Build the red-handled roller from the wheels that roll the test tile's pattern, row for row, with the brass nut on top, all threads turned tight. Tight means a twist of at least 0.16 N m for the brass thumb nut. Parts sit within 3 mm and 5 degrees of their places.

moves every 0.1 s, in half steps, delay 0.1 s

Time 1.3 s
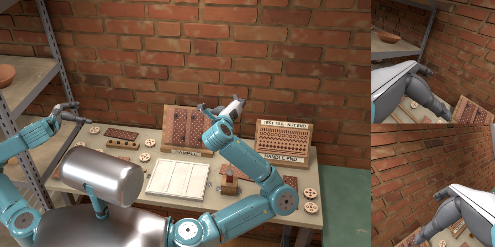C540 R520682495468540586590485541096t515488623i521606624m504606625e560719426 L396694506573544552557504418096t515512623i521394624m504394625e317717461

hold
B503496498
B511486491
B520473483
B526462478
B529458476
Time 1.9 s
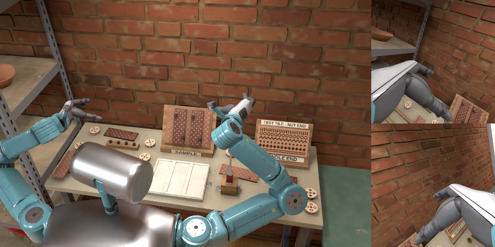C540 R532682497471540587592485537096t515488623i521606624m504606625e567719426 L408694512575544550554504416096t515512623i521394624m504394625e325717468

B528461477
B522470482
B513483489
hold
hold
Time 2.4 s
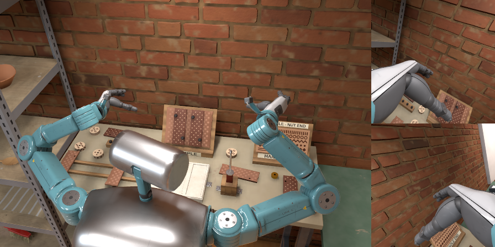C540 R559682500477540589594486531096t515488623i521606624m504606625e589720426 L436694523577545545548504412096t515512623i521394624m504394625e352717486

hold
hold
hold
hold
hold
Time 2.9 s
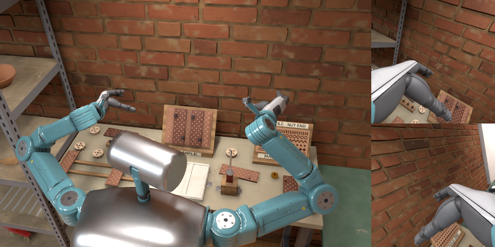C540 R557682499477540589594485531096t515488623i521606624m504606625e589719426 L434694523578545545548504413096t515512623i521394624m504394625e351717485

R518520494494500499500t500505501i500495501m500495500 L488512512494496506500t500496501i500505501m500505500
R537544490487502499500t500510501i500490501m500489500 L477528526489492514500t500490501i500510501m500511500
R553566483480502497500t500511501i500488501m500488500 L465542537483486520500t500489501i500512501m500512500
R562578480474502496500t500513500i500488500m500488500 L456552545479484522500t500487500i500512500m500512500
R567584475472502497500t500505501i500498500m500499500 L447562552478484524500t500496500i500502500m500501500
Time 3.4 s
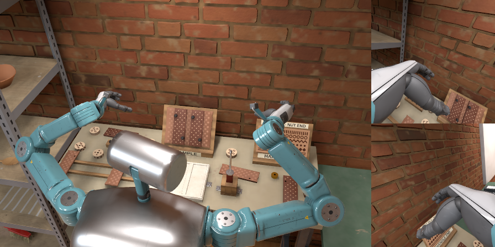C540 R565692497478549584594487532082t515498624i521594626m504595625e592723417 L428701528569556545554501416081t515502624i521406626m504405625e350717485

R566586477473502498500t500515501i500491501m500495500 L444566557479484522500t500485501i500509501m500505500
R565588479476502497500t500502500i500498500 L442568560482484522500t500497500i500502500
R564590481476502497500t500511500i500493500m500495500 L442568560483486520500t500488500i500507500m500505500
R559592480476502497500t500495499i500502499m500499500 L440570559484488518500t500503499i500498499m500502500
R557592481476502497500t500504500i500498500m500497500e486486439 L440570559488488516500i500498500
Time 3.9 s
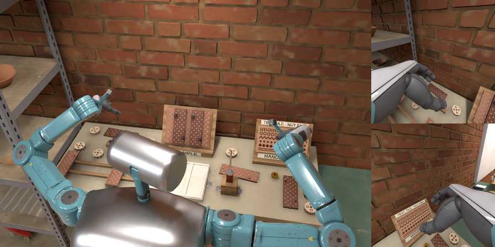C540 R582716490481568571594492533062t515510625i521586626m504589625e591721390 L413719543550576541565498424061t515489625i521414626m504411625e348722483

R555594483478502498500t500495499i500503500m500499500e487490457 L442570560490490513500t500506500
R554596484479502496500 L442568560491492511500t500503500e487516487
R553598483479502496500m500501500 L440570559492494509500e488514488
R550598484480502497500 L438570558495494509500
R549600486480502497500t500499500 L440570559495494509500
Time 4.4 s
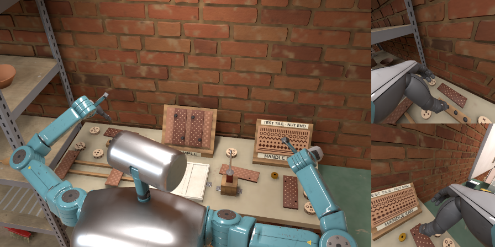C540 R597742485484581556594496533067t515506624i521588626m504588625e588717378 L396738559539584537570498429068t515494624i521411626m504412625e344727480

R549598486480502497500 L440570559496494507500
R546596486480502497500 L440572559496496507500
R542590486483502497500 L440570559497496505500
R535576489485502498500 L440570559497496505500
R529560492489502498500 L441570558498496503500
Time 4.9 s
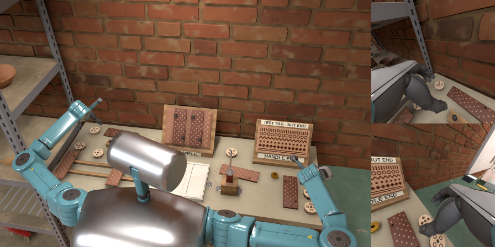C540 R609767481487590542595499532068t515505624i521589626m504588625e588717379 L380757575533588534573499432068t515494624i521411626m504412625e345732480

R520542494492500497500 L444568557498498503500
R513526494496500500500 L449562553498498503500
R506512499 L456552545e523508519
L464540536
R500500500 L475526525
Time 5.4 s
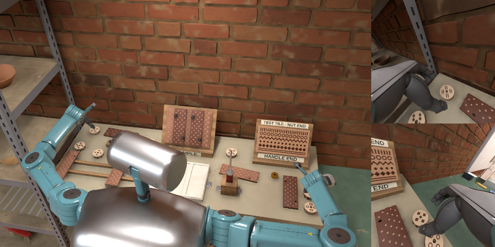C540 R613776480487592538595500532068t515505624i521589626m504588625e589718382 L366773588530590532574499433068t515494624i521411626m504412625e350737484

L486518515500498500500
L496508507
L499502502
hold
hold
hold
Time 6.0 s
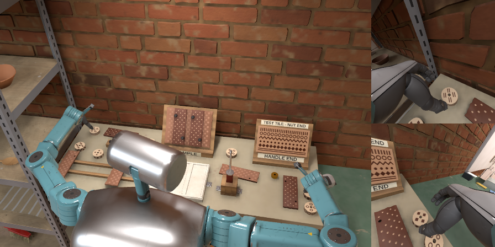C540 R613776480487592538595500532068t515505624i521589626m504588625e589718382 L363776591530590533575499434068t515494624i521411626m504412625e352738486

L513520513
L526540523501500503500
L529554525
L522552518
L511544509
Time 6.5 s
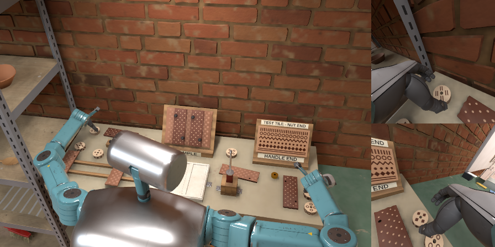C540 R613776480487592538595500532068t515505624i521589626m504588625e589718382 L367785595529590533575500434068t515494624i521411626m504412625e358741490

L503532502
L500516500
L500506500
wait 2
Lt500494500i500503500m500505500
Lt500489500i500509499m500511500
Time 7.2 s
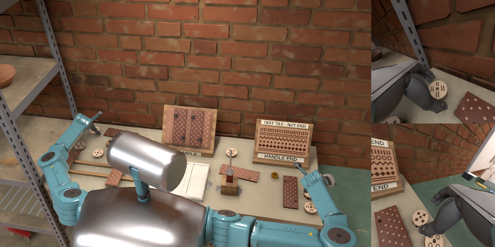C540 R613776480487592538595500532068t515505624i521589626m504588625e589718382 L368790595528590533575501434068t515494624i521411626m504412625e360744491

Lt500488500i500510499m500512500
Lt500491500i500510500m500510500
Lt500497500i500505500m500505500
Lt500498500i500504500m500503500
Lt501491498i500506499
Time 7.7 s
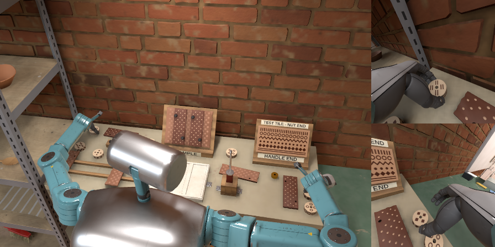C540 R613776480487592538595500532068t515505624i521589626m504588625e589718382 L368790595528590533575501434045t515484625i521423625m505424625e360744491

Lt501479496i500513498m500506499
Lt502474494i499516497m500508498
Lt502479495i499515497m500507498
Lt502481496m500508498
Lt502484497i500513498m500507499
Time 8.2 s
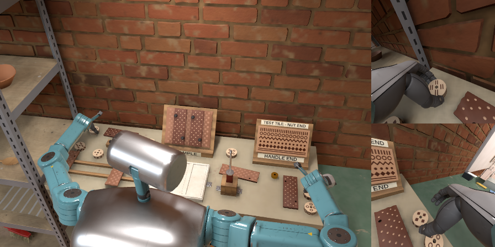C540 R613776480487592538595500532068t515505624i521589626m504588625e589718382 L368790595528590533575501434042t515481624i521423625m505425625e361744491

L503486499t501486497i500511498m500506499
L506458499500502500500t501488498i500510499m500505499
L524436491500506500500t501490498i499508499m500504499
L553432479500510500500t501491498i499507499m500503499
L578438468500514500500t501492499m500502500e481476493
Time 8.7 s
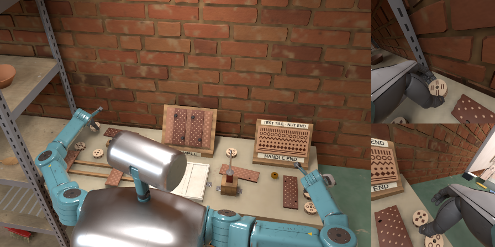C540 R613776480487592538595500532068t515505624i521589626m504588625e589718382 L372781594529590532573501432042t515482624i521423625m504426625e359741490

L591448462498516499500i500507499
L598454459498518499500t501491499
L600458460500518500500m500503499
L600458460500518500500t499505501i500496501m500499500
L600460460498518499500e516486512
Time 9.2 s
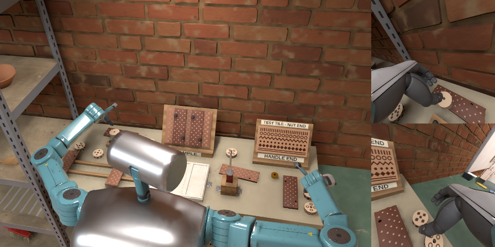C540 R613776480487592538595500532068t515505624i521589626m504588625e589718382 L397768584533590528562501422030t516474623i521430624m504428625e357737489

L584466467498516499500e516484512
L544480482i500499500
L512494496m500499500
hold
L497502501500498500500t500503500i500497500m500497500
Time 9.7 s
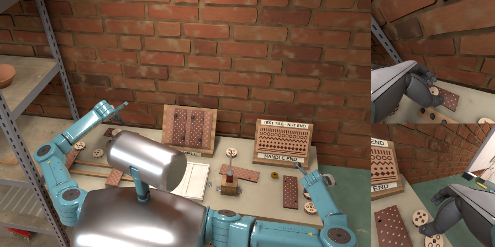C540 R613776480487592538595500532068t515505624i521589626m504588625e589718382 L410762578536590524555500417040t515481625i521426625m504426625e359735492

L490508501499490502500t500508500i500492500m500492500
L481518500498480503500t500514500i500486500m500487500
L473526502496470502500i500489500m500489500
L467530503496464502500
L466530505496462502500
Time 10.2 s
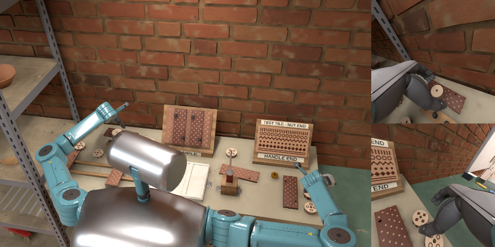C540 R613776480487592538595500532068t515505624i521589626m504588625e589718382 L406766579530591528568500427065t515493625i521413625m504413625e360736492

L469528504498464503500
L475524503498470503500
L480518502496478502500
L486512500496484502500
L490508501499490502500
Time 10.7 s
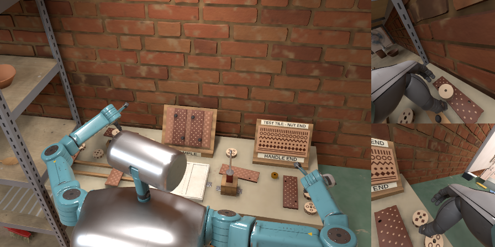C540 R613776480487592538595500532068t515505624i521589626m504588625e589718382 L398773580520593532585499448068t515495625i521412625m504412625e365738494

hold
hold
hold
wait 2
L504520517
L506540532
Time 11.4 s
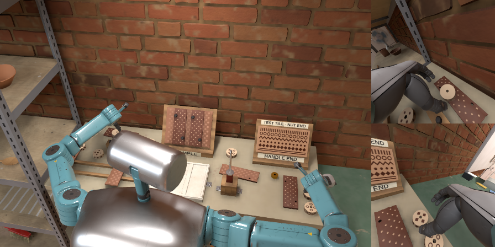C540 R613776480487592538595500532068t515505624i521589626m504588625e589718382 L398773580519593533587500450068t515495625i521412625m504412625e365739494

L507556535e532512513
L505556526
L500546514500498500500
L500534504
L500516500
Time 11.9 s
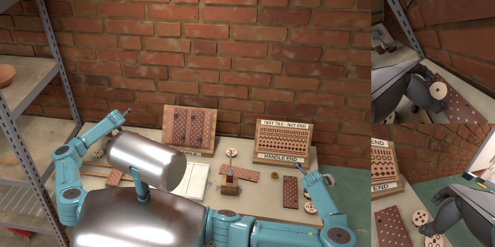C540 R613776480487592538595500532068t515505624i521589626m504588625e589718382 L399786587518593532587500451068t515495625i521412625m504412625e372742497

L500506500
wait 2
Lt500497500i500503500m500503500
Lt500492500i500509500m500508500
Lt500488500i500512500m500512500
Lt500489500i500510500m500511500
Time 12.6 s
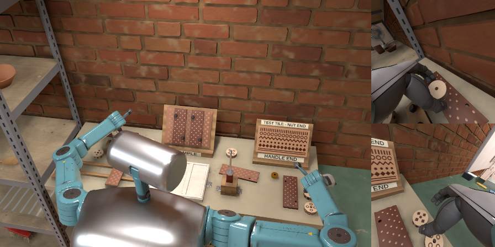C540 R613776480487592538595500532068t515505624i521589626m504588625e589718382 L399788587518593532587500451062t515492625i521415625m504415625e373743497

Lt500497500i500505500m500505500
Lt500502500i500503500m500503500
Lt501491499i500507499m500502499
Lt502478496i500514497m500506498
Lt502471493i499518496m500508498
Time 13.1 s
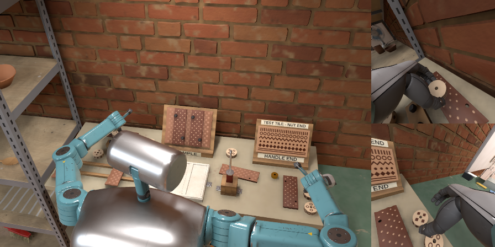C540 R613776480487592538595500532068t515505624i521589626m504588625e589718382 L399788587518593532587500451045t515485625i521425625m504425625e373743497

Lt502477495i499515497m500506499
Lt502479496m500507499
Lt501483497i500513498m500506499
L500494500t501487498i500511498m500505499
L501472498t501490499i500509499m500503500
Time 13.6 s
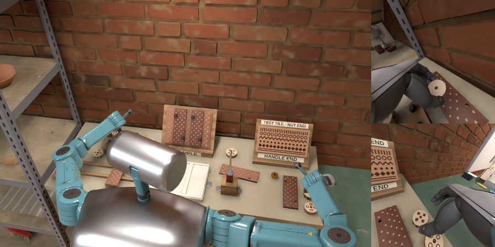C540 R613776480487592538595500532068t515505624i521589626m504588625e589718382 L399788587518593532587500451042t515483624i521425625m504426625e373743497

R497496501 L502444497498500496500t500493499i499507499
R485478509502496504500 L510428487493498484500t500494499i499506499m500502499
R470456522506494506500 L516428477488498474500t500495499i499505499m500501499
R455434531508490510500 L520444472485496467500i500504500
R444422538507488511500 L520460472483496463500t501493499i500505499
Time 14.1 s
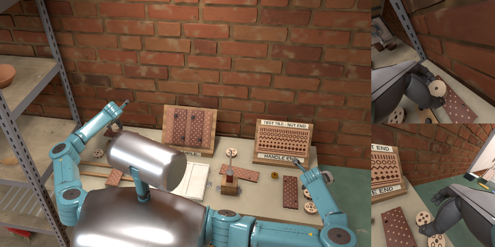C540 R610771482485591539594502534068t515505624i521589626m504588625e589718382 L401774584528592529587489452044t515485624i521426625m504427625e371738497

R437416541509486512500 L522470471483496463500t501489499i500507499m501503500e488486497
R435416540510486514500 L522472471483496466500i500508499
R434418539510486514500 L521472470483496466500
R429422539510484514500 L521474470484496464500
R421428536512484515500 L522476471484496464500t501491499i499507499
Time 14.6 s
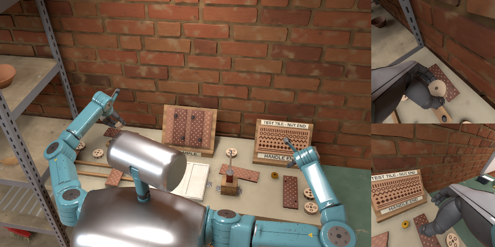C540 R593749492470585544589508545068t515505624i521589626m504588625e591721388 L408765576555582517580455459043t515484624i521426626m505426625e367735496

R415434535512484515500 L523476470482496465500t501493499i499506499m500502499
R410442531512484515500 L523478467482496465500t501494499i499505499
R407448529512482515500 L524480468484496464500
R402454526511482516500 L525480466484496464500i500505499
R398462524513482517500 L527482465483496466500t501491499i500506499
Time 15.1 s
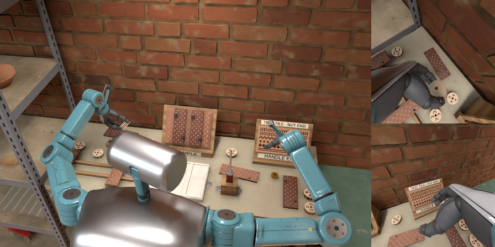C540 R570732501453575546580514559068t515505624i521589626m504588625e593726401 L415758568578562509562427471044t515485624i521426626m504427625e364737494

R396470520513482517500e497510550 L528484463483496466500t501490499i500507499m500502500
R393476516513482517500e497506547 L530486462484496464500t501489499i500508499e481518486
R390480514514482516500e493506550 L530486462483496463500m500503500
R388486513514482516500 L531486461483496463500t501490499
R387492515511482516500 L532490459484496464500t501492499i499507499m500503499
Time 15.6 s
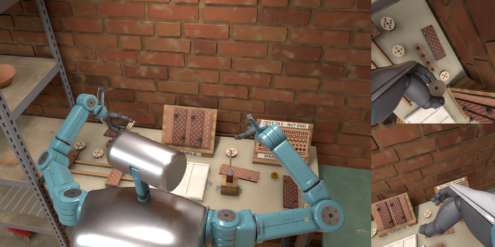C540 R541724506435561545567517572068t515505624i521589626m504588625e592729415 L423753558593535506536408486043t515484624i521425626m504426625e360742491

R389494516511482516500 L533490457484496464500t501493499i499506499m500502499
R389498516513484517500 L533490457483496466500t500494500i499505499
R388504518513484517500 L536492457483496466500i500505499
R389512521512482515500 L537494455484498464500i500506499
R389518523512482515500 L537494455483498463500t500492499
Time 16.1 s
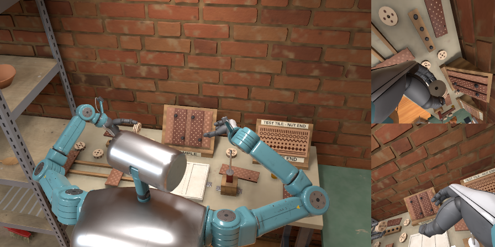C540 R511722510421546540552517584068t515505624i521589626m504588625e586735433 L433749547600505507505400501044t515485625i521426626m504427625e355751485

R391524524512484515500e455542566 L537494455483496463500
R394530524512484515500e449546560 L538496453484496464500
R400534525512486515500e444552552 L539496451484496464500t501492499
R406536527510486514500 L541496453484496464500
R420534523507488511500 L540496454485496467500
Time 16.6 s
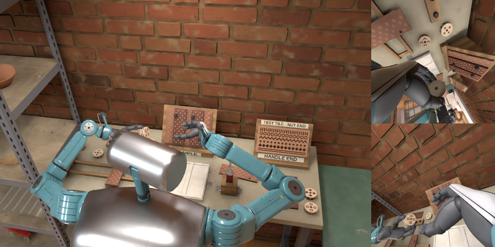C540 R482728516410531531537513592068t515505624i521589626m504588625e573746451 L443747535596474512472405515043t515484624i521426626m504427625e353762476

R437530518506492509500 L539496456487496468500
R458520511506494506500 L533496462487498471500
R474512508502496504500 L526498469490498478500
R488504504 L517498480492498486500
L510498487496500491500
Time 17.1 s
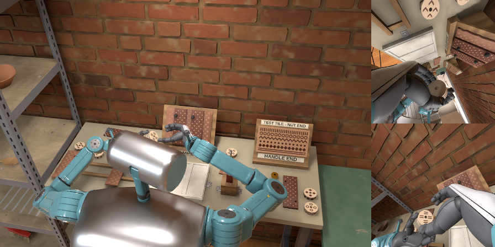C540 R467734520406523525528511595068t515505624i521589626m504588625e562756457 L452745524585451519448418524043t515484624i521426626m504427625e355772469

hold
hold
L500500500
hold
hold
R482514506502500501500
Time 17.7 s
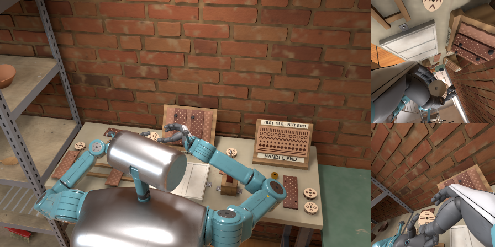C540 R466735520406523525528511595068t515505624i521589626m504588625e562756457 L453744523583448520445421526043t515484624i521426626m504427625e355774467

R467524512
R461528514e468518513
R468524511e475514510
R474518505e479514508
R482514503e483512504
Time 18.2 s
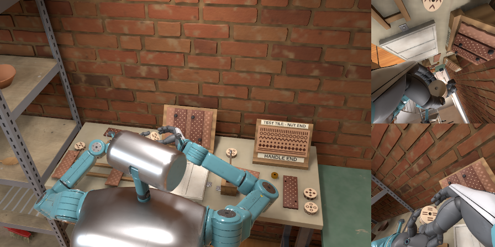C540 R459740523406523525528511595068t515505624i521589626m504588625e556760459 L453744523583448520445421526043t515484624i521426626m504427625e355774467

R489508503e492506502 L500500500
Re497502501
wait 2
Rt500507500i500496500m500494500
Rt500512500i500490500m500489500
Rt500513500i500490500m500488500
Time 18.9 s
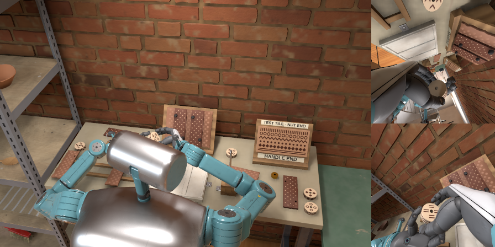C540 R457742523406523525528511595066t515506624i521588626m504587625e554762460 L453744523583448520445421526043t515484624i521426626m504427625e355774467

Rt500504500i500490500m500495500
Rt500503500i500495500m500496500
Rt500504499i500497499m500498499
Rt501517497i500491498m500494498
Rt502528493i499484496m500491497
Rt502526494m500491498
Ri499484497m500490498
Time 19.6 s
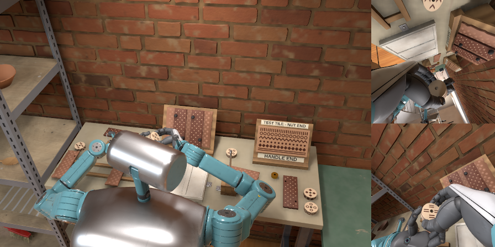C540 R457742523406523525528511595043t515518624i521575625m504576625e554762460 L453744523583448520445421526043t515484624i521426626m504427625e355774467

Rt502522495i500486497
Rt502519497i500487498m501492499
Rt501517497i500490498m501493499 Lt499492499
Rt501514498i500491499m501494499
Rt501512498i500493499m500495499
Rt501511498i499494499
Rt501510499i499495499
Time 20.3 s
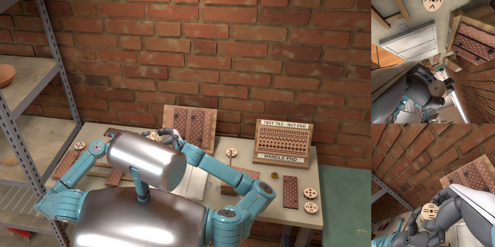C540 R457742523406523525528511595044t515517624i522575625m504576625e554762460 L453744523583448520445421526043t515484624i521426626m504427625e355774467

Rm500496499 Lt500496500i500503500m500501500
Rt501512499i500494499m500495499 Lt500501500i500501500m500501500
Rt501513498i500493499 Li500499500m500499500
Lt500501500i500498500m500498500
Lt500502500i500497500m500497500
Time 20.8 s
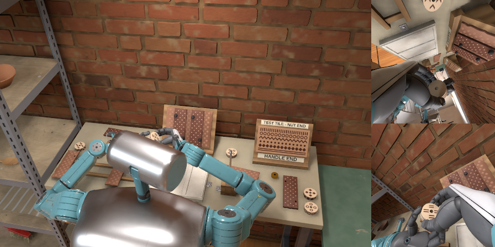C540 R457742523406523525528510595044t515517624i521575625m504576625e554762460 L453745523583448520445421526045t515486625i521425626m504426625e355774467

Rt501512498 Lt500503500i500497500m500497500
Lt500508500i500491500m500491500
Lt500509500i500489500m500488500
Lt500506500
hold
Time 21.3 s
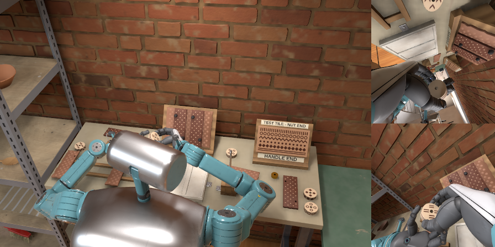C540 R457742523406523525528511595044t515517624i521575625m504576625e554762460 L453744523583448520445421526061t515492625i521416626m504417625e355774467

hold
hold
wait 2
R511492497 L488508504
R533478492501500498500 L465524511502500504500
R557466484501498491500 L448528520507502511500
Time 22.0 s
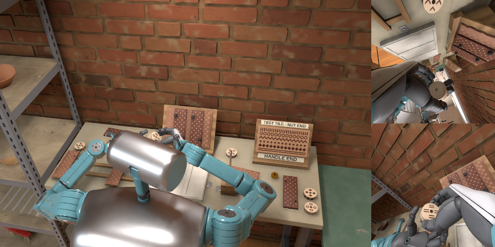C540 R458741523406523525528511595044t515517624i521575625m504576625e554761460 L451746523583448520445421525068t515495625i521412626m504412625e355774467

R579462476500494481500e577432475 L441518531512504522500
R592462472498492473500e587414462 L445504539517506529500
R598464471497490467500 L454494540519506533500
R597464468498488466500 L461490537521506534500
R596466466498488466500 L465490535519506533500
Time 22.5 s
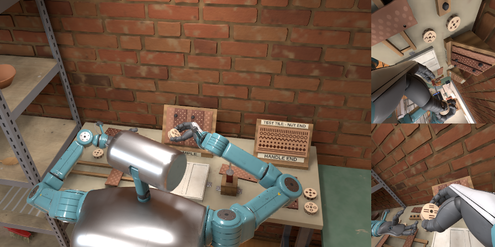C540 R481732516412542520524506597044t515517624i521575625m504576625e573745452 L438749532594467511466407516068t515495625i521412626m504412625e350766470

R595466467498490466500 L466488536518506535500
R595466467498490466500 L465488537519506533500
R595468467498488466500 L464490536519506533500
R595470467498488466500 L464492532519506533500
R595476467498488466500 L465492530519506533500
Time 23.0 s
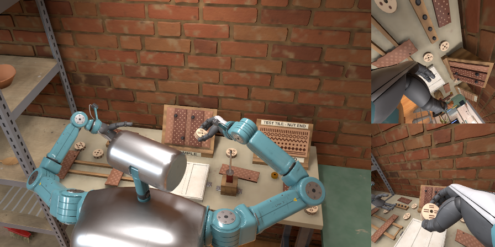C540 R507724507427568511516501599044t515517624i521575625m504576625e585730437 L428747541600496501496400500068t515495625i521412626m504412625e351754479

R595484467496488465500 L464496527519506533500
R593494468498490466500 L464500525519506533500
R587506469498490468500 L462502524519506533500
R574518475498490473500 L462504519519506533500
R557526481498492477500 L462508516519506533500
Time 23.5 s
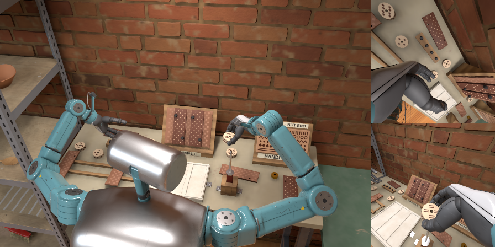C540 R532723498450586504506499600044t515517624i521575625m504576625e590725425 L418748547597526497525405481068t515495625i521412626m504412625e352746484

R539526486499496483500 L460512515521506534500
R524522491499498490500 L459512513521506534500
R512514496 L460514508519506533500
R504506500499500497500 L461520506519506533500
L459522505519506533500
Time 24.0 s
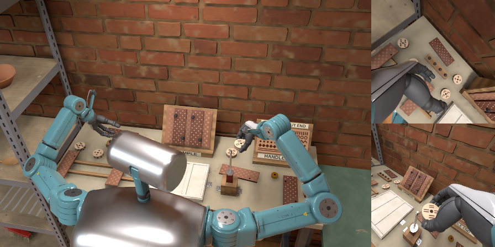C540 R540729495459591502503500600044t515517624i521575625m504576625e591726419 L407753550584554499550422463068t515495625i521412626m504412625e350741484

R500498500500500500500 L458524503519506533500
L458526500519506533500
L457528497519506533500
L455530496519506533500
L457532494519506533500
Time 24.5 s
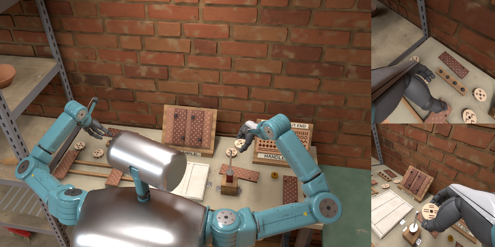C540 R540728495459591502503500600044t515517624i521575625m504576625e591726419 L395760551564577507568448448068t515495625i521412626m504412625e345740479

L457534494519506533500
L458536493519506530500
L456536492519506530500
L458534493518506532500
L464530494515506528500
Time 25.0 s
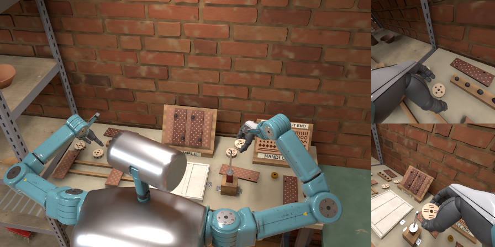C540 R540728495459591502503500600044t515517624i521575625m504576625e591726419 L383770549540590519576480438068t515495625i521412626m504412625e338739470

L471526494514506523500
L477520495511504516500
L485512498507502511500
L491508499503500507500
hold
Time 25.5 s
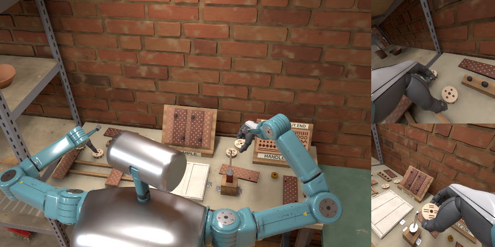C540 R540728495459591502503500600044t515517624i521575625m504576625e591726419 L376775549525593527575499434068t515495625i521412626m504412625e334739464

hold
hold
R478504498e499496506
R457508497e497494512
R453506497
R463504498
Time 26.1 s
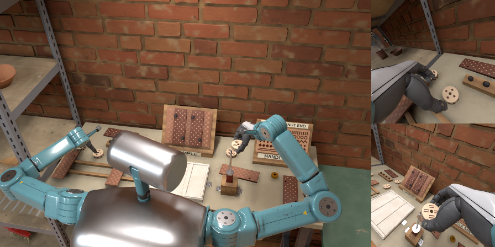C540 R536729495459591502503500600044t515517624i521575625m504576625e591725420 L376776549524593527575500434068t515495625i521412626m504412625e334739464

R481506500
R493506500
R498508499
R501510498
R502510501
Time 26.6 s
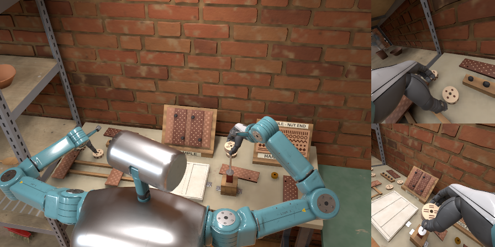C540 R530731495459591502503500600044t515517624i521575625m504576625e591725422 L376776549524593527575500434068t515495625i521412626m504412625e334739464

R502510501
R500506500
hold
hold
hold
R500524500
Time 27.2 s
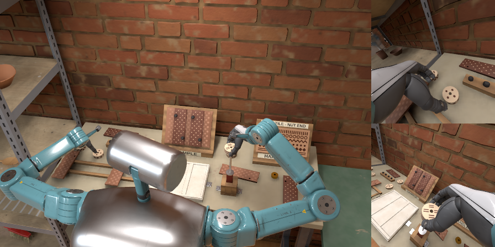C540 R531733495459591502503499600044t515517624i521575625m504576625e591726421 L376775549524593527575500434068t515495625i521412626m504412625e334739464

R500546500
R501570498
R500576500
R498582499t501510498i499492499m500497499
R500576500t499493502i500504501m500503501
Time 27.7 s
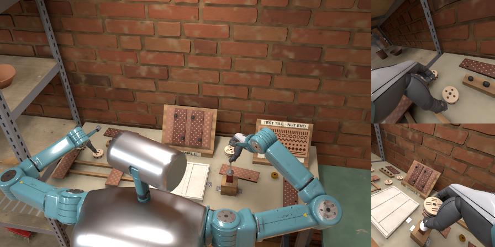C540 R531745495459591502503500600030t516526623i521570624m504571624e592729416 L376776549524593527575500434068t515495625i521412626m504412625e334739464

R500568500t499490502i500506501
R500548500t499489502i500506501
R500522500t500495500
Rt501500500
Rt500502500i500499500
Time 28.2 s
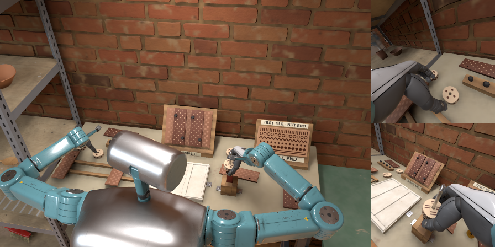C540 R531759495459591502503500600043t515517625i521576626m504574625e592732412 L376775549524593527575500434068t515495625i521412626m504412625e334739464

R500500500t500502500
R500504500
R500514500t500502500i501498500
R500522500
R500526500i500497500
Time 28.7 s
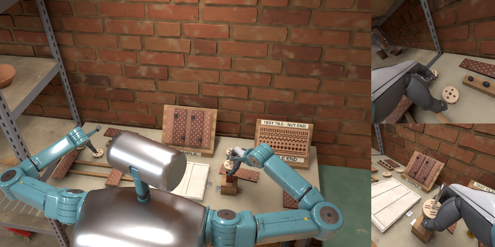C540 R531760495459591502503500600042t515518625i521576626m504574625e592733412 L376775549524593527575500434068t515495625i521412626m504412625e334739464

R500526500
R500522500i500497499
R500516500t501503499
Ri500498499
hold
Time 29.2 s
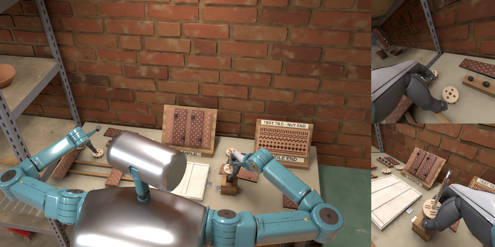C540 R531766495459591502503500600041t515519625i522574625m504574625e592734411 L376775549524593527575500434068t515495625i521412626m504412625e334739464

hold
Rt500497500i499503500m500505500
Rt500490500i499510500m500510500
Rt500484500i500515500m500513500
Rt500488500
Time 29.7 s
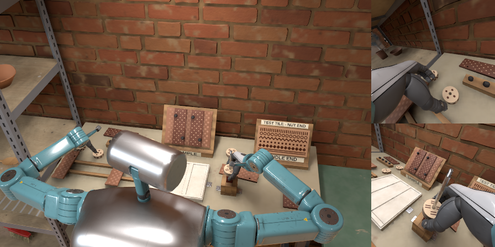C540 R531767495459591502503500600047t515516624i521578625m504579625e592734411 L376775549524593527575500434068t515495625i521412626m504412625e334739464

Rt500494500i500505500
hold
hold
hold
R507496500
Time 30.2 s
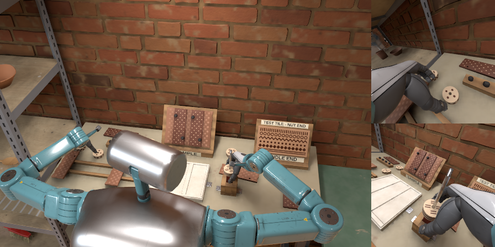C540 R531767495459591502503500600069t515505624i521589625m504588625e592734411 L376775549524593527575500434068t515495625i521412626m504412625e334739464

R529486499
R554474496500502500500
R576462488500506500500
R585456477500514500500
R584456463500524500500
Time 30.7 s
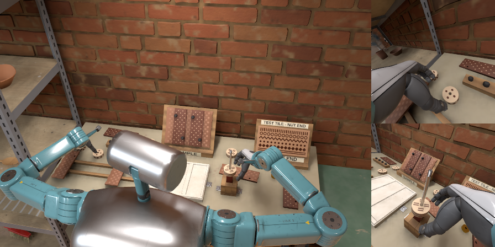C540 R541762494459591502505500600069t515505624i521589625m504588625e593730404 L376776549524593527575500434068t515495625i521412626m504412625e334739464

R575460450500534500500
R567464445498536499500
R563468447498536499500
R563476452498536499500e476470429
R563484459500538500500e475478438
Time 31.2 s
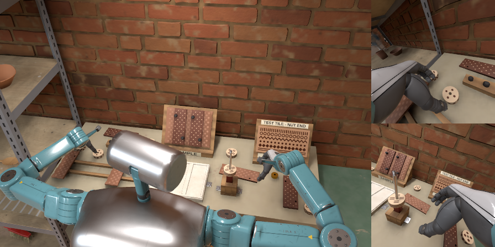C540 R560751482462591514533500594069t515505624i521589625m504588625e590719383 L376775549524593527575500434068t515495625i521412626m504412625e334739464

R565494467500538500500
R568506474498536499500
R570516482498536499500
R570526489498536499500
R570536496498538499500
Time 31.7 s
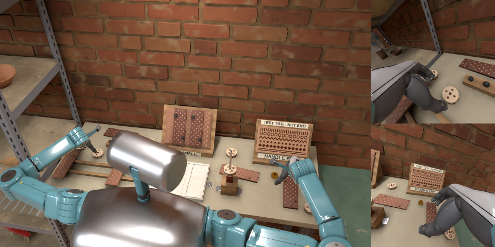C540 R578751475468591525562500578069t515505624i521589625m504588625e584714370 L376775549524593527575500434068t515495625i521412626m504412625e334739464

R573544503500538500500
R574552510501536498500
R573558515499536497500
R569558517498536499500
R565556517498532499500
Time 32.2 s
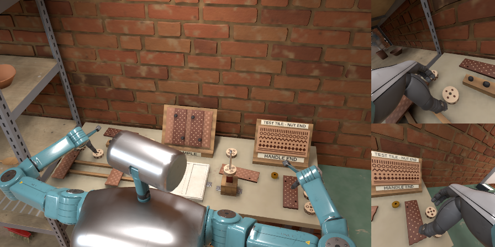C540 R598763476479592534585500553069t515505624i521589625m504588625e585714373 L376775549524593527575500434068t515495625i521412626m504412625e334739464

R555548513501526498500
R543538510501522498500
R528524508501514498500
R516514505498508499500
hold
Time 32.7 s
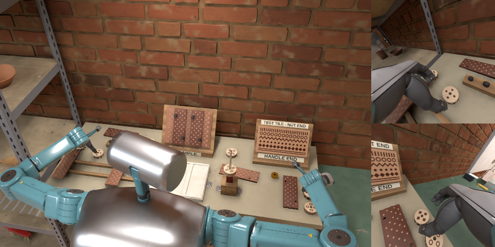C540 R611774480487592538594500533069t515505624i521589625m504588625e589718381 L376775549524593527575500434068t515495625i521412626m504412625e334739464

R502500501500502500500
hold
hold
hold
R499522513
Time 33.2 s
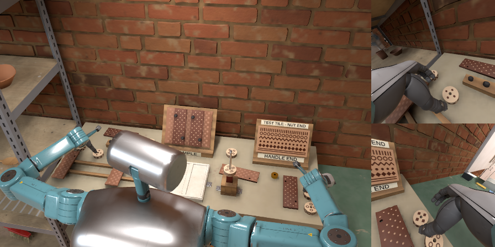C540 R612775480488592537595500531069t515505624i521589625m504588625e589719382 L376775549524593527575500434068t515495625i521412626m504412625e334739464

R496546526
R495560527
R497560520
R498548511
R498534503
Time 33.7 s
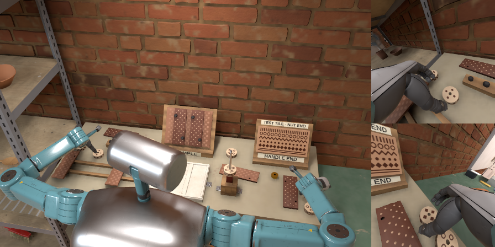C540 R611787485487592537595500532069t515505624i521589625m504588625e591723388 L376776549524593527575500434068t515495625i521412626m504412625e334739464

R500516500
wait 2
Rt500505500i500496500m500497500
Rt500510500i500491500m500492500
Rt500514500i500487500m500488500
Rt500502500i500499500m500499500
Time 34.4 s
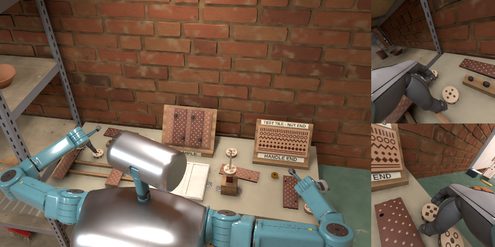C540 R611790485488592537595500531061t515509624i521585625m504585625e592725389 L376775549524593527575500434068t515495625i521412626m504412625e334739464

Rt500509500i500495500m500498500
Rt501519496i500488498m500494498
Rt502531492i500479496m500488497
Rt502526493
R500500500i499481496m501489498
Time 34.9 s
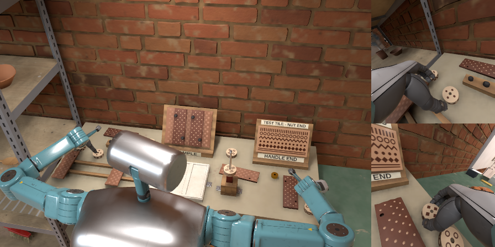C540 R611790485488592537595500532042t515521624i521577625m504578625e592725389 L376775549524593527575500434068t515495625i521412626m504412625e334739464

Rt502521495i499483497m501490498
Rt502519496i499486498m500492499
Rt502516497i500488498m500494499
R500496500t501513497i500490498m500495499
R498472499500498500500t501511498i500492499
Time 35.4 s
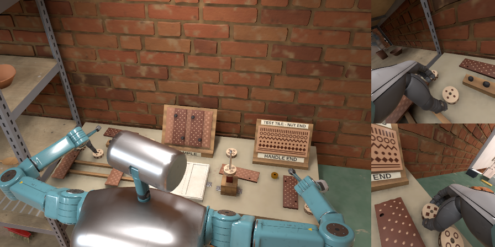C540 R611790485488592537595500532042t515520624i521576625m504578625e592725389 L376775549524593527575500434068t515495625i521412626m504412625e334739464

R490444496500496500500t501509498i499493499m500496499
R466426486500486500500
R441420478500476500500t501510499e486472451
R424424472500468500500t501512498i500492499
R415432471500464500500t501514498i500491499
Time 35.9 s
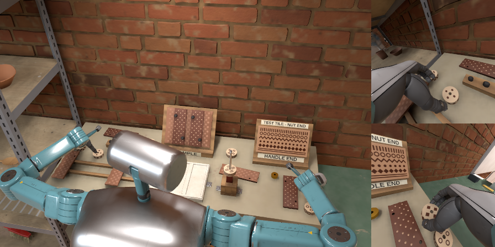C540 R605776483484592536592500540043t515519624i521576625m504577625e590720383 L376775549524593527575500434068t515495625i521412626m504412625e334739464

R411436473500462500500m501495500
R408434478499460502500t501515497i499490498m501495499
R409434488499460502500
R410434501499460502500t501513498i499491499m500495499
R409434514500460500500
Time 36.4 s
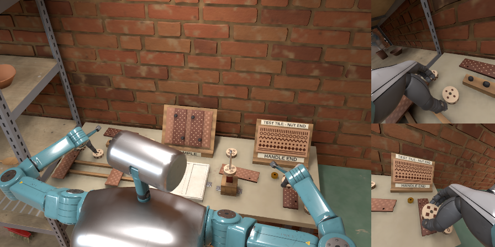C540 R581759476474592529573500568043t515519624i521576625m504577625e585714372 L376775549524593527575500434068t515495625i521412626m504412625e334739464

R410432524499460502500t501512498
R413432534499460502500
R415434542501462503500t501511498i500492498m500496499
R419438547502464501500i500493499
R424442547500466500500t501510499e517542633
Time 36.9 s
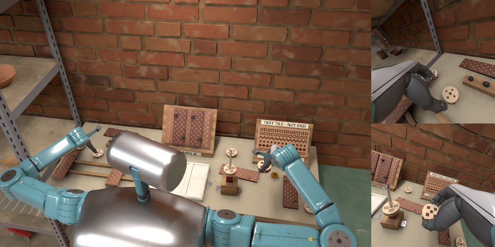C540 R558741482465592517545500589043t515519624i521576625m504577625e591721388 L376775549524593527575500434068t515495625i521412626m504412625e334739464

R437452541500470500500t501511498e502524619
R448460534500476500500t502512498i499492499
R465474523500484500500
R479482515502490501500
R491492506
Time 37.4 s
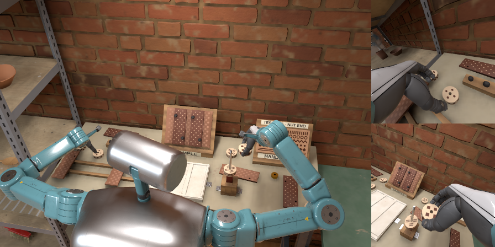C540 R542729492462592508522500598043t516519624i521576625m504577625e592727416 L376776549524593527575500434068t515495625i521412626m504412625e334739464

hold
R500500500
hold
R500500500
Rt500512499i500492499
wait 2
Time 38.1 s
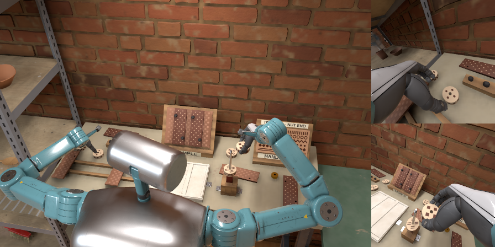C540 R541728493462592508520500598043t516519624i521576625m504577625e592727418 L376775549524593527575500434068t515495625i521412626m504412625e334739464

R483502504t500510498i500493499
R467504508t500509498i500494499m501497500
R458504511t500508498i500495499
R460504511
R467504508t501510498i499494499
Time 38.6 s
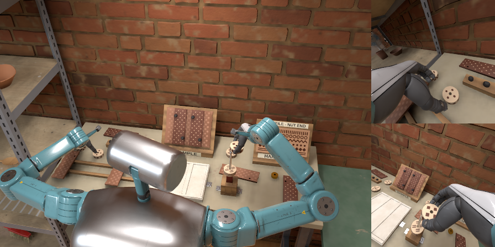C540 R534729494462592508520500598043t515518624i521576625m504577626e590728422 L376776549524593527575500434068t515495625i521412626m504412625e334739464

R476504504t501512498i499493499m500496499
R489504503t501513498i499492499
R497506501
R500508500
R500510500
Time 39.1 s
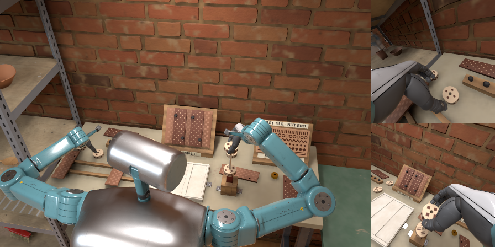C540 R530730495462592508520500598043t515519624i521576625m504577626e589728427 L376775549524593527575500434068t515495625i521412626m504412625e334739464

R500510500
R500510500
hold
R500502500
Rt502511498i500492499
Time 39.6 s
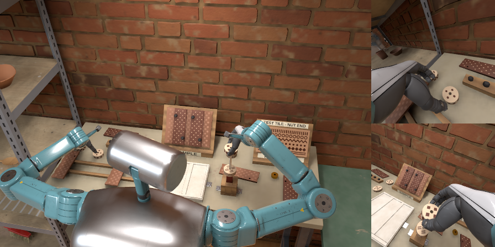C540 R530733495462592508520500598043t515519624i521576625m504577626e589729426 L376775549524593527575500434068t515495625i521412626m504412625e334739464

hold
hold
R501524498 L512520512
R501550498 L523542524
R502572501 L526556526
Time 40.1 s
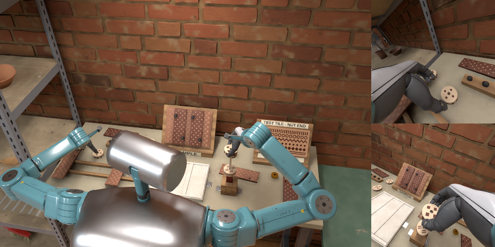C540 R530736495462592508520499598043t516519624i521576625m504577625e590730425 L377778550524593527575500434068t515495625i521412626m504412625e335740465

R500578500 L520558522
R498576499 L512548512
R501568498 L505534503
R500550500t500512498m500496499 L500518500
R500530500 L500506500502502501500
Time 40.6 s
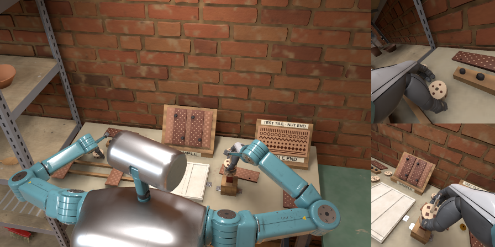C540 R530755495462592508520500598043t516519624i521576625m504577625e591735416 L381790554524593527575500434068t515495625i521412626m504412625e339747469

R500514500
hold
hold
R500500500
Rt501509499i500494499m500497499 Lt500498500i500501500m500503501
Rt500503500i500498500m500499500 Lt500492500i500507500m500508501
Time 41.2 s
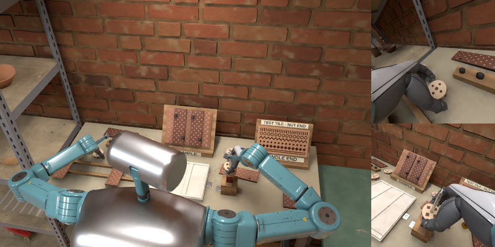C540 R530757495462592508520500598043t515519624i521576625m504577625e591736415 L381790554524593528574501433068t515495625i521412626m504412625e339747469

Rt500499500i500501500m500501500 Lt500489500i500510500m500512500
Rt500499500i500502500 L500502500t500489500i500510500m500512500
Rt500498500i500502500m500502500 Lt500492500i500504500m500506500
Rt500498500i500502500m500503500 Lt500497500i500505500m500504500
Rt500494500i500505500m500506500 Lt501498499i500504499
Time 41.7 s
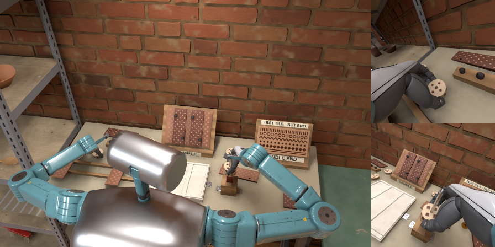C540 R530757495462592508520500598047t515517624i521578625m504579626e591736415 L381790554524593528574501433047t515484625i521422626m504423625e339747469

Rt500489500i500510500m500510500 Lt501486497i499512498m500506498
Rm500507500 Lt502475494i499517496m500509497
Lm500508498
Lt502478496m500508499
Lt501481497i500514498m500507499
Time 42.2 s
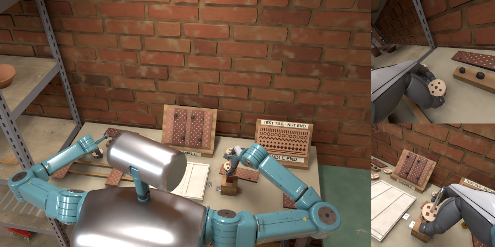C540 R530757495462592508520500598067t515506624i521588626m504588626e591736415 L381790554524593527574500433042t515482624i521424625m504426624e339747469

R504498500 Lt501483497i500512498
R523488498 Lt501486498i500510499m500505499
R546478491 L500500500t501488498i499508498m500504499
R570474482498504499500 Lt500490499i499507499m500503500
R586478475498510499500 L500496500t500492499i500506499
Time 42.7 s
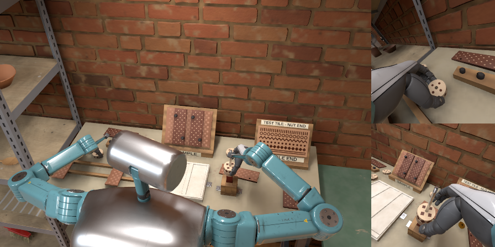C540 R535755494462592508520500598068t515505624i521588625m504588626e592733411 L381790554524593527574500433043t515483624i521425625m504426625e339747469

R595494467498518499500 L503474499
R595512460498526499500 L513448498500502500500t500492499m500502499
R593528456498532499500 L541434495500510500500i499505499
R590534457499536497500e476448417 L574436491500520500500
R590536457499536497500e473458429 L593448490500526500500
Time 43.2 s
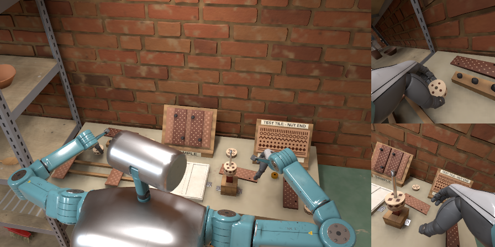C540 R559755486464592514537501593068t515505624i521588625m504588626e591720387 L384782553525593527573500431044t515484624i521425625m504426625e340745471

R590534457498536499500 L602458488500526500500t501489499i500507500m500504500e538502542
R591534455497536498500 L607464486500528500500t501488498i500508499e543502545
R591536455498536496500 L607464486500528500500
R588536456498536496500 L607464486498528499500t500490499
R587534458498536496500 L604464487498528499500t500491499i500507499
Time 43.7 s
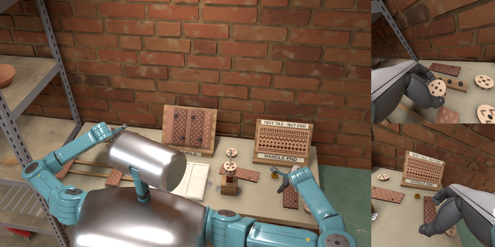C540 R583765474472593523565501576068t515505624i521588625m504588626e584710372 L411770550530593520554500416043t515483624i521425625m504426626e350746482

R584532460498534496500 L604464487500528500500t500492499i500506499
R577530463498530499500 L606464485501528498500i500505499m500503499e561490542
R564526469498524499500 L605464482501528498500t500492499
R551520475499520497500 L604462477500528500500m500502499
R537514483499514497500 L602462471500530500500t500491499
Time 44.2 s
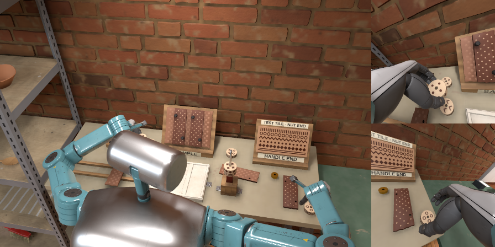C540 R604773465481594528584501554068t515505624i521588625m504588626e581707368 L439761546535593511531500405044t515484624i521425625m504426625e366745493

R522508490498510499500 L600462468501530498500t500490499
R509504496 L598464464499528497500t501489498i500506499m501503499
L598464459498528499500e569474521
L597464454500528500500
L593462449501528498500t501489499i499507499m500504499
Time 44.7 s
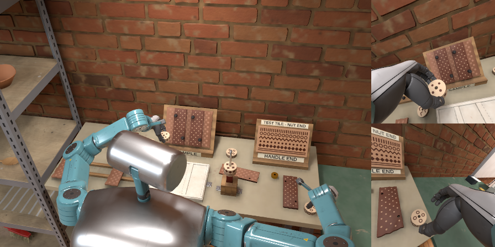C540 R610775462484594529588500547068t515505624i521588625m504588626e581708368 L466751536536593501505499400043t514483624i522425625m504426625e385741501

R500500500 L590464445501528498500t501488499i499508499
L589464444500528500500
L590464443500528500500e566456503
L590462443500528500500e561446500
L588462441501528498500t501490498i500507499e564452495
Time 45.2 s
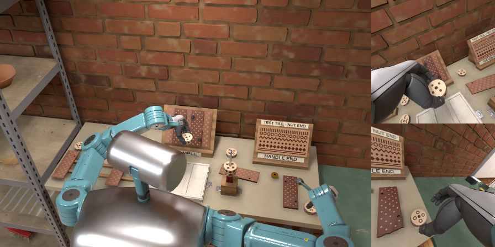C540 R610775462484594529588500547068t515505624i521588625m504588626e581708368 L490741522535593492479500402043t514483624i521425625m504426625e404733503

L588464441501528498500
L585466442498526499500t500491498
L580468446498524499500t500490499e564460481
Re500506496 L568472455501522498500t501489499e544448482
L553478464501518498500t501488499i499508499e528444485
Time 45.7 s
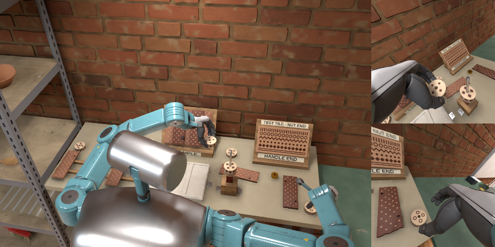C540 R610775462484594529588500547068t515505624i521588625m504588626e581707368 L513732507532593484456499410043t514484624i521425625m504426625e422722500

L535486477500512500500e519462488
L522490488500506500500e512474491
L511496493t501490498i500507499e505488496
L504496498
Lt501491499i500506499
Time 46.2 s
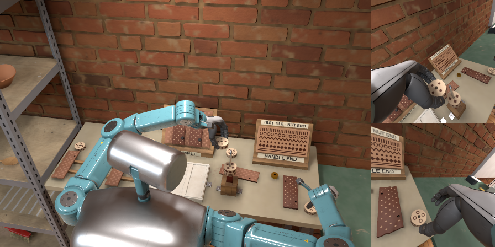C540 R610775462484594529588500547068t515505624i521588625m504588626e582708368 L522729500531593481448500415043t515484624i521425625m504426625e427713497

hold
Lt500489499i500507499
hold
hold
L520506491e510486492
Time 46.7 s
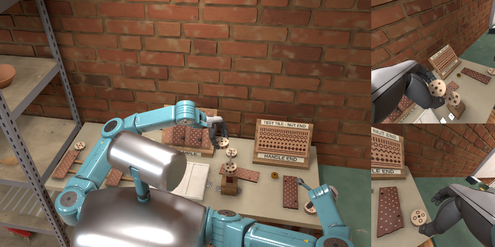C540 R610775462484594529588500547068t515505624i521588625m504588626e581709368 L522728500531593481448500415043t514484624i521425625m504426625e427712497

L539510482e524480484
L543508480t501490499i499506499e526472481
L533508485e519474484
L516504493e508482491
L504506498e499490497
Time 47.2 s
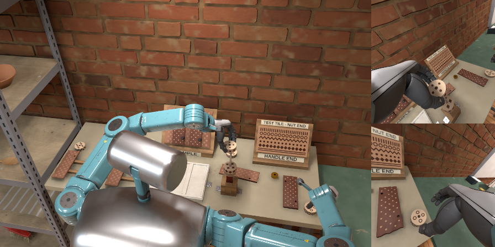C540 R610775462484594529588500547068t515505624i521588625m504588626e582708368 L529730497531593481448500415043t514484624i521425625m504426625e431707494

L500508500e493492500
L500510500e491486499
L500510500e491488499
L500510500e498492499
Le497500501
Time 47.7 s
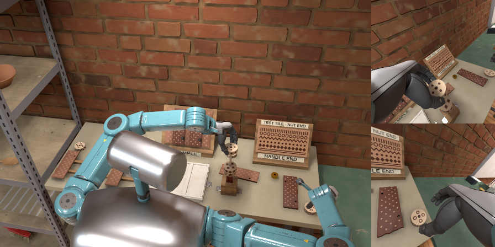C540 R610775462484594529588500547068t515505624i521588625m504588626e582708368 L530733497531593481448500415044t514484624i521425625m504426625e431704493

hold
hold
hold
L500520500e494498501
L500542500e489496503
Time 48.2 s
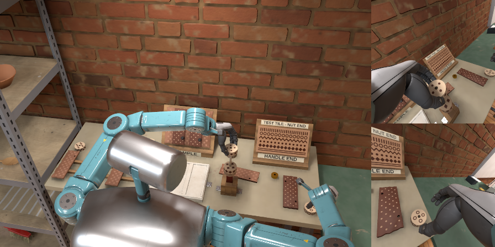C540 R610775462484594529588500547068t515505624i521588625m504588626e581708368 L530734497531593481448500415044t514484624i521425625m504426625e430704493

L500558500e494508506
L500566500e499524509
L500564500e496528510
L500554500
L498538499
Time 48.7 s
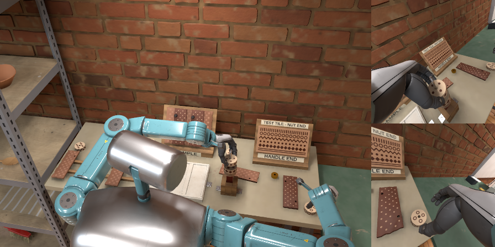C540 R610775462484594529588500547068t515505624i521588625m504588626e581708368 L530749497531593481448500415044t515484624i521425625m504426625e429708495

L500526500
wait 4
Lt500495500i500503500m500501500
Lt499500500i500500501m500500501
Lt500501500i500499500m500499500
Lt500501500i500498500m500498500
Lt500502500m500497500
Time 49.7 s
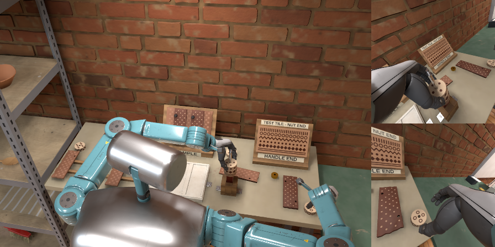C540 R610775462484594529588500547068t515505624i521588625m504588626e582708368 L530753497531593481448500415046t515485625i521424626m504425626e429710495

Lt500503500i500497500m500497500
L500500500t500508500i500492500m500491500
Lt500508500i500490500m500489500
hold
Lm500495500
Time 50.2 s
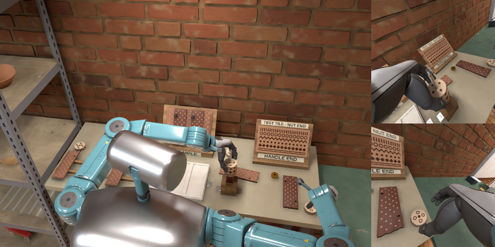C540 R610775462484594529588500547068t515505624i521588625m504588626e582708368 L530754497531593481448500415061t515492625i521416626m504417625e429711496

hold
hold
L489494507
L470482519
L444474534500498500500
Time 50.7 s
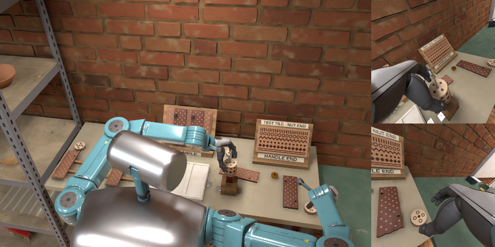C540 R610775462484594529588500547068t515505624i521588625m504588626e582708368 L528753498531593481448500415068t515495625i521412626m504412625e428710496

L423474544500494500500e424486521
L411486546500484500500e416486518
L404504544500474500500e416490514
L404520542499466502500
L408528539499464502500
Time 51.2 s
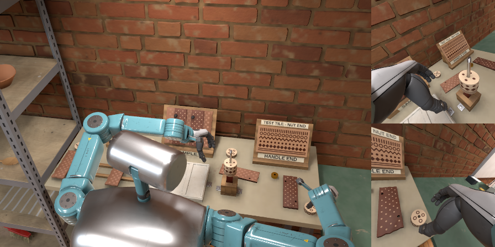C540 R610775462484594529588500547068t515505624i521588625m504588626e582708368 L507750509534593486460501408068t515495625i521412626m504412625e410708500

L409532538499462502500
L409532538499462502500e438510502
L409532538499462502500e440506498
L411532537500464500500e444508496
L411532537500464500500
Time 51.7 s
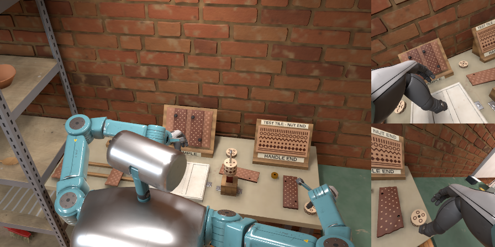C540 R610775462484594529588500547068t515505624i521588625m504588626e582708368 L483758519536593497494500400068t515495625i521412626m504412625e392710501

L411532537501462503500
L409530538501462503500
L410532536499464502500e451512488
L410532536499464502500
L411530537499462502500
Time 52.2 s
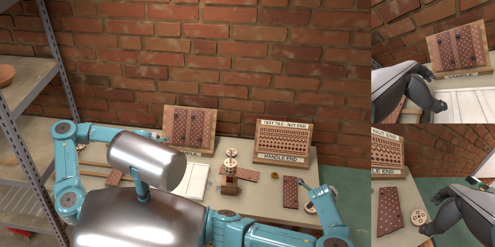C540 R610775462484594529588500547068t515505624i521588625m504588626e581708368 L459766529535593509527499404068t515495625i521412626m504412625e377714499

L413530538500462500500
L417530536502466501500e462514486
L427526530501470503500
L440520524499474502500
L455516519500480500500
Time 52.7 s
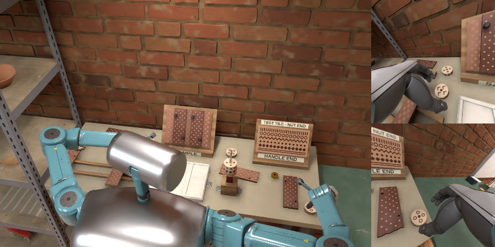C540 R610775462484594529588500547068t515505624i521588625m504588626e581708368 L437774538530594519555500417068t515495625i521412626m504412625e367718496

L470510514500488500500
L484506507500494500500
L494502501
hold
hold
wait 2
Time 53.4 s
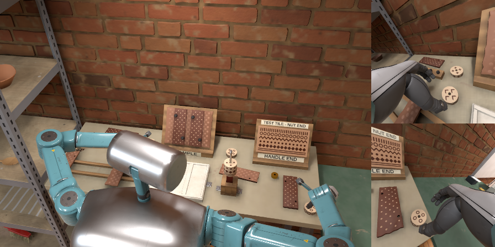C540 R610775462484594529588500547068t515505624i521588625m504588626e581708368 L431776541528593522562499421068t515495625i521412626m504412625e363720494

L515520509501500503500
L526542519
L528556520e538522519
L519556514500498500500e529522513
L510546506e516520508
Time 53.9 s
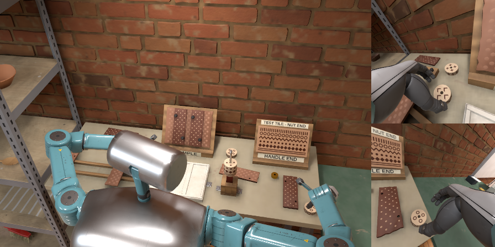C540 R610775462484594529588500547068t515505624i521588625m504588626e582708368 L436784544527594522562500421068t515495625i521412626m504412625e369723497

L503534502
L502518501
hold
L500502500
hold
Lt500498500i500501500m500503500
Lt500492500i500507500m500508500
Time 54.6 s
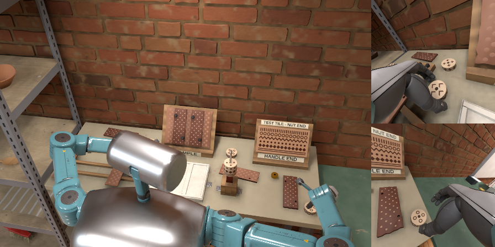C540 R610775462484594529588500547068t515505624i521588625m504588626e582708368 L437790545527594522562501422068t515495625i521412626m504412625e372727498

Lt500489500i500510500m500512500
Lt500489500i500511500m500512500
Lt500498500i500501500m500501500
Lt501487498i500508499m500504499
Lt502476495i499515497m500507498
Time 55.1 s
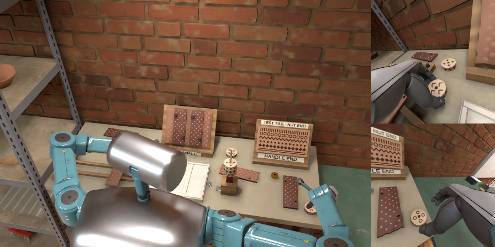C540 R610775462484594529588500547068t515505624i521588625m504588626e582708368 L437790545527594522562501422048t515485625i521422626m504423625e371727498

Lt503468491i499522495m500511498
Lt503473493i499520496
Lt503475494m500510498
L500500500t502479496i500516497m500508499
Lt502483497i500513498m500506499
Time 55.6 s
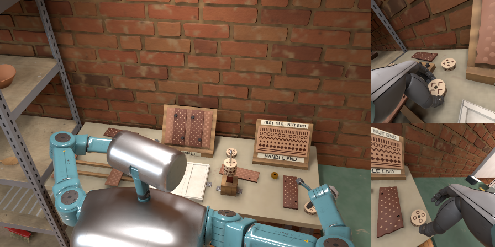C540 R610775462484594529588500547068t515505624i521588625m504588626e582708368 L437790545527594522562500422042t515481624i521424625m504425625e371727498

L500496500t501487497i500510498m500505499
L503474499500502500500t501490499i499508499m500503500
L509448496500504500500t501492499i499506499
L531432484500510500500t501492499m500502500
L553428472500518500500t501492499e520460505
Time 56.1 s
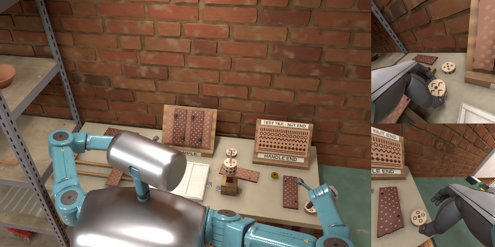C540 R610775462484594529588500547068t515505624i521588625m504588626e582708368 L438783544527594521561500421044t514483624i521424625m504425625e371725498

L571434461500526500500e531460507
L580442458500530500500e537466509
L583448457500530500500e541470509
L584450455500530500500e544472508
L584450455500530500500e548470506
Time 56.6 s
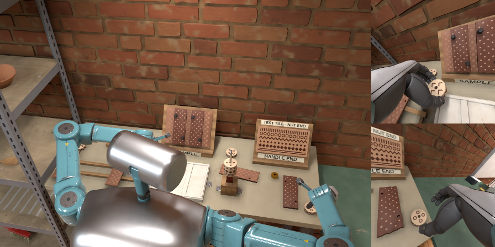C540 R610775462484594529588500547068t515505624i521588625m504588626e582708368 L458767534531594514540501408044t515483624i521423625m504425625e379716500

L584448455500530500500e552470504
L586448457498530499500e553472502
L586448457498530499500e551476501
L583450457500530500500e553474498
L583448457500532500500e555472494
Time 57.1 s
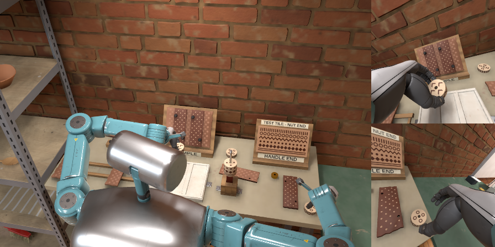C540 R610775462484594529588500547068t515505624i521588625m504588626e582708368 L481754522534594505514500401044t515483624i521423625m504425625e393708501

L584448455500532500500e556476493
L584448455498530499500e560478490
L584448455499530497500e560478487
L584448455501530498500
L580450458501528498500
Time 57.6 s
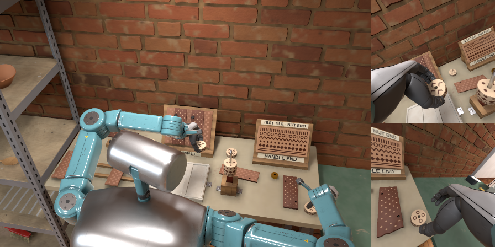C540 R610775462484594529588500547068t515505624i521588625m504588626e582708368 L503740509534594495485500401044t515483624i521423625m504425625e409702499

L574456461500526500500
L562462468500522500500
L548470476500518500500e531478479
L534480483499512497500e522472480
L521486489499508497500e513480487
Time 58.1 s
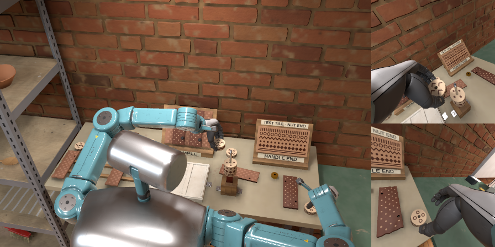C540 R610775462484594529588500547068t515505624i521588625m504588626e582708368 L519730501532594488465500406044t515483624i521423625m504425625e423697494

L510492495
L503498499
hold
Lt501491499m500503499
hold
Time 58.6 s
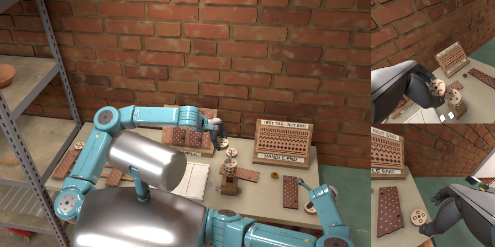C540 R610775462484594529588500547068t515505624i521588625m504588626e582708368 L521729500532594487463500407044t515483624i521423625m504425625e424695492

hold
L520502491e518486485
L538504484e539482475
L544506482e539488475
L533506488
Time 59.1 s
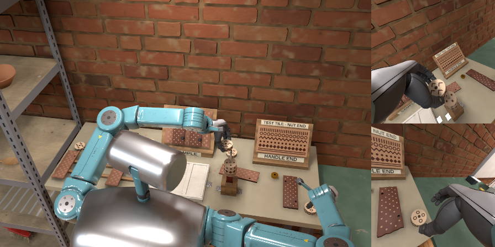C540 R610775462484594529588500547068t515505624i521588625m504588626e582708368 L526730497532594487463500407044t515483624i521424625m504425625e428693489

L516504493
L504504498
L500508500
L500510500
L500510500
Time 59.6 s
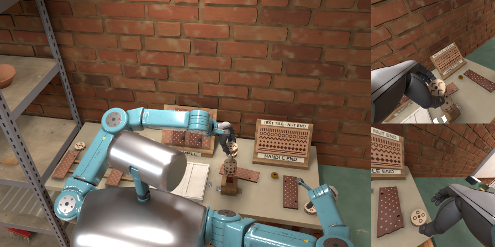C540 R610775462484594529588500547068t515505624i521588625m504588626e581708368 L530731496532594487463500407044t515483624i521424625m504425625e432693487

L499510502
hold
hold
L500500500
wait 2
R493522512 L500524500
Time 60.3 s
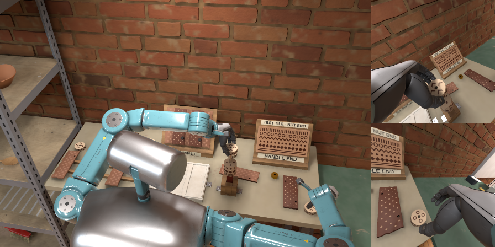C540 R610775462484594529588500547068t515505624i521588625m504588626e581708368 L530733496532594487463500407044t515483624i521424625m504425625e432694488

R487546525502500501500 L500550500
R488558528 L500564500t501490499i500507499m501503499
R492556521 L500562500
R494546510501500498500 L498548499
R496534502 L498532499
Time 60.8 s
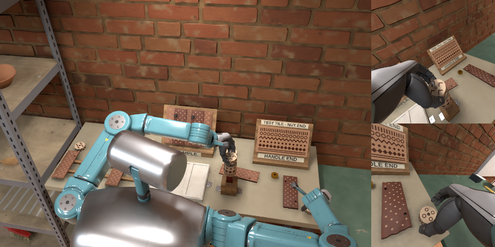C540 R607787467484594529588501547068t515505624i521588625m504588626e585714373 L530746496532594487463500407043t515483625i521424625m504425625e432699490

R500518500 L500514500
R500506500
hold
hold
Rt500507500i500495500m500494500 Lt500495500i500503500m500502500
Rt500512500i500489500m500489500 Lt499500500i500501500m500500501
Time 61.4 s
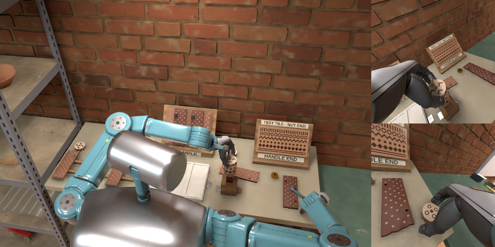C540 R607790467484594530588500548068t515505624i521588625m504588626e586715375 L530749496532594487463500407043t515483625i521424625m504425625e432701491

Rt500513500i500488500m500488500 Lt500501500i500499500m500499500
Rt500503500i500499500m500499500 Lt500501500i500498500m500498500
Rt501512498i499493499m500496499 Lt500502500i500497500m500497500
Rt502524495i499485497m500492498 Lt500503500i500497500m500497500
Rt503532491i499479495m500488497 Lt500508500i500492500m500492500
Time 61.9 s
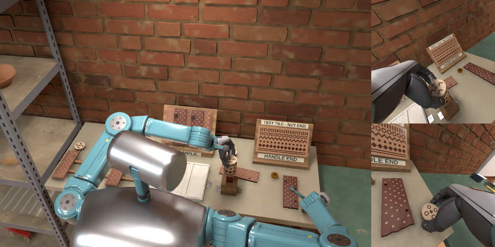C540 R607790467484594530588500547047t515517624i521579625m504579626e586715375 L530749496532594487463500407048t515485625i522421626m504423625e432701491

Rt502528492i500481496 Lt500509500i500491500m500490500
Rt502526493m501489497
Rt501522495i500484497m501490498
Rt501519496i499486498m501492498 Lm500498500
Rt501516497i499489499m500493499
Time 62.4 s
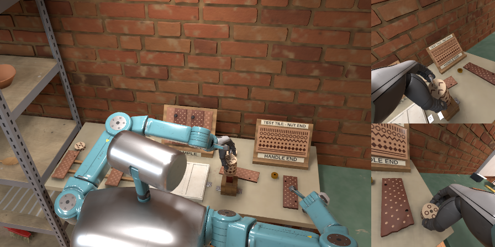C540 R607790467484594530588500547042t515520624i522577625m504577625e586715375 L530749496532594487463500407067t515494625i522412626m504413625e432701491

Rt500513498i499491499m500494499 L487494506
Rt500511498i499493499m500495499 L463480515
Rt500510498i499494499m500496499 L437468522
R500500500t501509498 L415458527500498500500
R500484500i500494499 L401456528499496502500
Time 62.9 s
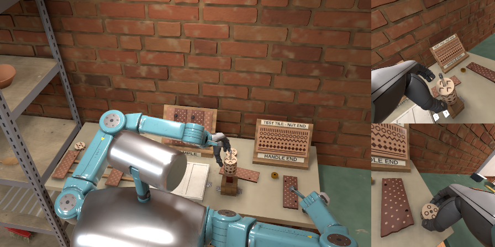C540 R607790467484594530588500548044t515518624i521577625m504577625e586715375 L522745499533594487463500407068t515495625i522412626m504412625e425699494

R497458501t501512498i500493499 L394458524499492502500
R482434506500496500500t501515498i500491499m501495499 L392462518500490500500e402476503
R458420514500490500500t501516498 L390464514500490500500e400476495
R437416522500486500500i500490499m501494499 L392464515501490503500
R424422528500482500500m500494499 L396466516499490502500
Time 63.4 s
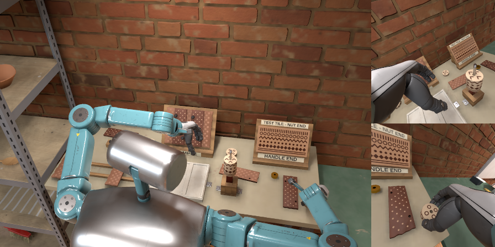C540 R603778469483594529587500550043t515519624i521577625m504577625e585712372 L495735505534594490470501405068t515495625i522412626m504412625e398694496

R419428528500482500500t501514498i499491499 L407470513499492502500
R418430529500482500500t501512498i499492499m500495499 L424476509499494502500
R418430529500482500500t500511498i499493499m500496499e516522527 L444482507499494502500
R418430529499480502500t500510498i500494499 L464488506
R418430529499480502500t500509498 L481494505
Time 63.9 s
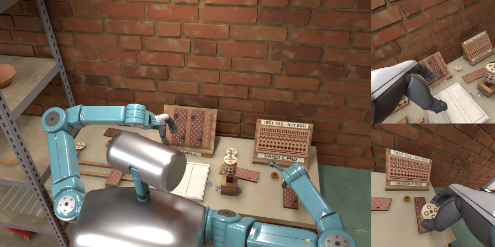C540 R582758476479594526578499563044t515518624i521577626m504577625e586713375 L473727508534594492477500403068t515495625i522412626m504412625e378694493

R418430529500482500500i500495499 L492498502
R417430531502482501500t501511498i500494499
R416432530502480501500t501513498i500493499
R416436530500480500500t501514498i500492499m501495499
R418442529500482500500t501515498i499491499
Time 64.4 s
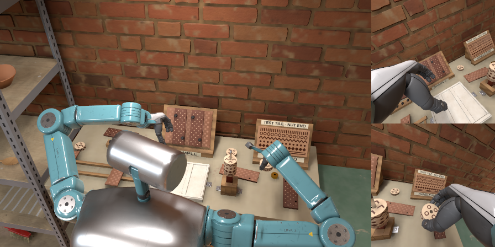C540 R560740483475594523565499576044t515518624i521577625m504577625e593724396 L470727508534594492477500403068t515495625i522412626m504412625e376694492

R425452526499484502500
R436466524498486499500t501513498i499492499m500495499e483492593
R451478519498488499500e485480559
R467488512500492500500t501511498i500493499e490482531
R481496505m500496499
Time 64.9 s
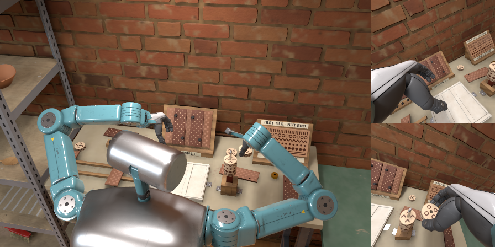C540 R542729490473594518554500584043t515519624i521577626m504577625e590727425 L470727508534594492477500403068t515495625i522412626m504412625e376694492

R492500502502498501500t501510498i500494499
hold
Rt501511498
Rt501512498i499493499
Rt501514498i499492499m500495499
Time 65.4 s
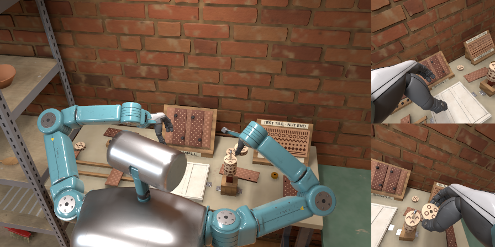C540 R539728490472594518552499585044t515518624i521577625m504577625e589726427 L470727508534594492477500403068t515495625i522412626m504412625e376694492

hold
hold
R488502509t501513498e496492510
R473504516t501512498i500492499e492484521
R465504518
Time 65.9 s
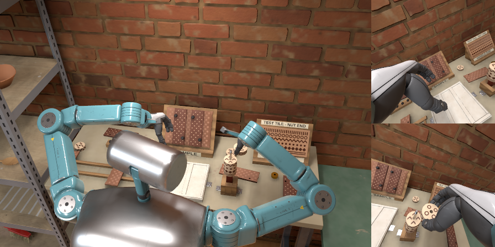C540 R538728491472594518552499585043t515519624i521577625m503577625e589726428 L470727508534594492477500403068t515495625i522412626m504412625e376694492

R466506517
R474504515
R482504510t501511498i500493499e493490515
R490504505m501496499e500488500
R497506501e503490492
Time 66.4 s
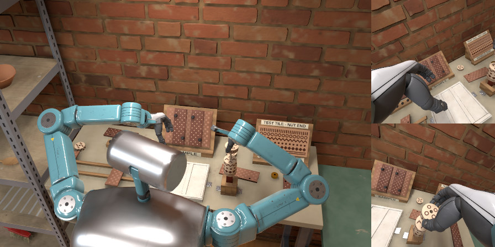C540 R531730495472594518552499585044t515518624i521577625m503577625e586723435 L470727508534594492477500403068t515495625i522412626m504412625e376694492

R500506500
R500510500
R500510500t501513498i499492499m500495499
R500510500
R500506500
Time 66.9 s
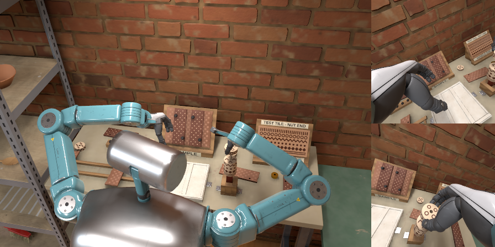C540 R530732495472594518552499585044t515518624i521577625m504577625e587723433 L470727508534594492477500403068t515495625i522412626m504412625e376694492

hold
hold
R500518500
R501536498
R501546498
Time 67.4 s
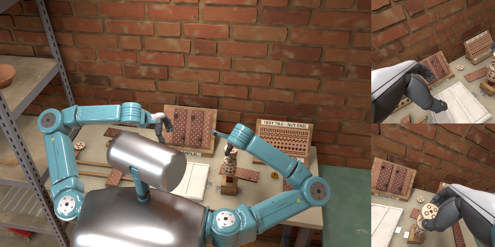C540 R530735495472594518552499585043t515519624i521577625m504577625e587724433 L470727508534594492477500403068t515495625i522412626m504412625e376694492

R500544500
R500534500
R500522500
hold
hold
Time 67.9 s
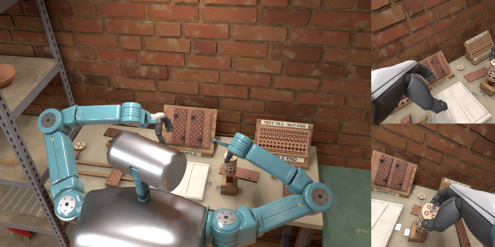C540 R531744495472594518552499585043t515519624i521577625m504577625e588728429 L470727508534594492477500403068t515495625i522412626m504412625e376694492

R500500500
hold
Rt501509499i500494499m500496499
Rt500503500i500498500m500499500
Rt500499500i500501500m500501500
Rt500499500i500502500m500502500
Rt500499500i500502500m500502500
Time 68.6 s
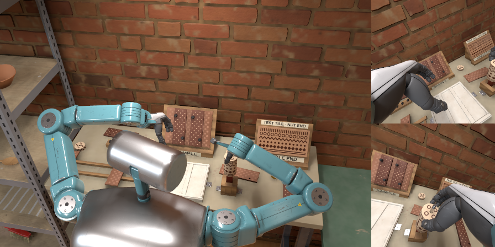C540 R531744495472594518552499585046t515517624i521578626m504578626e588728429 L470727508534594492477500403068t515495625i522412626m504412625e376694492

Rt500498500i500502500m500503500
Rt500494500i500505500m500505500
Rt500489500i500510500m500509500
Ri500508500
hold
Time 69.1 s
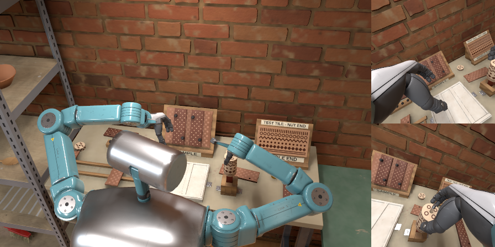C540 R531744495472594518552499585062t515509624i521586626m504586626e588728429 L470727508534594492477500403068t515495625i522412626m504412625e376694492

hold
hold
R504498498
R520488487
R540474478
R555458483500496500500
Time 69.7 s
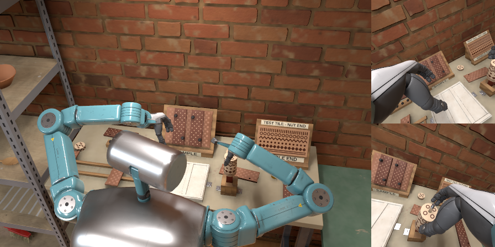C540 R532743494472594518552499585068t515505624i521588626m504588626e589728427 L470727508534594492477500403068t515495625i522412626m504412625e376694492

R558444501499492502500
R542436538499484502500
R521438572499480502500
R506450593500476500500e475488579
R502466600502476501500e471486574
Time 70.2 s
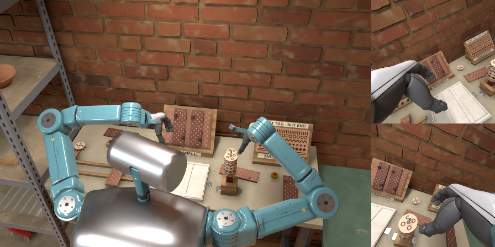C540 R543729499469594515543501590068t515505624i521588626m504588626e590725426 L470727508534594492477500403068t515495625i522412626m504412625e376694492

R500500599502476501500
R500538594502478501500
R501568585502480501500
R501584574502484501500
R500594561502486501500
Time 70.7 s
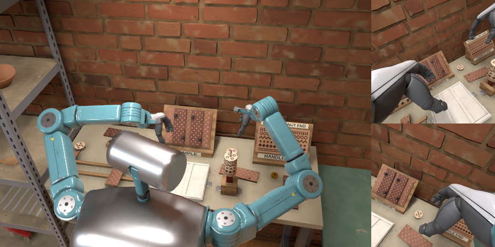C540 R543731524465593507523501597068t515505624i521588626m504588626e582726442 L470727508534594492477500403068t515495625i522412626m504412625e376694492

R500598554502488501500
R499600551502488501500
R500598549502488501500
R501594548500490500500
R500586545500490500500
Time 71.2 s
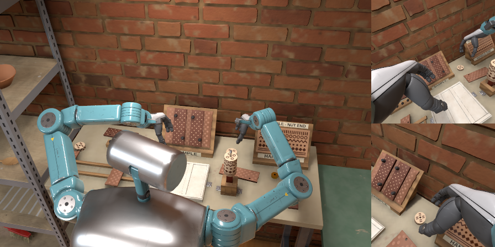C540 R543756538463593503511501599068t515505624i521588626m504588626e578738447 L470727508534594492477500403068t515495625i522412626m504412625e376694492

R498572537502492501500e480522521
R499558528502494501500
R502538520501496498500
R499524513
hold
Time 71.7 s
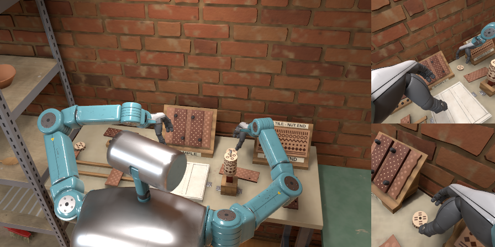C540 R543774547463593501504501600068t515505624i521588626m504588626e572744453 L470727508534594492477500403068t515495625i522412626m504412625e376694492

hold
R500500500
hold
hold
R488522497502498501500
R476544497
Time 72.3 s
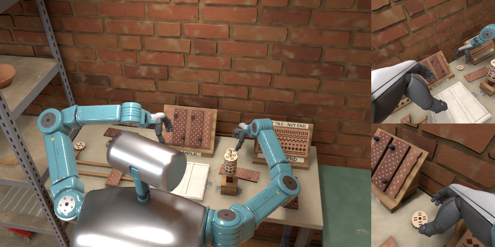C540 R543776548463593501504500600068t515505624i521588626m504588626e572744453 L470727508534594492477500403068t515495625i522412626m504412625e376694492

R476558497
R482556498
R489546498
R497532498
R501516498
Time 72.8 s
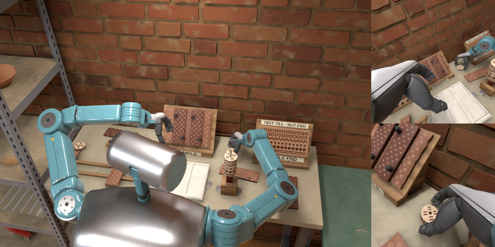C540 R538789547463593501503500600068t515505624i521588626m504588626e570751452 L470727508534594492477500403068t515495625i522412626m504412625e376694492

R500506500
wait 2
Rt500506500i500495500m500494500
R500500500t500512500i500489500m500489500
Rt500512500i500489500m500488500
Rt500501500i500500499m500499500
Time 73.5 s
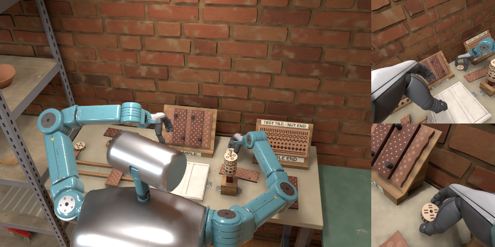C540 R538790547463593501503500600059t515510624i521584626m504584626e570752452 L470727508534594492477500403068t515495625i522412626m504412625e376694492

Rt500508499i500495499m500497499
Rt501520496i500487498m501493498
Rt502532492i499478496m501488497
hold
Rt503527493m500489498
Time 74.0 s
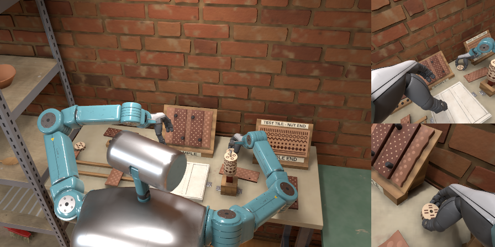C540 R538790547463593501503500600042t515520624i521576625m504577625e570752452 L470727508534594492477500403068t515495625i522412626m504412625e376694492

Rt503523494i499484497m500490498
Rt502520496i500487498m500492499
Rt502517497i500489499m500494499
R501484498t501513498i500491499m500495499
R501458498t501511498i499493499
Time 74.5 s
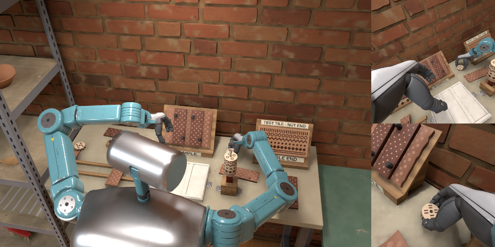C540 R538790547463593501503500600042t515519624i522576625m504577625e570752452 L470727508534594492477500403068t515495625i522412626m504412625e376694492

R502426489t501509499i499495499m500496499
R501406475500502500500t501507499m500497499
R502394459500504500500i500495499e534454476
R503396450500504500500t500508499e536454473
R502398447500504500500t500510499e531456472
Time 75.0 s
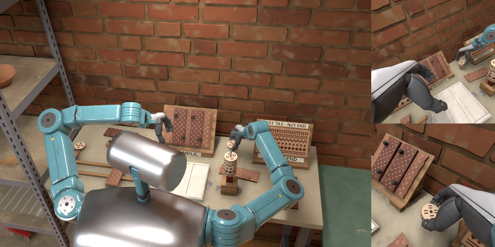C540 R539771542463593502504500600043t516518624i521576625m503576625e575744449 L470727508534594492477500403068t515495625i522412626m504412625e376694492

R502400447499504502500t500511498i500494499m501496499
R504398441499506502500t501512498i499493499
R503404434499506502500t501512498m501495499
R504414425500506500500
R503424415498506499500i500492499
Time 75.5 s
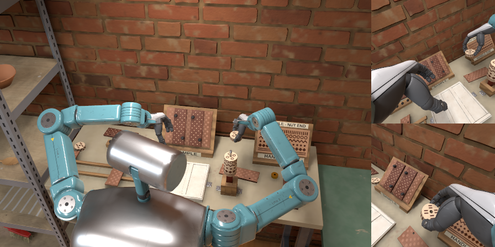C540 R540745527463593504509499600043t515518624i521576625m504577625e582733441 L470727508534594492477500403068t515495625i522412626m504412625e376694492

R505436409498508499500
R505452404499508502500
R505468409499508502500
R503482419497506501500
R502490440497504501500
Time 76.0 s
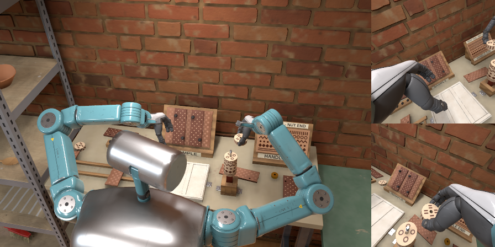C540 R541730504463593507517499599043t515518624i521576625m504577625e589727427 L470727508534594492477500403068t515495625i522412626m504412625e376694492

R503496462499504502500
R501500479
hold
hold
R500500500
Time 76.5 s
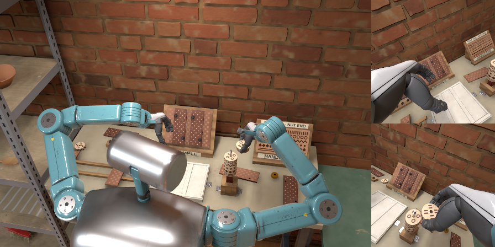C540 R541728494463593508520500598043t515518624i521576625m504577625e591726419 L470727508534594492477500403068t515495625i522412626m504412625e376694492

hold
hold
hold
R485502502e497494508
R469504504
R459506505
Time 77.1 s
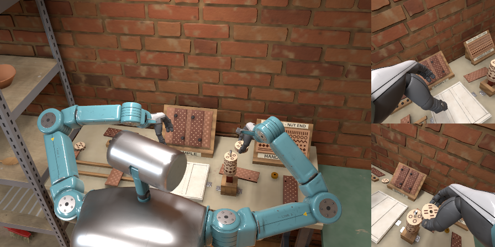C540 R539729494463593507520500598043t515518624i521576625m504577625e591726419 L470727508534594492477500403068t515495625i522412626m504412625e376694492

R459506505
R467504503
R477502502
R489504503
R497506501
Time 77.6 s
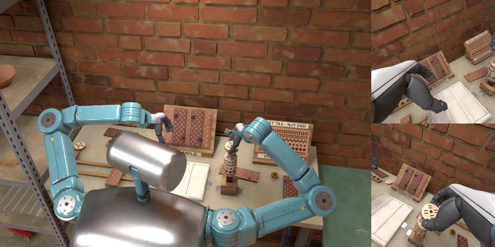C540 R531730495463593508520500598043t515518624i521576625m504577625e589726426 L470727508534594492477500403068t515495625i522412626m504412625e376694492

R500510500
R500510500
R500510500
R500510500
hold
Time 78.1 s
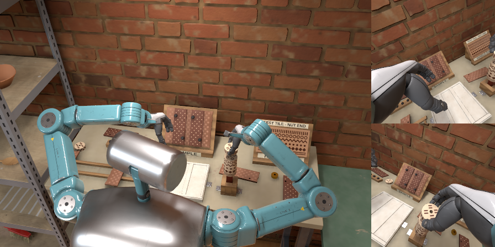C540 R531732495463593508520500598043t515518624i521576625m504577625e590727425 L470727508534594492477500403068t515495625i522412626m504412625e376694492

hold
hold
R500518500
R500534500
R501534498
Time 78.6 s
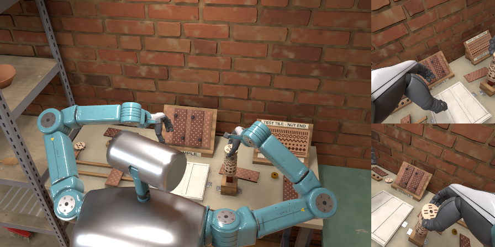C540 R531735495463593507520500598043t515518624i521576625m504577625e590727424 L470727508534594492477500403068t515495625i522412626m504412625e376694492

R501524498
R500512500
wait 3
Rt501510499i499495500m500496500
Rt501502501i500503502m500501501
Rt501491502i501515502m500511501
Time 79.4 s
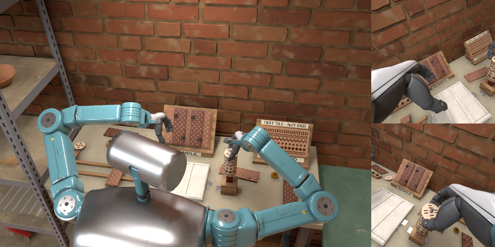C540 R531740495463593508520500598043t516518624i521576625m504577625e591729422 L470727508534594492477500403068t515495625i522412626m504412625e376694492

Rt500479501i502526499m501520501
Rt499473498m502525499
Rt499479497m502519499
Rt499487497i501505499m501511499
Ri501503499
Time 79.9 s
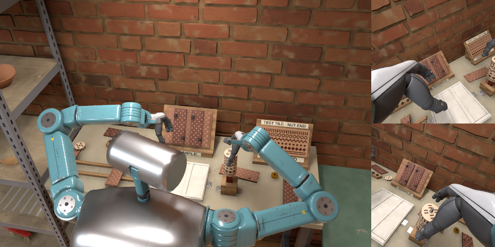C540 R531740495463593508520500598096t515491624i523602625m506604626e591729422 L470727508534594492477500403068t515495625i522412626m504412625e376694492

Ri500503499
hold
R513494498t500505501i500496500m500495499
R535482493t500511501i500490500m500489499
R561478493501496498500t500512501i501490500m500488500
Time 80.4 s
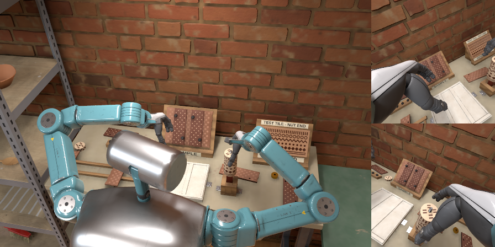C540 R532739495463593507520500598096t515490624i523600626m506603625e591729421 L470727508534594492477500403068t515495625i522412626m504412625e376694492

R581482494500490496500t500513500m500487500
R587502504501484491500t500511500i500493499m500489500
R576528518503476488500t500506500i500497500m500495500
R562548529504468486500t500504500i500496500m500496500
R555556532503466483500t500503500i500500499m500499500
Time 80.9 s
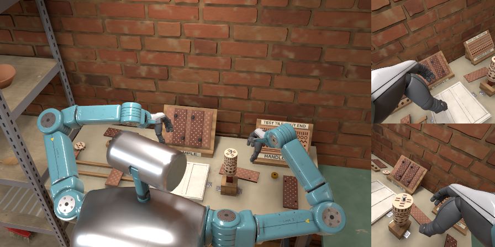C540 R552740496468595504505498600066t515507624i524588626m506587625e592728411 L470727508534594492477500403068t515495625i522412626m504412625e376694492

R554558531503466483500t500508500i500497500m500496500
R551558532503468483500t500501500i499500500m501500500
R551560532505468484500i500498500m500499500
R551560532505466484500m500501500e495516527
R551558532503466483500e493512534
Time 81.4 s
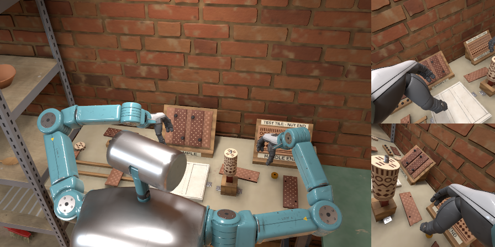C540 R567755505481598499475496597061t515510624i523586625m506585625e592733415 L470727508534594492477500403068t515495625i522412626m504412625e376694492

R551556532503466483500
R549556530503468483500
R547554527504470486500
R542548524503474488500
R534538521503478488500
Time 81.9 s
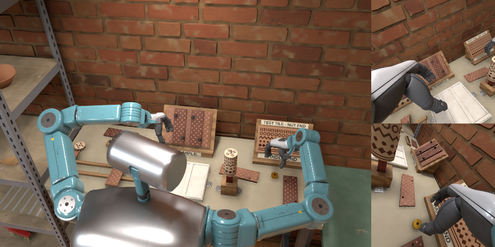C540 R580770512494600499447498585062t515509624i524585625m506586625e589737425 L470727508534594492477500403068t515495625i522412626m504412625e376694492

R526528516502484489500
R517518511501490494500
R509510505502494497500
hold
hold
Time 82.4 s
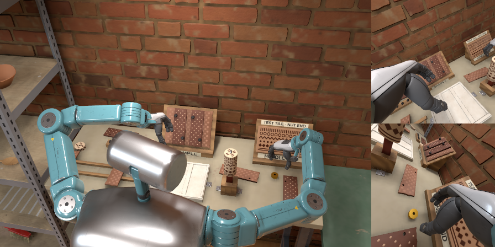C540 R585776516500600500438500579062t515509624i524585625m506586625e586740431 L470727508534594492477500403068t515495625i522412626m504412625e376694492

hold
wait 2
R491522488t500505500i500494500m500495500
R481544477499500502500
R480558476t500505500m500495500
R484558483i500499500m500499500
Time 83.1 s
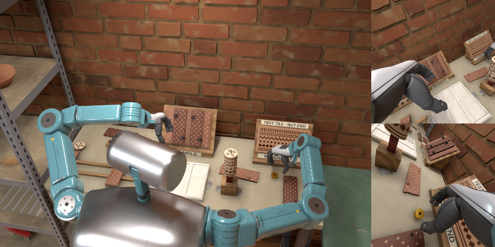C540 R583782513500600500438500579053t515513624i524580625m506581625e587741427 L470727508534594492477500403068t515495625i522412626m504412625e376694492

R490548489t501510499i500495500m500495499
R496534495t500501500i500499500m500499500
R501518498t501508499i500495499m500495499
Rt500497500i500501500m500500501
R500500500
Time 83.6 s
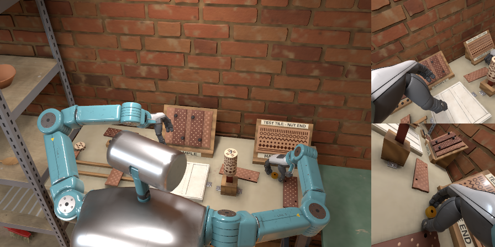C540 R581791511500600500438500579042t516519624i524576625m506577624e588745424 L470727508534594492477500403068t515495625i522412626m504412625e376694492

hold
Rt500502500i500498500m500497500
Rt500509501i500492501m500491500
Rt500511501i500489501m500488500
Rt500511500i500488500m500489500
Rt500504499i500497499m500497499
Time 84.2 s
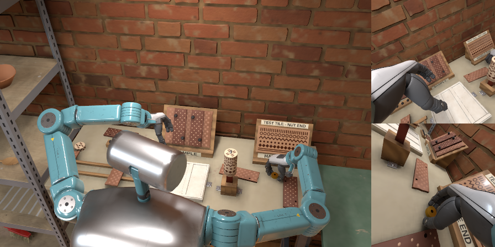C540 R581791511500600500438500579029t515525625i524569626m506569626e588745424 L470727508534594492477500403068t515495625i522412626m504412625e376694492

Rt501513496i499493497m500493497
Rt502522493i499490497m500489496
Rt502527490i498487496m499486494
Rt501519494i499491498m499489496
Rt501517495i499493498
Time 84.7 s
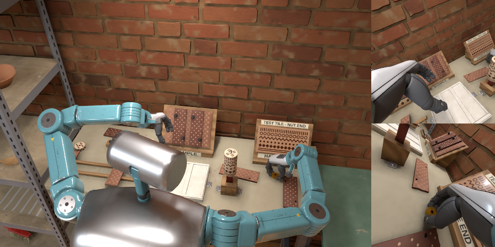C540 R581791511500600500438500579020t516530623i524564625m506566625e588745424 L470727508534594492477500403068t515495625i522412626m504412625e376694492

Rt501516495m500490496
Rt501515496i499494498m500491497
R499494502t501513496m500492497
R497472501500498500500t501512496i499495498
R492444502500496500500t501512497i499496499m500493498
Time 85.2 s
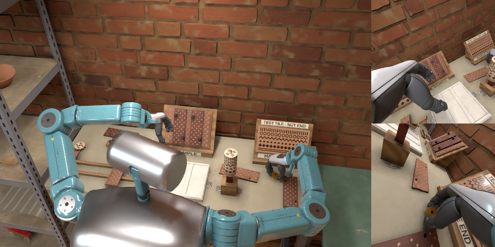C540 R581790511500600500438500579021t515529624i524564625m506566625e588745424 L470727508534594492477500403068t515495625i522412626m504412625e376694492

R472422507500490500500
R449412513500482500500t501515496i499494499m500491497
R432414519500474500500t502517495i499492498m500490496e489474545
R425418519500470500500t502519494m500489496
R422420520500468500500i499491497m500488495
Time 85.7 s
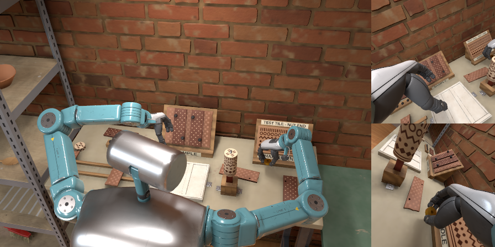C540 R570770514500600500427500568021t515529624i524564625m506566625e587740430 L470727508534594492477500403068t515495625i522412626m504412625e376694492

R420422519499470502500m499488496
R420422519499470502500
R421422514500468500500t501518495i498492498m499489496
R421420503500468500500
R424420490500470500500t501517495i499493498m500490496
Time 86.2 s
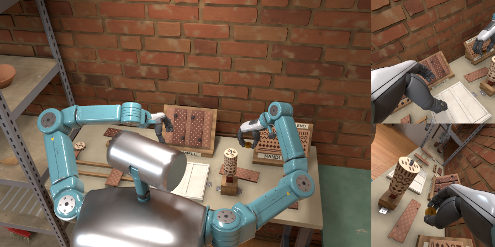C540 R549749518500600500410500545021t515529624i524563625m506566625e579733446 L470727508533594492477500403068t515495625i522412626m504412625e376694492

R431424474500472500500t501516495
R441432459500474500500t501515496i499494498m500491497e490468513
R458448450499480502500t501514496
R474464451499486502500t501513496m500492497
R486480461500492500500i499495499
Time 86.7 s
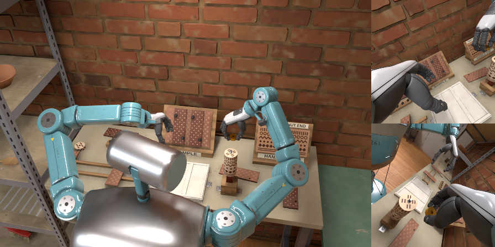C540 R534732509500600500403500524021t515529624i523563625m506566625e575725452 L470727508534594492477500403068t515495625i522412626m504412625e376694492

R492490474500496500500t501513497
R496496488
R499498497499498502500t501514496
R500500500
R500500500t501512496
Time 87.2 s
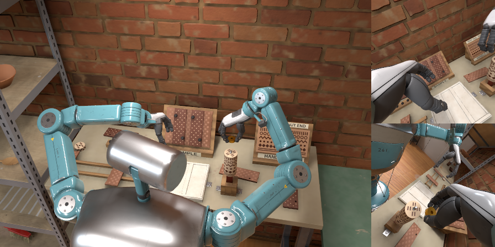C540 R532729504500600500402500520021t515529624i523564625m506566625e576724451 L470727508534594492477500403068t515495625i522412626m504412625e376694492

hold
Rt501511497m500493497
Rt501513497m500492497
Rt502515496i499494498m500491497
R500500496
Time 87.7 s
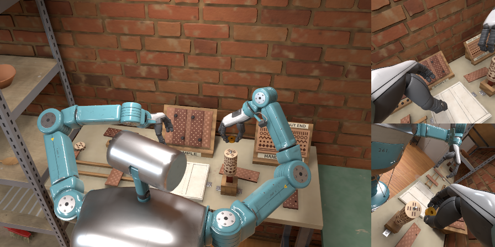C540 R532730504500600500402500520021t515528624i523563625m506566625e576724451 L470727508534594492477500403068t515495625i522412626m504412625e376694492

R496502476
R493506458t501515496
R492506455
R496506465
R497504482t501512497i500496499m499493497
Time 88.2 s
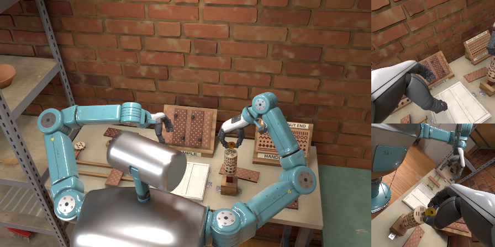C540 R531731496500600500402500520021t515528624i523563625m507565625e579726446 L470727508534594492477500403068t515495625i522412626m504412625e376694492

R499506494t501510498i500497499m499494498
R498508499
R500510500t501510498m500494498
R500510500
R500510500
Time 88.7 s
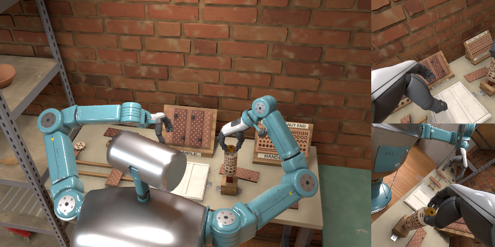C540 R531733495500600500402500520022t515528624i524563625m506565625e581728444 L470727508534594492477500403068t515495625i522412626m504412625e376694492

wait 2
R500500500
hold
Rt501509498
Ri499497499
hold
R500504500m500495498
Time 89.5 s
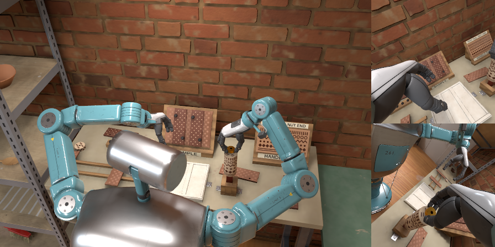C540 R531734495500600500402500520022t516528624i524563625m506565625e581729444 L470727508534594492477500403068t515495625i522412626m504412625e376694492

R500506500500504500500
R500504500500516500500
R500500500500534500500
R500502500500568500500t501510498m500494498
R500502500500598500500e530484443
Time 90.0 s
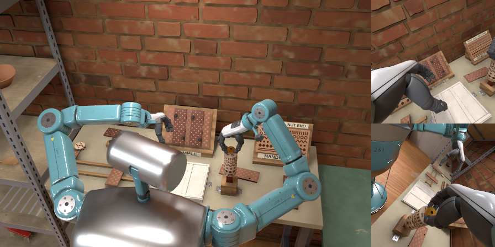C540 R531735495500600499407500537022t515528624i523564625m506566625e582729441 L470727508534594492477500403068t515495625i522412626m504412625e376694492

R500500500500610500500t501511497 Le498494496
R499502502500614500500t501512497i500496499m500493497
R499502502500614500500t502514496i500495499m500492497
R499502502500614500500
R498502503500616500500e475458548
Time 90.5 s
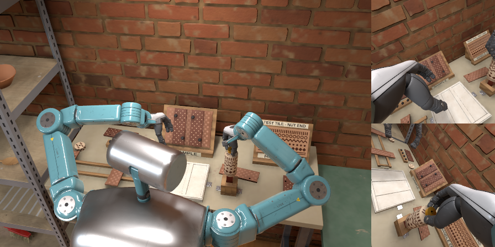C540 R530735495500600499481501598021t515529624i524563625m507566625e587723433 L470727508534594492477500403068t515495625i522412626m504412625e376693491

R498500503500616500500e463430552
R499500502500616500500e454406544 Le500500500
R502502501500616500500e444394538
R502502501500614500500t502512497e433388529
R502502501500614500500e421388522
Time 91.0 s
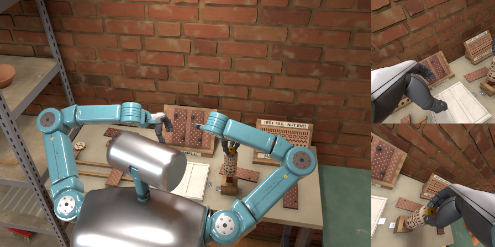C540 R530735496500600499575501566021t515529624i524563625m507566625e576704445 L470727508534594492477500403068t515495625i522412626m504412625e376693491

R504502500500616500500e417402517
R504502500501616498500e416422518
R503502499501616498500e419444521
R503500499500606500500e432462519
R501500498500568500500i499496499
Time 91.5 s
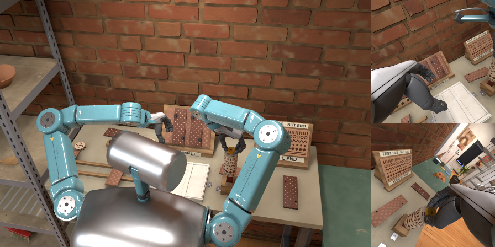C540 R531735496500600500595500468021t515529624i524563625m507566625e555681450 L470727508534594492477500403068t515495625i522412626m504412625e376693491

Rt502511497
Rt502509498i499497499m499493498
Rt502507498i499498499m499494498
Rt501506499m500496499
R500502500500494500500t500502500i500499500m500499500e496492495
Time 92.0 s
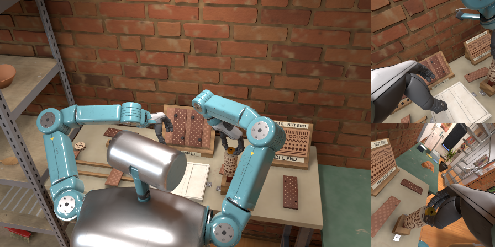C540 R531735495500600500586500450022t516528624i524564625m506566625e551679451 L470727508534594492477500403068t515495625i522412626m504412625e376693491

R500502500500484500500t499500500i501500500m501501500e493484489
R498500499500462500500t500499500i500501500m500502500e499480478
R499502497500436500500t499499500i500502500m500502500
R501502498500414500500t499498500i500503500m500503500
R501500498500400500500t499498500i500503500m500503500e554502454
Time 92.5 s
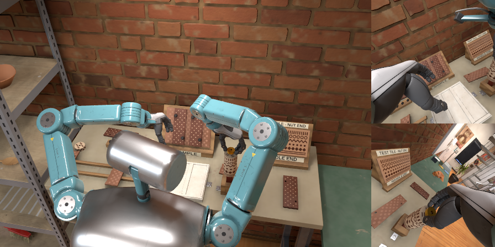C540 R531735495500600500598500482026t516525625i524566625m507568626e551675447 L470727508534594492477500403068t515495625i522412626m504412625e376693491

R498498499500394500500t500498499
R498498499500392500500m500500499
R500500500499392502500i500501500m500499500
R502500501499394502500
R501500498499394502500
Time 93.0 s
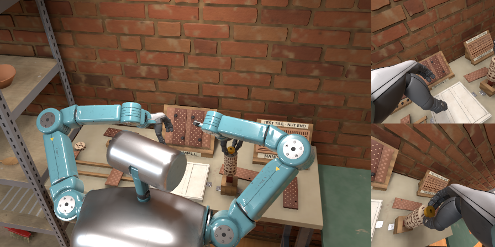C540 R531735495500600499570501571031t516523624i524569625m507570625e569681434 L470727508534594492477500403068t515495625i522412626m504412625e376693491

R501500498500394500500
R500502500500392500500t500501501e556570448
R500502500500392500500
R502500501499392502500
R502500501499392502500i500501500e516538493
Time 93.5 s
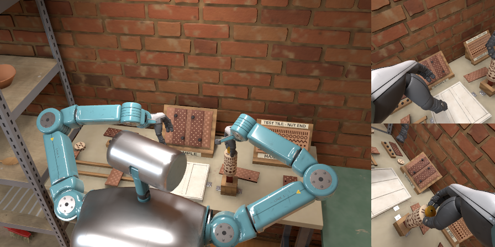C540 R531735495500600499481501598030t516524625i524569625m507569626e585698421 L470727508534594492477500403068t515495625i522412626m504412625e376693491

R502500501502392501500
R500500500502392501500t499500500
R500500500500392500500
R500502500500392500500e479504565
R500502500500392500500
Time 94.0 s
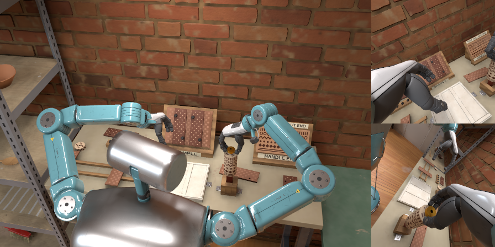C540 R531735495500600499408500540030t515524625i524570625m507569626e586706426 L470727508534594492477500403068t515495625i522412626m504412625e376693491

R497500501502392501500
R497500501502392501500e451496583 L500500500
R500500500501394498500
R500500500501408498500e446484565
R500500500501422498500
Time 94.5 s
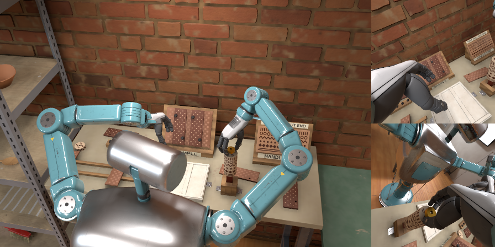C540 R531735495499600500415499448030t515524625i524570625m507569626e575706447 L470727508534594492477500403068t515495625i522412626m504412625e376693491

R500500500501432498500e456476536
R500502500499456497500e469474521
R500500500499482497500
hold
hold
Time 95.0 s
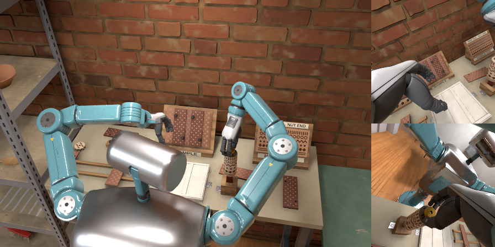C540 R531735495500600499443499418030t515524625i524570625m507569626e566701455 L470727508534594492477500403068t515495625i522412626m504412625e376693492

R500500500500502500500t500503500i500499501m500498500
R500500500500508500500t500503499i499500500m500499499
R500500500500524500500t501508498i499497499m500496498
R500500500500542500500t501514497i499494499m500493498e522492471
R500500500500570500500t501519495i499491498m499491497
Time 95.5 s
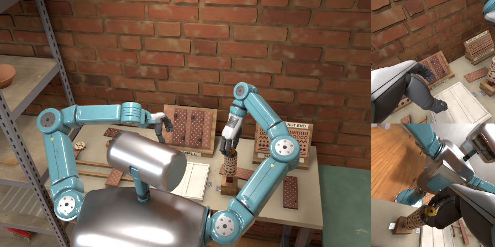C540 R531735495500600499433500425025t515528624i523568625m507567625e568701454 L470727508534594492477500403068t515495625i522412626m504412625e376693491

R500498500500596500500t502519494i499492498m499490497
R501500498502610501500t502516495e560504417
R501500498502612501500t502513496i500495499m500492498
R500500500500612500500t501511497i500496499m500493498e544496410
R500500500500612500500t501510497i500497499m500494498
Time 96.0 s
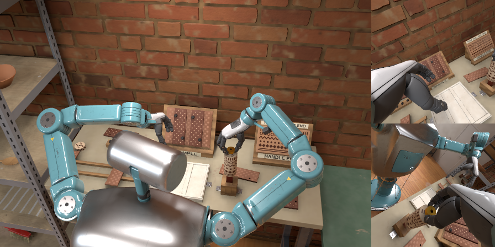C540 R531735495500600500400500505022t515530624i524566625m506567625e580701436 L470727508534594492477500403068t515495625i522412626m504412625e376693491

R500500500500612500500t501508498i499498500m500495499
R498500499500610500500t501507499e513484433
R498500499500604500500i500499500m500496499
R498500499500600500500t501505499e495476474
R500500500500598500500t501504499i500500499m500497499e496488500
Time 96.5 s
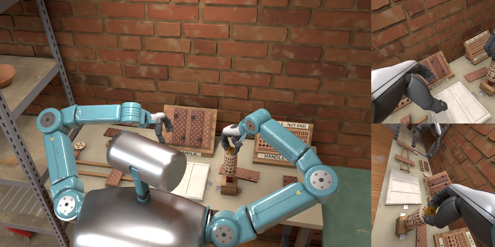C540 R531735495500600499448501585023t515529624i524567625m507567625e585697418 L470727508534594492477500403068t515495625i522412626m504412625e376693491

R500500500500600500500t501503499e490490524
R500500500500604500500t501502499m500498499e477478545
R500500500500608500500t501504499i500499500m500496499
R499500502500612500500t501507498i500498500m500495498
R500500500501612498500t501511497i499496500m499493498
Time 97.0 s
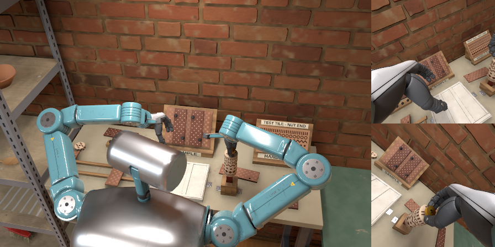C540 R531735495500600499538501593024t515528624i524567625m507567625e581691425 L470727508534594492477500403068t515495625i522412626m504412625e376693491

R500500500501612498500e420440566
R500500500500612500500e414444560
R500500500500612500500t501509498m500494498e414456555
R500500500501612498500i500497499m500495498
R500500500501610498500t500508498i500498499
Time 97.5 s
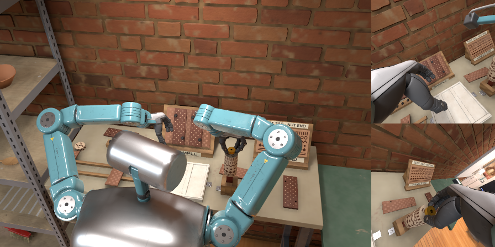C540 R531735495499600499599501517023t516529624i523566625m506567625e560677441 L470727508534594492477500403068t515495625i522412626m504412625e376693491

R500500500500610500500t500507499e439492542
R500500500500586500500t500506499m500496499e449486522
R500500500501544498500
Rt500507498i500499500
hold
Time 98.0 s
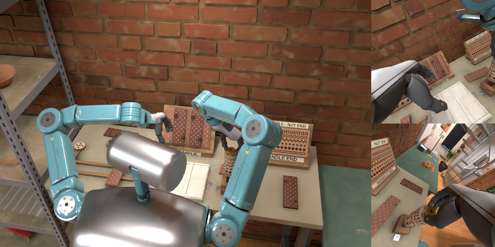C540 R531735495500600500586500449023t515529624i524566625m506567625e547674449 L470727508534594492477500403068t515495625i522412626m504412625e376693491

R500500500t500506499
hold
R500500500500496500500t500503500i500499500m500498500
R500500500500492500500t500500499i500500499m500499500
R500500500500474500500t500499500i500501500m500501500
R500500500500448500500t500498500i500502500m500502500
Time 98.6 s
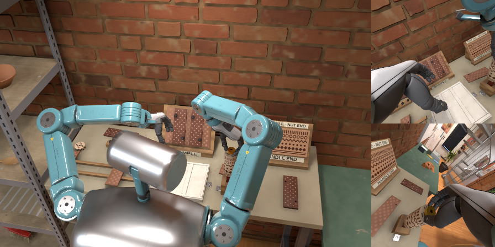C540 R531735495500600500588500452024t515528625i524567625m506567626e547674449 L470727508534594492477500403068t515495625i522412626m504412625e376693491

R501500498499422502500e533492466
R501500498499406502500i500501500
R500498500500396500500
R500500500502394501500t500498500
R500500500502394501500e588548449
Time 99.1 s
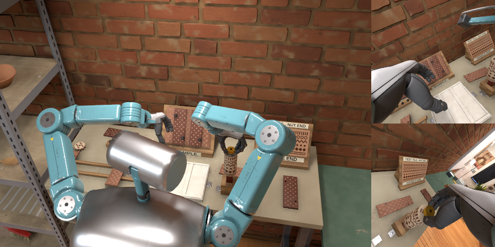C540 R531735495500600499598500520028t515526625i524569625m506569626e557674440 L470726508534594492477500403068t515495625i522412626m504412625e376693491

R500500500500394500500
R500500500499392502500e589582451
R501500498499392502500
R503500499500394500500
R501500498500394500500i500501501
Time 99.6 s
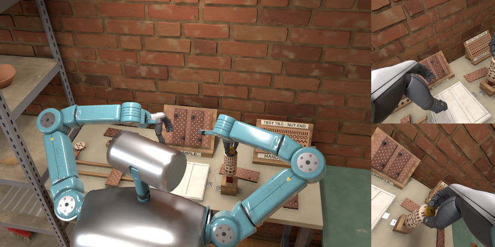C540 R531735495499600499538501592030t515524625i524569625m506569626e580691427 L470727508534594492477500403068t515495625i522412626m504412625e376693491

R500500500500392500500e533554466
R502502501500392500500
R502500501500392500500
R502500501500392500500
R499500502500392500500
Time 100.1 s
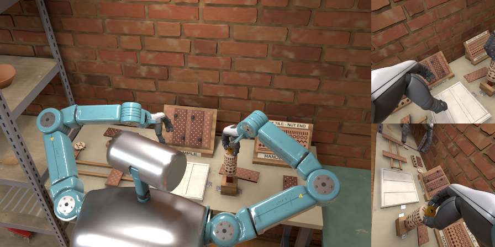C540 R531735495500600499446501584030t515524625i524570626m506569626e587704421 L470726508534594492477500403068t515495625i522412626m504412625e376693491

R498502499500392500500e482506559
R498500499502392501500
R500500500502392501500e464496577
R500500500500390500500
R499500502500392500500e445492586
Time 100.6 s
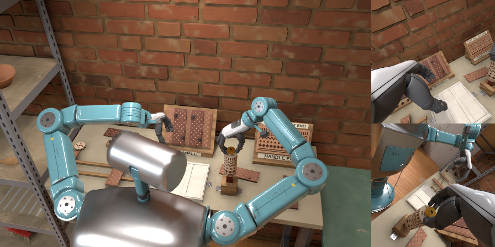C540 R531735495500600500400500502030t515524625i524570626m506569626e582707436 L470727508534594492477500403068t515495625i522412626m504412625e376693491

R499500502500400500500e443486573
R500500500501416498500
R499500497501428498500e458488542
R500502500501442498500e461466525
R500500500499468497500
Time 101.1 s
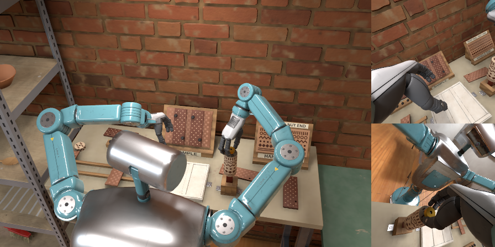C540 R531735495499600500432499427030t515524625i524570626m506569626e570704453 L470727508534594492477500403068t515495625i522412626m504412625e376693491

hold
hold
hold
hold
R500500500502502501500t500501500i500498500m500499500
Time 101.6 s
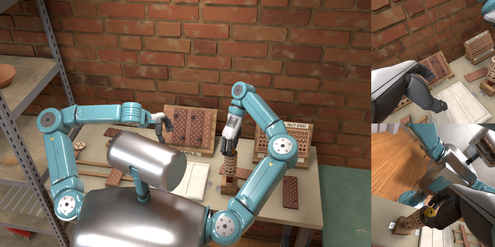C540 R531735495500600499442499418031t515524625i524570626m506569626e566701455 L470727508534594492477500403068t515495625i522412626m504412625e376693491

R502500501502508501500t500507499i500496499m500496499
R502500501500522500500t501514497i499492498m500493498
R500500500498542499500t501520494i499490497m500490496
R500500500500572500500t501512497i499494499m500494498e540498454
R500500500500596500500t501510497m500494498
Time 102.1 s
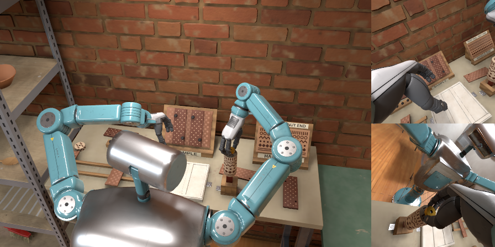C540 R531735495500600499426500433022t515529624i524565625m507567625e569701452 L470727508534594492477500403068t515495625i522412626m504412625e376693491

R501500498500608500500e557496415
R500500500500612500500t502509498i499496499m500495498
R500500500500612500500t502508498i499497499
R500500500500612500500t502507499m499496499e536496412
R500500500503612499500i500498499
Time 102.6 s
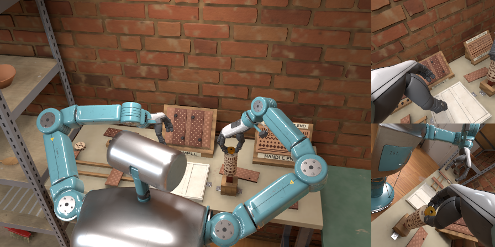C540 R531735495500600499403501525023t515528624i524565625m507566625e582701432 L470727508534594492477500403068t515495625i522412626m504412625e376693491

R500500500503610499500t501507499
R500500500502604501500t501506499m500497499e503478450
R500500500499600502500t501505499e496476472
R500500500500598500500e493486500
R500500500500600500500e490488524
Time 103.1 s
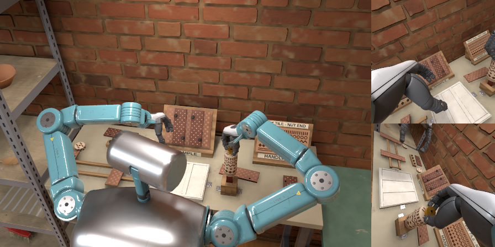C540 R531735495500600499464501593023t515528624i524566625m506567625e585696417 L470727508534594492477500403068t515495625i522412626m504412625e376693491

R502500501500604500500e479480546
R500500500500610500500t501504499
R499500502500612500500
R499500502500612500500e428432564
R500500500501612498500
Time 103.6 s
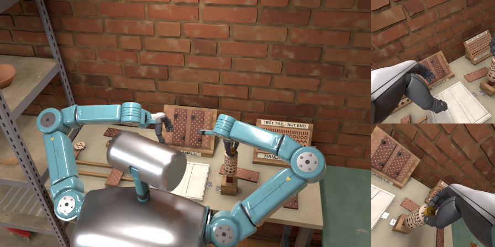C540 R531735495500600499556501583023t515528624i524566625m506566625e577688428 L470727508534594492477500403068t515495625i522412626m504412625e376693491

R500500500501612498500t501506499i499497500e414444560
R500500500500612500500t501507498e415456553
R500500500500612500500m500497499
R500500500501610498500
R500502500499610497500t501505499e439492542
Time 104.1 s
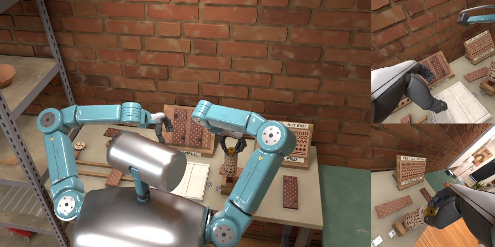C540 R531735495499600499600501496023t515528624i524566625m506566625e556676443 L470727508534594492477500403068t515495625i522412626m504412625e376693491

R500500500501586498500e446486523
R500500500500544500500
hold
R501500498500500500500
hold
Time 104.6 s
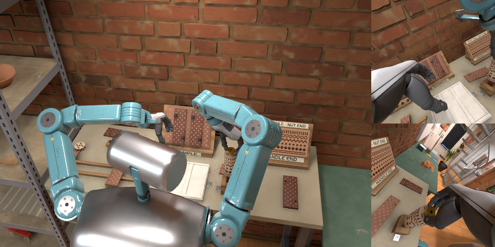C540 R531735495500600499586500449023t515528624i524566625m506566625e546674450 L470727508534594492477500403068t515495625i522412626m504412625e376693491

hold
R500500500500494500500t501503500i500499500m500499500
R500500500500484500500t499500500i500499500m500499500
R500500500500460500500t500499500i500501500m500501500
R500500500500436500500t500498500i500502500m500502500
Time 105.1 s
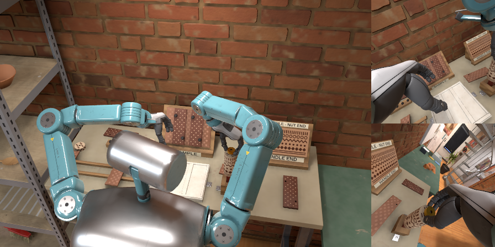C540 R531735495500600500590500457024t515527624i524566626m506566625e547674449 L470727508534594492477500403068t515495625i522412626m504412625e376693491

R501500498499414502500m500503500e541492460
R501500498501400503500t500499500i500502500m500502500
R500500500502394501500
R500500500500392500500i500501500e584540451
R500500500500392500500i500501500
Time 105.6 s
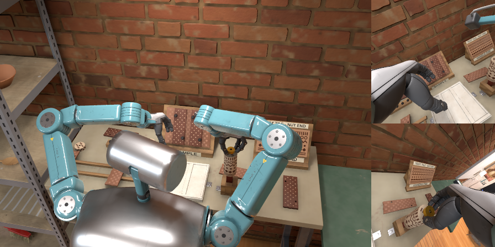C540 R531735495500600500592500539029t516525624i524569625m506569625e559674439 L470727508534594492477500403068t515495625i522412626m504412625e376693491

R500500500499394502500e593576452
R500498500499394502500t500499500
R503500499500394500500
R503502499500392500500m500501500
R500502500500392500500
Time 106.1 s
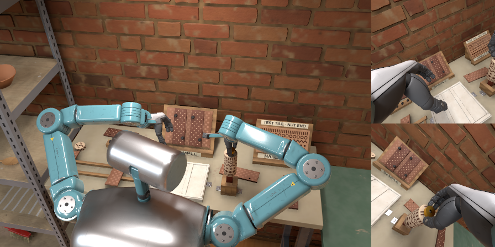C540 R531735495500600499520501598030t515524624i524569625m506569625e581693426 L470727508534594492477500403068t515495625i522412626m504412625e376693491

R500500500500392500500e526548474
R500500500500394500500
R502500501499394502500
R502500501500392500500
R499500502502390501500e486508553
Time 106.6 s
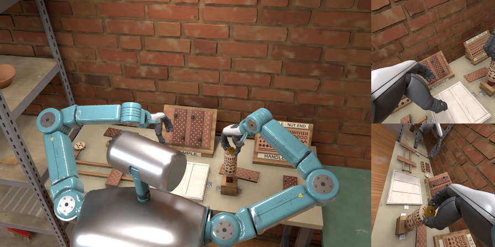C540 R531735495500600499431501572031t515524624i524569625m506570625e587705421 L470726508534594492477500403068t515495625i522412626m504412625e376693491

R499500502502390501500
R500500500500392500500
R500500500500392500500e460498581
R498500499500392500500
R498500499500394500500e443490580
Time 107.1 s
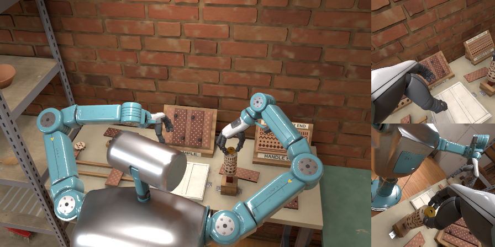C540 R531735495499600500402499482031t515524624i524569625m506570625e581707439 L470727508533594492477500403068t515495625i522412626m504412625e376693491

R500502500501408498500
R500500500501424498500e455490550
R500500500501432498500e456468534 Le498500499
R500500500501454498500e468460513
hold
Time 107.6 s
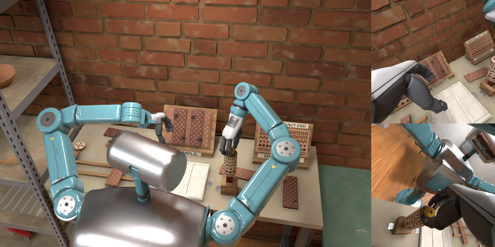C540 R531735495499600500439499420031t515524624i524569625m506570625e568703454 L470727508534594492477500403068t515495625i522412626m504412625e376693491

hold
hold
R500500500498502499500t500502500i500498500m500499500
R500500500498506499500t500503500
R500500500500522500500t500511498i499495499m500495499
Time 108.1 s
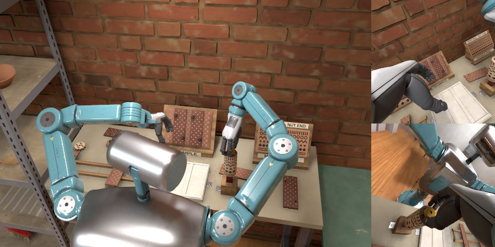C540 R531735495500600499441499419030t515525624i524569626m506569625e567700454 L470727508534594492477500403068t515495625i522412626m504412625e376693491

R500500500500542500500t501520494i499491497m500491497
R500500500500572500500t502521493i499489497m500490496e541500453
R500500500500596500500t502512496i499494498m500495498
R501500498500608500500t502510498i499494499e558496414
R501500498500612500500i499495499
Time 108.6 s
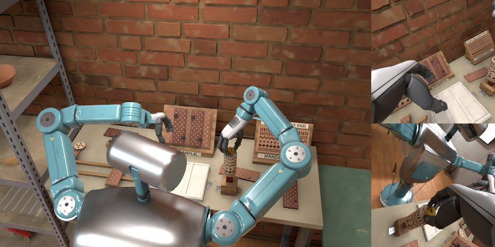C540 R531735495500600499406500465022t515529623i524565625m506567624e574701446 L470727508534594492477500403068t515495625i522412626m504412625e376693491

R500500500500612500500
R500500500500612500500e535498413
R500500500501610498500t503509498i499496499m500496499
R498500499502610501500t503507498i499497499
R498500499502606501500t502506499m500497500e503478450
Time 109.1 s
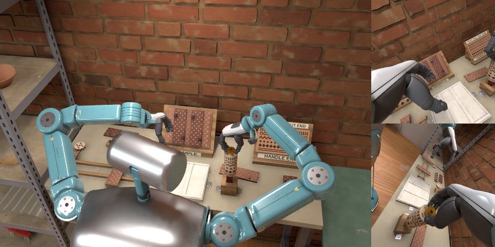C540 R531735495501600499420501561022t515529624i524565625m506567624e585700423 L470727508534594492477500403068t515495625i522412626m504412625e376693491

R500500500500600500500t502505499i499498500m500498500e496474472
R500500500500598500500e493484500
R499500502500600500500e492494528
R502502501500604500500t501504499
R501502503500608500500t501503499
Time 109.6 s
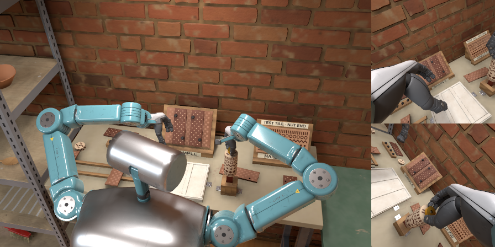C540 R531735495500600499499501600023t516529624i524565625m507567625e584696419 L470727508534594492477500403068t515495625i522412626m504412625e376693491

R500500500500612500500i500499499
R500500500500614500500t501502499
R502500501500612500500t501503499
R500500500501612498500t501506499i500498500m499497499e417450562
R500500500501612498500t501510498i499496499m499495498e414456555
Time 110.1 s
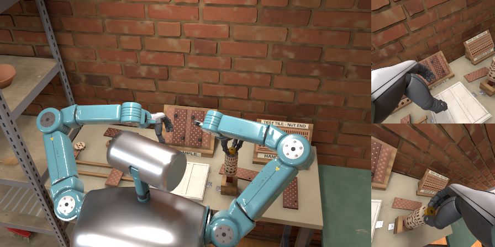C540 R531735495499600499584501554023t516528624i524566625m507567625e569681435 L470727508533594492477500403068t515495625i522412626m504412625e376693491

R500500500501612498500t501511497i499495499m500494498
R500500500500610500500t501509498e431488551
R500500500500610500500
R500500500501586498500t500507498m500495498e456498529
R500500500501544498500i500497500
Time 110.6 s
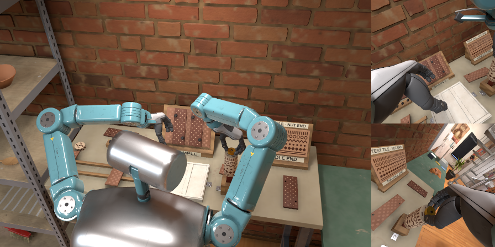C540 R531735495499600499591500459022t516529624i524565625m507567625e550675448 L470727508534594492477500403068t515495625i522412626m504412625e376693491

Rt501506499m499496499
Rt501503499i500499500m499498499
hold
R500500500500496500500t500502500m500499500
R500500500500490500500t500501500i500499500m501500500
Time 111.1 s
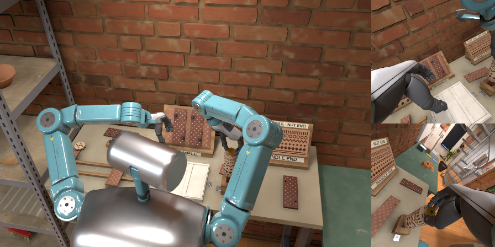C540 R531735495500600500586500449023t515528624i524565625m506567625e547675450 L470727508534594492477500403068t515495625i522412626m504412625e376693491

R500500500500472500500t500499500i500501500m501501500
R500500500500448500500t500499500i500502500m500502500
R500500500500424500500t500498500i500503500m500503500
R501500498499406502500m500502500e546496456
R501500498499396502500
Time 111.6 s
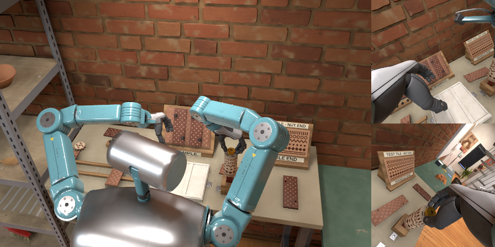C540 R531735495500600500600500491028t516526624i524567625m506570625e552674446 L470727508534594492477500403068t515495625i522412626m504412625e376693491

R500500500500394500500m500499500
R500500500502394501500e585544449
R500500500501394503500
R501500498499392502500i500501500
R501500498500392500500
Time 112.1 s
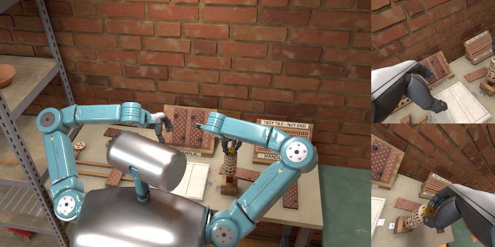C540 R531735495499600500564501577028t516525624i524568625m506569625e571682432 L470726508534594492477500403068t515495625i522412626m504412625e375693491

R500500500500394500500
R500502500500394500500t499499500
R502500501500392500500e533554466
R502500501500392500500
R500500500500392500500
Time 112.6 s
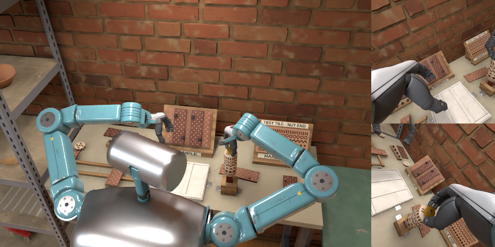C540 R531735495500600499472501596029t515525624i524569625m506569625e586700420 L470727508534594492477500403068t515495625i522412626m504412625e375693491

R500500500500392500500m500501500
R502500501500392500500
R500500500500392500500e482504559
R500500500500390500500
R500500500502390501500
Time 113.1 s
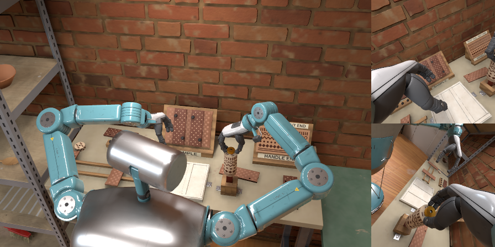C540 R531735495500600499405500531030t515525624i524569625m506570625e586705428 L470726508534594492477500403068t515495625i522412626m504412625e376693491

R499502502500392500500e456500583
R497502501500392500500
R498500499500400500500e443486573
R500500500500416500500
R500498500501428498500e455482543
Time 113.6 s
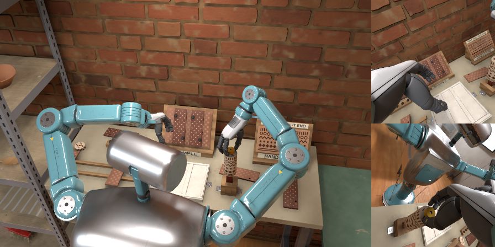C540 R531735495499600499419499441030t515524624i524569625m506570625e574705449 L470727508534594492477500403068t515495625i522412626m504412625e376693491

R500500500501444498500e463472526
R500500500501470498500
R501500498501490498500
hold
hold
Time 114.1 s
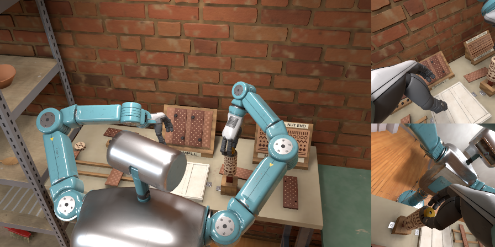C540 R531735495499600500443499418030t515524624i524569625m506570625e567701455 L470727508534594492477500403068t515495625i522412626m504412625e376693491

R499500502500502500500t500503500i500497500m500496500
R500500500500508500500t501506499i499497499m500497499
R500500500500524500500t501516496i499492498m500493498
R500500500500542500500t502524492i498489497m499490496e522492471
R500500500500572500500t501515496i499493499m499493498
R500500500498596499500t502514496m499492497
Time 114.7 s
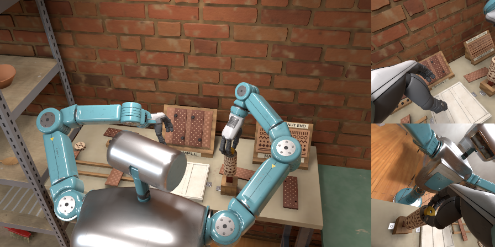C540 R531735495500600500430500429022t515530623i524565625m506567625e569701452 L470727508534594492477500403068t515495625i522412626m504412625e376693491

R501500498500608500500t502513497m500493498e557500420
R501500498500610500500t502512497i499495498m500494498
R500500500500612500500t501510498i500496499m500495499
R500500500500612500500t501508498i500497499m500497499e535496413
R500500500500612500500t501507498
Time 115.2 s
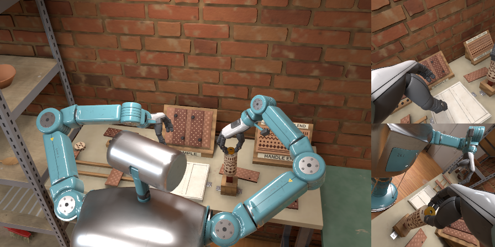C540 R531735495500600499401501515022t515529624i523565625m506567625e582701432 L470727508534594492477500403068t515495625i522412626m504412625e376693491

R500500500500610500500t501506499i499498500
R500500500502604501500t501505499e503478450
R500500500502600501500m500497499e495474471
R500500500500598500500t501504499i500498499e494486499
R500502500500600500500e491496530
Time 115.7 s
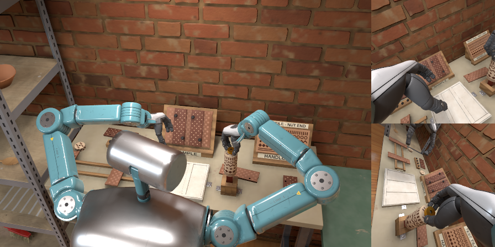C540 R531735495500600500456500590023t515529624i523566625m506567625e585696417 L470727508534594492477500403068t515495625i522412626m504412625e376693491

R502502501500604500500m500498499
R502500501500610500500
R500500500500612500500t501507498i499497499m500497499
R499500502500612500500t501508498m500496499
R500500500500612500500t501509498i499496499m500495499
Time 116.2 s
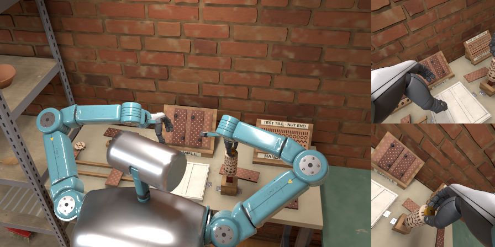C540 R531735495500600499547501588023t515529624i524565625m506567624e577687428 L470727508534594492477500403068t515495625i522412626m504412625e376693491

R500500500500612500500t501510498e416450563
R500500500501612498500i499495499e414456555
R500500500501612498500m500494498
R500500500500610500500t501509498e431488551
R500502500500610500500t501507498m500495498e439492542
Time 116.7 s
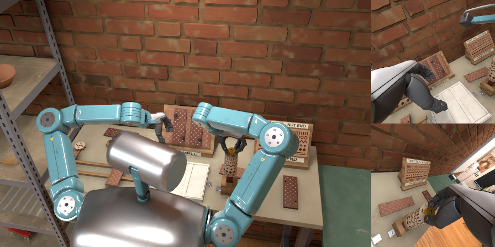C540 R531735495500600500600500506022t515529624i523566625m506567625e556676443 L470727508534594492477500403068t515495625i522412626m504412625e376693491

R500500500501586498500t500506498i500496499m500496499e446488526
R500500500501544498500i500497499
R500500500500512500500t500506499i500498500
R501500498t501507499
Ri499497500
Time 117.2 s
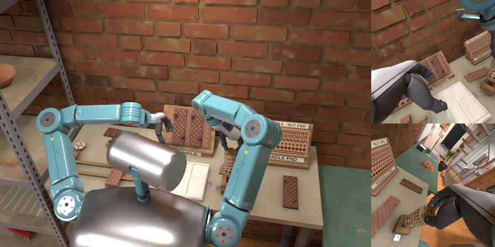C540 R531735495500600500586500449023t515528624i524565625m507567625e546674449 L470727508534594492477500403068t515495625i522412626m504412625e376693491

R500500500500496500500t501504499i500499499m500498499
R500500500500490500500t500500499i500500499m500500499
R500500500500472500500t500499500i500501500m500501500
R500500500500448500500t500498500i500502500m500502500
R501500498500424500500
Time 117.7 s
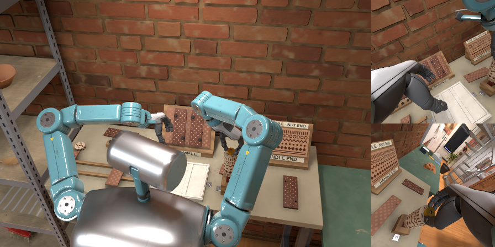C540 R531735495500600500590500457025t515527624i524566625m507567624e547674448 L470727508534594492477500403068t515495625i522412626m504412625e376693491

R501500498500406500500e547496454
R501500498500396500500t499500500
R500500500499394502500
R500500500499394502500e592548451
R500500500501392503500e598574455
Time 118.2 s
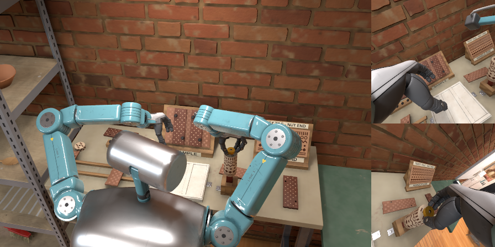C540 R531735495500600499592500538028t515525624i524567625m507569625e561675437 L470727508534594492477500403068t515495625i522412626m504412625e376693491

R500500500502392501500
R503500499500394500500
R500500500500394500500
R500500500500392500500
R503500499500392500500
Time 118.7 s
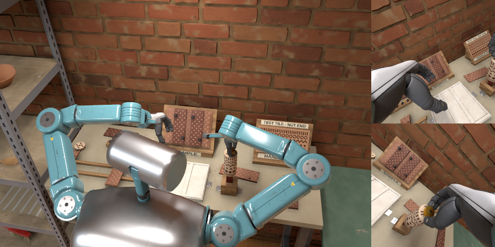C540 R531735495500600500520500598028t514526624i524568625m507569625e582694424 L470727508534594492477500403068t515495625i522412626m504412625e375693491

R503500499500392500500
R500502500500392500500e510532504
R499500502500392500500
R499500502500392500500
R500500500500392500500e483506558
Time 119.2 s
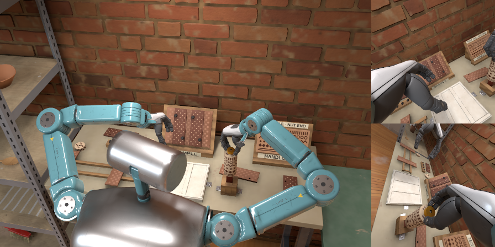C540 R531735495500600499430500572028t514526624i524568625m507569625e587706422 L470727508534594492477500403068t515495625i522412626m504412625e376693491

R500502500500392500500
R500500500500392500500t500499500
R500500500500392500500i500501500e455498585
R500500500500392500500e446488580
R498500499500400500500t501499500
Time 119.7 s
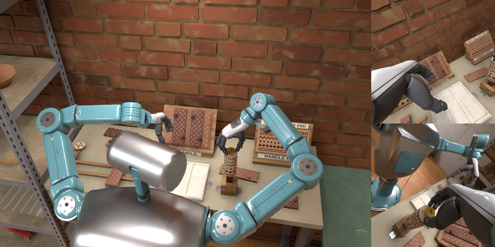C540 R531735495500600499402500483028t514525624i524568625m507569625e580707441 L470727508534594492478500403068t515495625i522412626m504412625e376693491

R497500501501416498500e451492557
R500500500501428498500e456482541
R500500500501442498500e462466524
R500500500501468498500i500501501
hold
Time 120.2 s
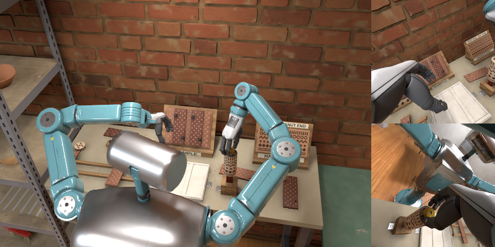C540 R531735495499600500439499421030t515524624i524569625m507569625e568702454 L470726508534594492477500403068t515495625i522412626m504412625e376693491

hold
hold
R500500500500502500500t500504500i500496500m500497501
R500500500500508500500t500506499i499496499m500498500
R500500500500522500500t500501500i500497499m500499500e510494487
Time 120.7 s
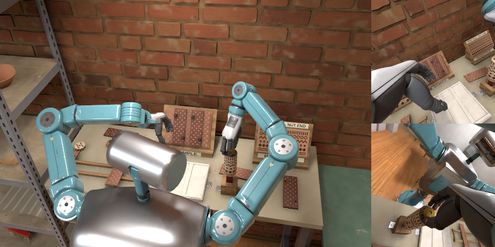C540 R531735495500600500441500419027t515526624i524568626m507568625e567701455 L470727508534594492477500403068t515495625i522412626m504412625e376693491

R500500500500542500500t500503499i500498499m500498499
R501500498500572500500t501508498i500496499m499495498
R501500498500596500500t502514497i499493499m499493498e554498432
R501500498500608500500t503516496i499492498m499493498
R500500500500612500500i499492498m500494498e553500410
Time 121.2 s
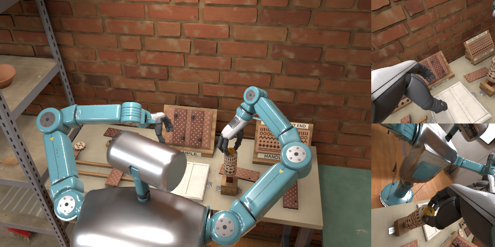C540 R531735495500600500406500465022t514529624i524566625m506565624e575701445 L470726508534594492477500403068t515495625i522412626m504412625e375693491

R500500500500612500500t502513497
R500500500500612500500t502510498i499494499m500496499e534492411
R500500500502612501500t502508498i499495499m500497499
R500500500502610501500t502507498i499496499m500498499
R500500500502604501500t502505499i499497499m500499500
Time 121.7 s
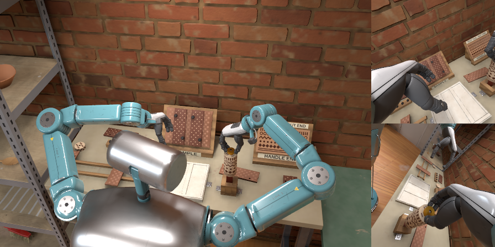C540 R531735495500600499421501561022t514528624i524565625m506565624e585699423 L470726508534594492477500403068t515495625i522412626m504412625e376693491

R498500499500600500500t502503499
R498500499500600500500m500499500e494484499
R500500500500600500500e490492527
R502500501500604500500t503505499
R499500502500608500500t503507498i499496499m500498499
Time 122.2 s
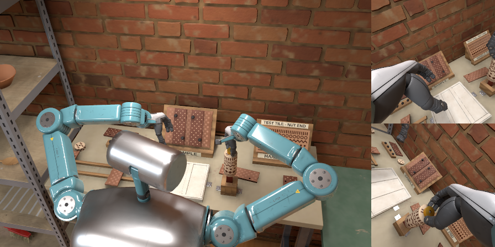C540 R531735495500600499499501600023t514527624i524566625m506566625e584696419 L470726508534594492477500403068t515495625i522412626m504412625e376693491

R497500501500612500500t503508498i499495499m500497499
R499500502500612500500t502509498
R502500501500612500500t502509498i499494499m500497499
R500500500500612500500e416452563
R498500499501612498500e414456555
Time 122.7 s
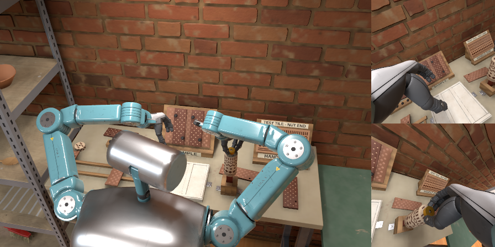C540 R531735495499600499584501554022t515528624i524566625m506565624e569681435 L470727508533594492477500403068t515495625i522412626m504412625e376693491

R500500500501612498500t502508499i499495499
R500500500500612500500t502506499i499496499m500498500e433488551
R500502500500610500500t503504499i499497499m500499500e438492544
R500500500499586497500t505504499e446488526
R500500500501544498500t504503500i500499500m500499500
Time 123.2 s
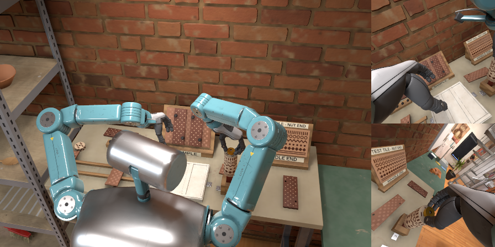C540 R531735495500600499591500459023t514527624i524565625m506565625e550675448 L470727508534594492477500403068t515495625i522412626m504412625e376693491

Rt503503500
Rt503504500i500497500
Ri499497499
R500500500499496502500t501502500i500499500
R502500501499488502500t500499500i500501500
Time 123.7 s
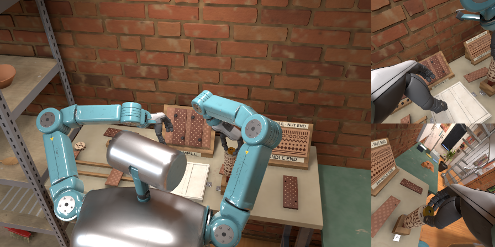C540 R531735495500600500586500449023t515527624i524566626m506565625e546674449 L470727508534594492477500403068t515495625i522412626m504412625e376693491

R501500503500470500500i500501500m500501500
R501500503500446500500t500498500i500502500m500502500
R499500502500426500500t500498500i500502500m500503500e529494468
R499500502500412500500t500498500i500502500m500503500
R499500502500404500500
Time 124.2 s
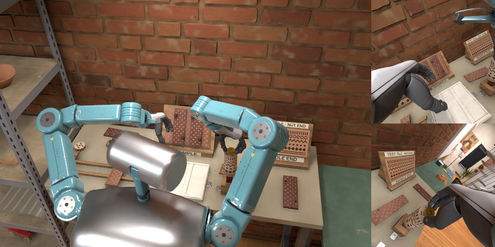C540 R531735496500600500600500491028t515525625i524568626m506567625e551673445 L470727508534594492477500403068t515495625i522412626m504412625e376693491

R500500500500404500500i500501500
R498500499500426500500m500501500
R498500499500462500500
hold
hold
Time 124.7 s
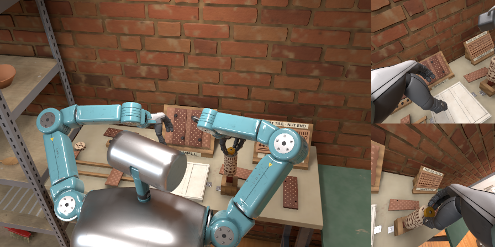C540 R530735496500600500586500550031t515524625i524569626m506569625e563676436 L470726508534594492477500403068t515495625i522412626m504412625e376693491

hold
Rt500506500i500493500m500495500
hold
R501500498t500506500i500493500m500495500
R502500497500502500500t500505499i499497499m500498499
R503500495500506500500t501516495i498493497m500493497
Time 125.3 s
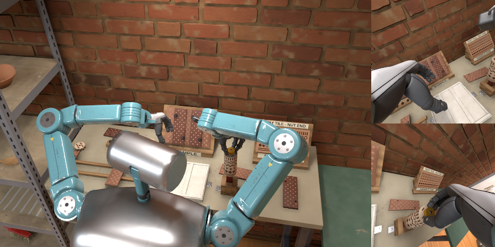C540 R531735496500600500587500550024t515527625i524564626m506566626e563677436 L470727508534594492477500403068t515495625i522412626m504412625e376693491

R504502493500512500500t502518494i498492497m500492497
R501500494500526500500t502516495m499493497
R501500494500542500500t502517494i499491497m499491496
R500500496500554500500t504520494i498490497m499489496
R500500496500558500500t506523492i498488496m500488495
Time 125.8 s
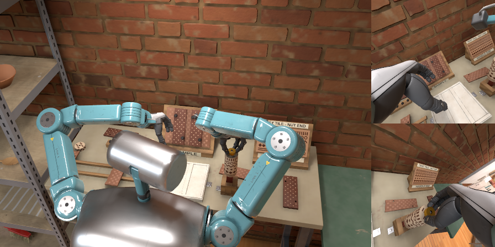C540 R531735495500600500594500534021t513529624i524564625m506566625e561675438 L470727508534594492477500403068t515495625i522412626m504412625e376693491

R499500494500560500500
R499500494498560499500
R496500495498558499500t509522492
R497498498500552500500t510521493e471496520
R497498498500534500500
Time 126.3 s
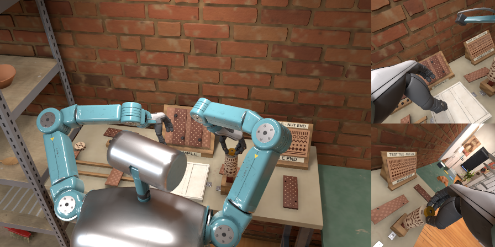C540 R531735494500600500598500483019t509531623i526564625m507566625e552675446 L470727508534594492477500403068t515495625i522412626m504412625e376693491

Rt513520494m499490496
hold
Rt514519494
hold
Rt514519494
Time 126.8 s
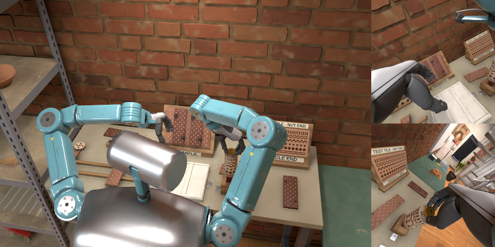C540 R531735494500600500595500469019t510530623i526564625m507565625e550674447 L470727508534594492477500403068t515495625i522412626m504412625e376693491

Rm499491497
hold
Rt510514496i497491497m499493498
Rt503505499i499497499m500498499
Rt499500500i500501500m500501500
Rt500499500i500501500m501502500
Rt500498500i500501500m500502500
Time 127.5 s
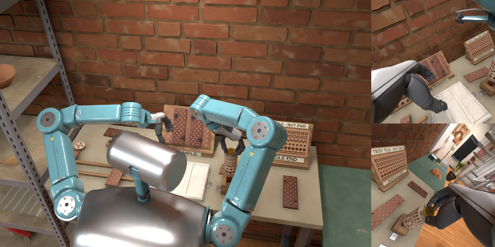C540 R530735494500600500595500469022t511528624i526566626m506566625e550674447 L470727508534594492477500403068t515495625i522412626m504412625e376693491

Rt501498500i500502500m500503500
Rt501495500i500505500m500505500
Rt503495500i499505500m500503500
Rt503497500i498503500
hold
hold
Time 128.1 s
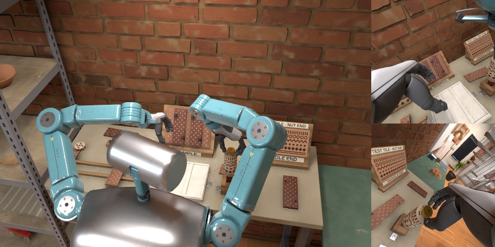C540 R530735494500600500595500468033t513523624i525571626m507571625e550674447 L470727508534594492477500403068t515495625i522412626m504412625e376693491

hold
Rt501500501
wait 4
R500494500500498500500t500495500i500505500m500505501
R500488500500496500500t500490500i500510500m500511501
R501474498500492500500t500487500i500512500m500513501
R502462497500488500500m500509500
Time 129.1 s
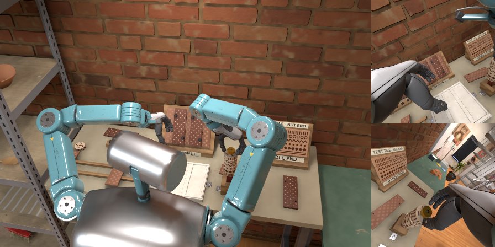C540 R530734494500600500595500470042t515519625i524575626m507575626e550674447 L470727508534594492477500403068t515495625i522412626m504412625e376693491

R506450490500484500500
R510444480500482500500
R516446470500482500500i500501500
R520454463500486500500
R519470465500490500500
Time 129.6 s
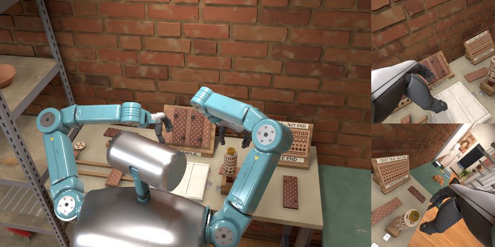C540 R533721490500600500599500483060t515509625i524584626m507584626e553670439 L470727508534594492477500403068t515495625i522412626m504412625e376693491

R515482472500494500500e516492467
R508492486
hold
R500500500
hold
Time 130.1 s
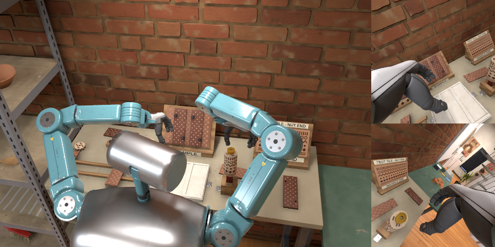C540 R536717484500600500599500488060t515509625i524584626m507584626e557669432 L470726508534594492477500403068t515495625i522412626m504412625e376693491

hold
hold
hold
hold
hold
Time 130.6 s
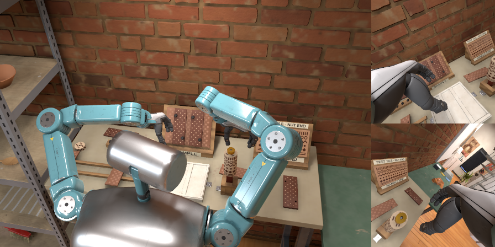C540 R536716484500600500599500488060t515509625i524584626m507584626e557669432 L470727508534594492477500403068t515495625i522412626m504412625e376693491

hold
hold
hold
hold
hold
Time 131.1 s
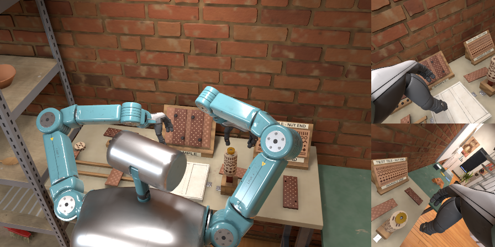C540 R536716484500600500599500488060t515509625i524584626m507584626e557669432 L470727508534594492477500403068t515495625i522412626m504412625e376693491

done
